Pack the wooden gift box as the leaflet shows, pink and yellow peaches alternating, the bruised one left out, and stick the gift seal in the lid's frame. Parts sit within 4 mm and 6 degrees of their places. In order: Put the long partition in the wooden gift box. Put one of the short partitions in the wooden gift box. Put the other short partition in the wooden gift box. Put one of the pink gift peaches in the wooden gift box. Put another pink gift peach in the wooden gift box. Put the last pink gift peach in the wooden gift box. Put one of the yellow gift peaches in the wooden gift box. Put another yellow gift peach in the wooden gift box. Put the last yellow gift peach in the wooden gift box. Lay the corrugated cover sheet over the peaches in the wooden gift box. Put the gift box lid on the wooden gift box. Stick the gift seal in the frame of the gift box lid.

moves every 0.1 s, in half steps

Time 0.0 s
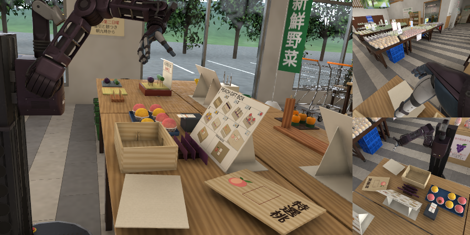C516 R491518483550573454424512436081t513490603i518589604m503590605r489590602l476588586e422486535

R497498503
hold
Ri501500500r500491501l500498501
Rm501500500r500464495l502480506
Ri502500500m502500500r502446473l505455497
Rr502455456l506448474
Rl504465460
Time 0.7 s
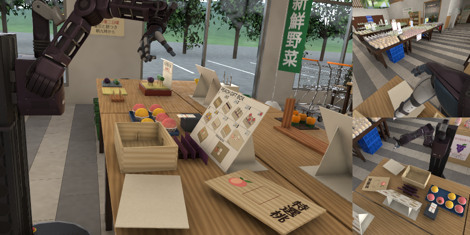C516 R491518483550574454424512436081t513490603i519589604m505590605r491537579l480545584e422486535

hold
Rl500499486
R499500501t500501500i500499500m500499500r500500495l500501495
R495506489501498501500t500512501i500485501m500488500
R491516467504492507500e492484466
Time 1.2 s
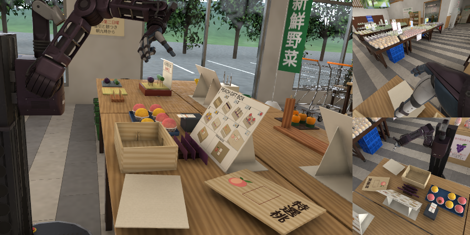C516 R491518483550574454424512436081t513492604i520585605m505587605r491533556l482533551e422486535

R485528437508486512500t500515501i500487500m500488500e487476437
R482540409514480517500t500512500i500489500m500488500e488474418
R479552388516476520500t500513500i500488500m500488500e494480412
R476558376518472524500t500513500i500488500m500488500e501488411
R472562372518470524500t500512500i500488500m500488500
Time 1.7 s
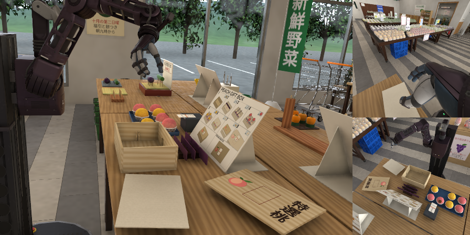C516 R487529461545585471434509425040t513513605i520564605m505567605r491533555l482533550e420481517

R471564371518470527500t500510500i500490500m500488500
R469568372516470529500t500509500i500495500m500492500e511516393
R469570375515470530500t500503500i500496500m500494500e521526403
R466574378513466531500t500501500i500499500m500499500
R462578382512466536500t501506498i500495499m500496498
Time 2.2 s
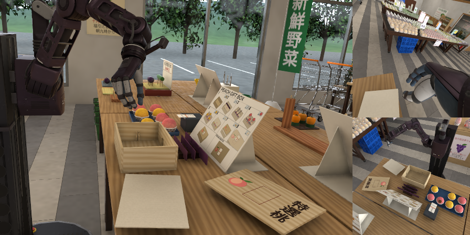C516 R480546431527596494454507412019t513523605i520554605m505555606r491533555l482533550e423485491

R459584387510464537500t500501500i500499500m500499500
R456588393508462540500t500507498i500496499m500496499r500501499l501500499e525560413
R453594398506462541500t501511497i499495498m500494498r500500498l501500498
R450596407503460544500t500499500i500502500m500501500r500501500l501500500
R445602417499460545500r500500501l500500501
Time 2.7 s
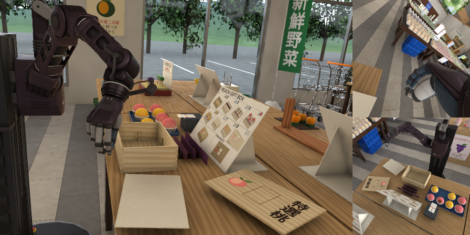C516 R468568406493600505482504402005t514532602i519549604m505550603r491534554l482533549e427499470

R441604426496458545500m500504502
R441600438495460544500
R445592448495462541500
R456576459495470532500
R465558472495476524500
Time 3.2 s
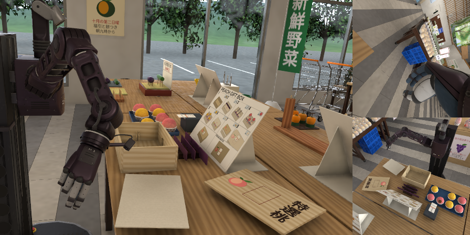C516 R454592390459591495513501401016t513525604i520554605m505554605r492534556l482533550e432514460

R479534484497486514500
hold
hold
R499498501
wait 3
R498498504
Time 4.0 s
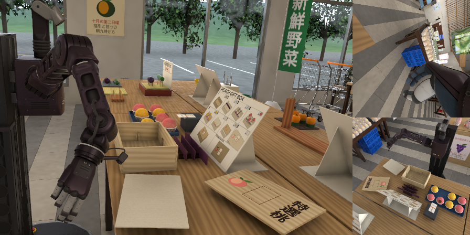C516 R451596388454588491519500402016t513525604i520554605m505554605r492534556l482533550e433517459

R498496504
hold
hold
hold
hold
B499499504
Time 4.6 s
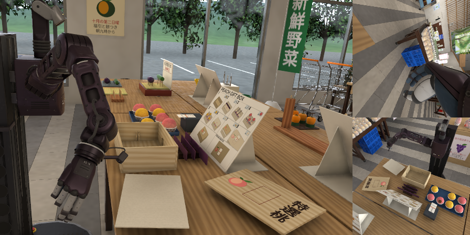C516 R451596388454588491519500402016t513525604i520554605m505554605r492534556l482533550e433517459

B497497510
B494495517
R499500501 B492493523
B490491530
B488489537
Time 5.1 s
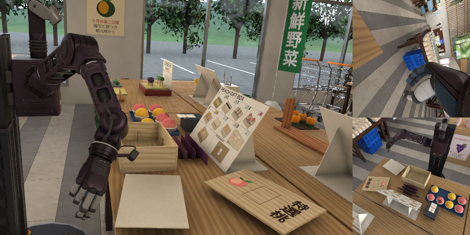C516 R461596392455588488527500404016t513525604i520554605m505554605r492534556l482533550e437517461

B486487543
B484485549
B483483555
B481482559
B480481564
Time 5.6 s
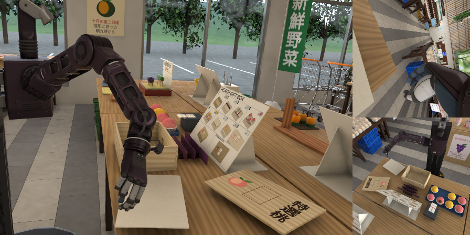C516 R482596403458588480544500410016t513525604i520554605m505554605r492534556l482533550e445517466

B478479570
B477477574
B475476578
B474475581
B474474584
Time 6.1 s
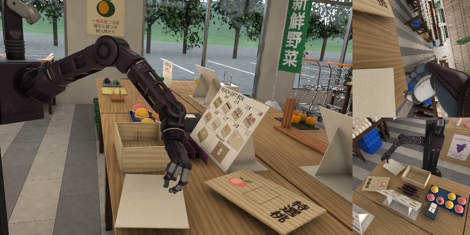C516 R509596426465588469567500426016t513525604i520554605m505554605r492534556l482533550e455517477

B474473585
B473472587
B472472589
B472472590
B472472591
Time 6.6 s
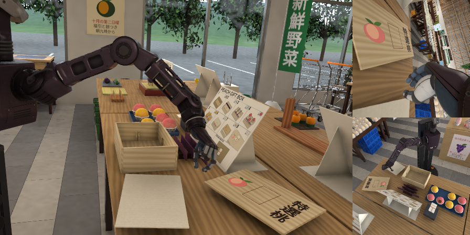C516 R530596460476588460587500450016t513525604i520554605m505554605r492534556l482533550e464517492

B472471591
B473472589
B473473587
B473474586
B474474583
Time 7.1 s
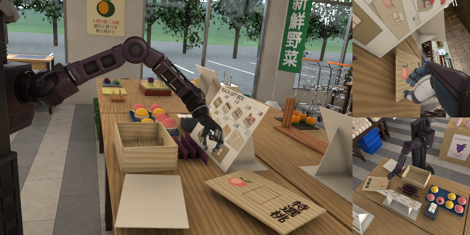C516 R540596500490588454598500480016t513525604i520554605m505554605r492534556l482533550e467517509

B475475580
B475476578
B476477575
B478478569
B480480565
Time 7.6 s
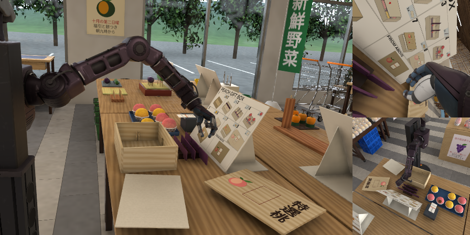C516 R538596533503588453600500506016t513525604i520554605m505554605r492534556l482533550e465517524

B481482559
B483483555
B484485549
B486487543
B488490536
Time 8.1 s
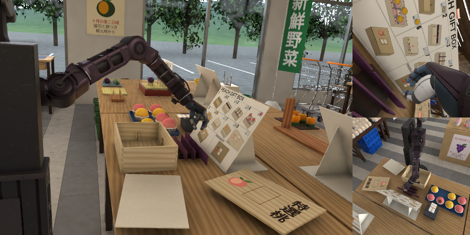C516 R532596556511588455597500524016t513525604i520554605m505554605r492534556l482533550e462517534

B491491530
B493493523
B495495517
B496498510
hold
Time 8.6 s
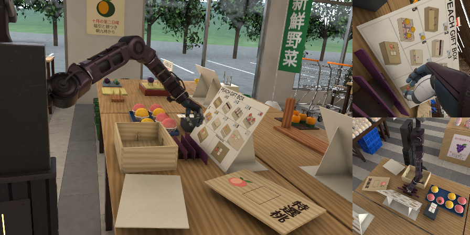C516 R529596564514588455595500530016t513525604i520554605m505554605r492534556l482533550e460517538

hold
hold
hold
hold
hold
R502516490
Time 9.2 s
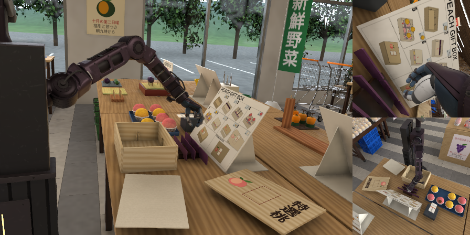C516 R529596563514588455595500530016t513525604i520554605m505554605r492534556l482533550e460517537

R505534482500502500500
R506558472
R508566470500502500500
R506564475
R503552483
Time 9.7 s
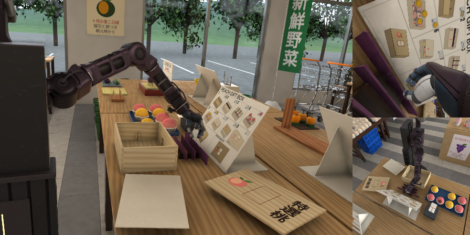C516 R530607558513588455596501529016t513525604i520554605m505554605r492534556l482533550e462524540

R500540489501502499500
R499530493
R499516496
R499506499
hold
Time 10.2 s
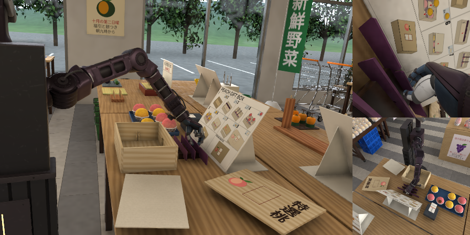C516 R531615557513588455596500528016t513525604i520554605m505554605r492534556l482533550e462529541

hold
Rt500503501i500496501m500495500
Ri500496501
Rt500504500i500495500m500494500
Rt500506500i500492500m500494500
Rm500494500
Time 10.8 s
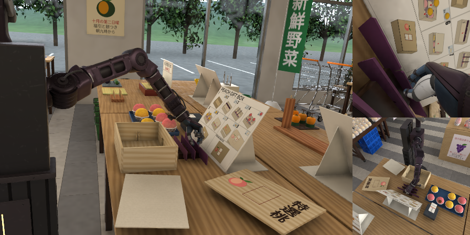C516 R531615556513588455596500528007t513529605i520549606m505547606r492534556l482533550e462529541

Rt500505500i500493499m500494500
Rm500498499
Rt500506498i499494498m500497498r500500499
Rt501511496i498493498m500496497r500500498l500500498
Rt501513495i498492497m499494497
Rm499494497r500500497l501500498
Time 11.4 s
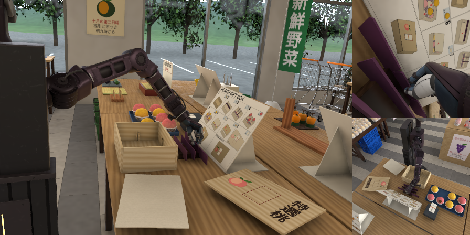C516 R531615556513588455596500528000t513532605i521544606m506544605r492534554l482533549e462529541

Rl501500498
R499494499r500500498
R499476499r500500498l500500498
R497450500
R496416498r500500498l500500498
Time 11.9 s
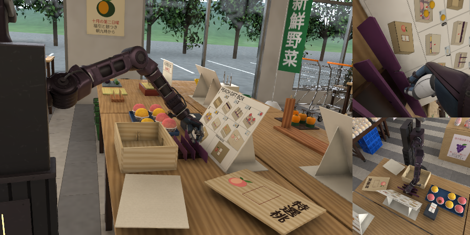C516 R531613556513588455596500528000t513532605i521544606m505544605r492533551l482533546e462526541

R492392494
R469386477r500500498l500501498
R443396455497504500500
R415420431497508500500
R399444420499510501500r500501499l500501499
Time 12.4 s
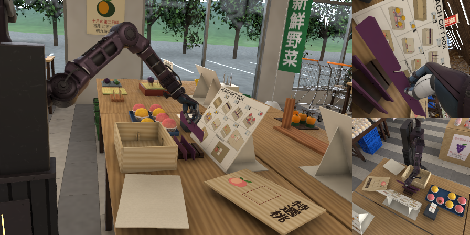C516 R522587549512588455597500526000t513532605i521544606m505544605r492533549l482534544e451503534

R385466419500512500500e403434491
R376478428500514500500
R367494447499516501500
R363510473497516503500t502512495i497493497r500501499
R375528503497516503500
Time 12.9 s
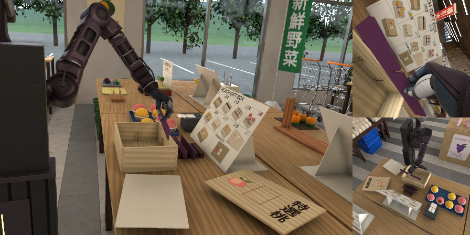C516 R492583534507589454599500516000t513532604i521543606m505544605r492534548l482535543e425492534

R396540527499514501500
R424540534499512501500
R447532528499508501500
R471518516
hold
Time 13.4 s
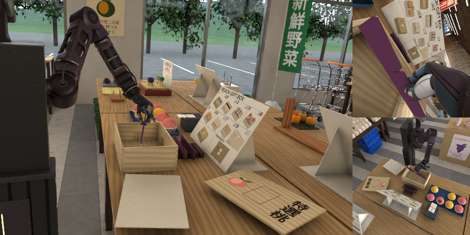C516 R475590540504588453600500508000t513532604i520544606m505544605r492535547l482535543e415496540

hold
hold
hold
R499504501500500494500
R499512501500498489500
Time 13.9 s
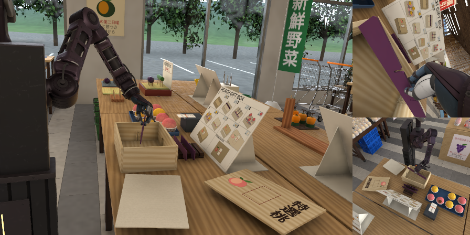C516 R475591541505588453600498507000t513532604i520544606m505544605r492535547l482535543e415497540

R499534501500496489500
R500554500499498493500
R500558500
R501550499501498499500
R499528499501488499500
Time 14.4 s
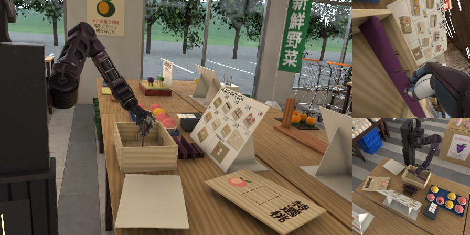C516 R476603541510588453599494510000t513532604i520544606m505544605r492535547l482535543e409510551

R497510497500476500500
R496500498500470500500
R494498497500470500500
R497498497
R499498496500492500500
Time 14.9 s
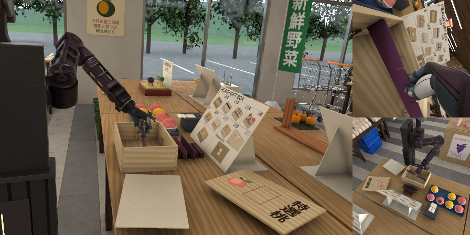C516 R475603541519587455596494529000t513532604i520544606m505544605r492535547l482535543e396520554

hold
hold
R497498503
R496498504
R496498504
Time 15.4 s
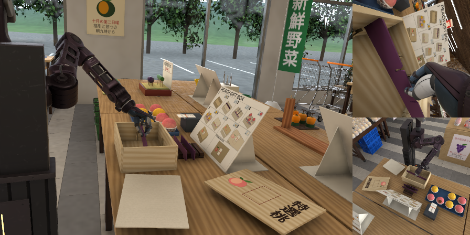C516 R475603541519587455595494529000t513532604i520544606m505544605r492535547l482535543e396521554

R497500503
R500500500
R500500497
R499502496
R499504496
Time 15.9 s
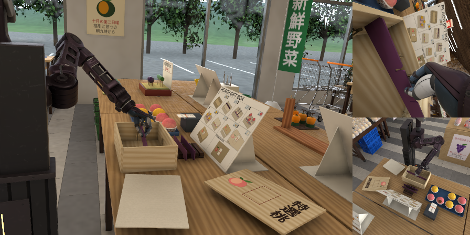C516 R475604541519588456595494529000t513532604i520544606m505544605r492535547l482535543e396521554

hold
hold
R499500499
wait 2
R500492497502496496500
R499488496502492496500
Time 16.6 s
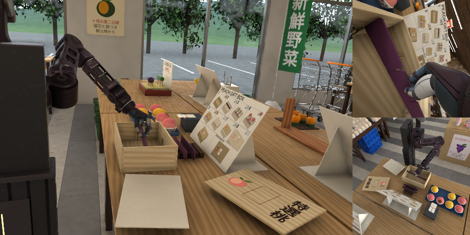C516 R476604541520587456595493530000t513532604i520544606m505544605r492535547l482535543e394523555

R496488496502488496500
R497494494501490499500
R499498496501492499500
Rm500494496r499501499
R499498501
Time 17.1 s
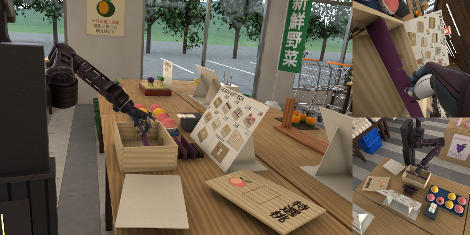C516 R475603541525588458593491537000t513532604i520544606m505544605r492535547l482535543e387531555

R498498504
hold
R497500500
hold
R497500497e506492500
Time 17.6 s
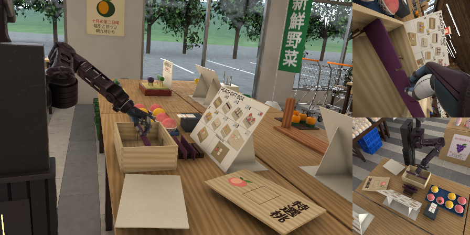C516 R475603541525587458593491537000t513532604i520544606m506544605r491536547l482535543e388530555

R499502496e507494502
R500504497e506498503
Re500504503
hold
hold
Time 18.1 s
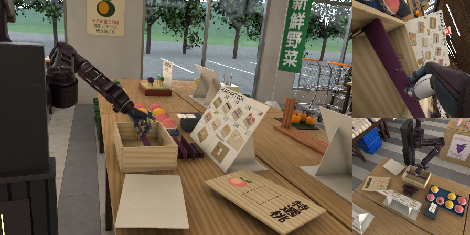C516 R475603541525587458593491537000t513532604i520544606m506544605r491536547l482535543e388530555

hold
R500500497
R500502497501502501500
R500504497501502504500
R500508497
R500510497501500501500
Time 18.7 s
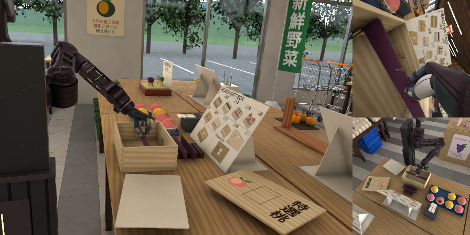C516 R476605541523588459593493536000t513532604i520544606m506544605r491536547l482535543e390529556

R497512497
R497512497
R499512496
R500498497
hold
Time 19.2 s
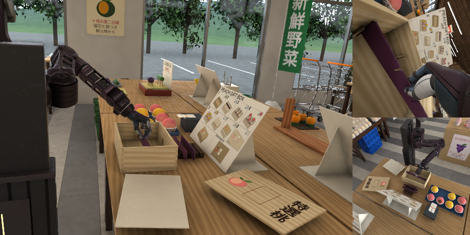C516 R476606541523588459593493536000t513532604i520544606m506544605r491536547l482535543e389533557

hold
hold
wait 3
R497498500
R497498503
R497500503
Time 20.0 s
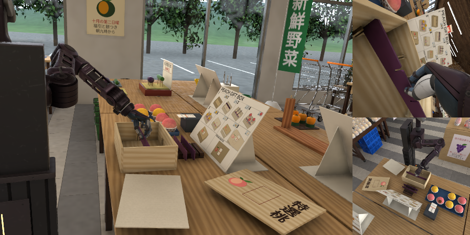C516 R475606541523588459593493536000t513532604i520544606m506544605r491536547l482535543e389531556

R499502501
R499504501
R499504501
R499502499
R500500497
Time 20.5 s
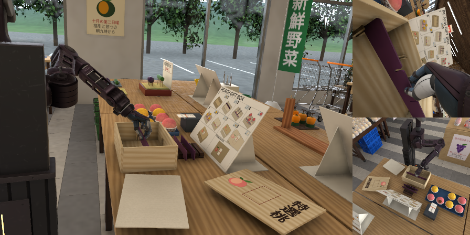C516 R475607541523588459593493536000t513532604i520544606m506544605r491536547l482535543e389532557

R500500497
hold
hold
R499500496
hold
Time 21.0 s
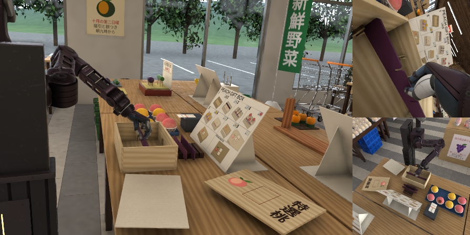C516 R476607541523588459593493536000t513532604i520544606m506544605r491536547l482535543e389533557

hold
hold
R499500499
R499504499
R499510499t502512496i498493498m499494498
R499512499
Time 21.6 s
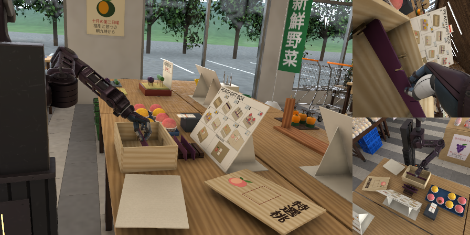C516 R476609541523588459593493536000t513532604i520544606m506544605r491536547l482535543e389534557

R499512499
R499512499
R499512499
R499512499
R499512499
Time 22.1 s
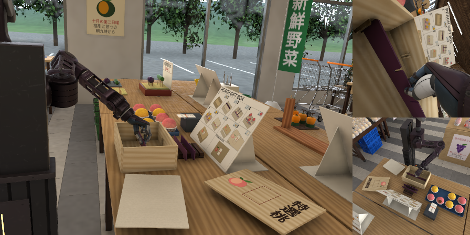C516 R476612541523588459593493536000t513532604i520544606m506544605r491536547l482535543e389538558

R499512499
R500512497
R500512497
R499512499
R499512499
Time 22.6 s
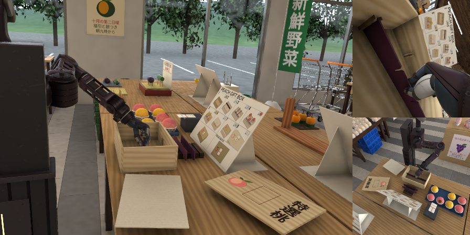C516 R476615541523588459593493536000t513532604i520544606m506543605r491536547l482535543e389542558

R500508497
R499498499
hold
hold
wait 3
Rt501512496i499495498m499495497
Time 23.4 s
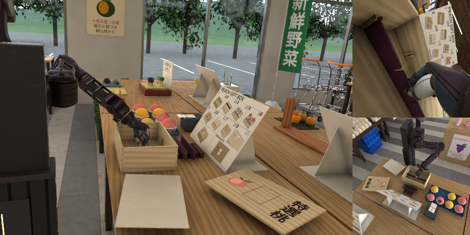C516 R476615541523588459593493536000t513532604i520544606m505543605r491536547l482535543e389543558

Rt501506498i500498499m500498498
Rt500499500i500501500m500501500
Rt500497500i500502500m500502500
Rt500496500i499504500m500504500
Rt500492500i500511500m500510500r500499502l500499502
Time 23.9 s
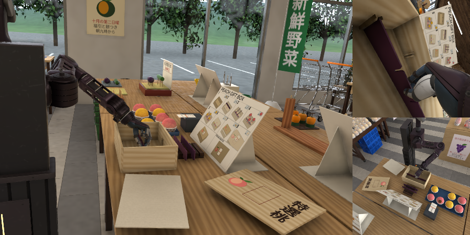C516 R476615541523588459593493536006t513528604i520547606m505547605r491536547l482535543e389543558

Ri499510500m500508500r500499503l500498503
Rt500498500i500506499r500498506l501498505
Rr500500504l500500503
Rr500500502l501500503
Ri500499500r500500502
Rl501499502
Rl500500501
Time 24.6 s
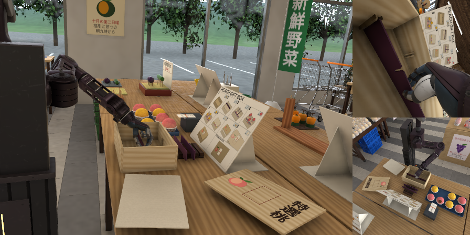C516 R476615541523588459593493536016t513525604i519554605m505554605r491534554l482533549e389543558

Rr500500502l500500501
R499494499
R500476497
R500450497
R499418499
R504396502501502501500
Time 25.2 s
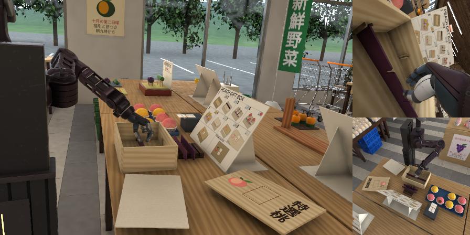C516 R476609541523588459593493536016t513525604i519553605m505554605r491534555l482533550e389533557

R527388511511502506500
R558402520525502512500
R594440532539504518500
R619480541548504521500
R632510540550504524500e678478472
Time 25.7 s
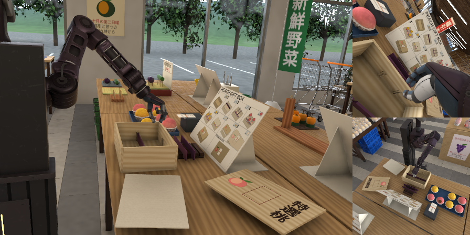C516 R491589548511597480595496532016t513525604i519553605m505554605r491534555l482533550e414503547

R632522537552504522500e681498460
R621528528548504518500e665512453
R603530521541504514500e637528455
R577526517531504509500e604530461
R553518513521502508500e571526471
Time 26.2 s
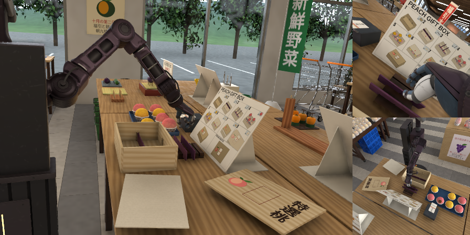C516 R518596555495599514596500528016t513525604i519553605m505554605r491534555l482533550e451505535

R527506508511500503500e536516485
R510502502506500500500
hold
hold
hold
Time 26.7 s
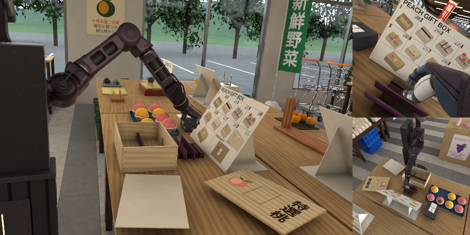C516 R522597557494598520596500528016t513525604i519553605m505554605r491534555l482533550e456507534

R497516503
R496536504
R497560506
R497570508
R497566506
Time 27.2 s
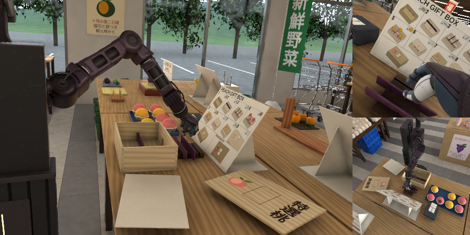C516 R522605558494598519596500528016t513525604i519553605m505554605r491534555l482533550e457516539

R497552503
R496536501
R497528500
R497516500
hold
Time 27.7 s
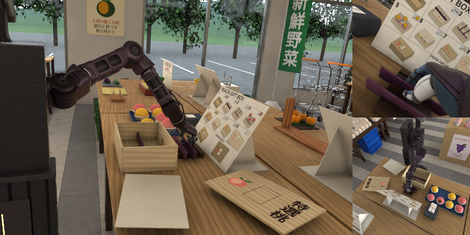C516 R521616558494598520596500528016t513525604i519553605m505554605r491534555l482533550e458524543

R499500499500502500500
hold
hold
hold
Rt500504500i500495500m500495500
hold
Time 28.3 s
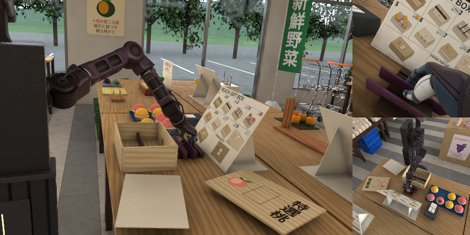C516 R521616558494598520596500527013t513527604i520551605m505552605r491534555l482533550e458524543

Rt499504500m500495500
Rt499504500i500495500m500495500
Rt500504500i500495500m500495500
Rt500504500i500495500m500495500
Rt500504500i500495500m500495500
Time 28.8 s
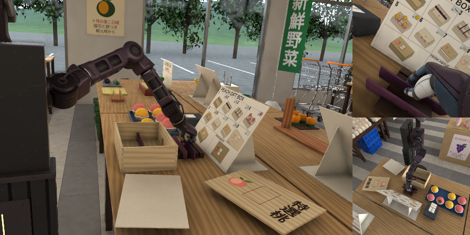C516 R521616558494598520596500527002t512531605i520545606m505545606r491534555l482533550e458524543

Rt500504499i500498499m500498499
Rt501509497i499497498m499497498r500500498l501500498
Rt502513495i499496497m499495496
Rr500500498
Rt501512496i499493498m500493497r500500498l501500498
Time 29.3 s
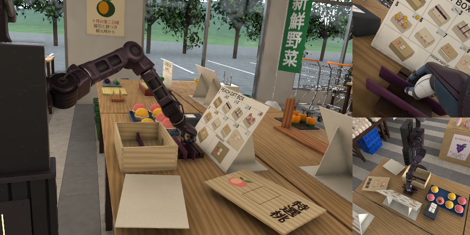C516 R521617558494598520596500527000t513533604i520545605m505545605r491534553l482533548e458524543

Rr500500498
Rr500500498l500500498
hold
R497494500r500500498l500500498
R497474500
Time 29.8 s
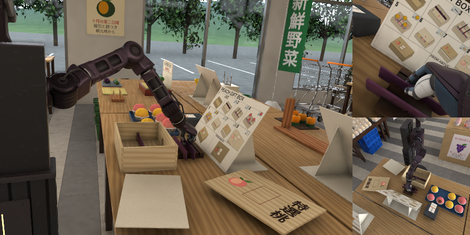C516 R521616559494598520596500527000t513532605i521544606m506544606r492534550l482533546e458524543

R497448500
R497412500r500501498l500501498
R494390500500502500500
R487384495500518500500
R479400492500534500500
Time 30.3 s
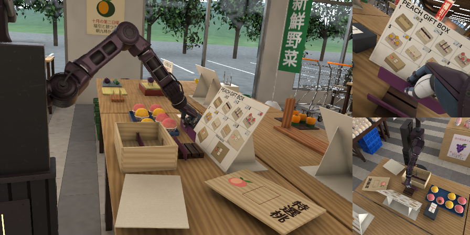C516 R520594558496598520598500520000t513532605i521544606m506544606r492535548l482534543e454507535

R471426489500548500500t502513495r500501499l500501499
R464452488500552500500
R458472482500554500500
R452482479499554501500
R448490472499554501500
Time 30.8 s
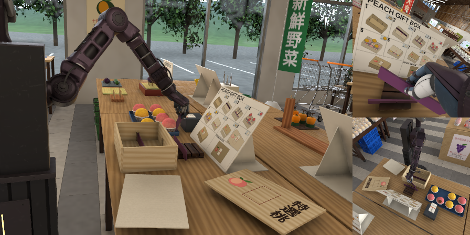C516 R512584554505598520597500477000t513532604i521544606m506544606r492536547l482535543e444495529

R443496466499554501500e447492523
R437504457499554499500e443498530
R430512453500556500500e447500526
R426520446499556501500
R422526439499554501500
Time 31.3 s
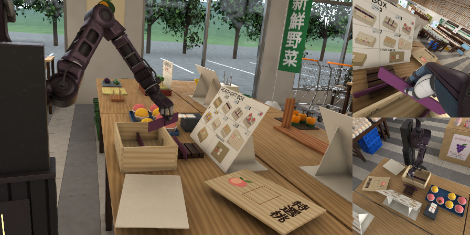C516 R496586543513598516577500436000t513532604i521544606m506544606r492536547l482535543e431493534

R422528436499550501500
R429528440499546501500
R443524455499536501500
R461518468499526501500
R478510482
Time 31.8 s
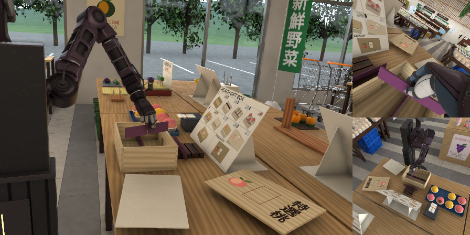C516 R484591532518598511555499416000t513532604i521544606m506544606r492536547l482535543e423495538

hold
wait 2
R499500499
hold
hold
R494498500497504497500
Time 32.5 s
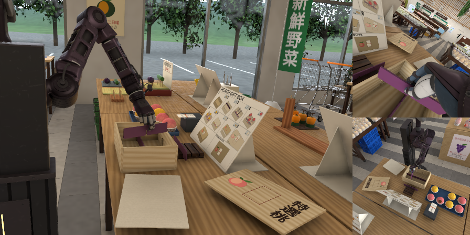C516 R482592531517598510553500415000t513532604i521544606m506544606r492536547l482535543e423495538

R492504500494506494500
R492526500493504493500
R494548500
R497556500
R499546499500504500500
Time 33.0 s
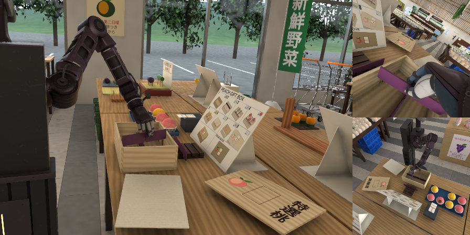C516 R482601531521598506551495414000t513532604i521544606m506544606r492536547l482535543e421504546

R499526496500516500500
R500510494500530500500
R502500496500538500500
R500500494500538500500
R496500496500526500500
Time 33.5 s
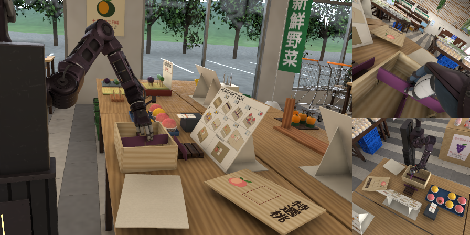C516 R482603530522598501528494404000t513532604i521544606m506545606r492536547l482535543e427506547

hold
R493498498
hold
R501498499
R506498500t503512495m499492495r500501499
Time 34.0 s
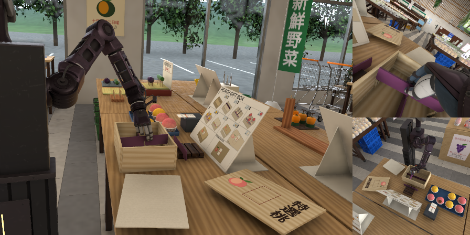C516 R482603530522598500526494403000t513533604i521544606m506545606r492536547l482535543e428506547

R506498500
hold
R499500499
R496502498
R496504498
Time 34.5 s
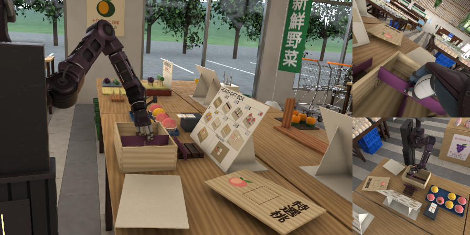C516 R482603530522598500526494404000t514532604i521544606m507544605r492536547l482535542e429506547

R496504498t502512496m498494497
R499502499
hold
R499500499
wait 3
R499500499499502499500t502513496i498493497
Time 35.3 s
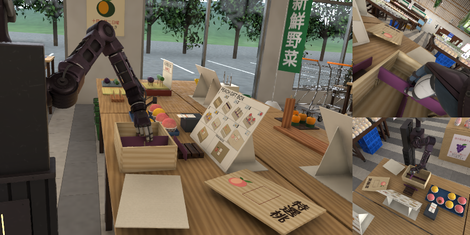C516 R482604530522598500526494404000t513532604i521544606m505544605r492536547l482535542e429507547

R499500499497502497500
R497502500494500494500
R497504500
R497508500
R499510499
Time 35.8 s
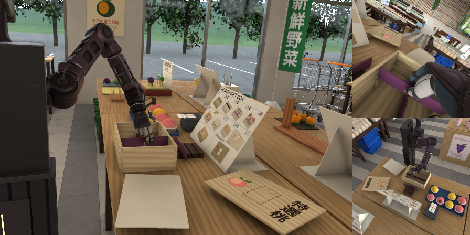C516 R482605530525597497525491404000t513532605i521544605m505544605r492536547l482535542e427509549

R499512499
R499512499
R499512499
R499512499
R499512499
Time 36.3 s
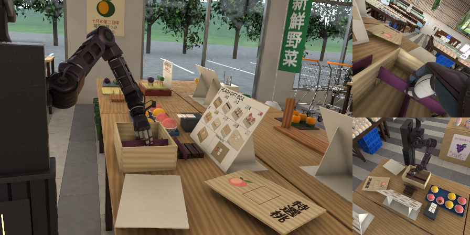C516 R482608530524597497525491404000t513532605i521544605m505544605r492536547l482535542e428512551

R499512499
R499512499
R499512499
R499512499
R499510499
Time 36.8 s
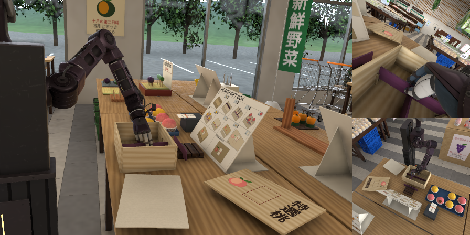C516 R482611530524597497525491404000t513532605i521544605m505544605r492536547l482535542e428515552

R499510499
R499512499
R499512499
R497512500
R497512500
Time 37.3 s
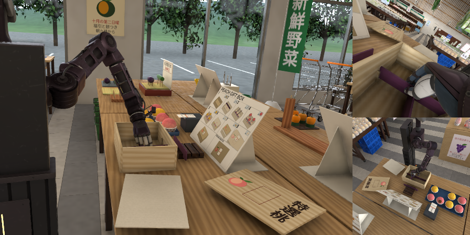C516 R482614530524597497525491404000t513532605i521544605m505544605r492536547l482535542e429517554

R499512499
R499510499
hold
hold
R499498499
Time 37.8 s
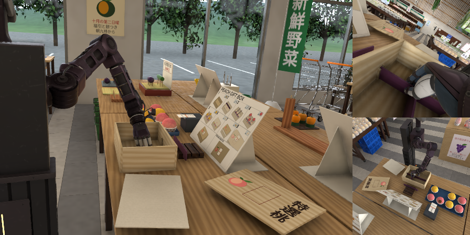C516 R482616530524597497525491404000t513532605i521544605m505544605r492536547l482535542e429519554

hold
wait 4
Rt501507498i498496499m500497499
Rt500501500i500499500m500499500
Rt500498500i500502500m500502500
Rt500496500i501504500m500504500
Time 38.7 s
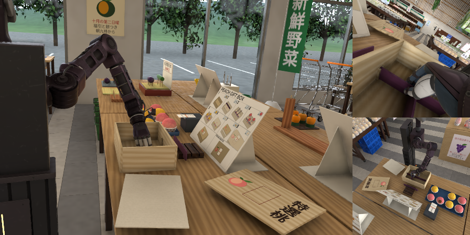C516 R482616530524597497525491404002t513531605i521545606m505545606r492536547l482535542e429519554

Rt500492499i500508499m500509499r500500501l500500501
Ri500509499m500510499r500499503l500499503
Rt500496500i499506500m500509500r500497504l501498505
Rt500499500m500506500r500499504l500499503
Rt500501500
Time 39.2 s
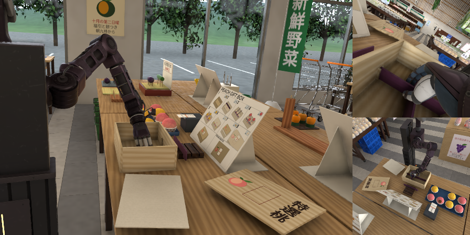C516 R482616530524597497525491404019t513524604i520554605m505555605r492534550l482533546e429519554

Rm500501500r500500502l501499502
Rl501499503
Rm500499500r500500502
Rm500498500r500500502
R496496498l500500501
R496478498m500498501r500500502
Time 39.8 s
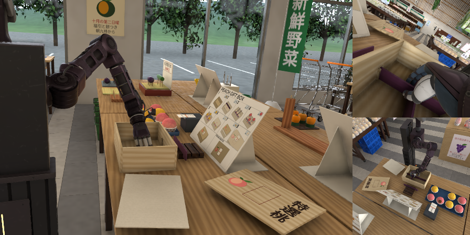C516 R482616530524597497525491404018t513525604i520554606m505556605r492534554l482533549e429519554

R499454499m499498501
R499420499r500499501
R500396500499498499500m500499500
R511384506500486500500
R525390515500472500500
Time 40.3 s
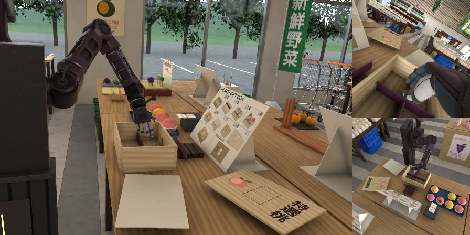C516 R482597531525597498528491404017t513525604i520554606m505554606r492533555l482533550e424504546

R540412522501456501500
R549442528501446501500
R552466531501440501500
R552478531501438501500
R549486531501438501500
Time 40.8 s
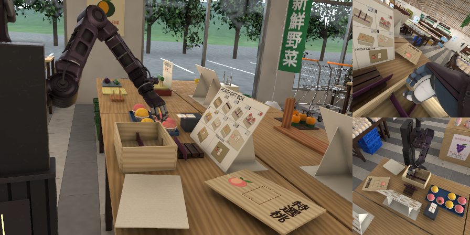C516 R494583538521597509566493425017t513525604i520554606m505554606r492533555l482533550e424494537

R546492531503440503500
R543500531503438503500
R543508531503438503500
R539518529500438503500
R535524531500438503500
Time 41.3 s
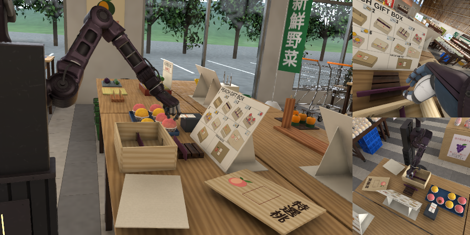C516 R504584545510598518594497466017t513525604i520554606m505554606r492533555l482533550e430496537

R533534532500438503500
R530542529500440503500
R528544529500444503500
R523540525500448503500
R518532519501460501500
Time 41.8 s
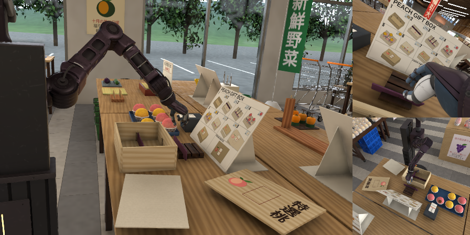C516 R511593553498598520599499514017t513525604i520554606m505554606r492533555l482533550e438508545

R511522512501472501500
R506512506501484501500
hold
R500500500
hold
hold
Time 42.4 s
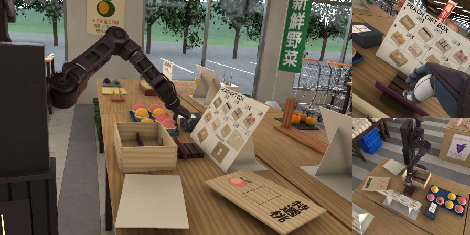C516 R513597555494598520596500527017t513525604i520554606m505554606r492533555l482533550e443512545

hold
R497518500
R497538503
R497560506
R498568507
R497564506
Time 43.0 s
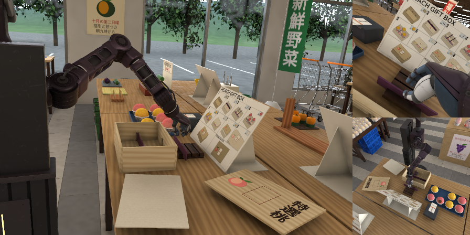C516 R513607556494598519596501527017t513525604i520554606m505554606r492533555l482533550e445520549

R497550503
R496538501501500499500
R497528500
R497516500
R499506499
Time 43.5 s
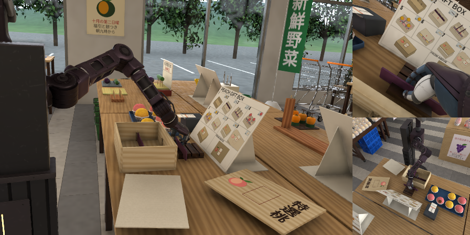C516 R513616556495598520596500527017t513525604i520554606m505554606r492533555l482533550e447528552

hold
hold
Rt500504501i500494500m500494500
hold
Rt500504500i500494499m500494499
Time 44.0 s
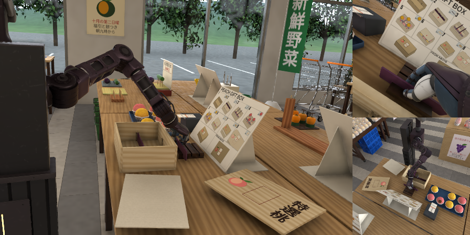C516 R513616556495598520596500527009t513528605i520549606m505549606r492533555l482533550e447528552

Rt500506499i500493499m500494499
Rt500506500i500494500m500494500
Rt500505500
Rt500501499i499500499m500499499
Rt500506497i499498498m499498497r500500499
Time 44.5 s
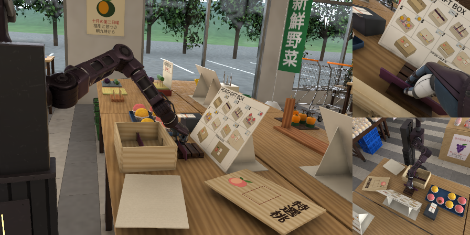C516 R513616556495598520596500527002t513531605i520545606m506545606r492533555l482533550e447528552

Rt501510495i498496497m499496496r500500498l500500498
Rt501512496i499495498m499495497r500500497l501500498
Rt501510496m500495498
Rt501510497r500500498l501501498
Rr500500498
Rr500500498l500500498
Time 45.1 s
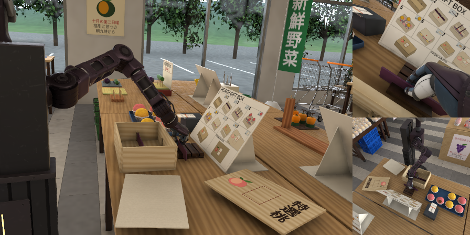C516 R513616556495598520596500527000t513533604i520545605m505545605r492533551l483533547e447528552

hold
R497494500r500500498l500500498
R497474500
R497448500
R497412500500498500500r500501498l500501499
R494388500500496500500
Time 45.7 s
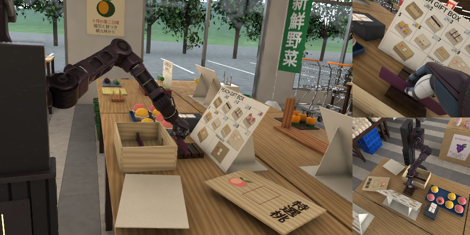C516 R512607557494598520596500528000t513533604i520545605m505545605r492534549l482533544e444521550

R482382504500482500500
R469394508499466499500
R456420512500454500500r499501499l500501499
R450444514500448500500
R446464510499446501500
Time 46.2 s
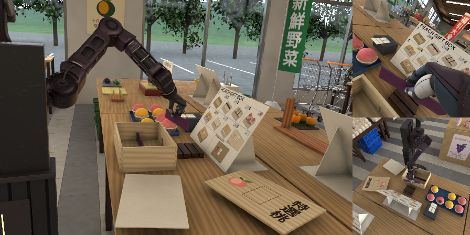C516 R505585559490598518585499553000t513533604i520545605m505545605r492535547l482535543e437503541

R442474509499444501500
R436484503499444501500
R432494498501446501500
R428504494501444501500e505482479
R425514488501446501500
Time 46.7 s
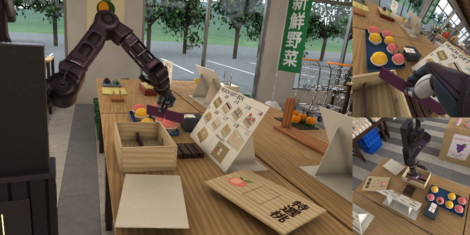C516 R489582559483598511552500585000t513533604i520545605m505545605r491535547l482535543e436498537

R423524485499446501500
R418532481499446501500
R423536480500448500500
R427536478500454500500
R444530482499464501500
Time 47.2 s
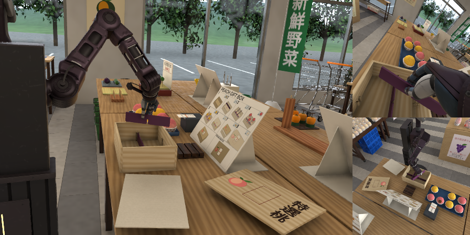C516 R471589554480598502512500599000t513533604i520545605m505545605r491535547l482535543e437497536

R459522486499476501500
R478512494500486503500
hold
R497498500500498500500
R499498499
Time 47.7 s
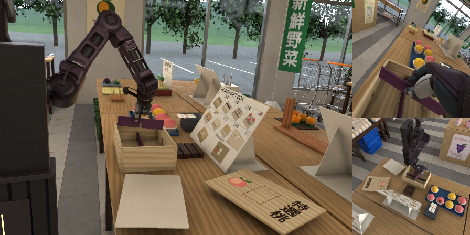C516 R466592553479598499500500600000t513533604i520545605m505545605r491535547l482535543e437498536

hold
hold
hold
R501502499504502499500
R503510497509504497500
R503530497e534514498
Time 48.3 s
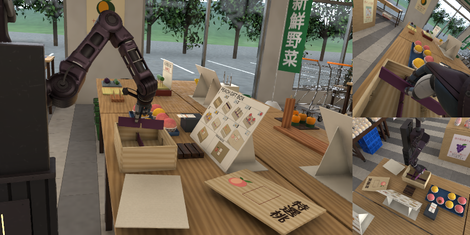C516 R466593553480598502501498600000t513533604i520545605m505545605r491535547l482535543e439498536

R500548497
R499552499
R499542499500498500500
R499524499500486500500
R499508496500470500500
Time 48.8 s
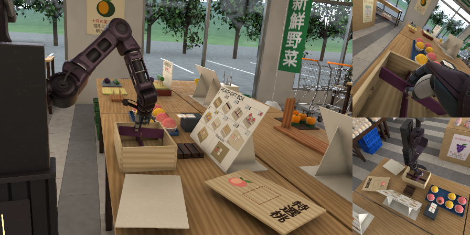C516 R467603552480598503498497600000t513533604i520545605m505545605r491535547l482535543e446504538

R499500493500460500500
R500498494500462500500
R500500497500474500500
R503500500
hold
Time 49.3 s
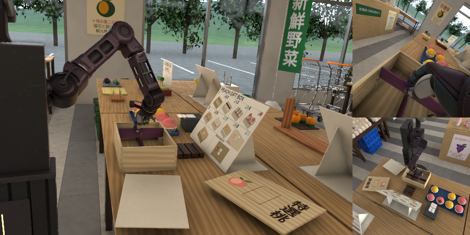C516 R467603551480598498474497596000t513533604i520545605m505545605r491535547l482535543e449507538

R500498500
R496498498
R492498497
hold
hold
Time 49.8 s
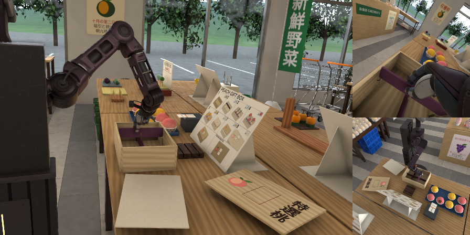C516 R467603551480598498474497597000t513533604i520545605m505545605r491535547l482535543e448506538

R499500499
R500502500
R500504500
R500504500
hold
hold
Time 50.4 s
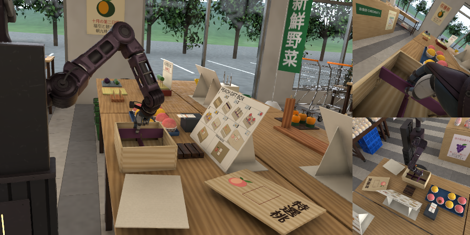C516 R467604551480598498474497597000t513533604i520545605m505545605r491535547l482535543e449507538

R497500500
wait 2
R499502499t502509497i498494498m499494497r500501500
R499506499501500499500
R500510500
R500512500
R500512500
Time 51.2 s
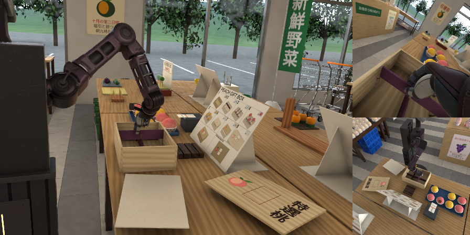C516 R467606552480598498474496597000t513532604i519545605m505544605r491536547l482535543e450508539

R499512499
R499498499
hold
hold
Rt500509497m500496498
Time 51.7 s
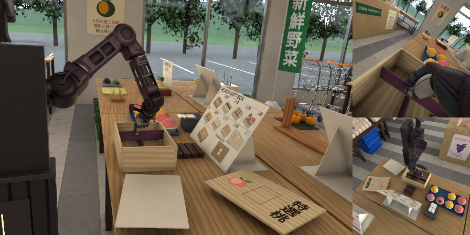C516 R467606551480598498474497597000t513532604i519545605m505545605r491536547l482535543e450509539

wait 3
R497500500
R494500500
hold
R496502498
R496504498501498501500
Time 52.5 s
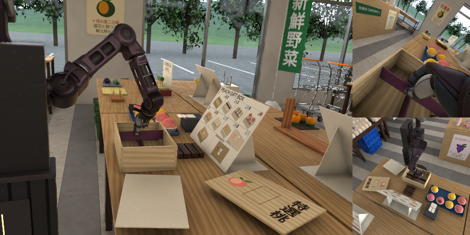C516 R466606552480598498474497597000t512532604i519545605m505545605r491536547l482535543e450509539

R499506499
hold
R500502500
hold
R500500500
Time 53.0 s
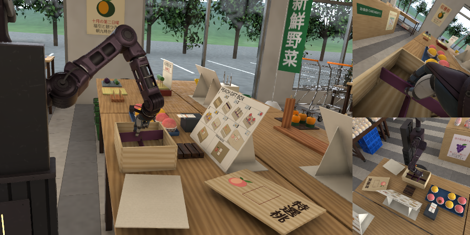C516 R467607552480598499473496596000t512532604i519545605m505545605r491536547l482535543e451509539

R499502499
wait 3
R497500500
R496500498
R494502497
hold
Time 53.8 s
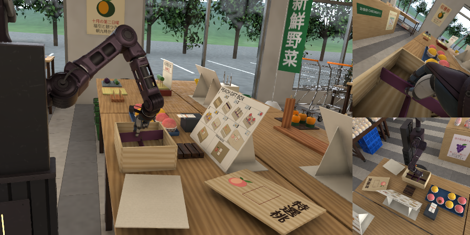C516 R466607551480598499473496596000t512532604i519545605m505545605r491536547l482535543e451509539

R496504498
R496506498
hold
R499506499
R499498499
hold
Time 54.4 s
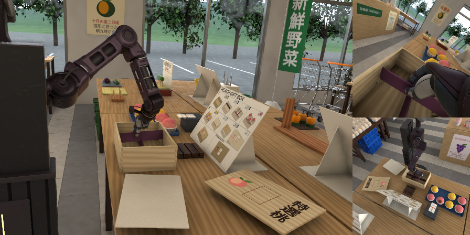C516 R466607551480598499473496596000t512532604i519545605m505545605r491536547l482535543e452510539

hold
R497500500
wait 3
R496500498
R494502497
hold
R496504498
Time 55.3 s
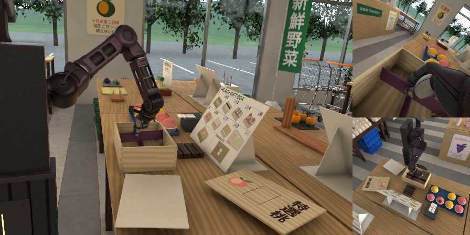C516 R466608551480598499473496596000t512532604i519545605m505545605r491536547l482535543e451510539

R496506498
hold
R497500500
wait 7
R494500500
R493502498
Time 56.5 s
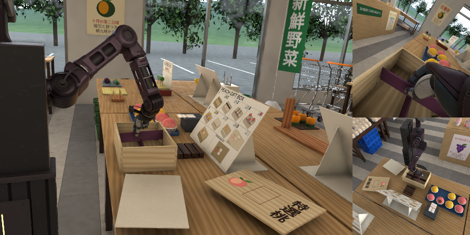C516 R466608551480598499473496596000t512532604i519544605m505544604r491536547l482535543e451510539

R493504498
hold
R496506498
hold
R499506499t501509497i499494497m500497499
R500506500
hold
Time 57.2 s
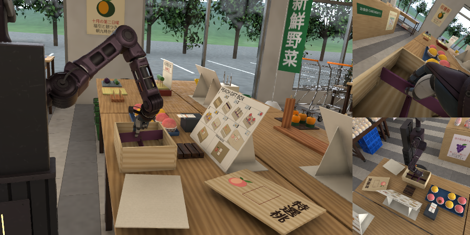C516 R466608551480598499473496596000t512532604i519544605m505545605r491536547l482535543e452510539

R499506499
hold
R497506500
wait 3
R496504498
R494504497
R493506498
R496508498
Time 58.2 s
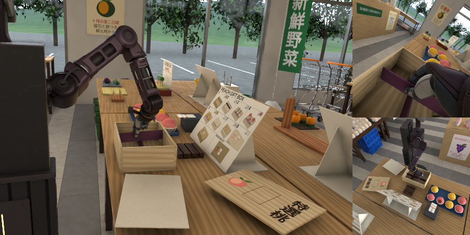C516 R466608551480598499473496596000t511532604i519544605m505544605r491536547l482535543e452510539

R496510498
hold
R497508500
R500506500
R500506500
R500506500
hold
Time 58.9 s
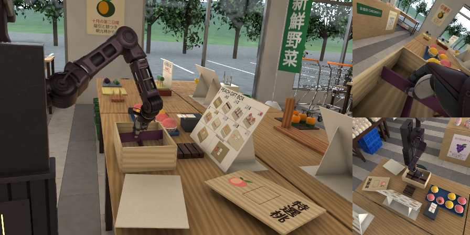C516 R466609551479598499473496596000t512532604i519544605m505544605r491536547l482535543e452511539

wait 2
R497506500
R496506498
R493506498
R494508500
R496508498
R496510498t503509497
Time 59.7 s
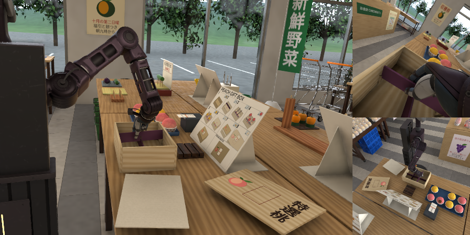C516 R465610551480598499473496596000t511532604i519544604m505544605r491536547l482535543e453511539

R497508500
R500508500
hold
R500508500
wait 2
Rt502510497i499495499
R497508500
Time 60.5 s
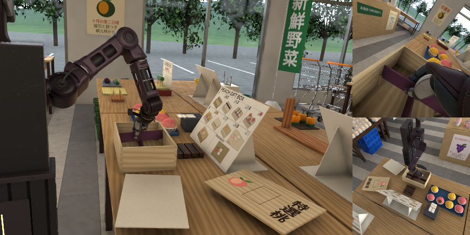C516 R465610551480598499473496596000t512532604i519544605m505544605r491536547l482535543e453512539

R496508498
R496510498
R496512498
R496514498
R499500501500500500500
Rt502511496i499496498m500496498
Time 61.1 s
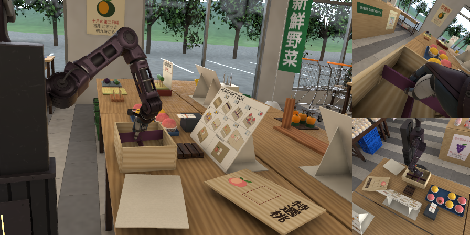C516 R465610551480598499473495596000t512532604i519544605m505544605r491536546l482535543e453511539

hold
hold
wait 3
R496500498
R493500498
R493502498
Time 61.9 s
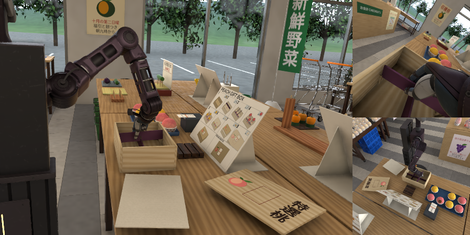C516 R465610551480598499473496596000t512532604i519544605m505544605r491536547l482535543e453511539

R494504500
R494506500
R494508500
R497506500
R501500499
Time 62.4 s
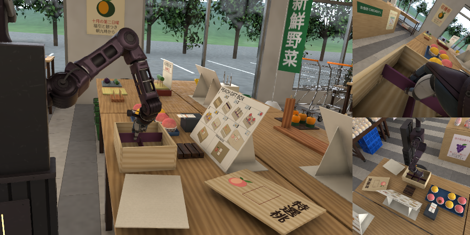C516 R465612551480598499473496596000t512532604i519545605m505545605r491536547l482535543e453512539

R501500499
hold
hold
hold
R497502500
R497506500
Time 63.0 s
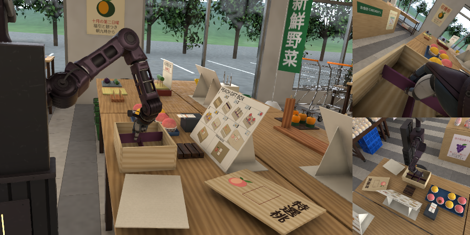C516 R465612551480598499473495596000t512532604i519545605m505545605r491536547l482535543e453512539

R499510499
R499510499
R499512499
R499512499
R500512500t501510497m499494497
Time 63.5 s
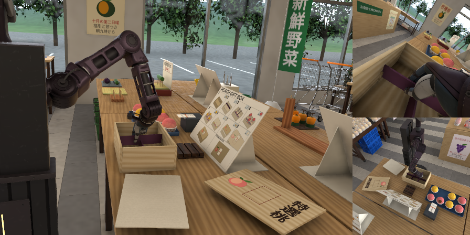C516 R465615551480598499473496596000t512532604i519545605m505545605r491536547l482535543e455514540

R500512500
R497512500
R499512499
R499512499
R499512499
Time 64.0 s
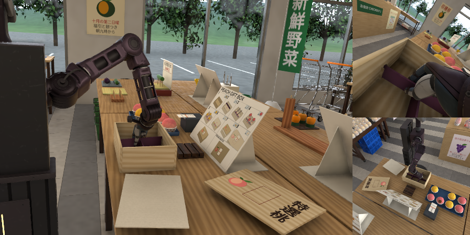C516 R465618551480598499473496596000t512532604i519545605m505544605r491536547l482535543e457517540

R497512500
R499510499
R499506499
R499498499
hold
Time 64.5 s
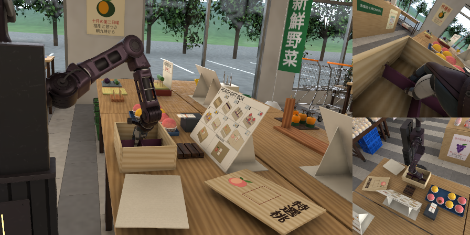C516 R465619551480598499473495596000t512532604i519545605m505544605r491536547l482535543e458518540

hold
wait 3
Rt501507498i500497499m500496498
Rt500502500i500499500m500499500
Rt500498500i500502500m500502500
Rt500497500i500504500m500504500
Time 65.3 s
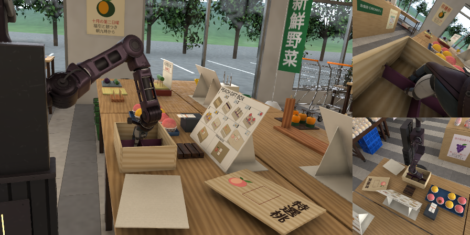C516 R465619551480598499473495596003t512531605i520546605m505546605r491536547l482535543e458518540

Rt500494500i500508500m500508500r500500501l500500501
Rt500493500l500498502
Rt501496500r500498505l500498505
Rr500499503l500499503
Rr500497504
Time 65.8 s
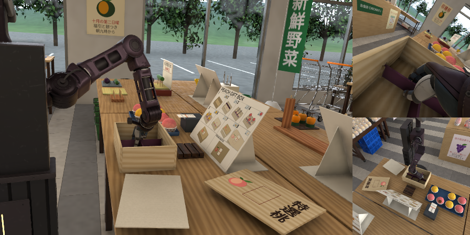C516 R465619551480598499473495596016t513525604i520553605m505553605r492534552l481534547e458518540

Rr500498503l501500501
Rm501500500
Rr500500502l500500501
Rr500501502l500500501
Rt500498500i500503500m500503500r500501503l500500501
R497484500t500486500i500514500m500514500r500501503l500500501
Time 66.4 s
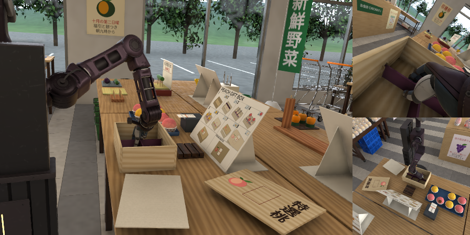C516 R465619551480598499473495596018t513524604i520555605m506555605r492533554l482533548e458518540

R497462500t500474500i500525500m500522500r500501503l500500501
R497428500t500468499i500532499m500529501r500501501
R497400500m500525499
R505388520503510497500m500516499r500500499l501500501
R516390548504522493500t500495499i500503499
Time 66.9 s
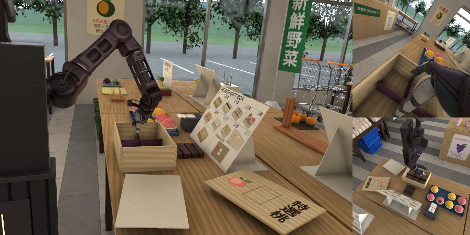C516 R466599554482598501477495597081t513490604i520589604m506589605r492534556l482533550e447505539

R529414583509536489500
R537444608510548485500
R541472621512554483500
R544484624512558480500e447516534
R545494620509558478500e448530541
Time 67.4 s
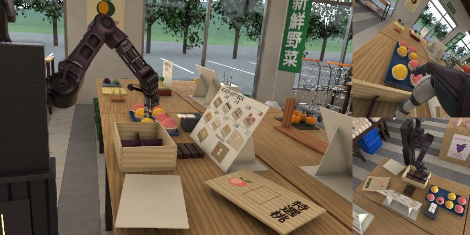C516 R476588581498599513516488598081t513489603i520587605m506590605r492534556l482533550e431501542

R548502614508558476500
R550512610505558476500
R550522607503558477500
R547528599502554479500
R546532589502550479500
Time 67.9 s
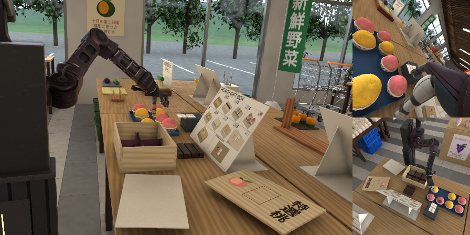C516 R489592607521597510556479581081t513489603i520587605m506590605r492534556l482533550e421515553

R537526567500540483500
R529520547500530486500
R516510526500518492500
hold
R501500501
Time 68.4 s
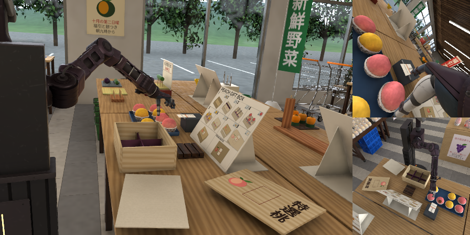C516 R494596615530595505568475569081t513489603i520587605m506590605r492534556l482533550e425524557

hold
hold
hold
hold
R501522499
R507546499
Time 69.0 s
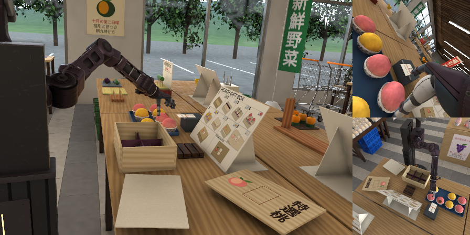C516 R495597616530595506567475569081t513489603i520587605m506590605r492534556l482533550e425525558

R511562500
R514560500
R513550499
R510540499
R508532500
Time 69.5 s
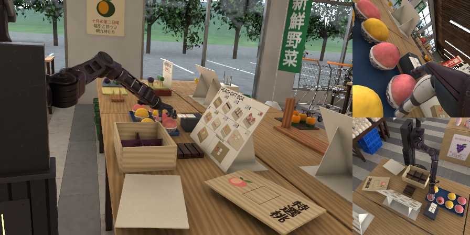C516 R498611616530595505567475569081t513489603i520587605m506590605r492534556l482533550e426538561

R508528500
R506518497
hold
hold
hold
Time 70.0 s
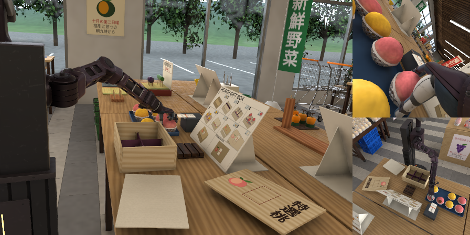C516 R499615616530595506567475569081t513489603i520587605m506590605r492534555l482533550e427542561

Rt500514501i500488500m500488500
R499500499
Ri500490500m500488500
Rt501508504i500501501m500500501
Rt501515504i499496503m500495501r500500498l500500498
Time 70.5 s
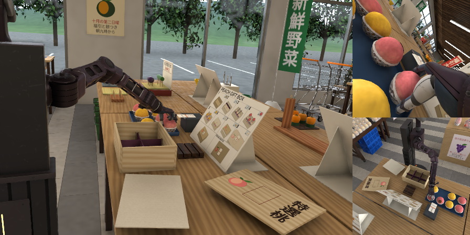C516 R499615616530595506567475569075t513496605i520583605m506584605r492534555l482533550e427542561

Rt500518502i499491503m499491501r500500498
Ri499489502
Rt500518502i499487502m500489500r500500498l500500498
Ri499489501r500500498
Rt500518502r500500498l501500498
Rr500500498l501500498
R500496497
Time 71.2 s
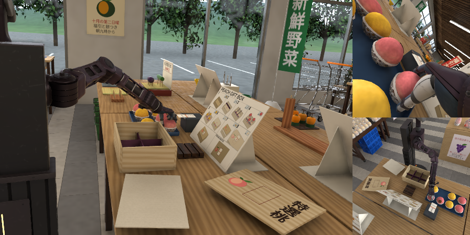C516 R499615616530595506567474569070t512499606i519580606m505581606r492534551l483533546e427543561

R500476497i500491501r500500498l500500498
R499448499
R497410497
R495382491501502499500r500501498l500501499
R492372466501512499500
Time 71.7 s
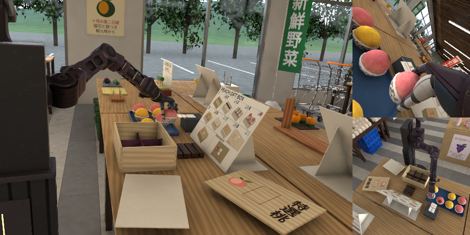C516 R499601616530595506568474569069t513499606i520580606m506581606r492534549l482534544e429529558

R487382437500526500500
R483412398500544500500
R479444371500556500500r499501499l500501499
R478470355499562499500
R479480354497564500500
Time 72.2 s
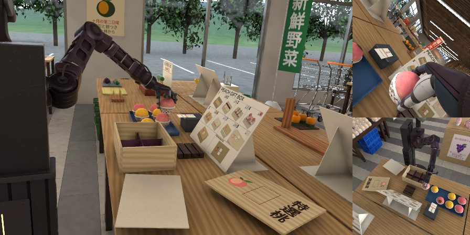C516 R495581589530595494589474537069t513499606i520580606m506581606r491535547l482535543e416509551

R485490351497562500500
R488494351500562500500
R489500350500560500500
R489504350500560500500e502480484
R495510350497558500500e516484488
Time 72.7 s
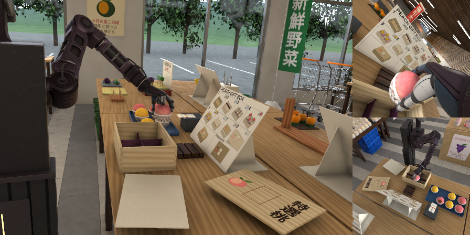C516 R492581553524595481596474490069t513499606i520580606m506581606r491535547l482535543e409503546

R498514353497554500500e524494496
R499516360497552500500e525504503
R497516375500546500500e528508506
R498512402499536499500t499516501r500501500e528510506
R499508429499524499500
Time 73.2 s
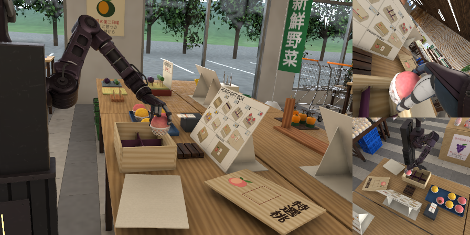C516 R492585524515595473586474457069t512499606i520579606m506581606r491536547l482535543e414503546

R498502463499514499500
R499500484t500517501i499490501m500491500
hold
R499498499
hold
hold
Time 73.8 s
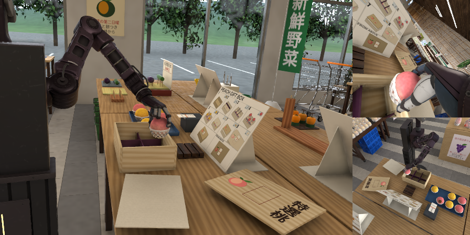C516 R492586521514595472584474453069t512498605i520579607m506580606r491536547l482535543e416504547

R497516503
R497536508
R498564510
R498578507
R497584503t502518501i499491500e515580541
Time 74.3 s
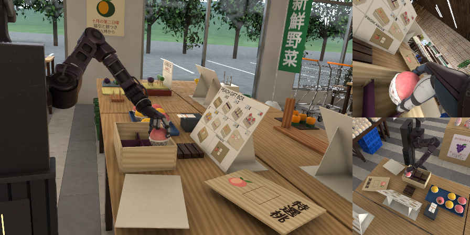C516 R492599523514595472584474453069t512498605i520579607m506580606r491536547l482535543e417514554

R497580500e518576533
R499566499
R499546499
R499530499
R497520497
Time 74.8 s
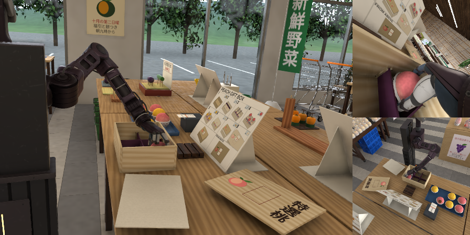C516 R492612523514595472584474453068t513499605i519579606m506580606r491536547l482535543e420529559

R499512499
Rt499517501
hold
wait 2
Rt500509501i500496501m500496500
Rt501500500i500501500m500499500
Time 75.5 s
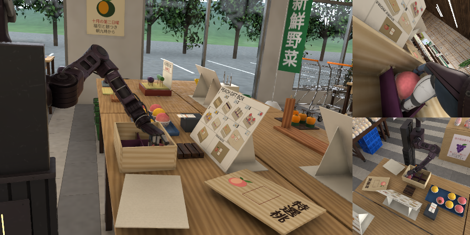C516 R492613523514595472584474453069t513498605i519579606m506580606r491536547l482535543e420531560

Rt500498500i500502500m500502500
Rt500496499i500503500m500504500
R497500500t500496499i500507499m500508500r500500501l500499501
Rt500495498i500507498m500508499r500498503l500500503
Rt500493498m500505499r500498505l500499503
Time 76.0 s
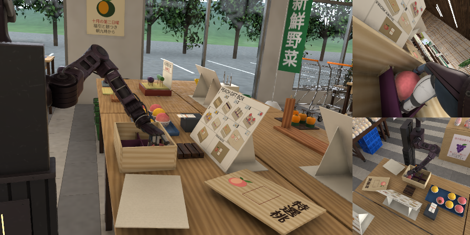C516 R492613523514595472584474453080t513495605i520586605m506588606r492535548l482535544e420531560

Rt500492497i500503499r500499503l501498505
R497500500t501491498r500500502
Rr500500502l500500502
Rt502493497l500500502
Rr500500502
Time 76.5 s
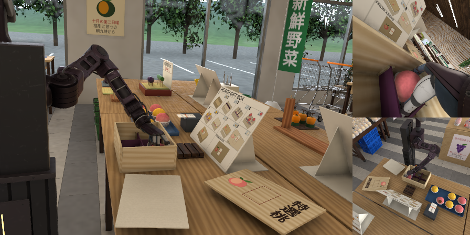C516 R492614522514595472585474453081t511488602i520589604m506590605r492534553l482533549e420531560

Rt503496498r500500502
hold
Rt504497499r500500502
R499498501
Rt504497500
R499498501t505497500r500500501
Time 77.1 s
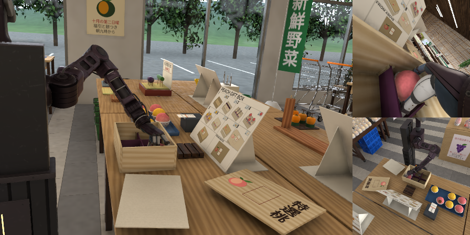C516 R492614522514595472585474454081t511488602i520589604m506590605r492534555l482533550e420531560

hold
Rt505497499
hold
hold
hold
Rt504496499
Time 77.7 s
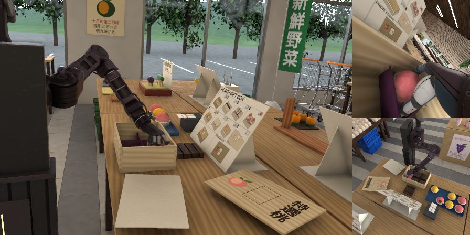C516 R492613522514595472585474454081t514489603i520589604m506590605r492534556l482533550e420531560

hold
Rt504497499
Rt501505501i500492501m500492500
Rt499512501i500486501m500488500
Rt499514501m500488500
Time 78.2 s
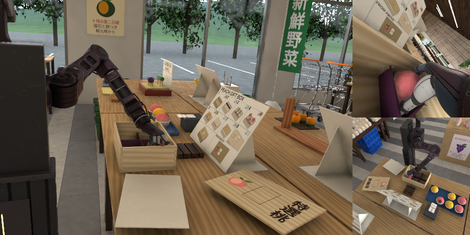C516 R492613523514595472585474454079t514492604i520582605m506583605r492534556l482533550e420531560

Rt499505502i500500501m500501501r500500499
Rt500512504i500497502m500498501r500500498l500500499
Rt501520505i499491503m499493501l501500498
Rt501519503i499487502m499489500r500500497
Ri499487501m500489500l501500498
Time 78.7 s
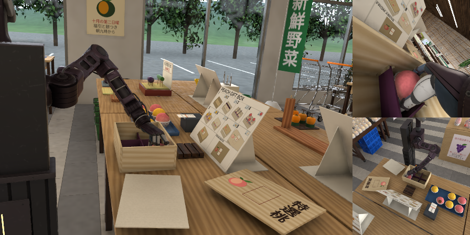C516 R492613523514595472584474453072t513498606i520582606m505582606r492534554l482533548e420531560

Ri499487501r500500498l500500498
Rt501518502r500500498l500500498
Rr500500498l500500498
Ri499490501r500500498
R497498497
R497494497r500500498l500501498
R496492493
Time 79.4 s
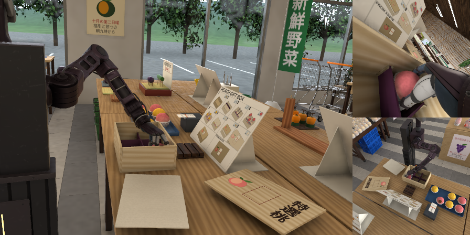C516 R492613523514595472585474453069t514499606i519580606m505580606r492534549l482534544e420531560

R495494489
R493498487i499490501r500501499l500501499
R495502491
hold
R499500499
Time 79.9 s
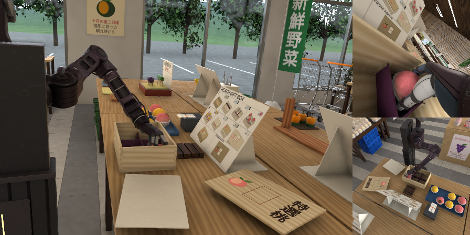C516 R491613521514595472584474453069t514499606i519580606m505580606r492534548l482535543e419532560

Rr499501499
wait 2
R499500499t500511501i500493501m500494500
Rt500503500i500498500m500498500
Rt500499500i500501500m500501500
Rt500497499i500502500m500504500
Rm500505500
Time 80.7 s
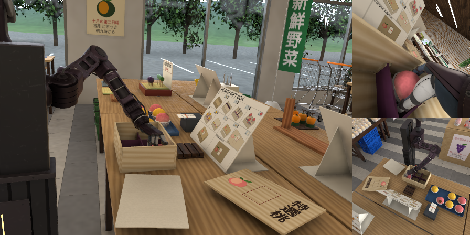C516 R491613521514595472584474453074t514496605i520582606m505583606r491535547l482535543e419532560

Rt500499500i500502500
Ri500503500
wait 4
Ri499500500
hold
Rt500502500
hold
Ri500499500
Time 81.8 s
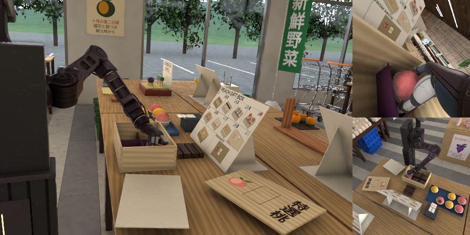C516 R491613521514595472585474453078t514495605i519586605m505586606r491535547l482535543e419532560

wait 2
Rt501502501
Rt501503501
hold
Rt501504500
hold
Rt500505500i501502499
Rt500506501
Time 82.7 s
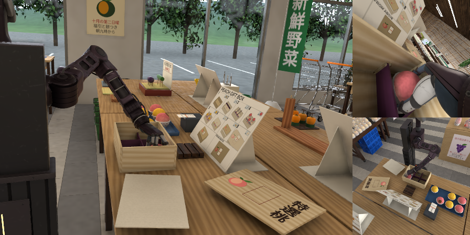C516 R491613521514595472584474453077t515495604i519584606m505586606r491535547l482535543e419532560

hold
Rt500505501
hold
Rt500504500
Ri501502499
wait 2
Ri500502499
Ri500502499
hold
Ri500502499
Ri500502499
hold
Ri500503498
Ri500503498
Rt499503501i500503498
Ri500503498
Ri500503498
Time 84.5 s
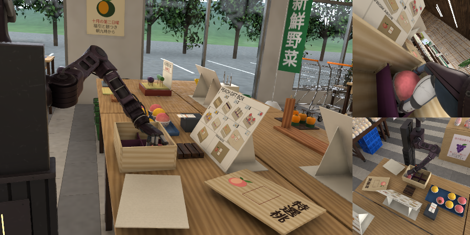C516 R491613521514595472584474453077t514496604i519586605m505586606r491535547l482535543e419532560

hold
Ri500503498
Rt500503500i500504498
hold
Ri501503498
Ri501503498
hold
hold
Rt501503500
Ri500502498
hold
hold
Rt500502501
hold
Ri500501499
Ri500501499
Ri500501499
hold
hold
hold
Ri500502499
hold
Rt501503500
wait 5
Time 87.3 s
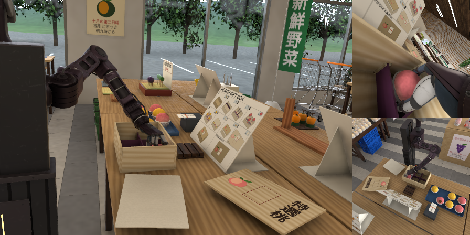C516 R491613521514595472584474453077t515497604i519587605m505586606r491535547l482535543e419532560

hold
hold
hold
hold
hold
Ri500501499
Ri500501499
Ri500501499
hold
hold
Rt500502500
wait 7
Rt499502500
hold
hold
Ri501502498
hold
hold
hold
hold
hold
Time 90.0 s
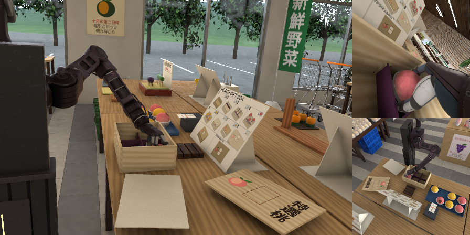C516 R491613521514595472584474453076t514498604i520587605m505586606r491535547l482535543e419532560

hold
hold
hold
Ri500502499
Rt500502501
Ri499501499
hold
Rt501502500i499502499
hold
hold
hold
Ri501502498
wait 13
Ri500501499
Ri500501499
hold
hold
hold
hold
hold
hold
hold
hold
hold
Ri501502498
hold
hold
hold
hold
hold
hold
Rt500503500
Rt498504501m500493499r500498508l501498507
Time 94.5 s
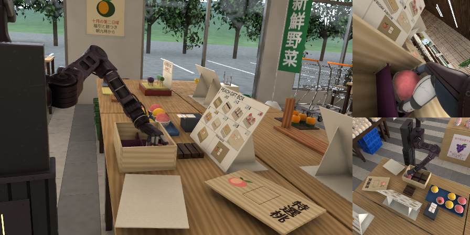C516 R491613521514595472584474453077t515497604i520587605m505586606r491535547l482535543e419532560

Rt498508502i500499501m500499500
Rt499516501i500494502m500496500r500499505l500499504
Rt501524500i499490503m500493501r500501498l500501499
Rt502523499i499489502m500489500r500500497l500500498
Rr500500498l501500498
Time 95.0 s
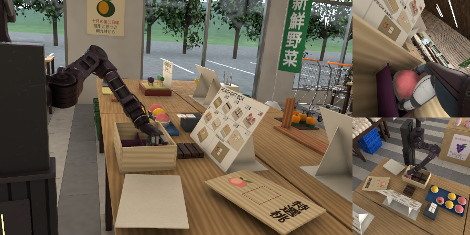C516 R491613521514595472585474453072t513501605i520586605m505585606r491534553l482534548e419532560

Ri499489502r500500498l501500498
Ri499491502r500500498
Rr500500498l500500498
Rr500501498l500500498
R499496499
R499494499
R500492500r500501498l500501499
R500494500
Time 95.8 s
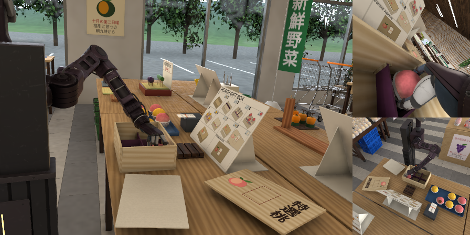C516 R491613521514595472585474453068t514503605i519584606m505583605r491535548l482534544e419531560

R500498500
R499502499
R499502499
hold
R499500499
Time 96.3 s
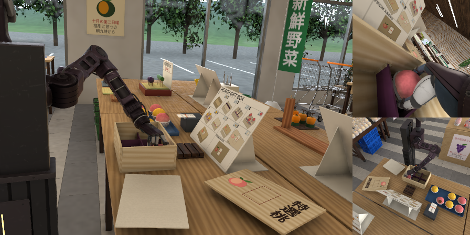C516 R491613521514595472584474453068t514503605i519584606m505583605r492535547l482535543e419531560

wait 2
R499498499t501517500i500492502m499491501r500501500
Rt500508500i500496501m500496500
Rt500499500i500501500m500501500r500499500
Rt500498500i500502499m501503500r500499500
Rt500497500m500506500
Rt500489498i500503499m500506500r500500502l500499502
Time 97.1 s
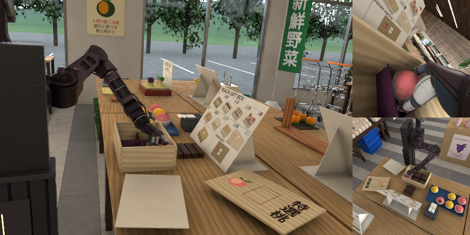C516 R491613521514595472584474453076t514498605i519585605m505587606r492535547l482535543e419532560

Rt499488498i500504499r500499505l500499504
hold
Rt499497500
Rr500500502l500500501
Rr500500502l500500501
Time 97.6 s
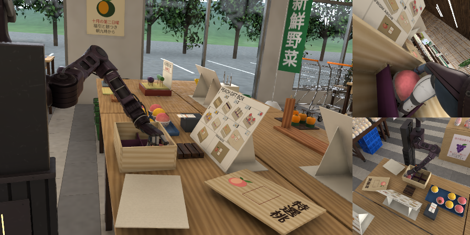C516 R491613521514595472584474453081t513489603i520589604m505590606r492534553l482533547e419532560

Rt499501500l500500501
Rr500500502l500500501
Rl501499502
hold
Rl501500501
R499492499l500500501
R499472499
R499444499
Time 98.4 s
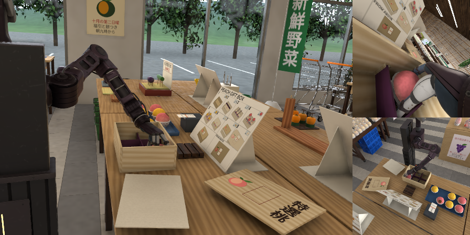C516 R491612521514595472584474453081t513490603i520589604m505590606r492534555l482533550e419530560

R499412499
R496392507500498500500
R488390534500488500500
R479406565500480500500
R471442591500470500500
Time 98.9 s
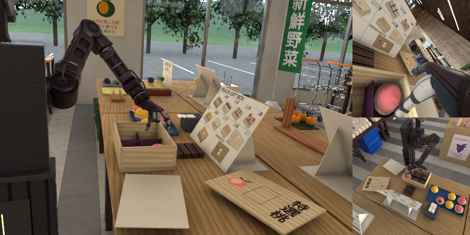C516 R489589527516595473588474459081t512490603i520589604m505590606r492534555l482533550e414505548

R469476598500470500500
R475494584500474500500
R483498558500482500500
R489500527500490500500
hold
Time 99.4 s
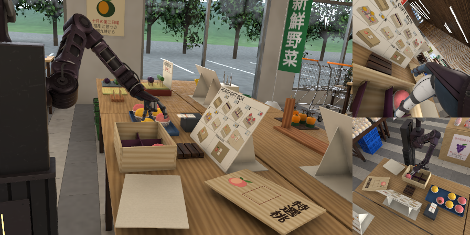C516 R485586545520595476594474476081t512490603i520589604m505590606r492534555l482533550e407503546

hold
R499498499
hold
B502501499
B507502497
B513505494
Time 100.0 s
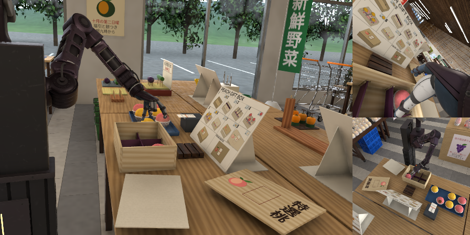C516 R484585545520595476593474476081t512490603i520589604m505590606r492534555l482533550e407503546

B520507491
B526509488
B532511486
B538513484
B544515481
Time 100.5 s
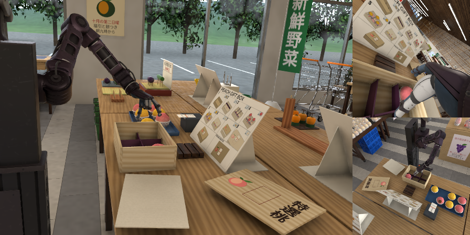C516 R478585553519595476592474471081t512490603i520589604m505590606r492534555l482533550e401503556

B549517478
B553519476
B558520474
B562520473
R500500500 B566522471
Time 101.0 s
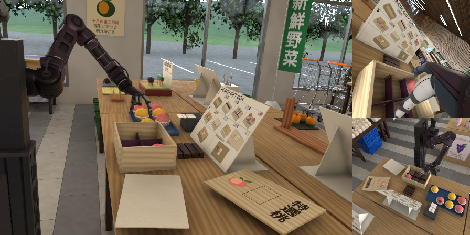C516 R466585567517595474589474463081t512490603i520589604m505590606r492534555l482533550e391503577

B568523470
B570524468
B572523468
B574524467
B575524467
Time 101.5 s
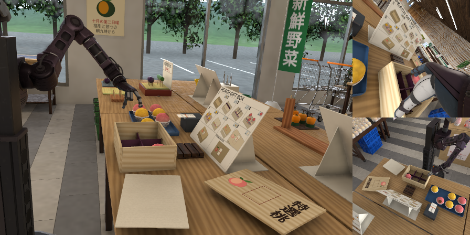C516 R455586587514595472584474453081t512490603i520589604m505590606r492534555l482533550e381503605

B574525467
B572524468
B571524468
B570523469
B567523471
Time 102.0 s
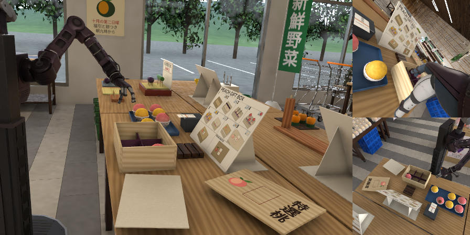C516 R445586608510595471579474444081t512490603i520589604m505590606r492534555l482533550e373503634

B565522472
B562521472
B556519474
B552518476
B547516479
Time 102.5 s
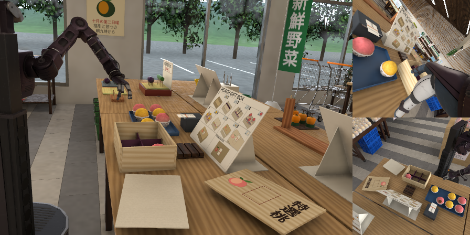C516 R439586626508595470573474437081t512490603i520589604m505590606r492534555l482533550e370503659

B543514482
B537512484
B531511486
B524509489
B518507492
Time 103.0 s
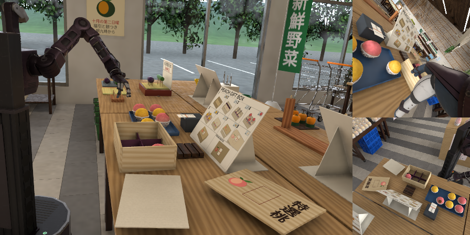C516 R436586636506595469570474433081t512490603i520589604m505590606r492534555l482533550e369503674

B512504495
hold
hold
hold
hold
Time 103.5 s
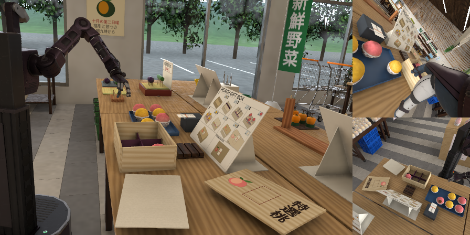C516 R436586637506595469569474433081t512490603i520589604m505590606r492534555l482533550e369503677

hold
hold
hold
hold
R502502517500494500500
R509504538500486500500
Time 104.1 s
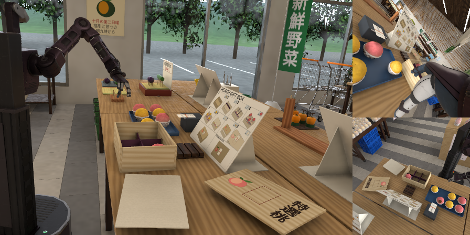C516 R436586638506595470570474433081t512490603i520589604m505590606r492534555l482533550e369503677

R517508567500478500500
R522512587501472499500
R526518608501466499500
R527520618501464499500
R527522624500462500500
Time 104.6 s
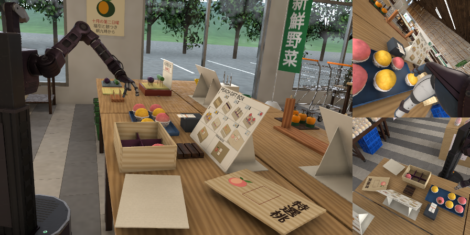C516 R442590663514595472585474454081t512490603i520589604m505590606r492534555l482533550e366508682

R525524619500462500500
R521524609501466501500
R518520594503472500500
R514514570501480499500
R510510548501486499500
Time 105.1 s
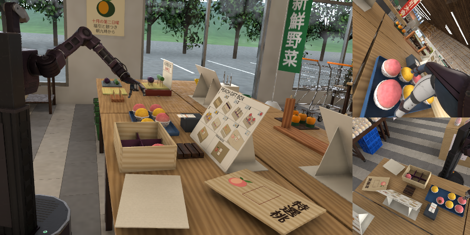C516 R448595686520595476593474475081t512490603i520589604m505590606r492534555l482533550e367515686

R504506527501492499500
hold
hold
hold
R499498499
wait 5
R497498497
hold
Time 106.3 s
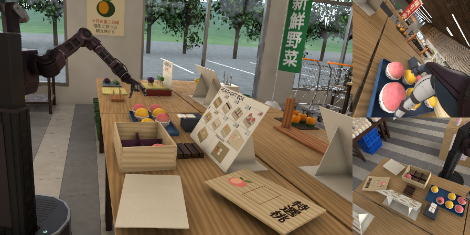C516 R448596689521595477594474477081t512490603i520589604m505590606r492534555l482533550e368516687

hold
hold
R500516492
R502534487
R505552482
R506556483
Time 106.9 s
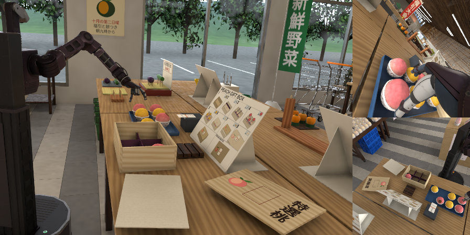C516 R449603686521595477594474477081t512490603i520589604m505590606r492534555l482533550e368521689

R507550485
R506540489
R504530490500500500500
R503528492
R504524493
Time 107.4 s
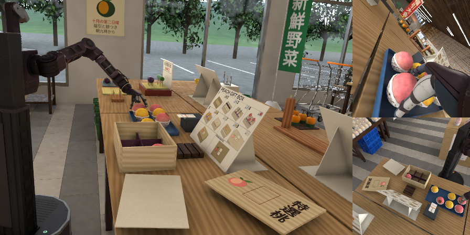C516 R451612684521595477594474477081t512490603i520589604m505590606r492534555l482533550e370530692

R504522493
R503514494
R499506496
hold
Rr500500501
hold
Rt500513502i500486501m500488500
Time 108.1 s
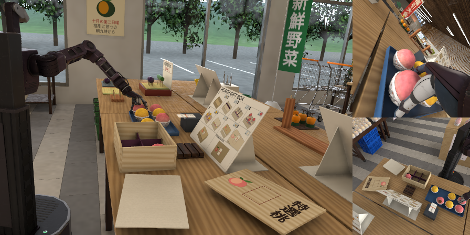C516 R451615683521595477594474477081t512490603i520589604m505590606r492534555l482533550e371533692

hold
Rt500512501i500492501m500489499
Rt501504503i500498501m500502500
R499498499t501512504i499493502m500498500r500500498l500500498
Rt501519504i499488502m500493500l501500498
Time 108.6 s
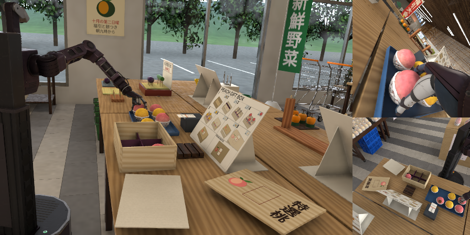C516 R451615683521595477594474477077t513495604i520585605m505583605r492534556l482533550e371533692

Rt500518502i499486502m500491500r500500497
Rt500519502i499484502m500490500l501501498
Rt500519501i499485501m500490500r500500498
Rt500520501r500500498l500500498
Rm500492500r500500498l500500498
R499494499
R499474499r500500498l500500498
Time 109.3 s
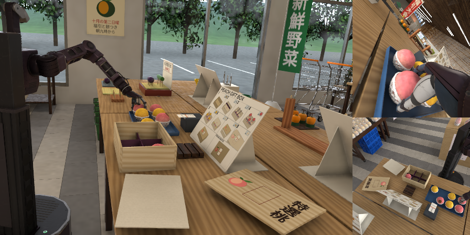C516 R451615683521595477594474477069t512498605i520580605m505579606r492534551l482533546e370533692

R499444499
R497406497
R497378491m500494500r500501498l500501499
R500374459500502500500
R503388422500504500500
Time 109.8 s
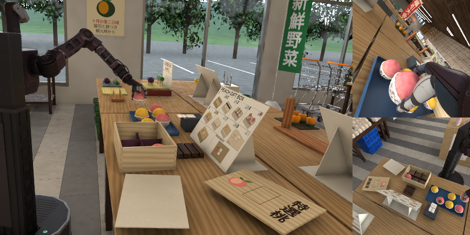C516 R452593681521595477594474477069t512498605i520580605m505579606r492534548l482534544e369514685

R507424383500506500500
R509456362500508500500
R511478349499508501500t501519501r499501499l500501499
R509484347500508500500
R509486347499508499500
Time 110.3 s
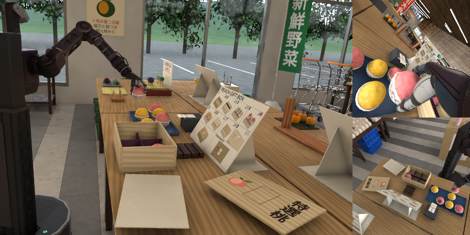C516 R454582649519595477593475472069t512498605i520580605m505579606r491535547l482535543e371508680

R509488347499510499500
R509490347499510499500
R509492345500508500500
R508494346499508499500
R508496346499508499500
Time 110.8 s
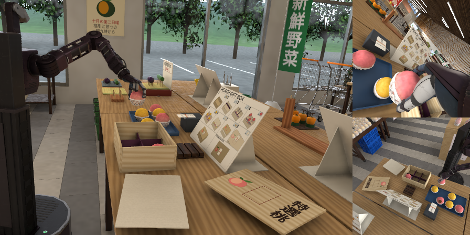C516 R457581616517595476591475466069t512498605i520580605m505579606r491535547l482535543e389519676

R508500346499508499500
R508502346499508499500
R508506346499508499500
R506508347499508499500
R506510350500508500500
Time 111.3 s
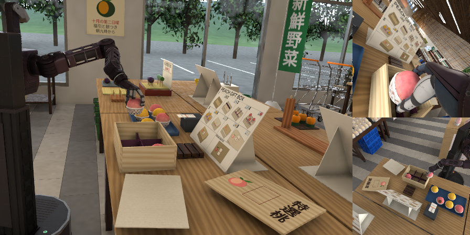C516 R460582574516595474588475460069t512498605i520580605m505578606r491535547l482535543e411527653

R505512352500508500500t502519501r500501500
R505512360499508499500
R506512373499508499500
R505506404
R504504435500504497500
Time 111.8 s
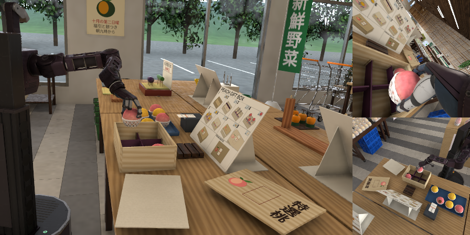C516 R461586542513595473586476455069t513498605i520580605m505578606r491536547l482535543e421538626

R502500468
hold
R499496501
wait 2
R499496501
hold
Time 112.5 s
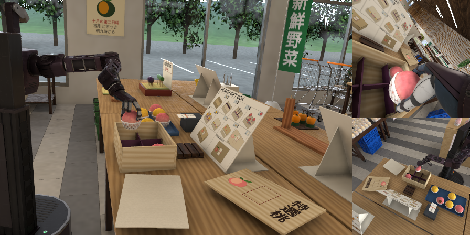C516 R462586537514595473585474454069t513498605i520580605m505578606r491536547l482535543e421540622

R497506503t501518501
R496526504
R494550506500502500500
R496570504
R496582504
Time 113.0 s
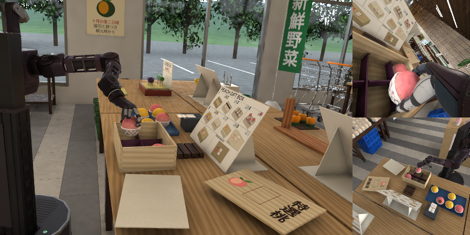C516 R461595538514595473585475453069t513498605i520580605m505578606r491536547l482535543e422541621

R497584503
R497572503
R497554503
R498536504
R497524503t500518501
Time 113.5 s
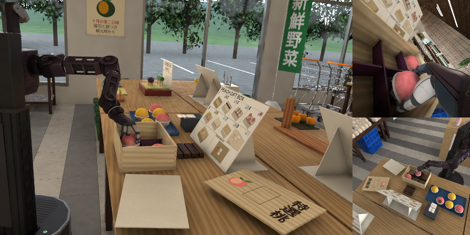C516 R461611538514595473585475453069t513498605i520580605m505578606r491536547l482535543e422546617

R498514504
R497506503
Rt500519501i499486501m500493500
hold
hold
hold
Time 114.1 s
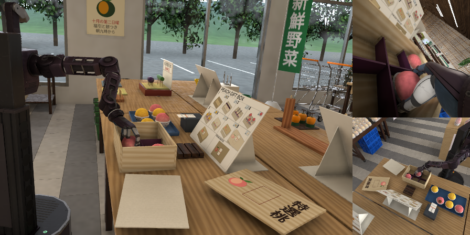C516 R461613538514595473585474453068t512497605i520579606m505578606r491536547l482535543e422546616

hold
hold
R498498504
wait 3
Rt501515501i499491501m500495500
Rt500505501i500497500m500498500
Rt500499500i500501500m500501500
Rt500497500i500503500m500503500
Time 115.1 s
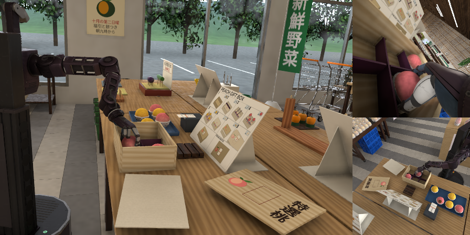C516 R461613538514595473585474453070t512496605i520579606m505578606r491536547l482535543e422546616

Rt500496499i500504500m500505500
Rt500496499i500508499m500512500r500498502l500499503
Rt501496499m500509500r500499503
Rm500506499r500498506l501498505
Rl500500503
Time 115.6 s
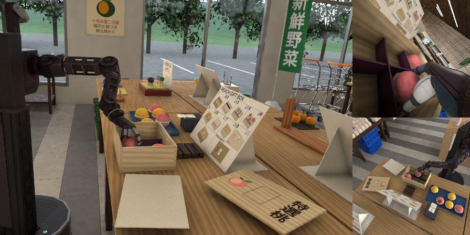C516 R461613538514595473585474453081t513490604i520589604m505589606r491535550l482534546e422546616

Rr500500503
Rr500500502l500500501
Rr500500502l500500501
hold
Rl500500501
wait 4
R497476503
R497448503
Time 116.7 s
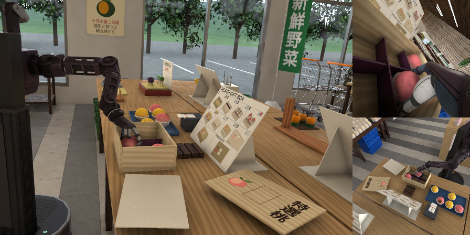C516 R461613538514595473585475453081t513490603i520589604m505590605r491534555l481534549e422546616

R498414504
R500394508
R502384531501498499500
R503392561503496497500
R508424598506492497500
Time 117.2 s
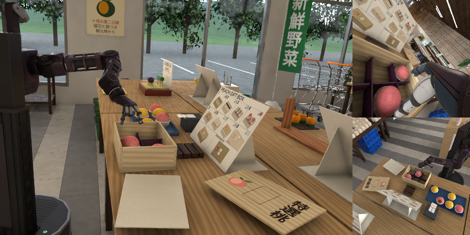C516 R462589543515595474585474454081t513490603i520589604m505590605r491534555l481534549e421537627

R510456626507490496500
R512478643510490496500
R512484646510490496500
R511488645510490496500
R511492645509488497500
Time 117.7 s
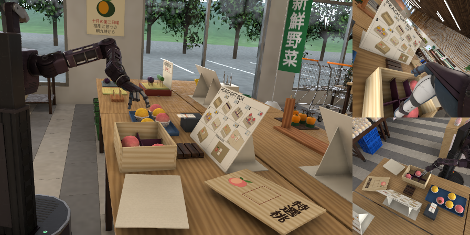C516 R465582576520596482587474459081t513490603i520589604m505590605r491534555l481534549e412525650

R509496643509488497500
R508498644510490496500
R506502643510490496500
R506506643510490496500
R506510643510490499500
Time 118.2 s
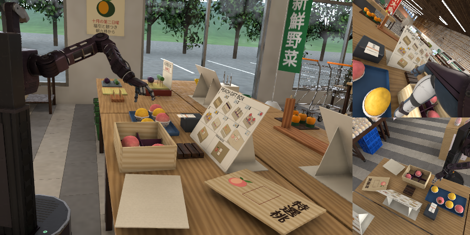C516 R467582611525596491590473465081t513490603i520589604m505590605r491534555l481534549e397520669

R508514642510490499500
R507516640509490497500
R505520642509490497500
R502524642509490497500
R504526640511490497500
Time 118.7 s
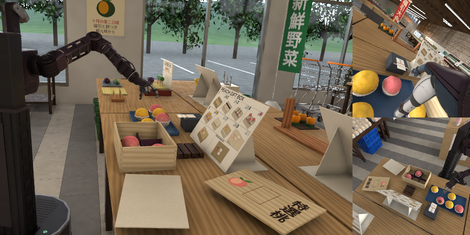C516 R469587646527596499592474470081t513490603i520589604m505590605r491534555l481534549e384520680

R504530637510490496500
R504530637509490497500
R503530627509490497500
R502526612507492499500
R501520585507494499500
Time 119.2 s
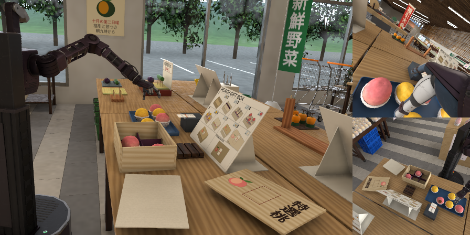C516 R471594678529596508593474476081t513490603i520589604m505590605r491534555l481534549e379524685

R499512559
R499504531
R500500511501498499500
hold
hold
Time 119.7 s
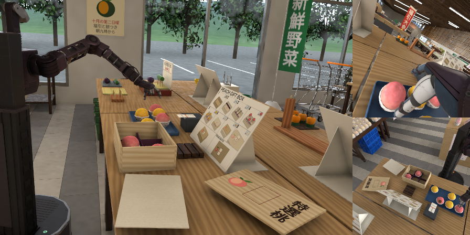C516 R471596686529595511594474477081t513490603i520589604m505590605r491534555l481534549e379525686

hold
hold
hold
R496498496
hold
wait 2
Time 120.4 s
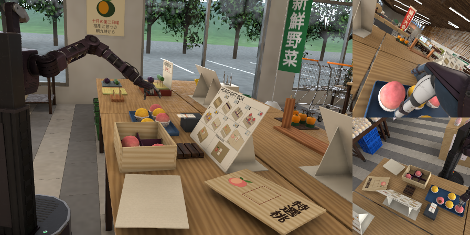C516 R471596685529595511594474477081t513490603i520589604m505590605r491534555l481534549e379525686

R503524500
R508548500
R513564502
R514560503
R511550503
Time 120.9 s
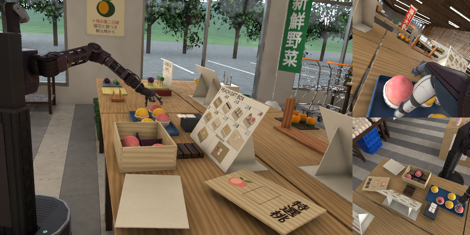C516 R473608686529595511594474477081t513490603i520589604m505590605r491534555l481534549e381536688

R508540503
R508532503
R508528503
R504518502
hold
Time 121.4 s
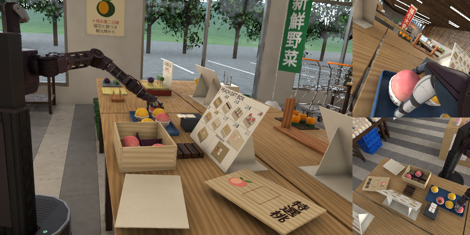C516 R476615687529595511594474477081t513490603i520589604m505590605r491534555l481534549e384544688

hold
hold
hold
Rt500511501i500488501m500488500l501499501
hold
Rt500507501m500488500
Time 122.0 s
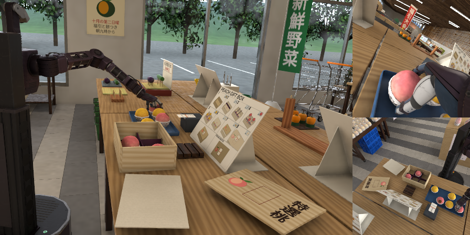C516 R476615687529595511594474477074t513495604i520581605m505581605r491534555l482533550e384544688

Rt500505501i500501500m500499500
Rt500514502i500497501m500497500r500500499l500500499
Rt501523502i499493502m500493500r500500497l501500498
Rt501524501i499489502m500490500
Rt501523501i499488502m500488500l501500498
Ri499488501r500500498l500500498
Rr500500498
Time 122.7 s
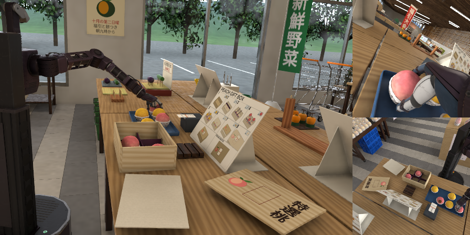C516 R476615687529595511594474477069t513499605i520580606m505580605r492534552l482533547e384544688

Rr500500498l500500498
R499494499
R499476499r500500498l501501498
R497450497
R497414497
R496388493t501521500r500501498l500501499
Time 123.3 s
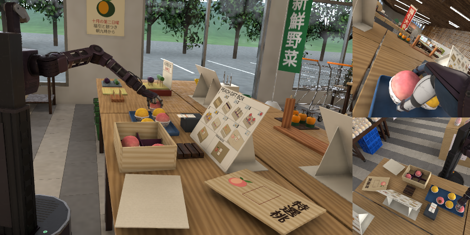C516 R476609687529595511594474477068t513499605i519579606m505580606r492534549l483534545e384536687

R496376470500502500500
R496384440500504500500
R495416402500508500500r500501499l500501499
R494448378500510500500
R495474361500512500500
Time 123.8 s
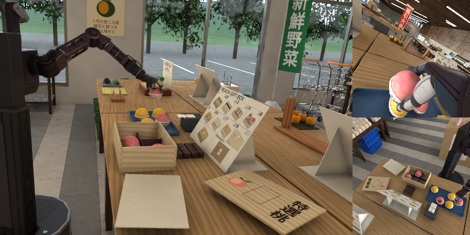C516 R475584671529595510593474473068t513500605i519579606m505580606r492535548l482535543e383515678

R496482357500512500500
R495486353500514500500
R496488354500512500500
R496490354500512500500
R498494356499512499500
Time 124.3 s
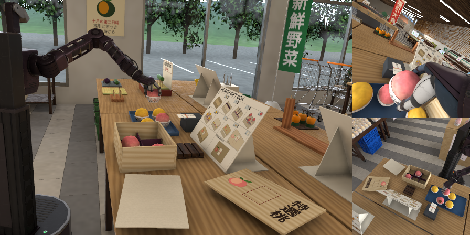C516 R475581636530595507590475464067t513500605i519579606m505580606r492535547l482535543e391516673

R498498356499514499500
R501500356499514499500
R501502356500514500500
R503506359500512500500
R503510359500512500500
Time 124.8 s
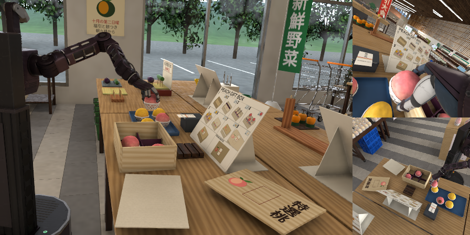C516 R476582601530595504585475455067t513500605i519579606m505580606r492535547l482535543e406520657

R505512360499512499500
R503512370499512499500
R501510385499510499500
R501508414500508500500
R500504442
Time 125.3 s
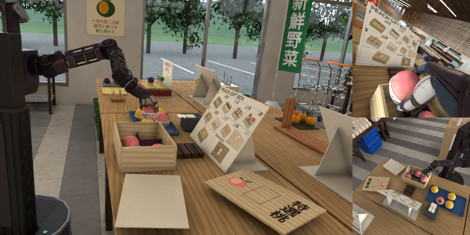C516 R477585573530595501582475448067t513500605i519579606m505580606r492535547l482535543e417527637

R499500470499504499500
hold
R499496499
hold
hold
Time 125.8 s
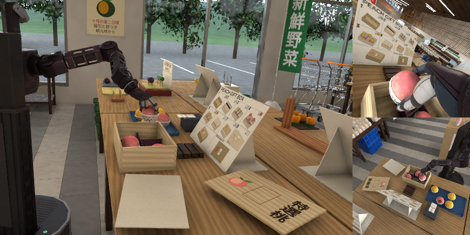C516 R477586567531595500580474446067t513500605i519579606m505580606r492535547l482535543e418529634

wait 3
R497496506
hold
hold
R497498503
hold
hold
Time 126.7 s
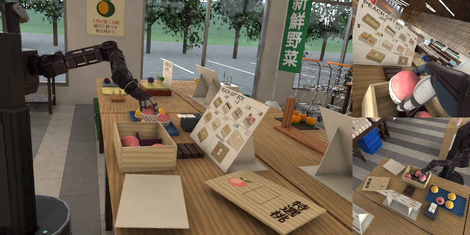C516 R477586568531595500580474446067t513500605i519579606m505580606r492535547l482535543e417528635

R496516501
R496538501
R496564501
R499576501
R497584500
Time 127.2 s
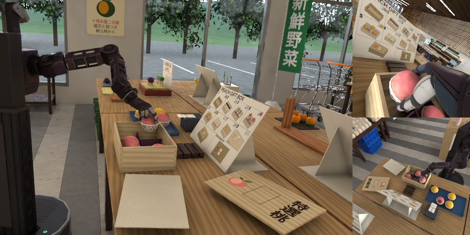C516 R477597568530595500580474446067t513500605i519579606m505580606r492535547l482535543e419533633

R496580501
R496564501
R497544503
R497530503
R497520503
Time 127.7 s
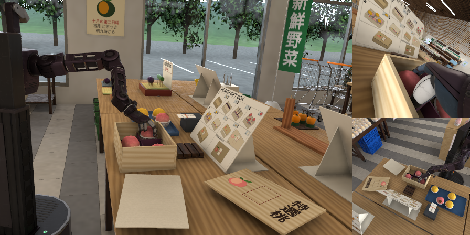C516 R477613568531595500580474446067t513500605i519579606m505580606r492535547l482535543e421539628

R497512500
hold
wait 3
Rt500510501i500495501m500495500
Rt500501500i500500501m500499500
Rt500498500i500502500m500502500
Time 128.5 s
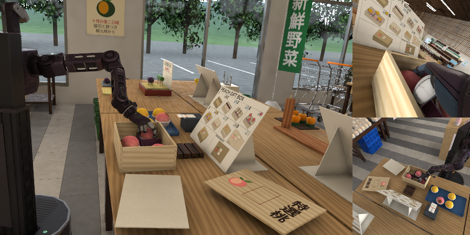C516 R477614567531595500580474446070t513498605i519581606m505581606r492535547l482535543e421540627

Rt500496500i500503500m500504500
Rt500494499i500507499m500509500r500500501l500499501
Rt500493498i500507498m500509500l500500503
Rm500506500r500499505l500499503
R499500501t500497499r500499504l501498504
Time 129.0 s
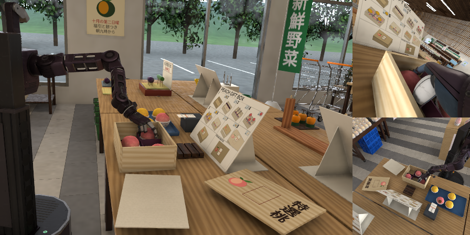C516 R477614568531595500580474446081t512490603i519586605m505590606r492535550l482535546e421540627

Ri501503499l501498504
Rm500499500r500500502l500499503
Ri501503499
Rr500500502l500500502
hold
Rr500500502
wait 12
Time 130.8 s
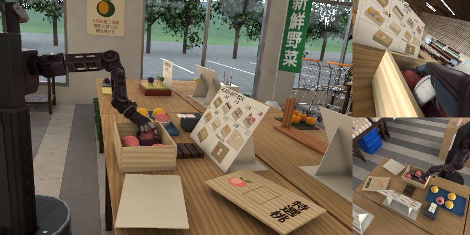C516 R477614568531595500580474446081t512490603i520589604m505589606r492534555l482533550e421540627

R497474503
R497446503
R497410503
R498392507
R499390537499496501500
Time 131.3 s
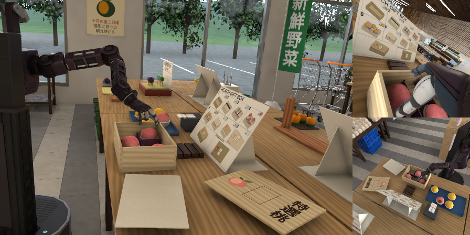C516 R477599568531595500580474446081t512490603i520589604m505589606r492534555l482533550e419534632

R500412575497492503500
R500450616496490501500
R502484639494488503500
R502506647493488504500
R501512649493486504500
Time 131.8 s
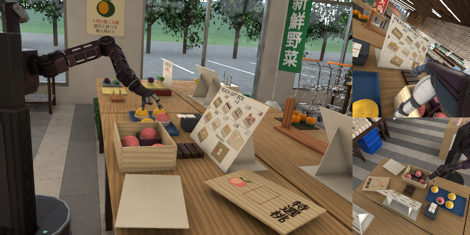C516 R478589598529596498585474455081t512490603i520589604m505589606r492534555l482533550e410524652

R498514648493486504500
R498512648496486504500
R501512651496486504500
R501512649494486503500
R499514647493486504500
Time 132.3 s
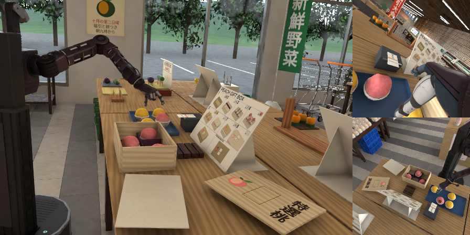C516 R478592633526596496591474466081t512490603i520589604m505589606r492534555l482533550e397523671

R499514647494486503500
R500512636494488503500
R499510620496488501500
R498508593496492501500
R498506565497494500500
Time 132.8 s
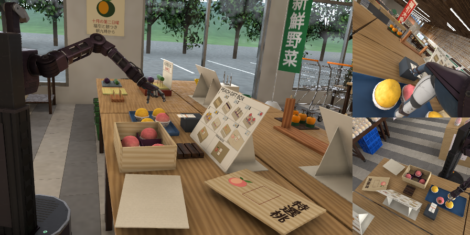C516 R478595663525597494594474476081t512490603i520589604m505589606r492534555l482533550e389522678

R498502532
R498500513
R499498501
hold
hold
hold
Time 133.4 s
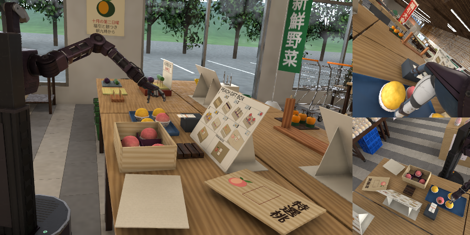C516 R478596666525597494594474477081t512490603i520589604m505589606r492534555l482533550e389522678

hold
R497498494
hold
hold
hold
R503524497
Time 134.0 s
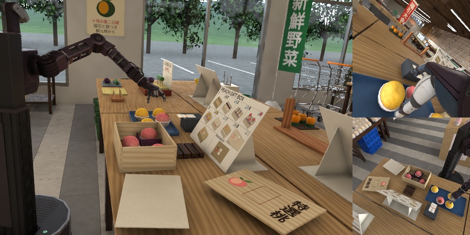C516 R478596665525597494594474477081t512490603i520589604m505589606r492534555l482533550e389522678

R507548496
R511564495
R513560493
R511550495
R507540496
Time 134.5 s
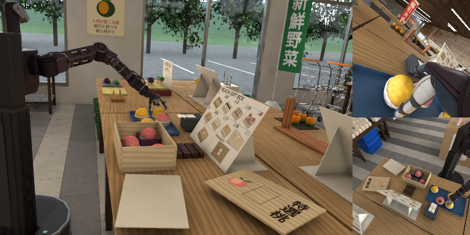C516 R481607664525597494594474477081t512490603i520589604m505589606r492534555l482533550e393535680

R506534497
R506530497
R503520497
hold
hold
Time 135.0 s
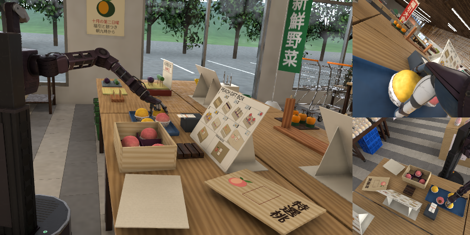C516 R482615664525597494594474477081t512490603i520589604m505589606r492534555l482533550e394542680

Rt500509501i500495501m500494499
Ri500488501m500488499
Rt500508501i500488501m500489500
Rt500501500i500502499m500495500
Rt500508501i499503500m500499500l500500499
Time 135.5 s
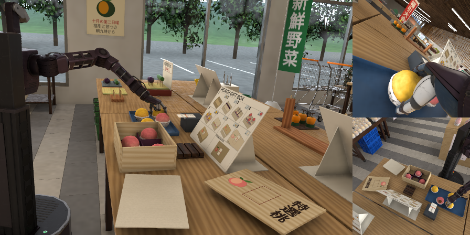C516 R482615664525597494594474477074t513495604i521582605m505581605r492534555l482533550e394542680

Rt501517501i499499501m500495500r500500498l500500498
Rt501525501i499490503m500491500
Rt501524500m500488500l501500498
Rt501523500i499489502m500486500r500500498l501500498
Ri499488502r500500498
Rt500523499r500500498l500500498
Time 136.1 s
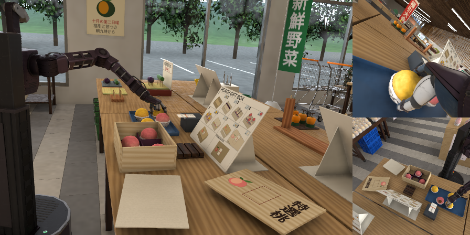C516 R482615664525597494594474477068t513500605i520582606m505580605r492534552l483533547e394542680

Ri500492501m500489499r499500498l500500498
hold
Rr500500498l500500498
R499486499
R499464499r500501498l500501498
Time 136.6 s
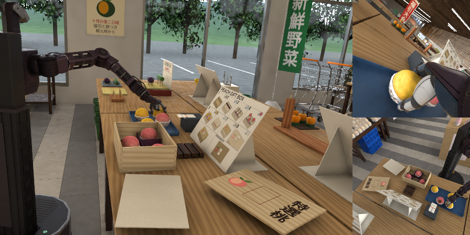C516 R482614664525597494594474477067t512501605i520581606m505579605r492534549l482533545e394541680

R499430499
R496398498
R492380483
R485378459t502522499r500501499l500501499
R478400422500504500500
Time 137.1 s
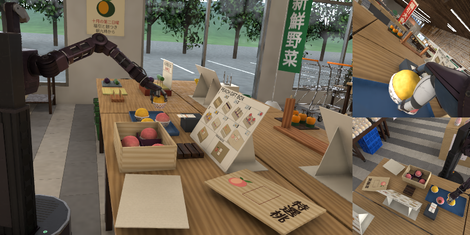C516 R482592661525597494594474477067t512501605i520581606m505579605r492535548l482534543e392519673

R469434392500506500500
R462464370499508501500e496480487
R461478363499506501500e507496490
R459484362500506500500e520502484
R460488359500508500500e532508475
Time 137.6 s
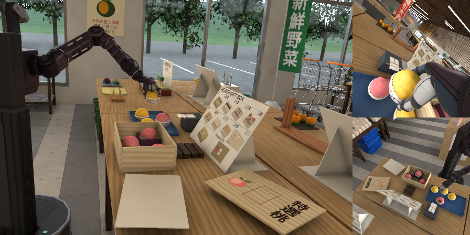C516 R474582631524597493593475472067t513501605i520581606m505579605r492536547l482535543e392512669

R458492358500508500500e540510464
R458496360500508500500e548510452
R458500360499508499500e552512442
R459502362499508499500
R458506360499508499500
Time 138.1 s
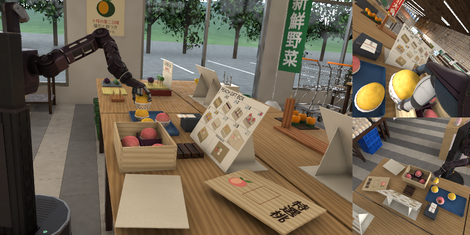C516 R464582597524597491591474467067t513501605i520581606m505579605r492536547l482535543e403515657

R459510362500506500500
R461514369500506500500
R465514379500506500500
R468512403500506500500
R476506429
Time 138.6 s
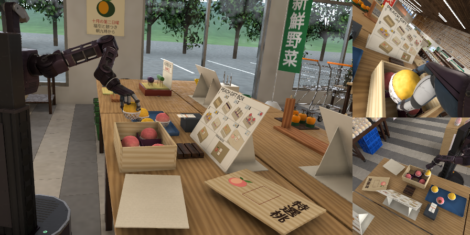C516 R456585566523597491589475462067t513501605i520581606m505579605r492536547l482535543e415522637

R484504457497504500500
R493500481t500522499
hold
hold
hold
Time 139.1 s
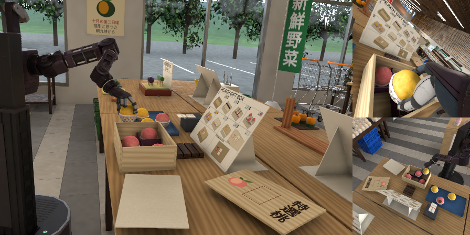C516 R454586560523597489588475461067t512501605i520581606m505579605r492536547l482535543e417525633

hold
hold
hold
R497496506
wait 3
R497516503501500499500
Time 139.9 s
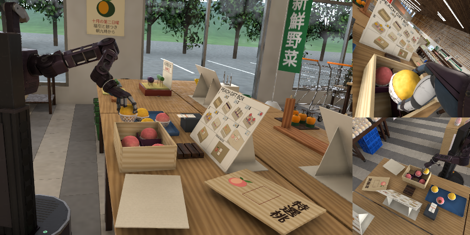C516 R454586561523597489588474461067t512501605i520581606m505579605r492536547l482535543e417525633

R496538501
R496564501
R496578501
R497584503
R497580503
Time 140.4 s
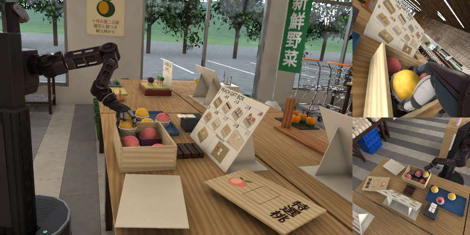C516 R454603561523597490588474461067t512501605i520581606m505579605r492536547l482535543e419531629

R497564503
R497546503
R497530500
R494522500
R494512500
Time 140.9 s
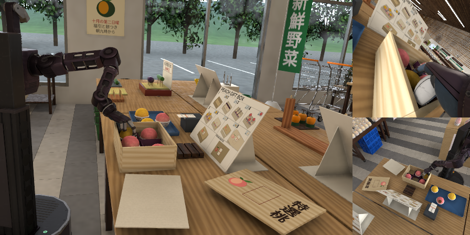C516 R454613561523597490588475461067t513501605i520581606m505579605r492536547l482535543e421536624

hold
R496498501
hold
hold
hold
R497496500500500500500
hold
hold
R499498501
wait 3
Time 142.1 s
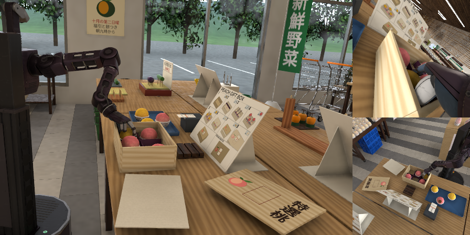C516 R454614561523597490588475460067t513501605i520582606m505580605r492536547l482535543e421536624

Rt501515500i499495501m500492500
R496498501t500504500i500499500m500498500
Rt500499500i500501500m500501500
Rt500497500i500503500m500503500
Rt500495500i500503499m500506500
R496498501t500490498i500504499m500510500r500499504l500499501
Rt500489497i500504499m500508500r500499503l500498504
Rt500490497i500505498m500504500r500498504l500499503
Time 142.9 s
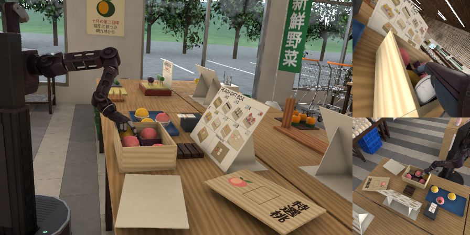C516 R454614561523597490588475461081t513492604i520587605m505590605r492535550l482534544e421536624

Rt499492497i500503499r500499504l501499505
Rm500499500r500499504
Rr500500503l501500503
Rt498496498i500501500
Rr500500501l500500501
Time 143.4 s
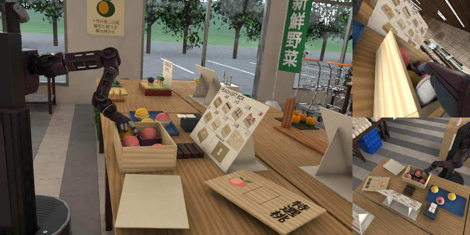C516 R454614561523597490588475460081t515488602i520589604m505590605r492534555l482533549e421536624

Rt496498499
Rt497500500r500500501
Rt494501500l500500501
Rt498500500
Rt496500499
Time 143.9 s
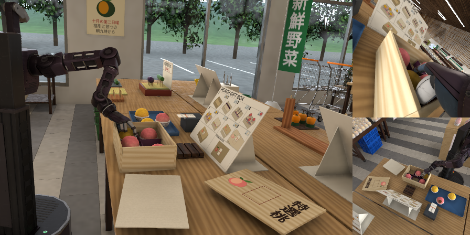C516 R454614561523597490588475460081t513489602i520589604m505590605r492534555l482533550e421536624

Rt500499499
Rt498499499
Rt502499500
hold
Rt500499500
Rt502499500
Rt500499500
Rt501499500
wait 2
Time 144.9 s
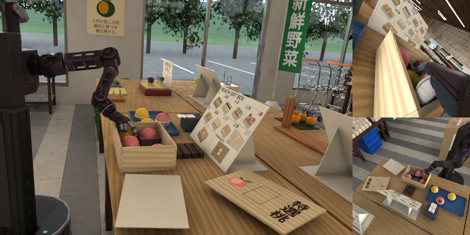C516 R454614561523597490588475461081t515489602i520589604m505590605r492534556l482533550e421536624

R499476501t501500501
R499450501t500501501
R499416501
R500394506t497501500
R504382527499500499500
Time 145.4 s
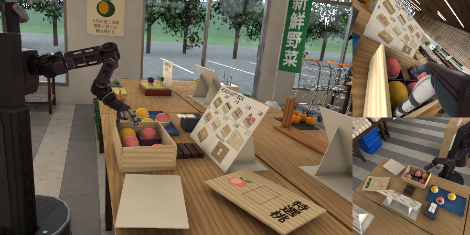C516 R454597562523597490588475461081t514490603i520589604m505590605r492534556l482533550e419530629

R509386553497502500500
R518412591494504503500
R524440618493506504500
R525464639493504504500
R521478643494504503500
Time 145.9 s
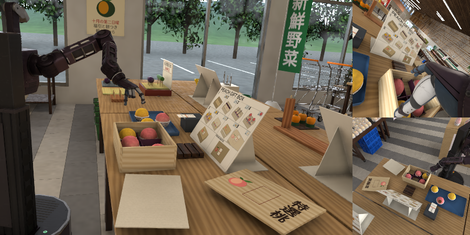C516 R459580586521596484587474459081t513490603i520589604m505590605r492534556l482533550e406516653

R514490642494504503500
R509500643493506504500
R502510642493506504500
R498518643494504503500
R495526640496504504500
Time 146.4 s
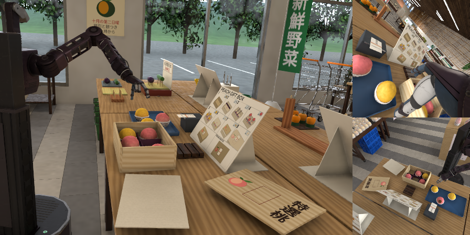C516 R460582620518596478586474456081t513490603i520589604m505590605r492534556l482533550e388513673

R491532638496504504500
R487538634496504504500
R483544633497504503500
R483542621497504503500
R485538609497504503500
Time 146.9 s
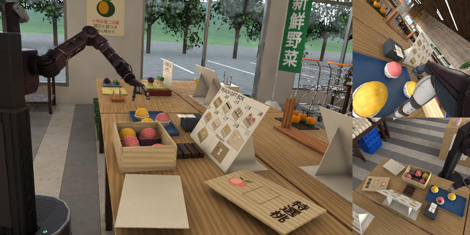C516 R457592652515595474585474454081t513490603i520589604m505590605r492534556l482533550e378513680

R490530582
R492520555499502501500
R494510528
R497504511
R499500501
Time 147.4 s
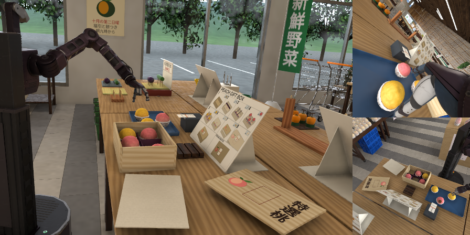C516 R456596662514595472585474453081t513490603i520589604m505590605r492534556l482533550e378516682

hold
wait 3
R499498496
hold
hold
hold
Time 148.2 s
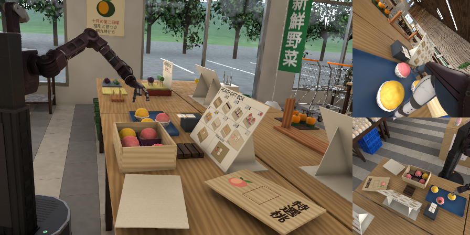C516 R456596662514595473585474453081t513490603i520589604m505590605r492534556l482533550e378516682

R500522494
R503546489
R505564485
R506562486
R506552486
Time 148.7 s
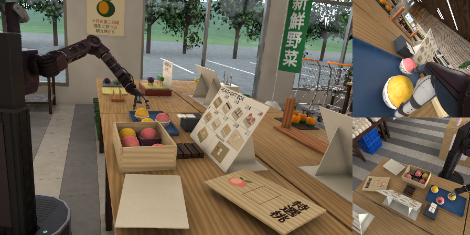C516 R457608660514595472585474453081t513490603i520589604m505590605r492534556l482533550e381525685

R505538487
R502532487
R502528490
R502518493
R500506497
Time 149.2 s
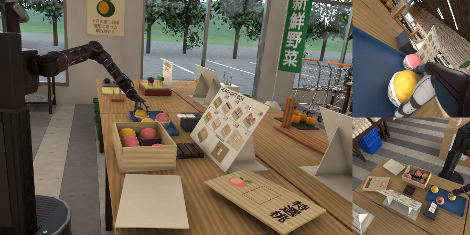C516 R459615657514595473585474453081t513490603i520589604m505590605r492534556l482533550e383533686

hold
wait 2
Rt500510501i500486501m500488500
hold
Ri500492500m500488500
Rt500507502i499500501m500502500
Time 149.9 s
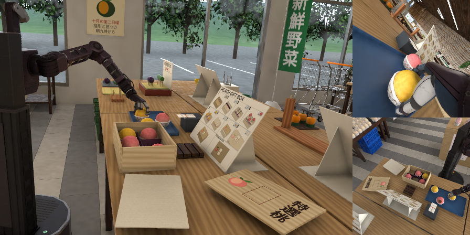C516 R459615657514595473585474453074t513495604i520582605m505580605r492534555l482533550e383533686

Rt500515502i499495502m500499500r500500498l500500498
Rt500524501i499490502m500495500
Rt501523501i499487502m500491500r500500497l501500498
Rt501523500i499486501m500490500l501500498
Rm500490500r500500498
Rt502521500r500500498l500500498
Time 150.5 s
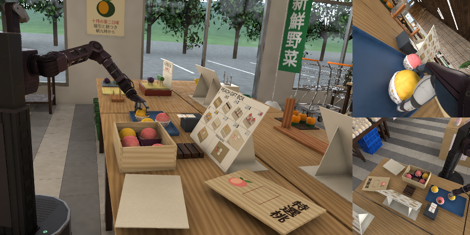C516 R459615657514595473585474453069t512499605i520581605m505580606r492534552l483533547e383533686

Rt502521500r500500498l500500498
R497494500
R497474500r500500498l500500498
R499446499
R497406497
R497380491r500501498l500501499
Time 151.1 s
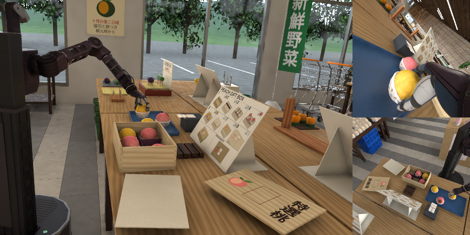C516 R459606657514595473585474453068t513500605i520581605m505579606r492533549l482533544e382525684

R501374460
R506388422
R510422383
R512454362
R514476349r499501499l500501499
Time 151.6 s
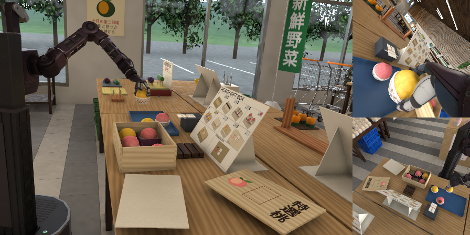C516 R460584641514595473585475453068t513500605i520581605m505579606r492534548l482534544e382507673

R515480348
R518484348
R522488349
R528492349e579528433
R532494351e578524414
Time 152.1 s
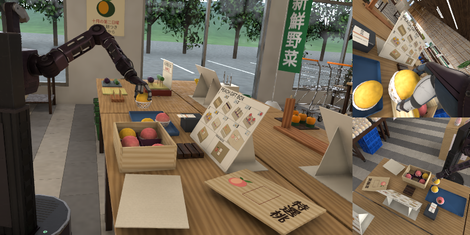C516 R466581601513595473585475453068t513500605i520581605m505579606r491535547l482535543e397511661

R535500351e576524400
R539504352e571528386
R545508355e562532377
R549510357e553538370
R549514365e547556381
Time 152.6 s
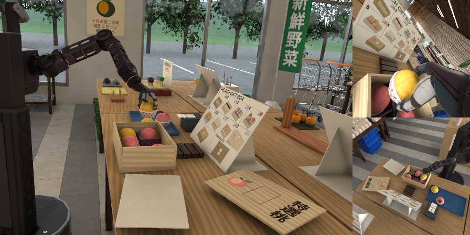C516 R476583565513596473585476453068t513500605i520581605m505579606r491535547l482535543e413516633

R547516381e543584406
R537512412e535590436
R527506438e522574457
R513498471
R504494490
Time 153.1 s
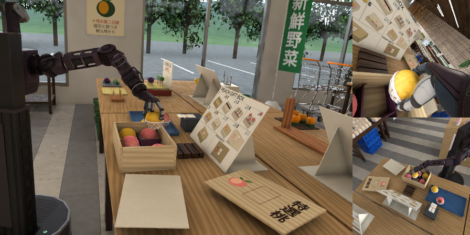C516 R484586544513595473585476453068t513500605i520581605m505579606r491535547l482535543e420532618

hold
R500496503t500520500r500501500
hold
hold
hold
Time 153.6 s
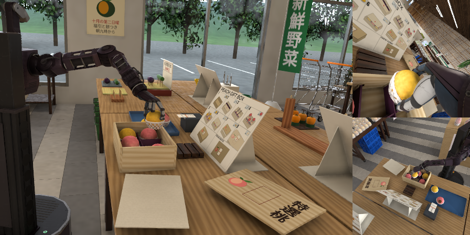C516 R485586544514595473585475453068t513500605i520581605m505579606r491536547l482535543e420533618

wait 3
R497498506
R496498507
hold
hold
R497496503
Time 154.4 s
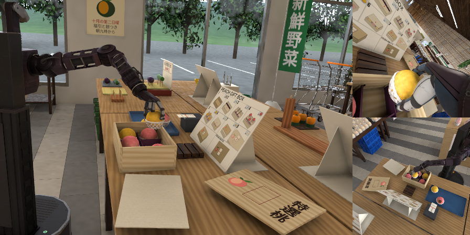C516 R484586545514595473585474453068t513500605i520581605m505579606r491536547l482535543e420532618

hold
R497504503
R494524503
R493548501
R493570501
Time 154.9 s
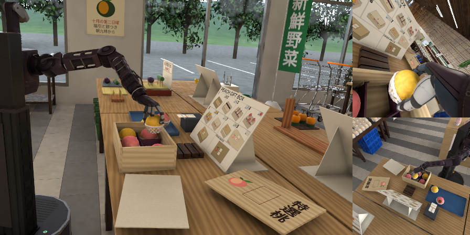C516 R484592545514595473585475453068t513500605i520581605m505579606r491536547l482535543e420534618

R496580501
R496584501i500488501
R497572503
R497556503
R497538503
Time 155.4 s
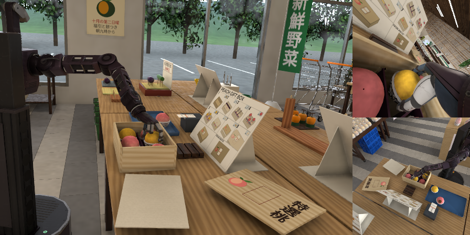C516 R484610545513595473585475453068t513500605i521581605m505579606r491536547l482535543e421543614

R496526504
R496516504
R497506503
R497500503
hold
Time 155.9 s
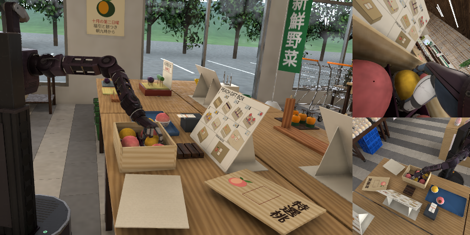C516 R484613545514595473585475453068t513500605i521581605m505579606r491536547l482535543e421545612

hold
Rt502519500i498487501m499492500
hold
hold
R497498503t500511501i500493501m500496500
Rt499501500i501500500m501500500
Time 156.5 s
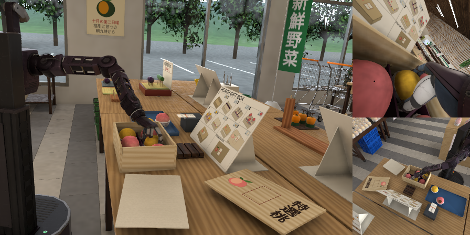C516 R484614545514595473585475453068t514499605i520580606m505579606r491536547l482535543e421545612

Rt499499500i501502500m501503500
Rt499497500i500504500m500505500
Rt500493499i500505500m500510500r500500501l500500501
Rt500492499i500506499l500499503
Rt500495499i500504499r500498505l501497504
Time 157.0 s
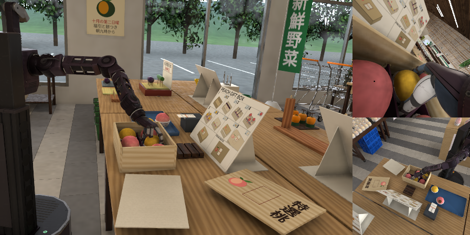C516 R484613545514595473585474453081t513491604i520587605m505588606r491536548l482535544e421545612

Rr500499503l501498504
Rr500497504l500500502
Rr500498503l500500501
Rr500499503l500500501
Rl501499502
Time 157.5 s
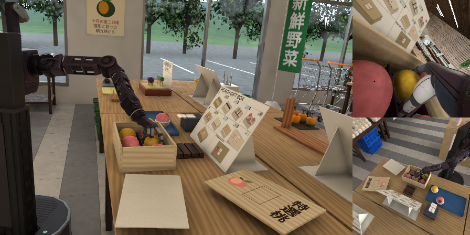C516 R484613545514595473585474453081t513489603i520589604m505590606r492533553l482533548e421545612

hold
Rr500501501
Rl500500501
Rr500501501
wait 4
R497472503
R497442503
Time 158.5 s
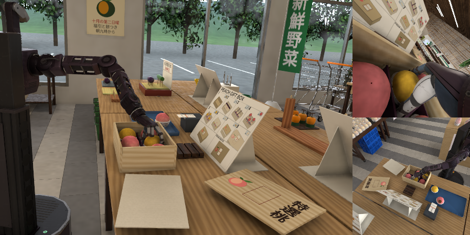C516 R484611545514595473585474453081t513490603i520589604m505590606r492534555l482532550e421545613

R497404503
R496386510
R489392544499504499500
R482416586497508497500
R477456627497512497500
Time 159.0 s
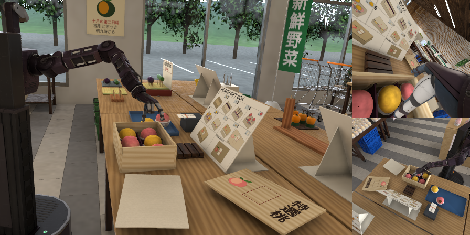C516 R483589552515595472583473452081t513489603i520589604m505590606r492534555l482532550e419528623

R472492648497514497500
R469516656497516497500
R465524655497516497500
R464526656499516499500
R464528650499516499500
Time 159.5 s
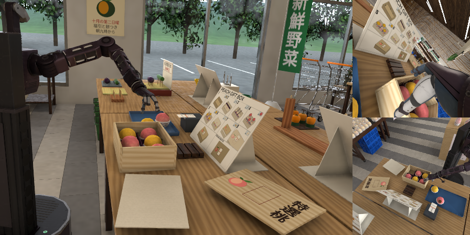C516 R476590587514594468575468443081t513489603i520589604m505590606r492534555l482532550e409524655

R465528643499516499500
R469528627497514500500
R475522598497512500500
R483516569499508499500
R489508538
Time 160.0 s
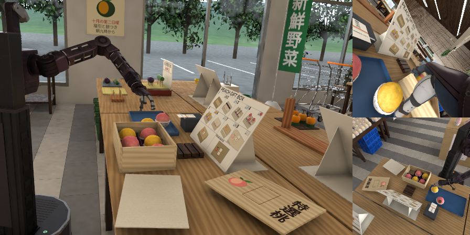C516 R470596616513592464568465435081t513489603i520589604m505590606r492534555l482532550e399525671

R494502514501502501500
R497500503
hold
hold
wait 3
R499498496
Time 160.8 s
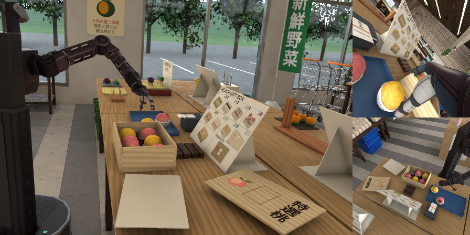C516 R470596617512593464568466435081t513489603i520589604m505590606r492534555l482532550e398524671

hold
hold
hold
R500522494
R502546487
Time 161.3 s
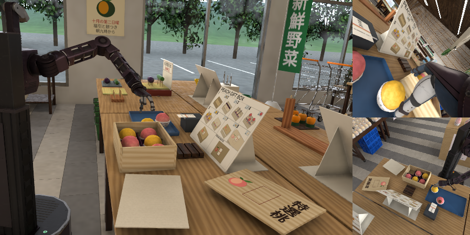C516 R470599616512593464568466435081t513489603i520589604m505590606r492534555l482532550e399525671

R505562482499500499500
R506560480
R503550483
R502540484
R502532487
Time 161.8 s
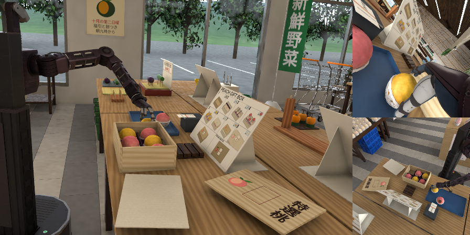C516 R471612612512592464568466435081t513489603i520589604m505590606r492534555l482532550e403539671

R502528487
R500518492
hold
hold
Rt500505501i500495501m500494499
Rt500512501i500488501m500488499
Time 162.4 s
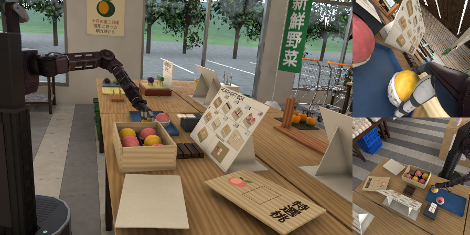C516 R472615610512592464568466435081t513491604i520586605m505587605r492534555l482532550e404543671

Ri500488501
Rt500505501i500498500m500500501
Rt500513503i499497502m500500501r500500499l500501499
Rt500521503i499492503m500495501r500500498l501500498
Rt501523502i499489502m500492500
Ri499485502m500491500r500500498l501500498
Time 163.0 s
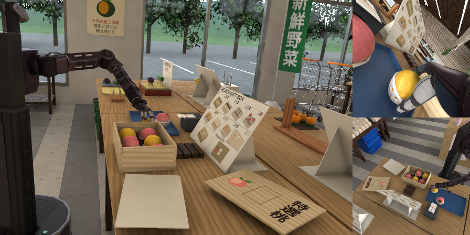C516 R472615610512593464568466435072t512498605i520584606m505582606r492534553l483533548e404543671

Rm500491500r500500498l501500498
Rr500500498
Rr500500498l500500498
hold
R497486500r500500498l500500498
R497464500
R497428500t501521500m500492499r500500498l500501498
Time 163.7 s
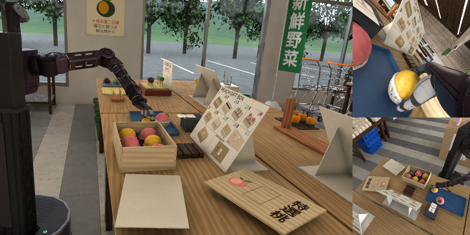C516 R472611610512593464568466435070t513499605i520582606m505580606r492534550l482533545e404541671

R497394500
R496378482500498500500
R493376452500496500500m500493500r500501499l500501499
R489400413500492500500
R487432382500488500500
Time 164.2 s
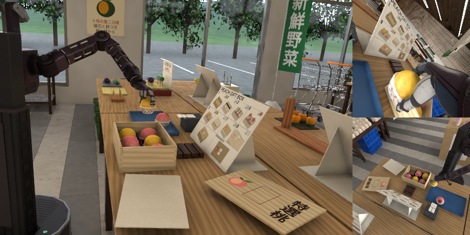C516 R471585600513593465571466438069t513499605i520582606m505580606r492535548l482534543e401518664

R485462360500486500500
R485478351499484499500t501520500r499501499l500501500
R488484351499484499500e560550429
R488488351499484499500e560546407
R489494353499484499500
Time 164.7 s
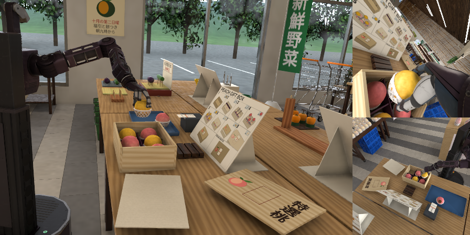C516 R468581564517593467578467447069t513499605i520582606m505580606r491536547l482535543e412525648

R491500351499486499500
R494506351499486499500
R494510351500486497500
R495514358500484497500
R496516371500486497500
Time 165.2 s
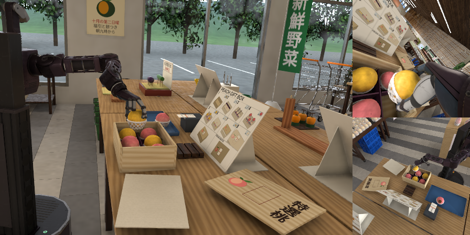C516 R467583528521593470584467458069t513499605i520582606m505580606r491536547l482535543e421541617

R498516394499488499500
R499510424499492499500
R498504455
R499500482499498496500
Rt500519500r500501500
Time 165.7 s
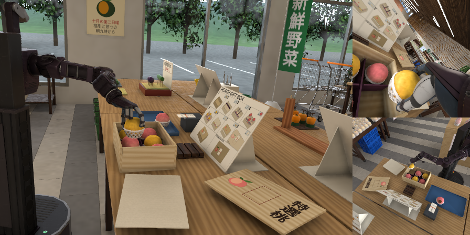C516 R467586514523593471586467462069t513499605i520582606m505580606r491536547l482535543e418555598

hold
hold
R499496501
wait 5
R497496506
hold
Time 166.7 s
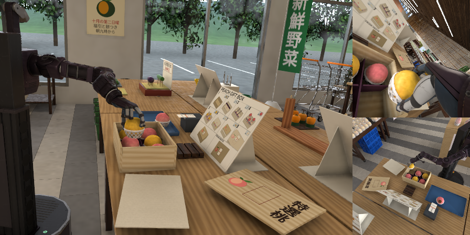C516 R468586514524593471586466463069t513499605i520582606m505579606r491536547l482535543e418555597

R497496506
hold
hold
R497516503
R497536503
R497562503
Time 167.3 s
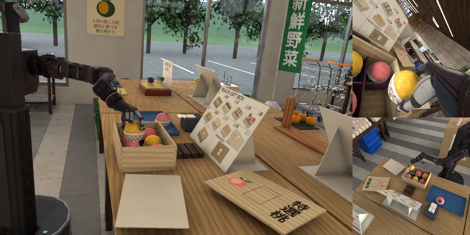C516 R468591514524593471586466462069t513499605i520582606m505579606r491536547l482535543e418556598

R497576503
R497584503
R498578504
R498560504
R498544504
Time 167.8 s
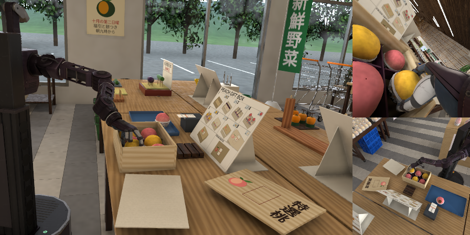C516 R468609514524593470586466462069t513499605i520582606m505579606r491536547l482535543e417561596

R497528503
R497520503
R497510503
hold
hold
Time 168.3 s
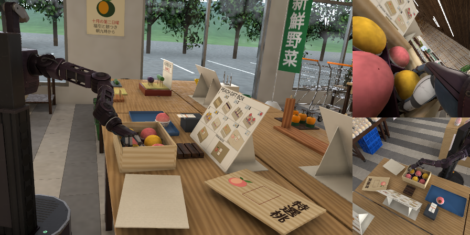C516 R468613514524593471586466462069t513499605i520582606m505579606r491536547l482535543e417563595

R497496503t499519501
hold
hold
R497498503t500510501i499495501m500496501
Rt501500500i500501500m500501500
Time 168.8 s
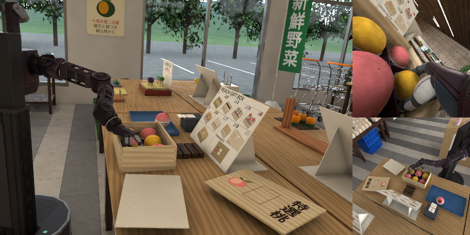C516 R467613514524593471586466462070t512499605i520582606m505580606r491536547l482535543e417563595

Rt501498500i500502500m500502500
Rt501496500i500504500m500504500
Rt500493499i500504499m500509500r500500501l500500501
Rt500493498i500504498m500508499r500498505l501498504
Rt500495499r500499503l500499503
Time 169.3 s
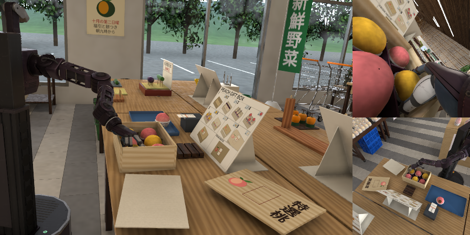C516 R467613514524593471586466462081t513491604i520587605m505589606r491535550l482534545e417563595

Ri499504498r500498505l501498504
Rr500499504l500500502
hold
Ri500505498l500500501
Rr500500501l500500501
Rl500500501
Ri500501499r500500501l500500501
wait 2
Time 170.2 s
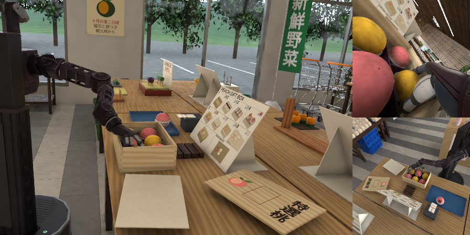C516 R467613514524593471586466462081t513489603i519588605m505590605r491534555l482534549e417563595

hold
Ri501502499
hold
Ri501503499
Ri501504499
R497494503
R497478503i500501499
R499456501i499499500
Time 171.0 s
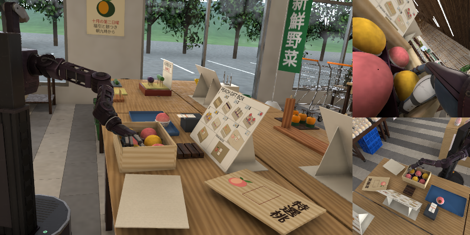C516 R467612514524593471586466462081t513489603i521590604m505590605r491534556l482534549e417562595

R499432501
R499414501
R497406503
R497410503
R497426503
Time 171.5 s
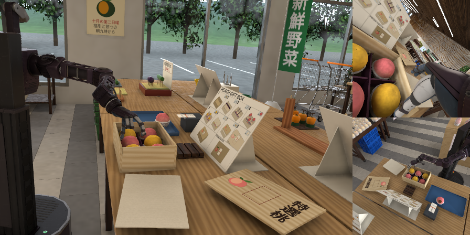C516 R467593514524593471586466463081t513489603i520589604m505590605r491534556l482534549e418556598

R499446501
R499470501
hold
hold
hold
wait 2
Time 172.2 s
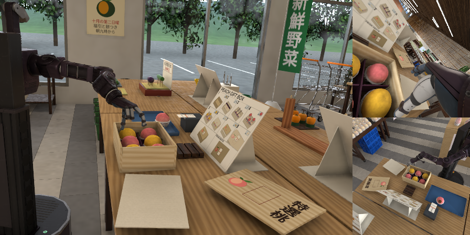C516 R467586514524593471586466462081t513489603i520589604m505590605r491534556l482534549e418555598

B498500500
B494499501
B489499502
B484498503
B479498504
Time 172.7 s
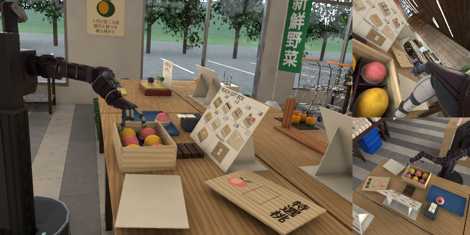C516 R468586510524593471586466463081t513489603i520589604m505590605r491534556l482534549e418555594

B474497505
B469497506
B465496507
B462496507
B457495508
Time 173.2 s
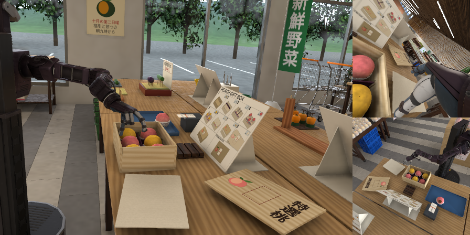C516 R470586497525593471587466465081t513489603i520589604m505590605r491534556l482534549e418555581

B453495509
B450494510
B447494510
B443494511
B440494511
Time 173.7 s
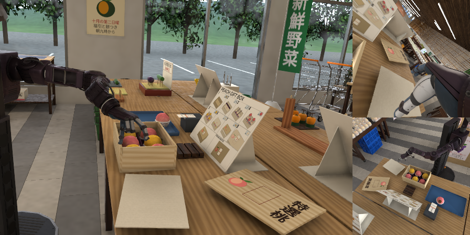C516 R474586476526593472588466468081t513489603i520589604m505590605r491534556l482534549e419555558

B438493512
B435492512
B434492513
B431492513
B430492513
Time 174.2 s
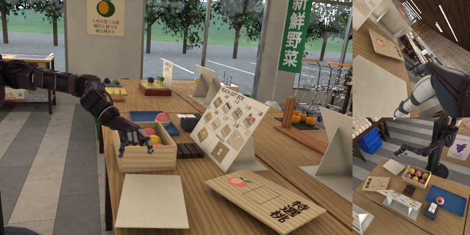C516 R479586450527593473590466472081t513489603i520589604m505590605r491534556l482534549e421555530

B428492514
B427492514
B427492514
B426492514
B426492514
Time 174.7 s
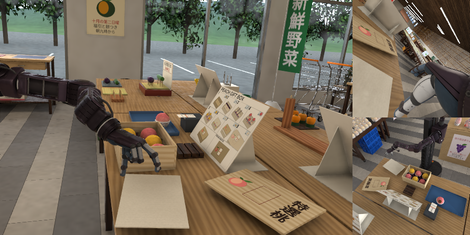C516 R487586421528593475591466477081t513489603i520589604m505590605r491534556l482534549e424555499

B428492514
B428491514
B430492513
B430492513
B432492513
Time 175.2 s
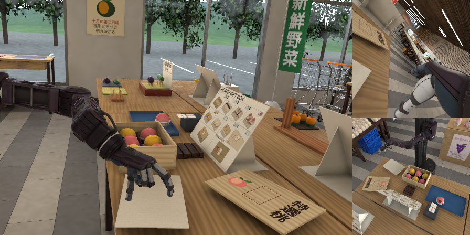C516 R495586394529593476592466481081t513489603i520589604m505590605r491534556l482534549e429555468

B434492513
B437493512
B439493512
B442494511
B445494511
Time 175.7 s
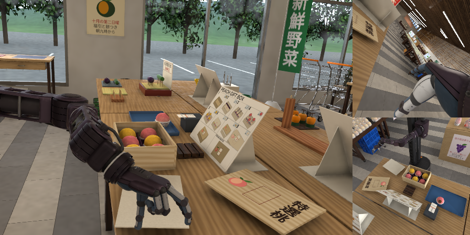C516 R504586370530593477593466485081t513489603i520589604m505590605r491534556l482534549e435555441

B449495510
B452495509
B455495508
B459495508
B464496507
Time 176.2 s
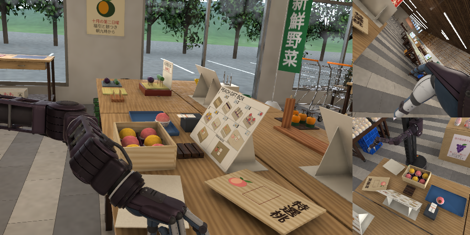C516 R511586353531593479593466488081t513489603i520589604m505590605r491534556l482534549e440555421

B468497506
B472497505
B477497504
B482498503
B487499503
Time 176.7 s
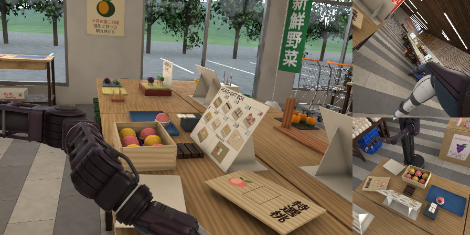C516 R515586344531593479593466489081t513489603i520589604m505590605r491534556l482534549e443555410

B491499502
hold
hold
hold
hold
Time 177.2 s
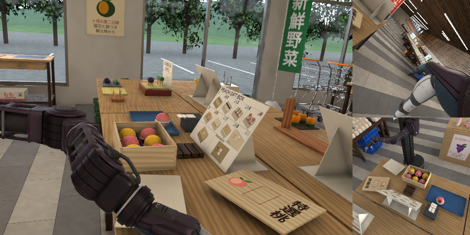C516 R516586343531593479593466490081t513489603i520589604m505590605r491534556l482534549e444555408

hold
R490500524498490504500t500506501i500495501m500495500l501499501
R480500552497480508500t500514501i500484501m500487500
R470502587494468514500i500484501m500487500
R461504609492458518500i500487500m500487500
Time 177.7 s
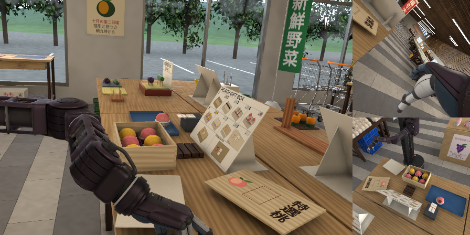C516 R512587354529594481596472505063t513501604i520574605m505578605r491534556l482533550e444551415

R454506629492450524500t500507500i500488500m500488500
R451504637491446525500t500515499i500487500m500488500
R450506645492442527500t500502498i500488500m500488500
R448508646492442527500t500508499i500489500m500488500e469426566
R448508646491442528500t500510500i500495500m500489500e461408554
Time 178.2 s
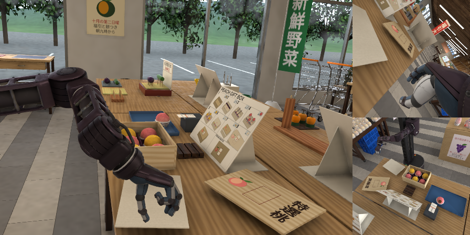C516 R500589387517597484587492548034t513512604i520557605m505560605r491534556l482533550e439537433

R448504643489442527500i500496500m500495500e455398540
R451502635488442525500i501500500e457424539
R453504630485440522500t500503499i500496499m500496499r500500499
R455508621483440519500t500503500i500499500m500498500r500500499
R456508614480440516500t500507498i499497499m500497499
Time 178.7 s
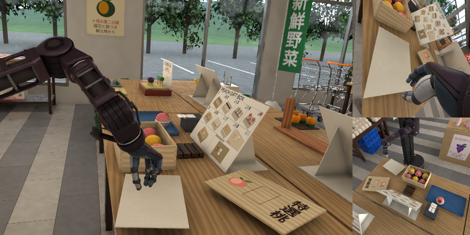C516 R489591418509597478554514583019t513522604i520554605m505554605r491534555l482533550e428520445

R458508601478442515500t500502500i500501500m500501500r500500501
R460508594476440512500t500506498i500497499m500497499r500500499l500500499
R461508581474442508500t500497501i500502501m500501501r500500501l500501500
R464508576474442505500t500504499i500499500m500498500r500500499l500500499
R463508571474442505500t499497501i500502501m500502501r500500501l500500501
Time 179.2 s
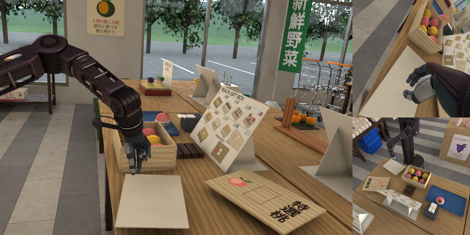C516 R480593439516592463508536593015t513526604i520554605m505553605r492534555l482533550e419520457

R463510568474444505500
R465510561474444502500
R466510554475444499500
R468508544476442495500
R468508533476442492500
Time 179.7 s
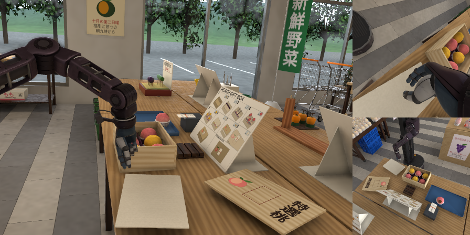C516 R473595452536582456467555576018t512524604i520555605m505555605r492534556l482533550e408523468

R471508519478442488500
R473510509479442487500
R475510497482444484500
R476510487482444481500
R479510478482444478500
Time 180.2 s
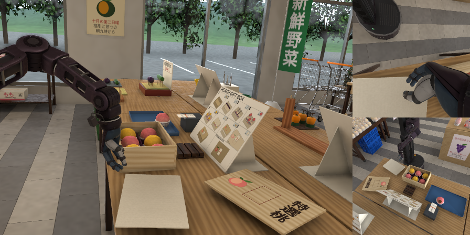C516 R468598453563570466447570547018t512524604i520555605m505555605r492534556l482533550e397522474

R479508475482442478500
R481510474484442477500
R481510474485444478500e486482497
R484508474485446478500
R484508477485452481500
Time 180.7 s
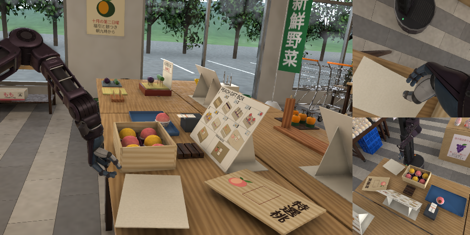C516 R465600448585552496448585508018t512524604i520555605m505555605r492534556l482533550e392518474

R489506483489462486500
R490504487493472490500
R496500493496484496500
R497500497497494497500
hold
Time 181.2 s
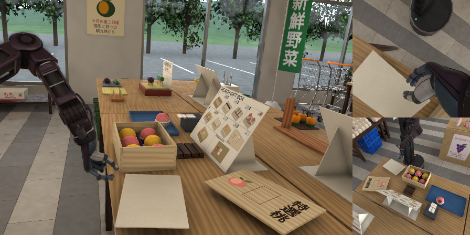C516 R464600446588547508453588496018t512524604i520555605m505555605r492534556l482533550e390521476

hold
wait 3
R499500496
hold
hold
hold
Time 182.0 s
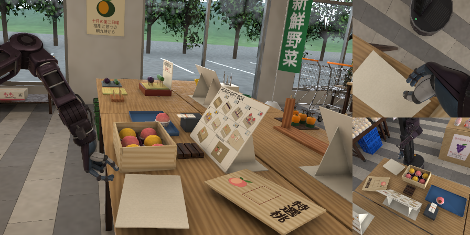C516 R464601446588547508453588496018t512524604i520555605m505555605r492534556l482533550e391521476

R500522497
R504550496
R509580495500502500500e535568511
R513590493e539574507
R523570495
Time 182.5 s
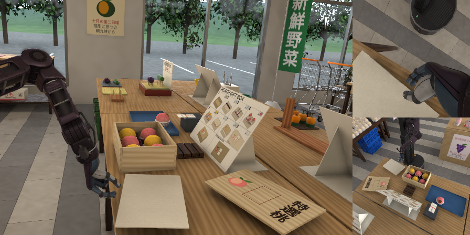C516 R466616445588547507453588496018t512524604i520555605m505555605r492534556l482533550e396532478

R533540497
R537514501
R531504501
R520500500
hold
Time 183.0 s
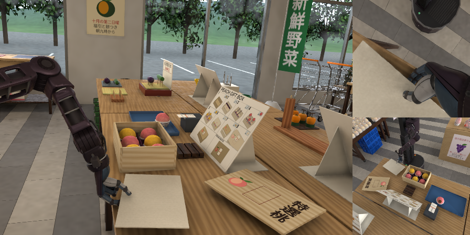C516 R473619445588547507453588496018t512524604i520555605m505555605r492534556l482533550e403537476

hold
R497498500
hold
Rt500505500i500495500m500495500
hold
Ri500494500m500495500
Rt500504500i500494500m500495500
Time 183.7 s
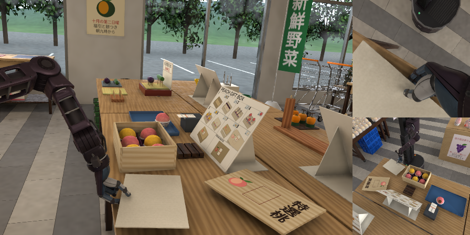C516 R473619445588547507453588496009t512528604i520549606m505550605r492534556l482533550e403537476

Rt500504500i500494500m500495500
Rt500504500i500494500m500495500
Rt500499500i500495500m500495500
Rt501508497i499495498m500497498r500500499l500500499
Rt501511496i498494497m500497498r500500497l500500498
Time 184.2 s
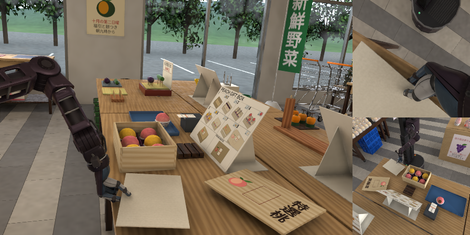C516 R473619445588547507453588496004t512527605i520544606m505543604r492534556l482533550e403537476

Rt502517495i498493497m499496497l501500498
Rt502518494m499496498l501500498
Rt503519494r500500498l501500498
Rt503520494i498493497r500500498l500500498
R499498499500500500500t503521493i498492497m500496499r500500498l500500498
R499492499500500492500t503522492i498491496m500496498r500500498
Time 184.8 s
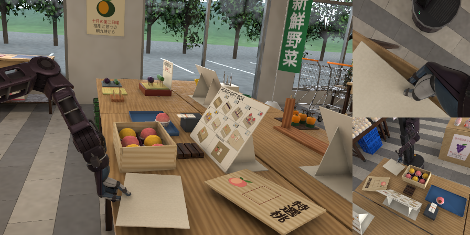C516 R473619445588546507454589496002t512528605i520544606m504541604r492533552l482533547e402537476

R497486500502500479500t503523491m500495497l500501498
R496476501502500465500t504524491i498491496m500494497r500501498
R494468500504500455500t504525490m500494497e431570535
R496454498503500448500t504526489r500501498l500501499
R497440497504500449500i498493497m499493496l500501499e419594522
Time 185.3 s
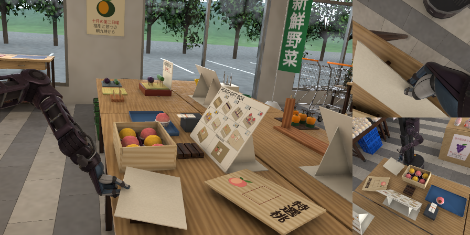C516 R473612445598518508482598499000t512530605i520540605m506541604r492534549l482534545e389550483

R499420499502500462500e429568515
R497408497502500479500e456518509
R499418499502500490500i498495498r500501499l500500499e481472507
R500436497
R499464499
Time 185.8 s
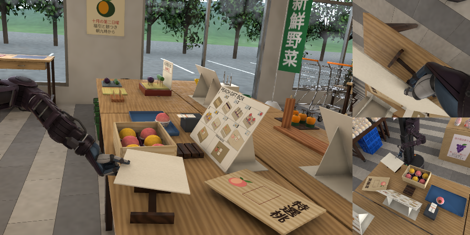C516 R473593445600500508500600500000t512530605i520540605m506541604r492535548l482535543e380553485

hold
hold
hold
hold
R495482515501500501500t505526488i498495497r500501499
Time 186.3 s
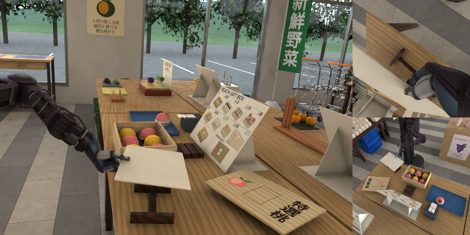C516 R473591445600500508500600500000t512530605i520540605m506541604r492535547l481535543e380552485

R491464531503500503500
R483448552504500504500e462420500
R476446562506498506500t504525489m498492495e458408493
R476458562506498506500
R479474548506498506500
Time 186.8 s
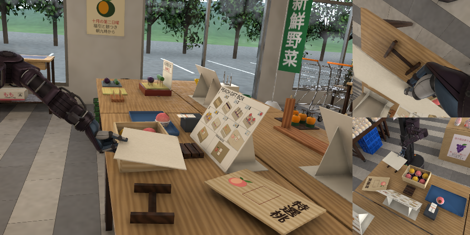C516 R469581458599504509495600504000t512530605i519540605m507541603r492536547l481535543e371535485

R487490527
hold
hold
hold
R499498499 B504500503
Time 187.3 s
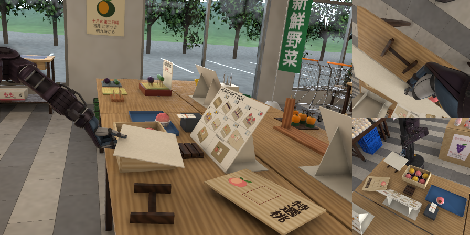C516 R468580461599505510494600505000t512530605i519540605m507541603r492536547l481535543e369532484

B514499510
B529497520
B544496530
Rt505525489i499496498 B554496537
B559497541
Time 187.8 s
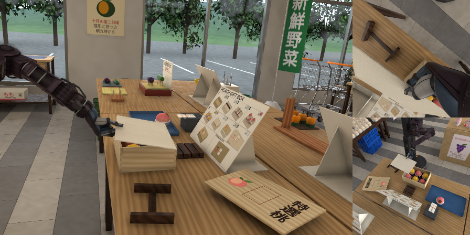C516 R460580487598505518494600504000t512530605i519540605m507541603r492536547l481535543e359532503

B558497540
B553497537
B542497530
B528498520
B513499509
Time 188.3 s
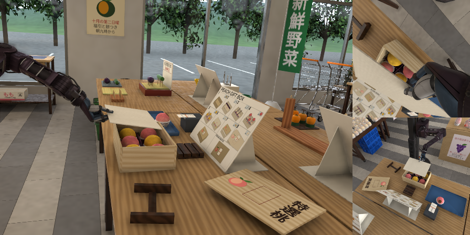C516 R443580527596505529494600503000t512530605i520540605m507541603r492536547l481535543e342532530

hold
hold
hold
hold
Rt505526488i499497498m498491495
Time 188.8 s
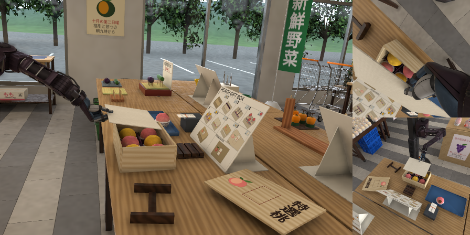C516 R443580527596505529493600504000t512530605i520540605m506541603r492536547l481535543e341532530

hold
hold
Rm501494497
Rm502496498
hold
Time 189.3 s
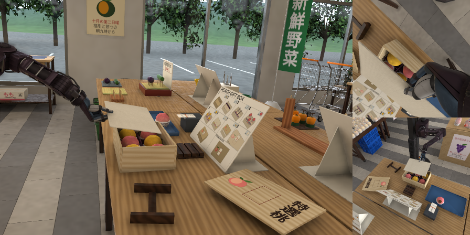C516 R443580527596505529493600504000t513531605i520541605m504541603r492536547l481535543e341532530

R496502498i498495498m501494497
R484514504501500501500m500492496
R471528511503500503500
R466534516504498504500
R469532513
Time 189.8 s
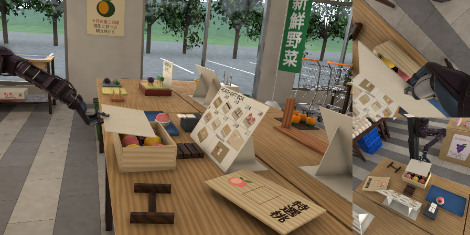C516 R438586529595507530491599505000t513531605i519541605m506541604r492536547l481535543e338535530

R480522508503498503500
R490510501
hold
R499498499
hold
hold
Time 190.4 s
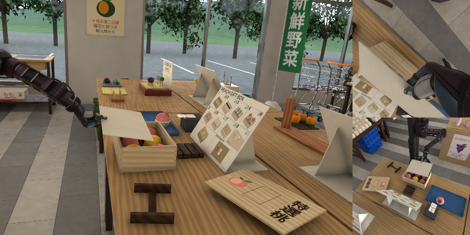C516 R437588530595507530490599506000t513531605i519541605m506541604r492536547l481535543e336538530

R520496506494502506500e531468501
R542494512488502511500t503526488i499495498e565440499
R567492521481502518500
R579494525477502522500
R573502524480500522500
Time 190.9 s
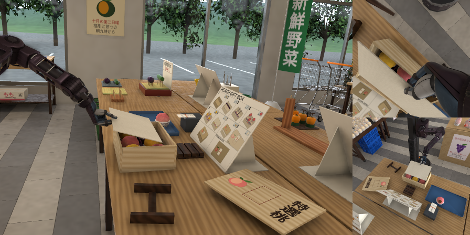C516 R448588534594521527480598495000t513531605i520541605m506541604r492536547l481535543e353523528

R556520518485500519500
R532528511488498522500
R513522505491500528500
R503512500491500534500
R499508496492502538500
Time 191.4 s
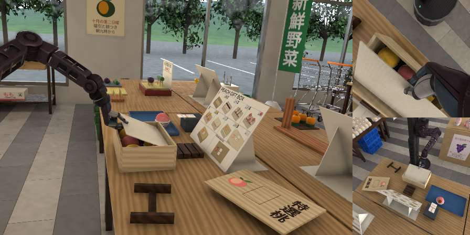C516 R456593537587543524459590485000t513531605i520541605m506541604r492536547l481535543e368521526

R499508496492502538500
R499508496492502538500
R499508499492500532500
R499508499494500525500
R499506499497500517500t502526488i497491496m498491494
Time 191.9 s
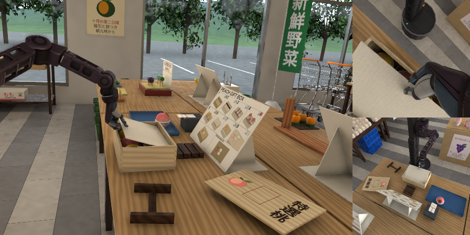C516 R455596536572567520436575481000t513531605i521545606m506542604r492536547l481535543e377524525

hold
hold
hold
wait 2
R496500498499502501500
hold
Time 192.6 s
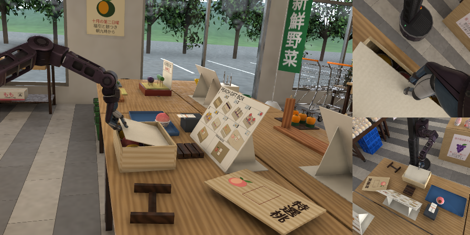C516 R455596536570569519434573481001t513530605i521545606m507542604r492536547l481535543e379524525

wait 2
Rt501514495i498494498m498495497
Rt499500500i500501500m500499500
Rt500498500i500502501m501502500
Rt500497500i500505501m501504500
Rt500494499i499507499m501510500r500500501l500500501
Ri500510499m500510500r500497503l501498502
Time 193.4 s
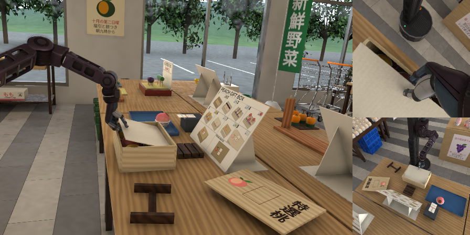C516 R455596536570569518433572481009t513526605i520549607m507546605r492536547l481535543e379525525

Rt500499500i500505499m499507501r500498505l501499504
Rt500502500i500502499m499502500r500499503l500499503
Ri500498499m498499500r500500502l500500502
Rt500502500r500501503l500500501
R487498495i500499500l500500501
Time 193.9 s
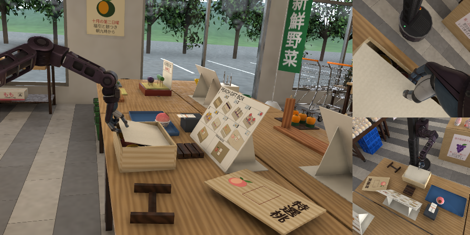C516 R455596536569570518433572481015t513525605i520553605m506552605r492534552l482533547e379525525

R471494489t500501500l500500501
R458480488r500500502l500500501
R455458485l500500501
R468436489l500500501
R486420494r500499501l501500502
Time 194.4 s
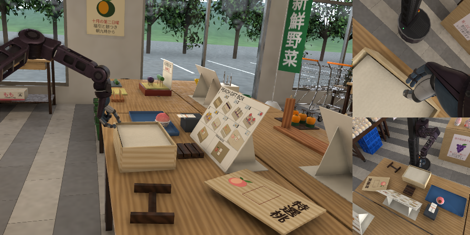C516 R447589534570569519433572481014t513526605i520552605m505552605r492535555l482533548e370518524

R501422499
R506436500
R504460502
R500480500
hold
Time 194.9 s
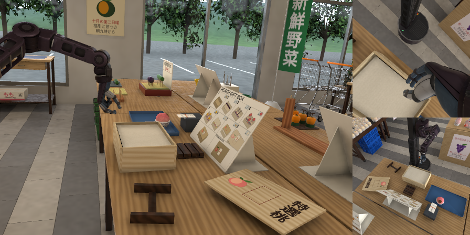C516 R448576534569570519433572481014t513526605i520552605m505552605r492534556l482533550e369513522

R499498499
hold
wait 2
B502497495
B507488482
B515475464
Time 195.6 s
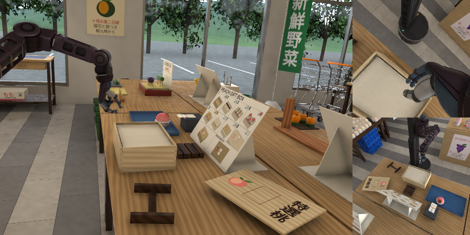C516 R450576533570569517433572482014t513526605i520552605m505552605r492534556l482533550e372513523

B521464448
B524458438
B524457437
B522462444
B517470457
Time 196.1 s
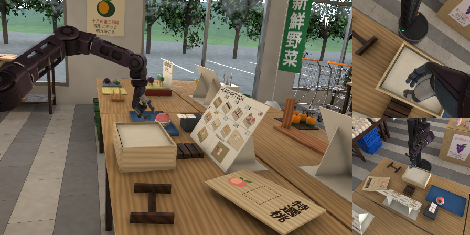C516 R486577523572570503430572496014t513526605i520552605m505552605r492534556l482533550e406513528

B509484476
hold
hold
hold
hold
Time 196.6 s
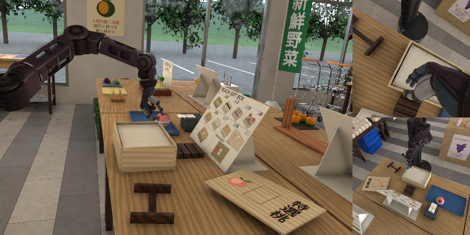C516 R491576519572569500431572499014t513526605i520552605m505552605r492534556l482533550e413513528

hold
hold
hold
hold
hold
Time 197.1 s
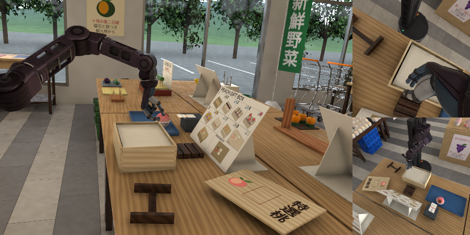C516 R492576519572570500430572499014t513526605i520552605m505552605r492534556l482533550e413513528

R497500500500498500500
R496502504500490503500
R493506513500480506500
R488512522500468508500
R487518529498458510500
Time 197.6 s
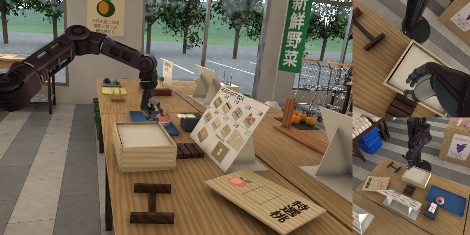C516 R491578522568572510429569488014t513526605i520552605m505552605r492534556l482533550e413513527

R481520535498448513500
R478522540497444514500
R472524543494442514500
R468526544493442513500
R461526549491440514500
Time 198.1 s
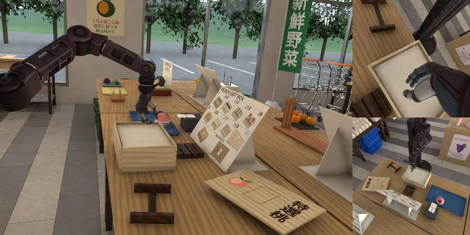C516 R484585533548580535436560452014t513526605i520552605m505552605r492534556l482533550e414513527

R456526550491442511500
R456526550490446510500
R456524544491452508500
R464518534493464507500
R474510525496476504500
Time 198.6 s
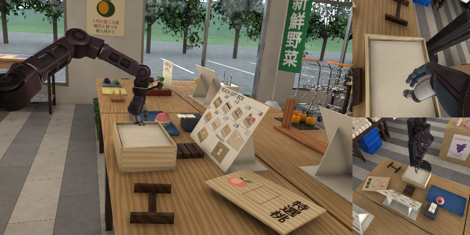C516 R474590545526586544456551426014t513526605i520552605m505552605r492534556l482533550e410516531

R486504511497486503500
hold
hold
R499498499
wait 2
R499516499
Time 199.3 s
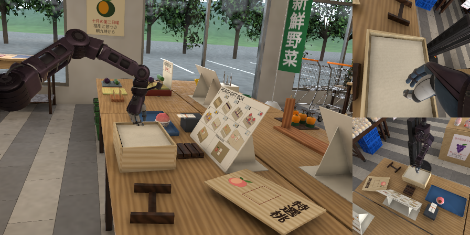C516 R473591546523587544459550423014t513526605i520552605m505552605r492534556l482533550e410516531

R499534499
R499544499
R499540499
R497524497
hold
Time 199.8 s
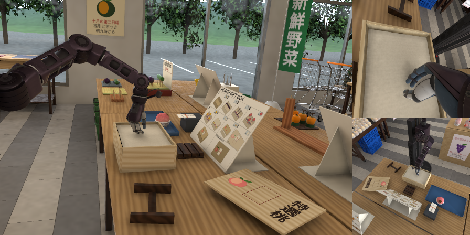C516 R473600546523587544459550424014t513526605i520552605m505552605r492534556l482533550e411521533

hold
hold
hold
R499502499
R499506499
R499510499
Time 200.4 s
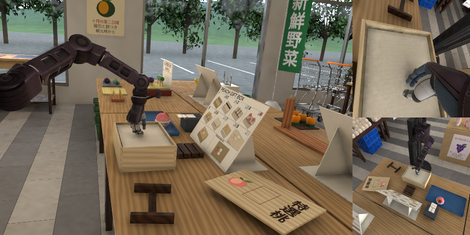C516 R473600546524587544459550424014t513526605i520552605m505552605r492534556l482533550e411521533

R499510499
R499512499
R499498499
Rm500502501
Ri500503501
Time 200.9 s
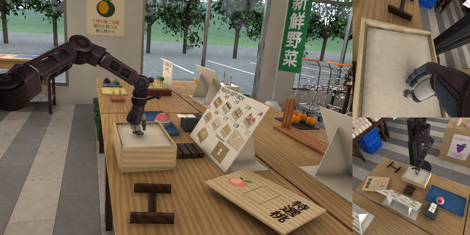C516 R473601546523587544459550423013t513526605i520551605m505552605r492534556l482533550e412522533

hold
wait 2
R496500496
R495502491
R492502488i501502501
R492502488
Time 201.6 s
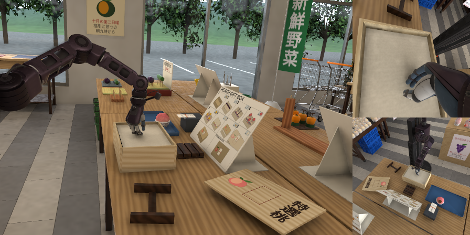C516 R472601544523587544459550424012t513526605i520550605m505551605r492534556l482533550e411521533

R495502491
Ri501504501m500502501
Ri501505501
Ri501506501m500503501
hold
Ri501506501
Rm500503501
Ri501506501m500503501
hold
Ri500506502
R499504496m500503502
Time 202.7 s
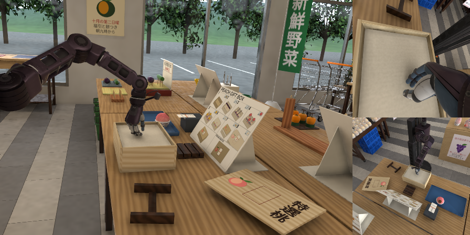C516 R472601544523587544459550424013t513526605i520551605m505552605r492534556l482533550e411521533

R499504493
Ri501507502
Rm501504501
hold
Rm501504501
hold
Ri502508501
R499500499
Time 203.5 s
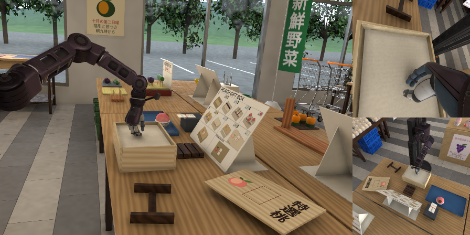C516 R472601543524587544459550424013t513526605i520551605m506552605r492534556l482533550e411520533

R499482499
R497462497501500499500m500503501
R488444490511500495500i500502501m500499500
R475438482520500489500i499495499m499498499
R467442477529500484500i499494499m499497499
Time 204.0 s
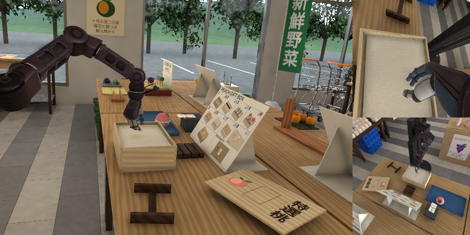C516 R470592542526583549461556427017t513526605i521558607m506554606r492534556l482533550e407512530

R464452474533500482500i499495499
R464462471533500482500
R464464471533500482500i500499500
R464464474530500482500
R467466477529500484500
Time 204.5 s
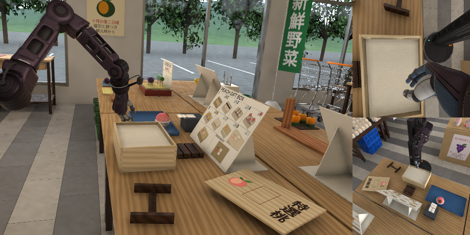C516 R462582536537562570471579446014t513526605i520553606m505552605r492534556l482533550e400492515

R474474481524500488500
R481482485517500492500
R489492491
R493496498
hold
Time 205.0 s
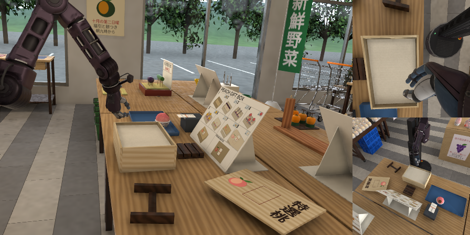C516 R458577533541550576476587456014t513526605i520553606m505552605r492534556l482533550e401485503

hold
R499498499501500499500
hold
hold
hold
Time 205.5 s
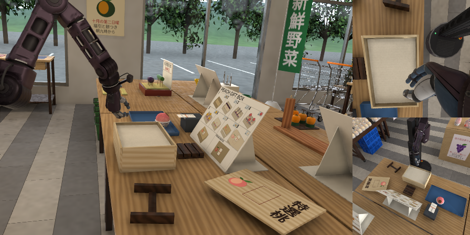C516 R458577533541549577477587456014t513526605i520553606m505552605r492534556l482533550e401484502

hold
B498498498
B492491492
B484482484
B475472475
B468464467
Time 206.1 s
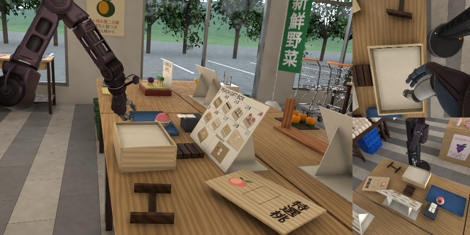C516 R468577524544550575475587457014t513526605i520553606m505552605r492534556l482533550e410484495

B461457461
R500500497 B457453457
B454451455
B454451454
B455452455
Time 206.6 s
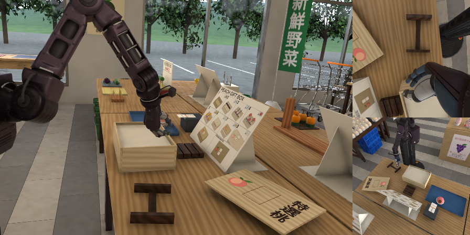C516 R501577488554550568469587461014t513526605i520553606m505552605r492534556l482533550e442484464

B459456459
B464461464
B471468471
B479477479
B489487488
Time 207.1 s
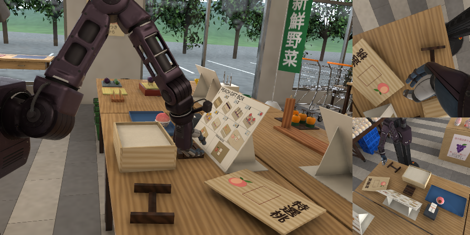C516 R527577448562549561464587466014t513526605i520553606m505552605r492534556l482533550e463484437

hold
hold
hold
hold
hold
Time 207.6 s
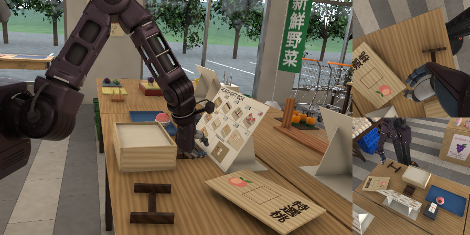C516 R528577447563549560464587466014t513526605i520553606m505552605r492534556l482533550e464484435

hold
hold
hold
R516512496500502500500t500496500i500504500m500504500e521514510
R537526492501506499500e542528518
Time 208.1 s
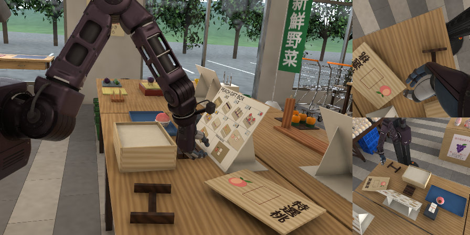C516 R529578446563549560464587466015t513526605i520553606m505553605r492534556l482533550e465485436

R563548487501508499500
R575564486503510497500
R577578485504512496500
R568578487503512494500
R548566493502508496500
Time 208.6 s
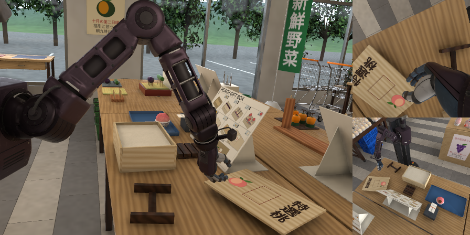C516 R546593443569547555463588471021t513523605i520556606m505556605r492534556l482533550e485497434

R531548498502506496500
R514526500
hold
R499500501
hold
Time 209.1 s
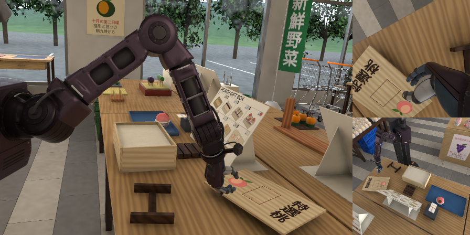C516 R551600443571545554464589473021t513523605i520556606m505556605r492534556l482533550e491503432

hold
hold
R501524499
R509550497
R514580498500502500500
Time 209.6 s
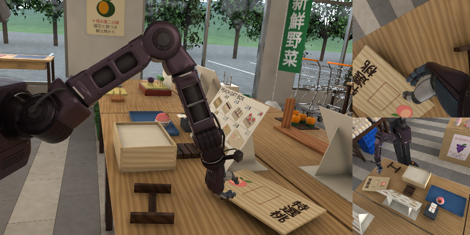C516 R552606443571545554464589473021t513523605i520556606m505556605r492534556l482533550e493506432

R520588500e547576505
R525572509500502500500
R531542518
R531514521
R524504519
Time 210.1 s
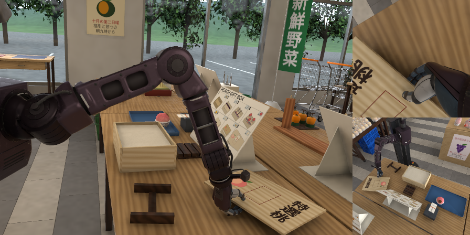C516 R559618446572545553464589473021t513523605i520556606m505556605r492534556l482533550e502519432

R514498512
R504500504e506504492
hold
hold
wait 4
R496500501
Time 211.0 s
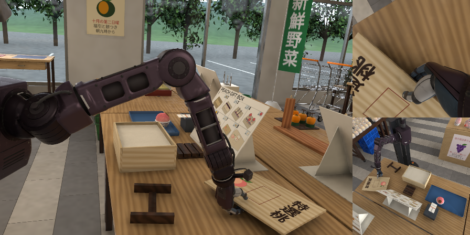C516 R561619447572545553464589473021t513523605i520556606m505556605r492534556l482533550e503520430

hold
hold
hold
Rt500506500i500494500m500495500
hold
Ri500494500m500495500
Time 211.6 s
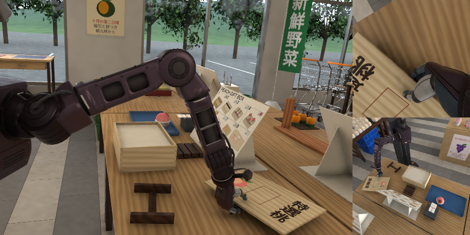C516 R561619447572545553464589473014t513526605i520553606m505553606r492534556l482533550e503520431

Rt500505500i500493500m500495500
Rt500500499i500494500m500495500
Ri500493500m500495500
Rt500499499i499498499m500494499
Ri499499499m500494500
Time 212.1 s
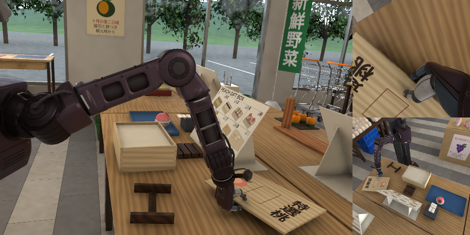C516 R561619447572545553464589473010t512525604i521548607m505546605r492534556l482533550e503520430

Rt502515496i497490496m500495497r500500499l500500499
Rt504529489i497486494m499491494r500500497l500500498
Rt506539481i496482491m499488491
R496500498i496485492m500491493l500500498
Ri496488493r500500498l500500498
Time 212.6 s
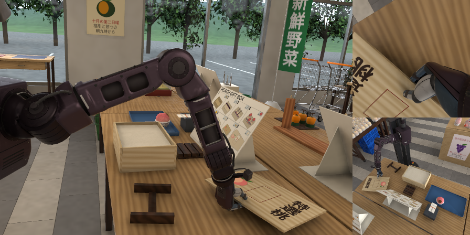C516 R561618447572544553464590474003t512526604i519541605m504542603r492534553l482533548e503520430

Rt505535482m500489493r500500498
Rm500487492r500500498l500500498
hold
Rt503533483r500500498l500501498
hold
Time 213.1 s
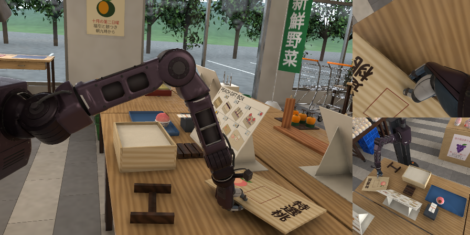C516 R561618447572544553464590474003t514528604i524543605m506543604r492534550l482534545e503520430

R493496498504500493500
R492492500510500485500i492486494r499501498l500501498
R493484498519500474500
R496478498525500465500
R497472500531500457500e492534549
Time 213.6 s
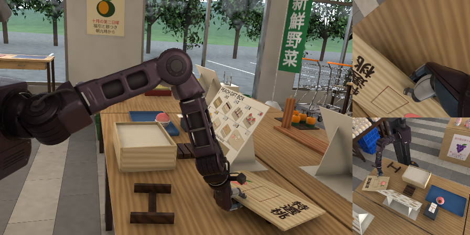C516 R560616447577527557478596485001t514529604i522543605m506543604r491535548l482535543e501522438

R499468499531500454500i494486492r500501499e495544547
R499458499531500454500e496542537
R497444500529500458500
R497424500522500471500
R499408499513500482500
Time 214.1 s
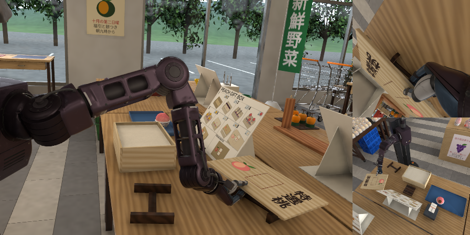C516 R560603447580487559511599508002t514528604i518543605m506542603r491535547l482535543e499527445

R497416500e476446501
R497438500
R499466501
hold
hold
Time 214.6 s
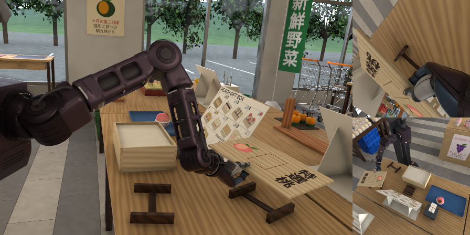C516 R560590447579483558514599510002t514528604i518543605m506542603r491535547l482535543e494518446

Rt502533482i498486494m498488493r500501500
hold
hold
R499496499501500499500i496488494 B501501499
B502505497
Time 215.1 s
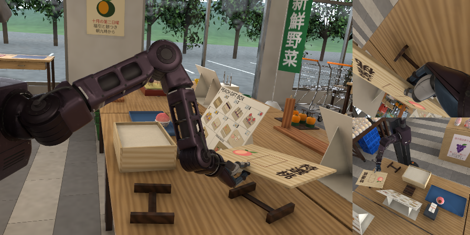C516 R560590447579483558514599510002t512529604i521542605m506543603r492536547l482535543e494518446

R497496500i496490495 B504510493
Ri495492496 B506516489
B509521485
B511526481
Ri496489495m498486492 B513531478
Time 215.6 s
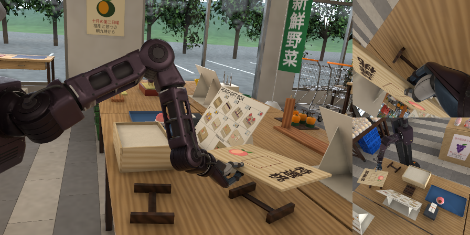C516 R555590445582483555514598510002t512529604i520543605m506544604r492536547l482535543e489518447

B515536474
B518541471
Rt505532482i498486493 B520546467
B522550464
B523553462
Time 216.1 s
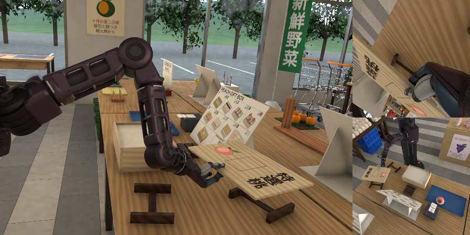C516 R540590441587483546515598508002t512529604i517544605m504543603r492536547l482535543e474518450

B525557460
B527560457
B528563455
B529565453
B530568451
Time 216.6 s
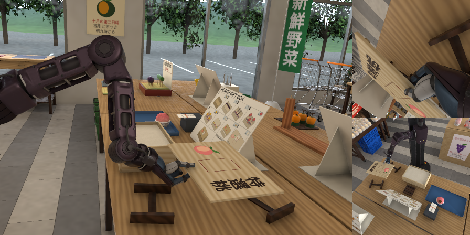C516 R518590439593483532516599506002t512529604i517544605m504543603r492536547l482535543e454518458

B532569450
B532570449
Rt503532483i499485493m500487493 B533572448
B532571448
B533572448
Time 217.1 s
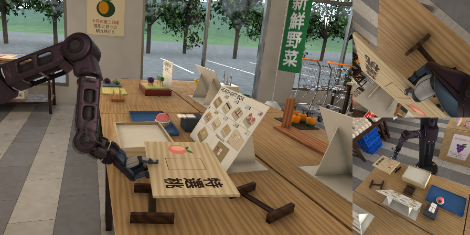C516 R492590440597483514517598503002t512529604i519543605m504543604r492536547l482535543e433518470

Ri497488495 B532571449
B532571449
B532570449
Ri499484492 B531568451
Rt503531483i499482491 B530567452
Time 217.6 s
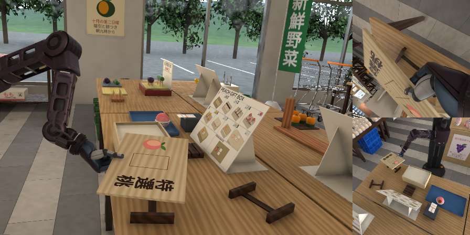C516 R467590447598483497517598499002t512530604i516545606m504544604r492536547l482535543e415518486

B529564454
R499498501t502531483i498486494 B527561456
Ri497490496m500486492 B525558459
B524555461
Ri495492496 B523551463
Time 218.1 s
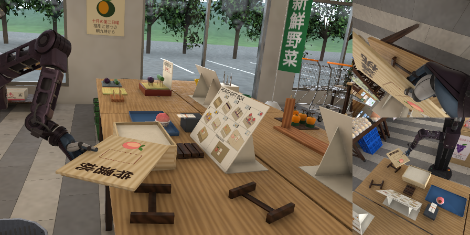C516 R447590456597483481517598497002t512530604i522544606m504544604r492536547l482535543e401518503

Ri495489495 B521547466
B518543469
Rt503531483i496487494 B516538473
Ri497485494 B514533476
B512528480
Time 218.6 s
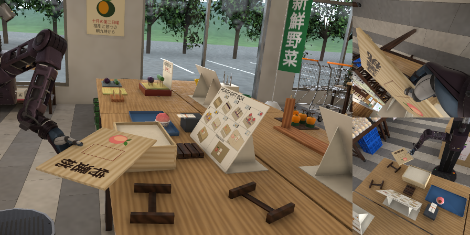C516 R434590463594483471517598495002t512530604i518545606m504544604r492536547l482535543e393518515

Ri498484493 B510523483
B508518487
B505513491
Ri496490496 B503507495
Ri495493497
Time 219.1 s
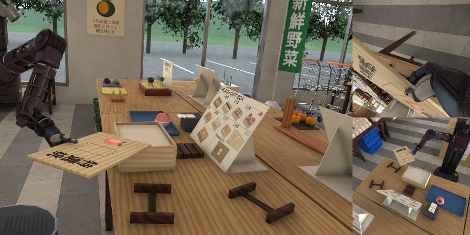C516 R429590467593483467516599494002t511529604i523543605m504544604r492536547l482535543e391518520

hold
Rt504531483i495489495
Ri496487494
hold
hold
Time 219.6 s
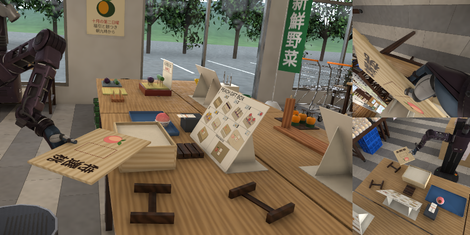C516 R429590467593483467516599494002t511530604i521545606m504544604r492536547l482535543e391518520

hold
R504492521499492499500
R509486544497484500500
R515478574496474501500e503480533
R519476592496468501500e502474540
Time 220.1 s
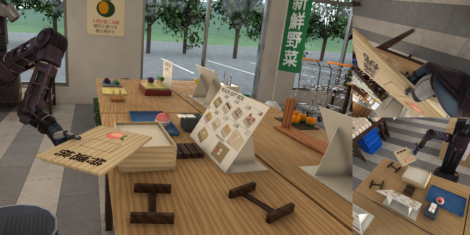C516 R431588474596483476516599495002t511530604i521544606m504544604r492536547l482535543e391516524

R520478605496464501500e502476545
R519484612494462503500e504480551
R517490616494462503500e506486552
R516496618494464503500e506490552
R513504618496464501500e507498554
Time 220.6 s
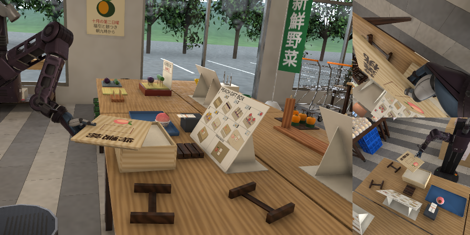C516 R436585502599486506514599495002t511530604i521544606m504544604r492536547l482535543e392511537

R510508618494466500500e509504553
R507512612496468498500e509508550
R506514602496472498500e509508547
R502512581497478500500e506508538
R501508559497484500500e504504530
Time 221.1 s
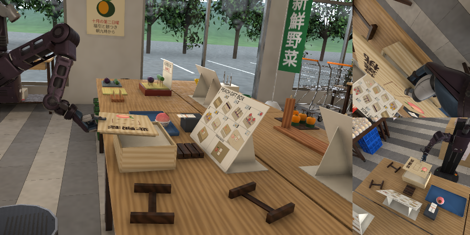C516 R438589528594488530515599495002t511530604i521544606m504544604r492536547l482535543e394512550

R499502531
R500500511500496500500
R499498501
R499498501t505531483i496487494
hold
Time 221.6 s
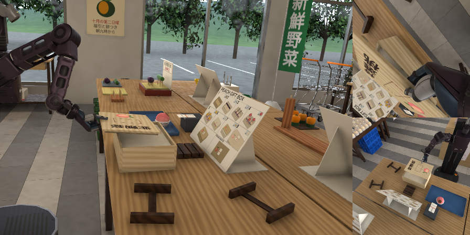C516 R438589532593488534514599495002t511530604i521544606m504544604r492536547l482535543e394512552

hold
hold
hold
R497496500
hold
R497496500
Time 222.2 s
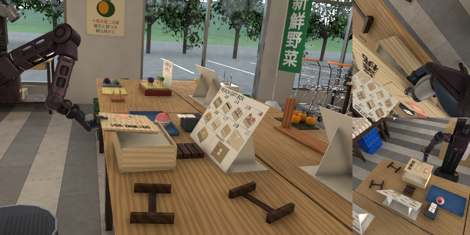C516 R438589532593489534514599495002t512530604i523544605m504544604r492536547l482535543e394512552

hold
hold
R500508500506500503500
R501518499511500509500
R501530499512500510500t506531482i494487494m500486491
R500534500510500510500
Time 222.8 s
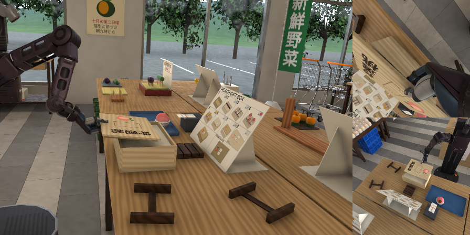C516 R438592531594491534509600501002t512530604i523544605m504544604r492536547l482535543e395514550

R499524501501500516500
R500506503494500522500e490482515
R501492504489500529500
R500490503488500534500
R501492501488500536500
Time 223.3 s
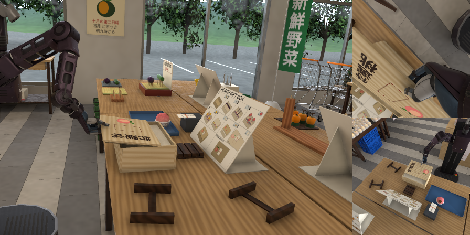C516 R439596532594511533489599497001t513530603i524544605m504544604r492536547l482535543e392510554

R504492502486500535500i492486493
R503494500489500529500e481478518
R501494501491500520500
R499496501494500511500t505529484i491484492m499484490
hold
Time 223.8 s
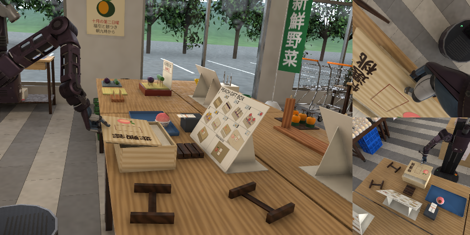C516 R439595531588534532468594489001t513532603i523545606m505545605r492536547l482535543e389506559

R499498501
hold
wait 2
R511510506502500496500
R522522509503500492500
R527522511503498492500e520526489
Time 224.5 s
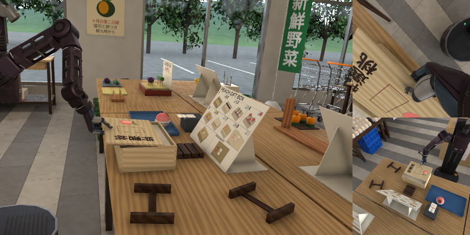C516 R442598532589531532471595490001t513532603i521545606m506545605r492536547l482535543e390508559

R522514509502498493500e513516490
R513504505502500496500t505527485i494482491m498482488
R504502502
hold
R500500503
hold
R500500503
hold
R499498501
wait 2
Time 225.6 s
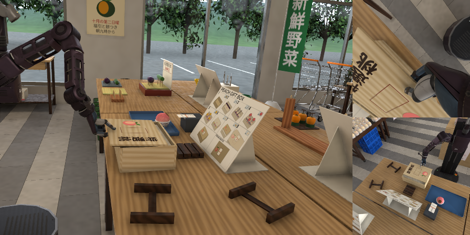C516 R445599533590528533473596491001t513532603i521545606m505545605r492536547l482535543e392510558

hold
Rt503517493i497489496m499489494
Rt501503499i499498499m500498499
R499500501t500498500i500502500m501502500
Rt500496500i500504500m502503500
Rt500492500i501510499m501508499r500499501l500499501
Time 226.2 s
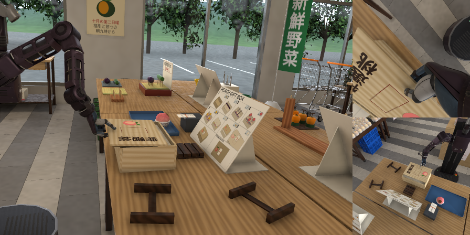C516 R445599533590528533473596491006t512529603i521547606m505547605r492536547l482535543e392510558

Rt500490501i499511499m500510500r500500503
Rt500494501i499508499m500507500r500499504l500498504
Rt500498501i499503500
Rr500498504
Rl501500504
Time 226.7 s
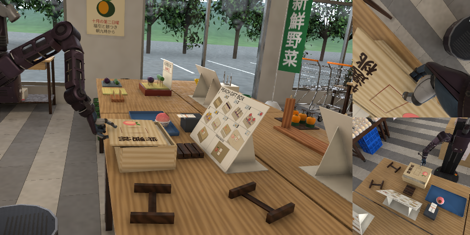C516 R445599533590528533473596491023t512521604i520557605m505556605r492535551l482533546e392510558

Ri500499500r500499504
Rr500500502
R492498500r500500502
R472498494
R456494489
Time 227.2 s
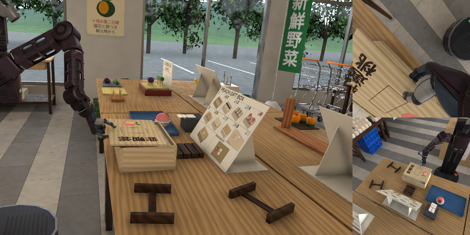C516 R443599533590529533473596491022t512522604i520556605m505556605r492534555l482533550e392510558

R451480489
R466470496e480470497
R490474507e483476502
R512486516e493490507
R528496518e500502508
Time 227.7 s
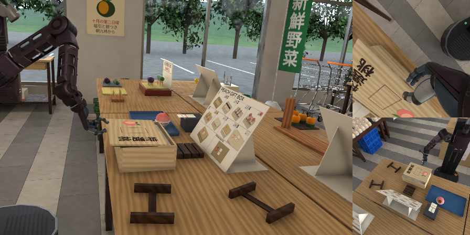C516 R438595532590528533473596491022t512522604i520556605m505556605r492534556l482533550e389505558

R534498515
R532498511
R527498511
R520500509
R515500507
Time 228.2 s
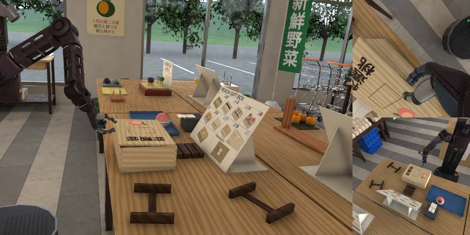C516 R445595535590529533473596491022t512522604i520556605m505556605r492534556l482533550e389507560

R513500505
R510494504500500503500
R504484504497500511500
R501472504492502518500e480476505
R507466502491502525500e481478515
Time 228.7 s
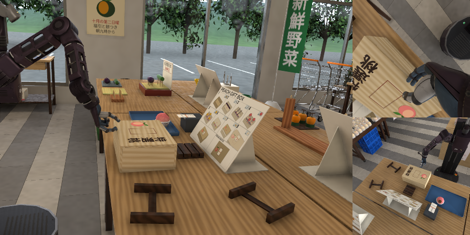C516 R447593536588535532467594489022t512522604i520556605m505556605r492534556l482533550e388505561

R521466502489504532500e494498528
R542478504488504536500
R559490507486504538500
R562498507488504536500
R552502505486504532500
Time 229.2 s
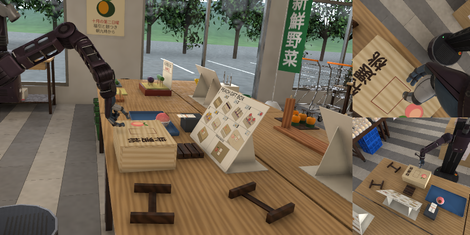C516 R457589536575562525441579481022t512522604i520556605m505556605r492534556l482533550e391513569

R535512505491504522500
R520516503495504513500
R507510502498502504500
hold
R499498501
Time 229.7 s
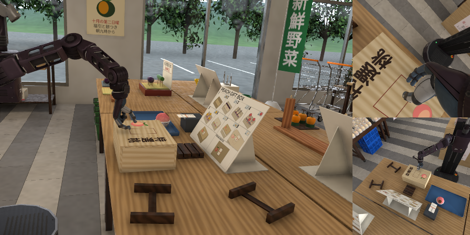C516 R463592537567571521432570479022t512522604i520556605m505556605r492534556l482533550e396521569

hold
hold
R499502501
R497506500
R497510500
R497512500
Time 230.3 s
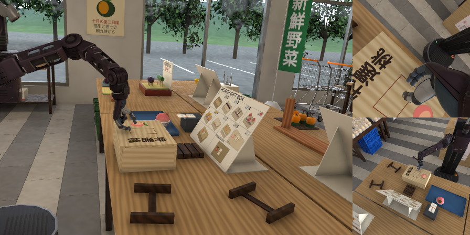C516 R463593537568571521432571479022t512522604i520556605m505556605r492534556l482533550e396522569

R497512503
R497510503
hold
R499496501m500502501
Rm500504502
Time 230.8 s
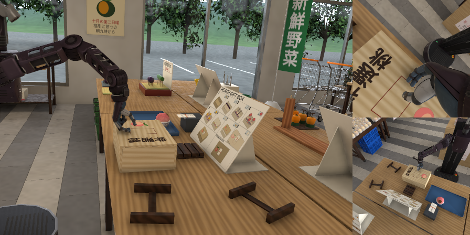C516 R462595537568571521432571479020t512522604i520556605m505553604r492534556l482533550e396523569

Rm500504502
Rm500503501
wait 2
R497480503
R494462503500500497500
R486444500503500489500
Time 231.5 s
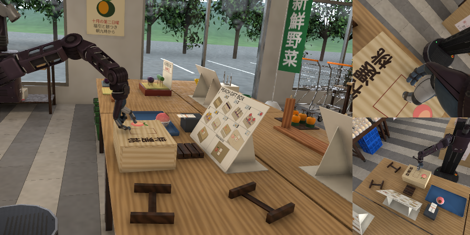C516 R463592537568571521432571479022t512522604i520556605m505557606r492534556l482533550e395521569

R476442498506500478500m500499499
R470444498509500472500
R470452498509500472500
R476464498508500476500m500499500
R482476498505500482500
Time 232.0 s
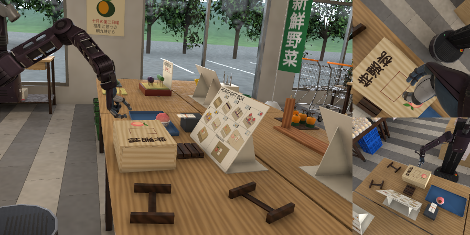C516 R457579536581554525449584484022t512522604i520556605m505557605r492534556l482533550e387506569

R489486500
R494494503
hold
hold
hold
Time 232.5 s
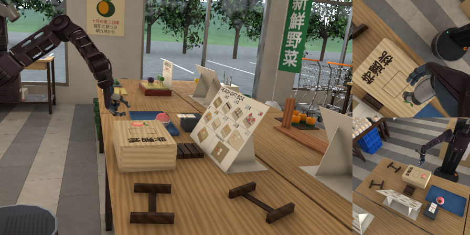C516 R456577536583550525452586485022t512522604i520556605m505556605r492534556l482533550e385504569

R497496500
R497490500e499490496
R499478501e499476496
R499462501e500462497
R497448500e500454500
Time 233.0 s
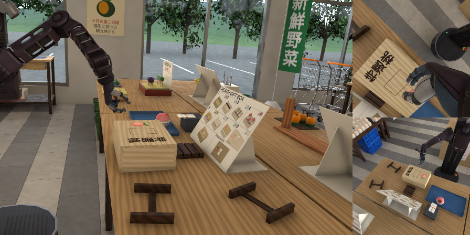C516 R456572536583550525452586485022t512522604i520556605m505556605r492534556l482533550e385500568

R496440501e499450501
R497442503e497450500
R497448503e499452499
R499454501e501456499
R497456500e501456499
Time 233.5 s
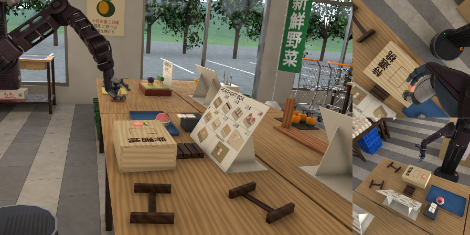C516 R456559536583550525452586485022t512522604i520556605m505556605r492534556l482533550e384488569

R499456501e501456499
R497456503e501456499
R497454503e501456499
R497452500e500454500
R497458500e503456497
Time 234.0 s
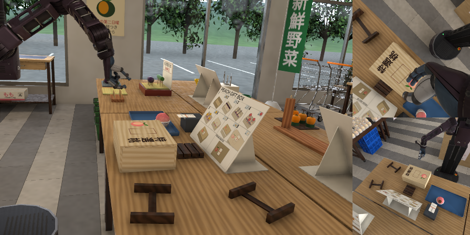C516 R456549536583550525452586485022t512522604i520556605m505556605r492534556l482533550e384477569

R499472501e506464497
Re504482499
hold
R497498500
hold
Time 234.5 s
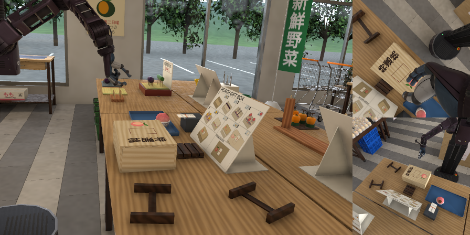C516 R456547536582551525452586485022t512522604i520556605m505556605r492534556l482533550e385473569

hold
hold
B502499504
B507497513
B514493525
B521490537
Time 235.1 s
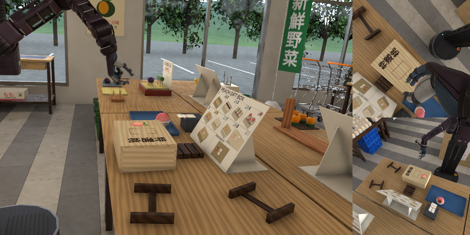C516 R460546541582550528453587484022t512522604i520556605m505556605r492534556l482533550e388473571

R504502504500500500500 B528487549
B533485559
B538483566
B542482574
R500500503 B545481578
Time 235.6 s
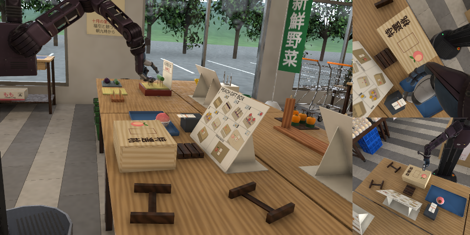C516 R484546577574550545457587474022t512522604i520556605m505556605r492534556l482533550e407473591

B547481582
B547481582
B547481583
B545481580
B542482574
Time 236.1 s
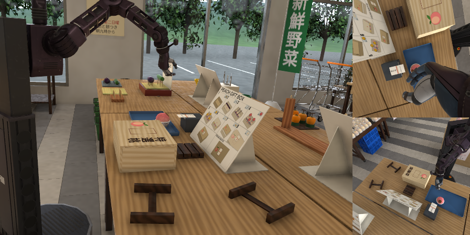C516 R501546628560550563465586464022t512522604i520556605m505556605r492534556l482533550e424473625

B538483567
B533485559
B527488549
B522490539
B515493527
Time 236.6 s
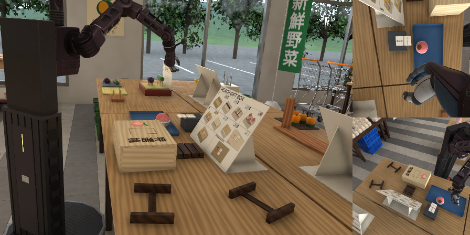C516 R505547671545550574474586457022t512522604i520556605m505556605r492534556l482533550e430472649

B508496514
hold
hold
hold
hold
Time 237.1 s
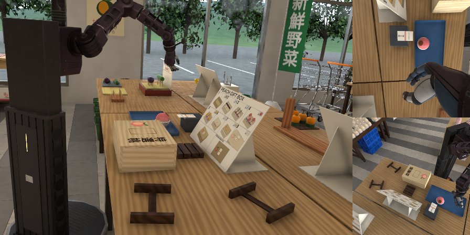C516 R505546678542550576476587456022t512522604i520556605m505556605r492534556l482533550e431473653

hold
hold
hold
R497500494500502500500t500499500i500502500m500502500
R499510479497508503500
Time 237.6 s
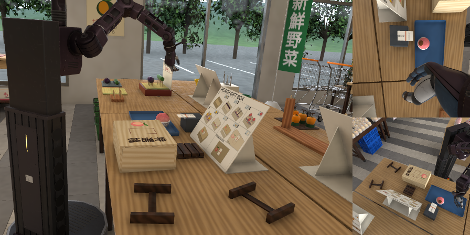C516 R505546678542550575475586456022t512522604i520556605m505556605r492534556l482533550e431473653

R504524458491518505500
R510542430487530510500
R512558408484540512500
R511574396483548517500
R505586393481552521500
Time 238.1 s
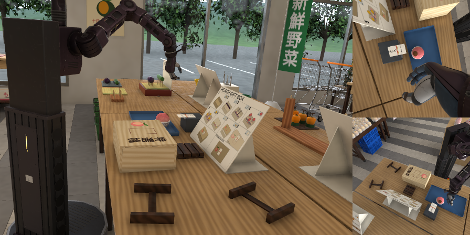C516 R508558661555561557457579457025t512521604i520558605m505558605r492534556l482533550e436478654

R501594400481556524500
R494600406482556525500
R488598420485552522500
R483590433490548521500
R486572450491538517500
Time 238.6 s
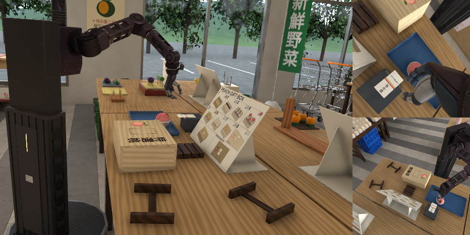C516 R507582638559578522427563474025t512521604i520558605m505558605r492534556l482533550e447495656

R490548466495526513500
R492526483498514507500
hold
R496500498
hold
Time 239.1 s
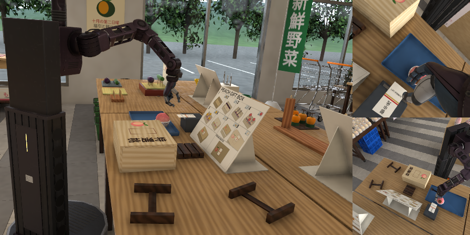C516 R506589633556582513420558482025t512521604i520558605m505558605r492534556l482533550e451500656

hold
R500516500
R501536501
R504560504
R507570507500498500500
R511568509
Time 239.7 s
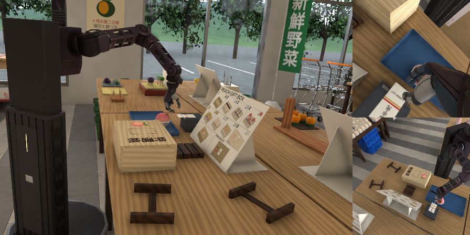C516 R507599634556582513420557482025t512521604i520558605m505558605r492534556l482533550e454508655

R518552510
R524530508
R522512506
R514500503
hold
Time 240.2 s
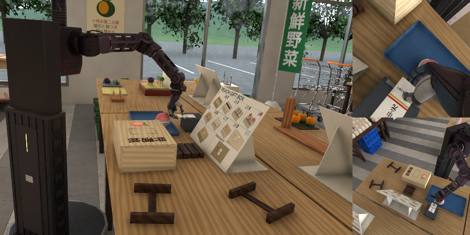C516 R512607636556582513420557481025t512521604i520558605m505558605r492534556l482533550e457516654

hold
hold
R503498500t500504500i500495500m500495500
R507498502
R507498502
Rt500503500i500495500m500495500
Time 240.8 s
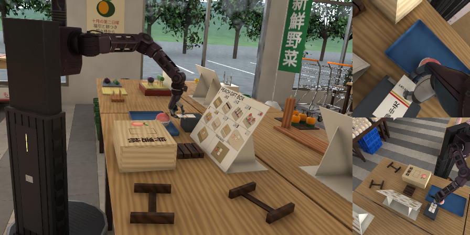C516 R514607637556582514420557481017t512524604i520553605m505553605r492534556l482533550e457517653

R500494500t500503500i500495500m500495500
R499492499i500495500m500495500
R497492500t500503500i500495500m500495500
R497492500t500503500i500495500m500495500
Rt500503500i500495500m500495500
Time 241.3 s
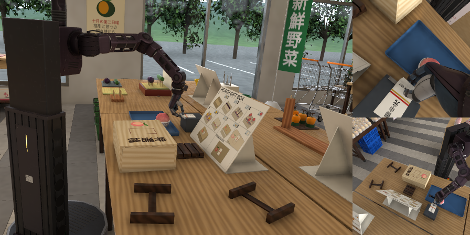C516 R514606637556582514420557481006t512528604i520547606m505547605r492534556l482533550e457516653

R499494499t500504501i500495500m500495500
Rt500504500i499499499m500500499
Rt500505500i499500499
Rt500506500i499500499m500501499
Rt501505499i499494498m500495499r500500499
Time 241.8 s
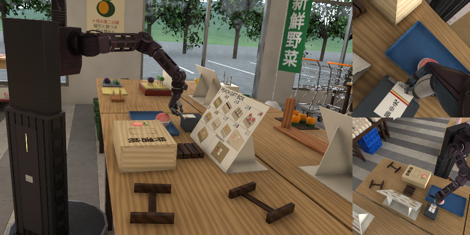C516 R514605637556582514420557481000t512533605i520544606m505546605r492534556l482533550e457515653

Rt501508497i499491497m500493498r500500498l500500498
Rt501509496i498490497m499492498
Ri498493497m499495498r500500497
R507492502t501511496m499497499l501500498
R518474505r500500498
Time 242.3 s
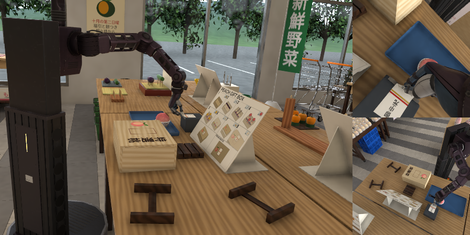C516 R514604637555582514420557481000t512534604i520542605m505542605r492534552l482533548e457515653

R528456506t501510496m500496498r500500498l501500498
R532442508
R530432508r500500498l500500498
R525426506
R521424505t501509497r500500498l500500498
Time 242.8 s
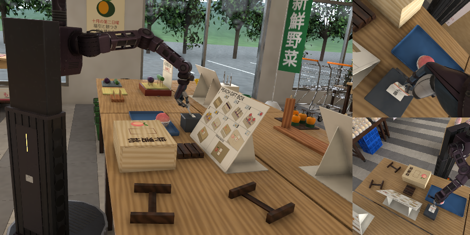C516 R521591639556582514420557481000t512534604i520542605m506544606r492533550l482533545e458510652

R521422505
R521432505m499494497r500501498l500501499
R520442503
R513462502
R504478502
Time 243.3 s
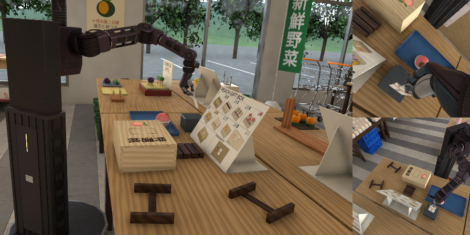C516 R527576640556582514420557481000t512534604i520542605m505543606r492534548l482534543e459503649

hold
Ri499494498r499501499l500501499
hold
R494500497
R486496480
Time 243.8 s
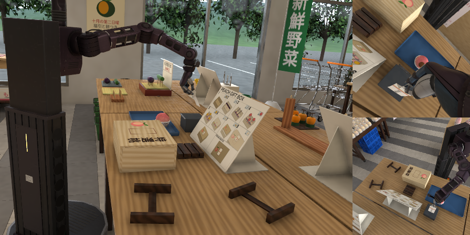C516 R527575640556582514420557481000t512534604i521541605m505543606r491535547l482535543e459503649

R476492460
R461484433500498500500e493456490
R448482411499498501500i498495498m499494496r500501500
R439480392
R435480382
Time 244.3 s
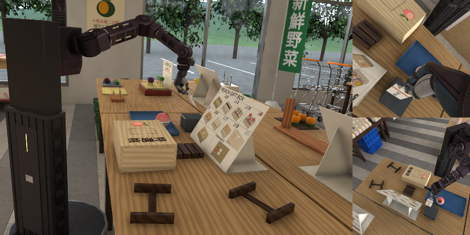C516 R518572623555582514420557480000t512534604i521541605m504543605r491536547l482535543e457493647

R431482378500498503500
R429486377498498504500
R431490375
R431494375
R431498375499498501500
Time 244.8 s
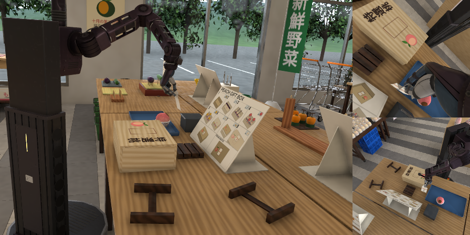C516 R502569594554583515420556479000t512534604i521541605m504543605r491536547l482535543e459482635

R429504377
R431508375498498504500
R432512377
R432516377497498503500
R432518380
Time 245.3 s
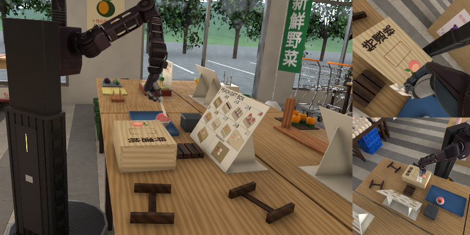C516 R485572564552584516419554477000t512534604i521541605m504543605r491536547l482535543e466478613

R438518388
R444518401497500503500
R458514427
R471508450
R485504476
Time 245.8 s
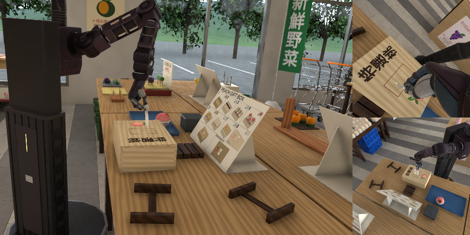C516 R474576542551585515419553477000t512534604i521541605m504543605r491536547l482535543e470482594

hold
R497500500
hold
hold
hold
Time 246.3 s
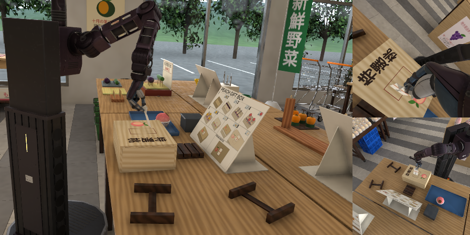C516 R473576541551585515419553476000t512534604i521541605m504543605r491536547l482535543e470482593

hold
R498500504
hold
hold
hold
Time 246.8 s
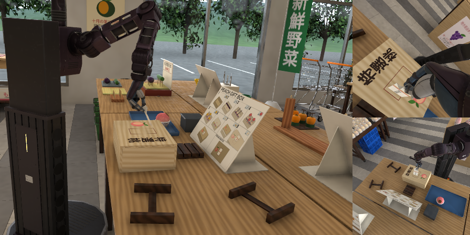C516 R473576541551585515419553476000t512534604i521541605m504543605r491536547l482535543e470482593

R497516503500498500500
R496534504
R489552503
R483556500
R479548498
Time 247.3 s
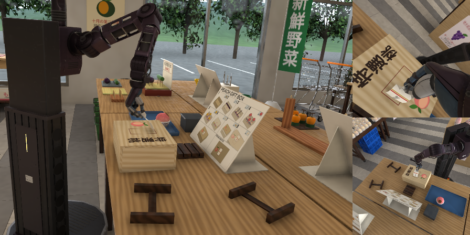C516 R471585541551585515419553476000t512534604i521541605m504543605r491536547l482535543e471486588

R479534498
R484518498
hold
hold
Ri497494498
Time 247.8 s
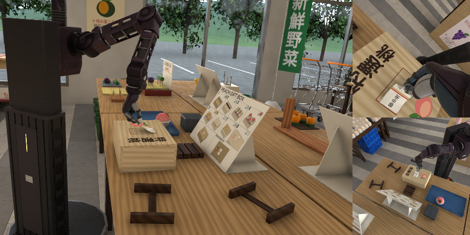C516 R469589541551585515419553476000t512534604i521541605m504543605r491536547l482535543e472488584

hold
hold
R494502500499504499500
R490504498494506497500e504510502
Re507512507
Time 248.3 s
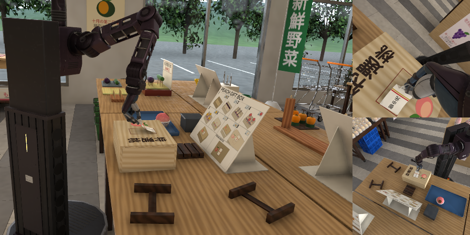C516 R468590540552585513419553477000t512533604i519541605m504543605r491536547l482535543e472488584

R494500500
hold
hold
hold
R496498501500508500500
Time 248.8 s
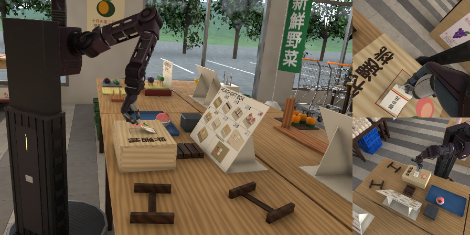C516 R468590540552585512419553477000t512533604i519541605m504543605r491536547l482535543e473489585

R494498503500512500500
R494500503500510500500
hold
R499500501500502500500
R499498501
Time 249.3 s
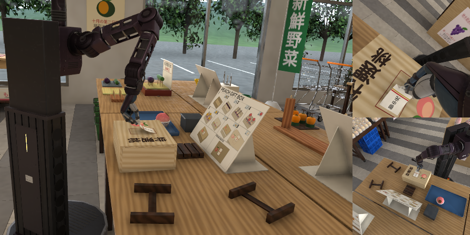C516 R467590540553585509417553482000t512533604i519541605m504543605r491536547l482535543e473489585

hold
hold
hold
R500500503500498500500
hold
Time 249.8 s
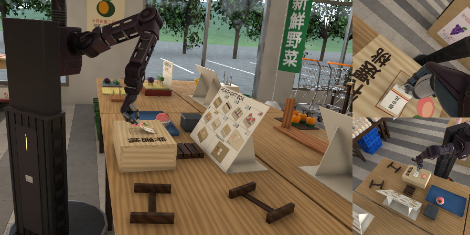C516 R467590540553585509417553482000t512533604i519541605m504543605r491536547l482535543e473489585

R499502501
R497504500
R494508500
R494512500
R493514501
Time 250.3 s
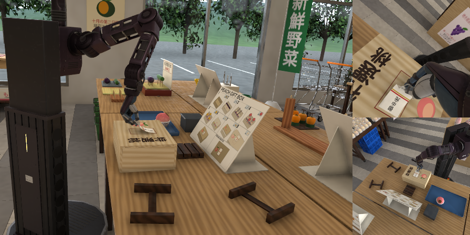C516 R467592540552585509417553481000t512533604i519541605m504543605r491536547l482535543e473490584

R494514500
R494512500
R496512501
R496510501
R497506503t501509497i499495498
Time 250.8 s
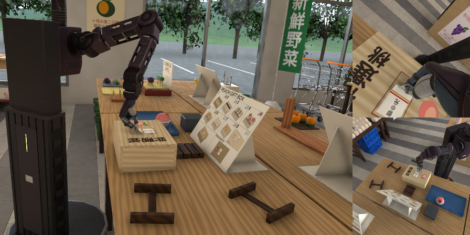C516 R466595539552585509417553481000t512533604i519541605m504543605r491536547l482535543e473493582

R497504503
hold
hold
hold
Rt500497500i500499500m500499500l501500500
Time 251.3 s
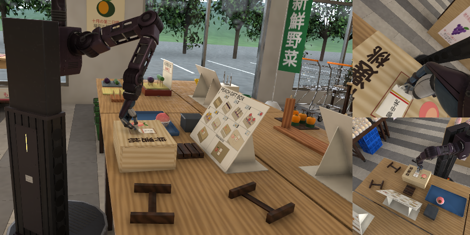C516 R466596539553585509417553481000t512533604i520542605m504543605r491536547l482535543e473493581

Rt501496500i500499500m500499500
Rt502497500i499500500
Rt502497499i500501500m500499499
Rt500496500i500501500
Rt498494500
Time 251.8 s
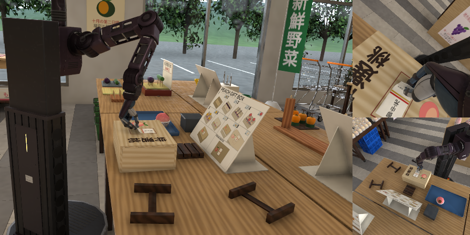C516 R466596539552585509417553481000t513528604i519540605m504542604r491536547l482535543e473493581

Rt498492501
Rt498492501m500501501
Rt498492500
Rt498494500i501503501
Rt499496500
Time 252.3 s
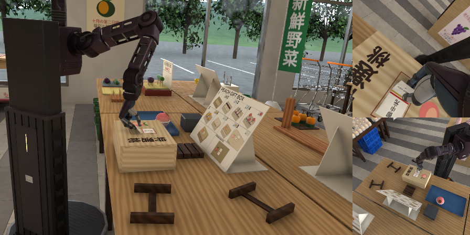C516 R466596539552585509417553481011t510518605i519539604m504543605r491536547l482535543e473493581

hold
hold
R496500501
R494500500
R492500500
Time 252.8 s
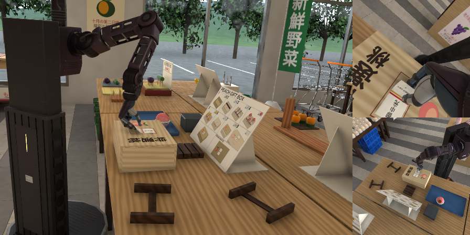C516 R465596539553585509418553481013t510516605i519540605m504543605r491536547l482535543e473493581

R492498500
R487498498
R486500497
R480500497
R477500497
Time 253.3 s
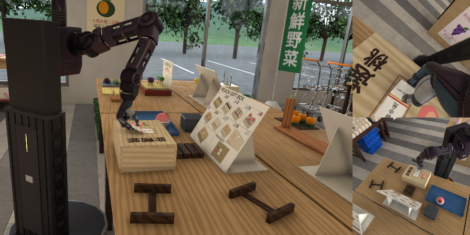C516 R463596538552585509417553481013t510516605i519540605m504543605r491536547l482535543e473494580

R477500497
R480498497
R480492497
R482484498
R489470500
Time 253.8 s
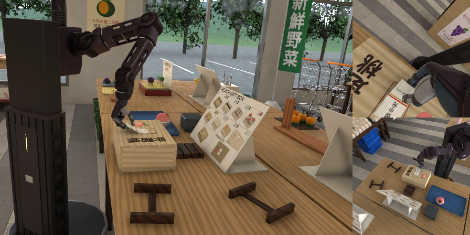C516 R458594537552585509417553481013t510516605i519540605m504543605r491536547l482535543e473494579

R499462501
R503470503
R501484504
hold
hold
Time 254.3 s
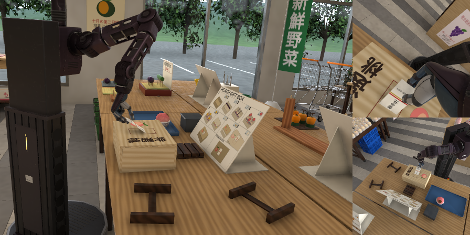C516 R458589537553585509417553481013t510516605i519540605m504543605r491536547l482535543e473491582

hold
Rt499492500
hold
Rt498493500
Rt499495500
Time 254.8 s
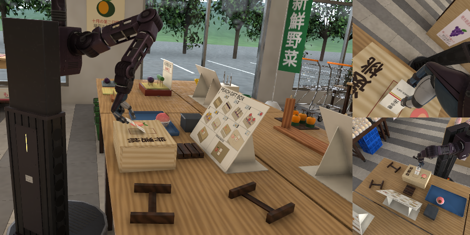C516 R458589537553585509417553481021t509508605i519540605m504543605r491536547l482535543e473491582

hold
Rt499497500
Rt499497500
Rt499497500
Rt499497500
Rt499497500
Rt500497500
Rt500496500
Rt500496500
R506494503t499495499
R517486506500498500500t499494499
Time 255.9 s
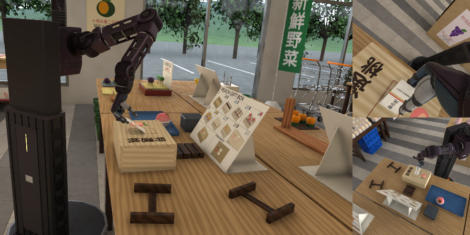C516 R458589537552585509417553481032t506497605i519540605m504543605r491536547l482535543e473491582

R529482511500496500500t499493498
R538488514
R534502512500496500500
R525516509
R511520506
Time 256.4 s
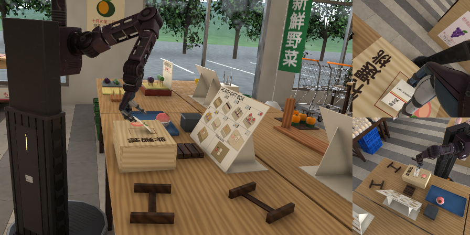C516 R466588539552585511418553479039t505491603i519540605m504543605r491536547l482535543e473489586

R504514502
hold
hold
hold
hold
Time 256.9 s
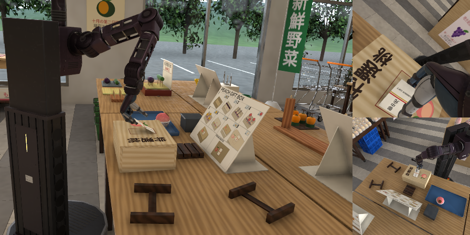C516 R467590539552585511418553479039t505490603i519540605m504543605r491536547l482535543e473490585

R497500503497500511500
R497504503494500520500
R499504501491500525500
R499506501492500527500
R499506501492500527500
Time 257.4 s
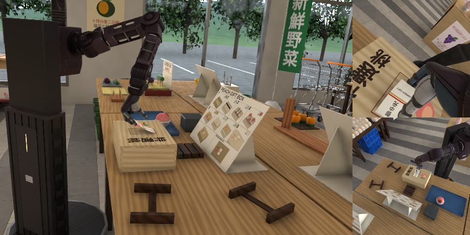C516 R466591539539592507411539477039t505490603i519540605m504543605r491536547l482535543e475494590

R497506503492500527500
R499504501492500527500
R499504501492500527500
R499506501491500528500
R499506501491500528500
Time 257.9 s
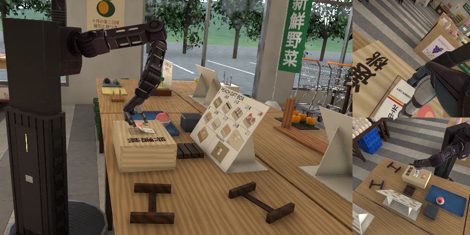C516 R465593539517599501405517475039t505490603i519540605m504543605r491536547l482535543e478502598

R501506501492500527500
R501506501492500527500
R501506501491500525500
R501504501492500524500
R500502503495500515500
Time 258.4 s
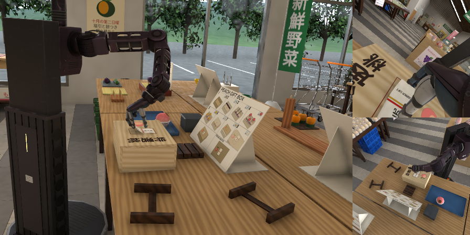C516 R465594539495600494404493475039t505490603i519540605m504543605r491536547l482535543e480512602

R499500501498500507500
hold
R499500501
hold
hold
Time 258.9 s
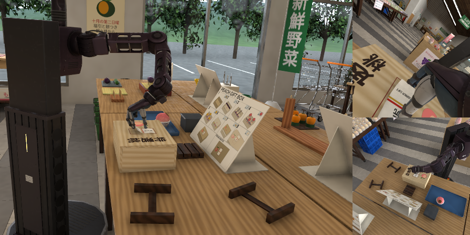C516 R465595539492599493404490475039t505490603i519540605m504543605r491536547l482535543e480513602

hold
hold
R496502501
R496506501
R494508500
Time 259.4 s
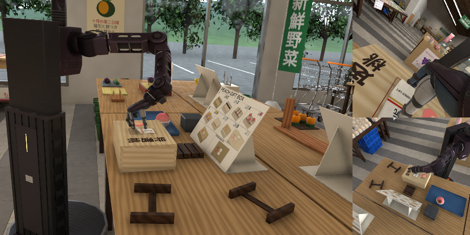C516 R465595539492599493404490475039t505490603i519540605m504543605r491536547l482535543e480513602

R496506501
R496506501
R496504501
R496504501
hold
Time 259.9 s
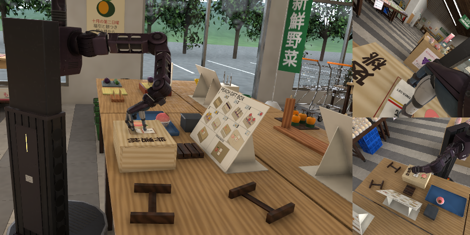C516 R465597539492599493404490475039t505490603i519541605m504543605r491536547l482535543e480514601

R499504501t500502500
Rt500503501
R499498501t501504501
Rt501502501
hold
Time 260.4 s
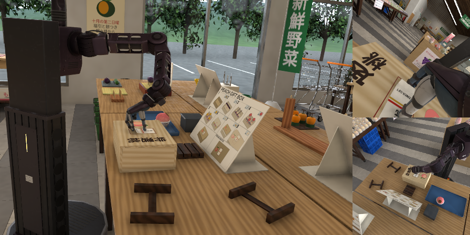C516 R465597539492599493404491475038t506492603i519541605m504543605r491536547l482535543e480514601

Rt501501501
hold
Rt501501500
Rt500499500
R499502501
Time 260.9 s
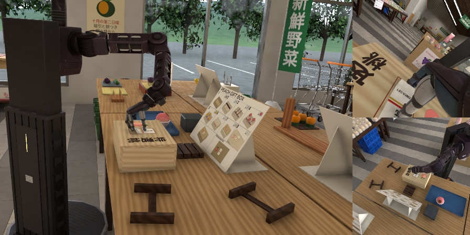C516 R465597539492599493404490475038t506491603i519541605m504543605r491536547l482535543e480514601

Rt501501501
hold
R499502501
Rt501500500
hold
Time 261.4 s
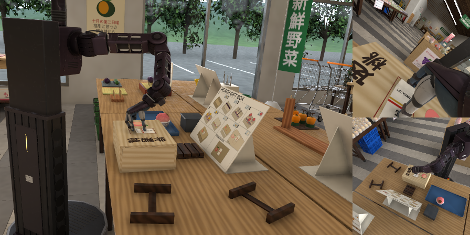C516 R464597539492599493404491475039t506491603i519541605m504543605r491536547l482535543e480514601

Rt502501501
Rt503501501i500502501m500502500l501500500
hold
Rm500502500
Ri500502500m500502500
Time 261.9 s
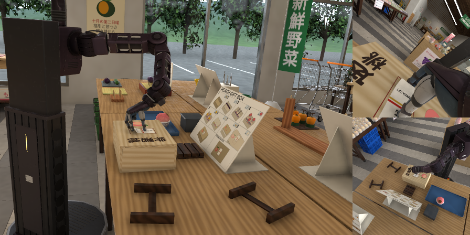C516 R464597539492599493404491474040t506491603i519542606m504545605r491536547l483535543e480514601

Rt503500500i500502500m500502500
Rm500502500
Rt503501501m500502500
Rt503501501i500503501m500502500
Ri500503501m500502500
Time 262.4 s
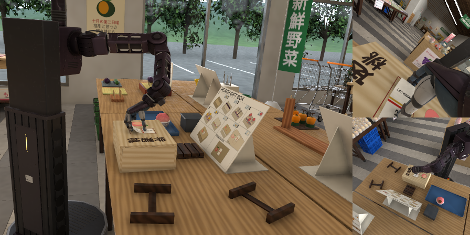C516 R464597539492599493404491474043t507490603i519544606m504547605r491536547l483535543e480514601

Ri500503501m500502500
Ri500502500m500502500
Ri500502500m500502500
Ri500502500m500502499
Ri499502500m499501500
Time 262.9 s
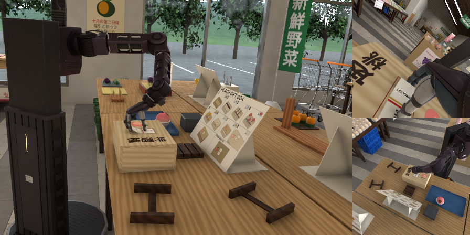C516 R464597539492599493404491474047t507490603i519548606m504550605r491536547l483535543e480514601

Rt503501501i499502500m500502500
Rt503502501i499502500m500503500
Ri499505501m500505502
Ri499505501m500505502
Rt503501501i499505501m500505502
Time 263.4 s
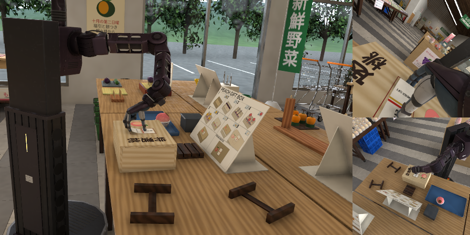C516 R464597539492599493404491474051t507491603i518553607m504555606r491536547l483535543e480514601

Ri499505501m500505502
Rt502500500i499505500m500505501
Ri500505500m500505501
Ri500505500
Rt503502501i500505500m500504500
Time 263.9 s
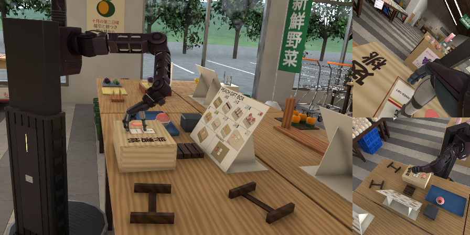C516 R464597539492599493404491474059t507490603i517560608m504562608r491536547l483535543e480514601

Rt503501500i500505500m500504500
Rt503501501i500505500m500504500
Ri500505500m500504500
R497502500i500505500m500504500
R492502497i500505500m500504500
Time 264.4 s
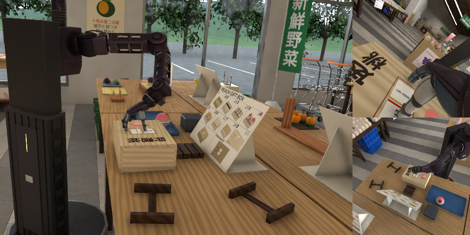C516 R464597539492599493404491474065t507490603i517568608m504568608r491536547l483535543e480514601

R486500494i500505500m500504500
R479500492i500505500m500504500
R476500492t502502501i500505500m500504500
R476500492i500505500m500504500
R475500494i500505499m500504500
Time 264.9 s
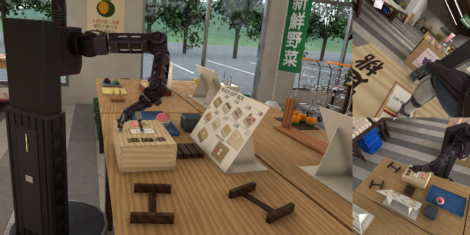C516 R460597537492599493404491475075t509488602i517576608m504574608r491536547l483535543e480513600

R475500494m500504499
R475500494t501504501m500503499
R475500494i500502499m500503499
R475500494t500503501m500504500
R476500495t500501501m500504500
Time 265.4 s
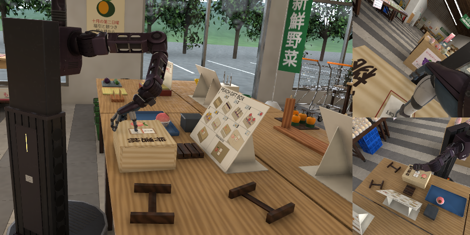C516 R455597535492599493404491475076t510489602i517575608m503579607r491536547l483535543e480513598

R479500495i500502500m500504500
R484500498m500503499
Rt500504501m500503499
Rt500503501i500503500m500503499
Rt500501500i500503499m500503499
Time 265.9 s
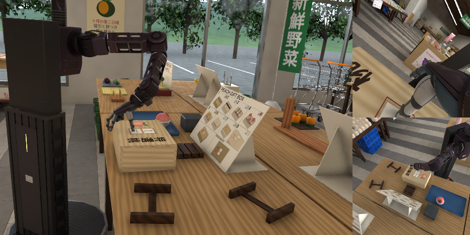C516 R452597535492599493404491475080t509488602i517577607m503584606r491536547l483535543e480513597

Rt500501500m500503499
hold
Ri500502500
hold
hold
R506500503i501503499
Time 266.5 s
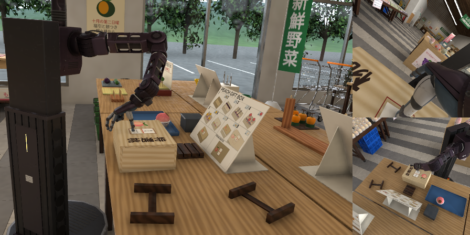C516 R452597535492599493404491475081t510488602i517578607m503587605r491536547l483535543e480513597

R518500508t499501501i501504499
R529500511t499501501i500505499
R535502511t499501501i500505499
R535502511t501501501i500504499
R534502512i500503499
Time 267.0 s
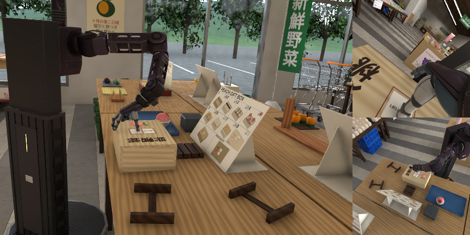C516 R458597536492599493404490475081t508491603i517585606m503587605r491536547l483535543e480513599

R534502512t502501500
R535502514t501498499i500502499
R536504512t499498499
R536504512t498502500
R534504512t499502501i500502499
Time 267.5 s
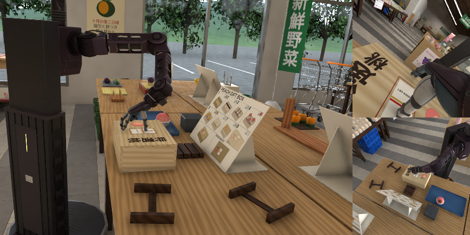C516 R467597539492599493404491475080t509493604i517584606m503587605r491536547l483535543e480514601

R532504514
R527504511t502501501
Rt502497499i500502499
Rt502491497
Rt501488496
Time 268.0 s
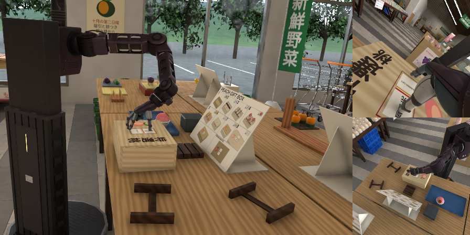C516 R471597540492599493404491475075t509497605i517582606m503587605r491536547l483535543e480514601

Ri500502500
R499500501t500495499
R499482501t501502501
R496460501i500504499
R494436500t500504501
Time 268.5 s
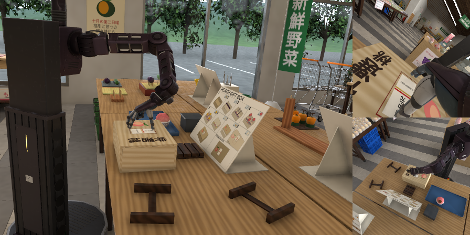C516 R472594540492599493404490475081t510490603i517584606m503587605r491536547l483535543e480513603

R489422500t498501500
R483410497t498501500
R476408495
R472410494t499501500
R472420494
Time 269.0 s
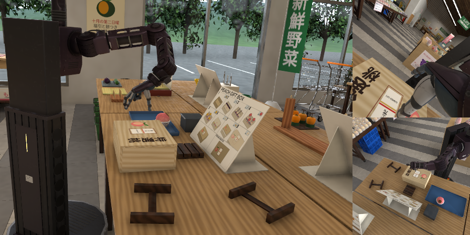C516 R468573539492599493404491475081t508492603i517587605m503587605r491536547l483535543e477502609

R478436494
R485456495t500501501
R492476500
Rt500500501
Rt500498499
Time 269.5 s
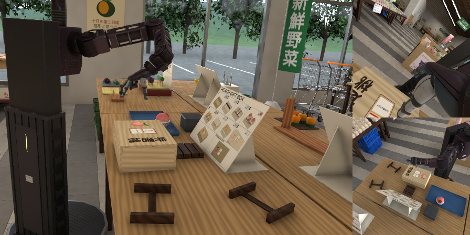C516 R465564538492599493404490475081t508492604i517587605m503587605r491536547l483535543e476498611

hold
hold
Rt500499500
Rt499498500
hold
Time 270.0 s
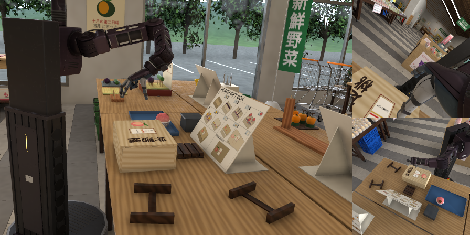C516 R465564538492599493404490475081t507489603i517587605m503587605r491536547l483535543e476498610

Rt499500500
hold
Rt500501501
hold
hold
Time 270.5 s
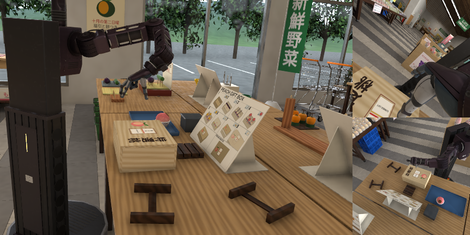C516 R465564538492599493404490475081t507490603i517587605m503587605r491536547l483535543e476498610

hold
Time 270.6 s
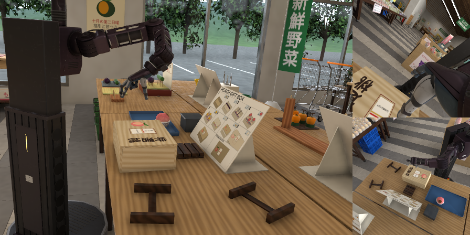C516 R465564538492599493404490475081t507490603i517587605m503587605r491536547l483535543e476498610

hold
hold
hold
hold
hold
hold
hold
R497498500
done
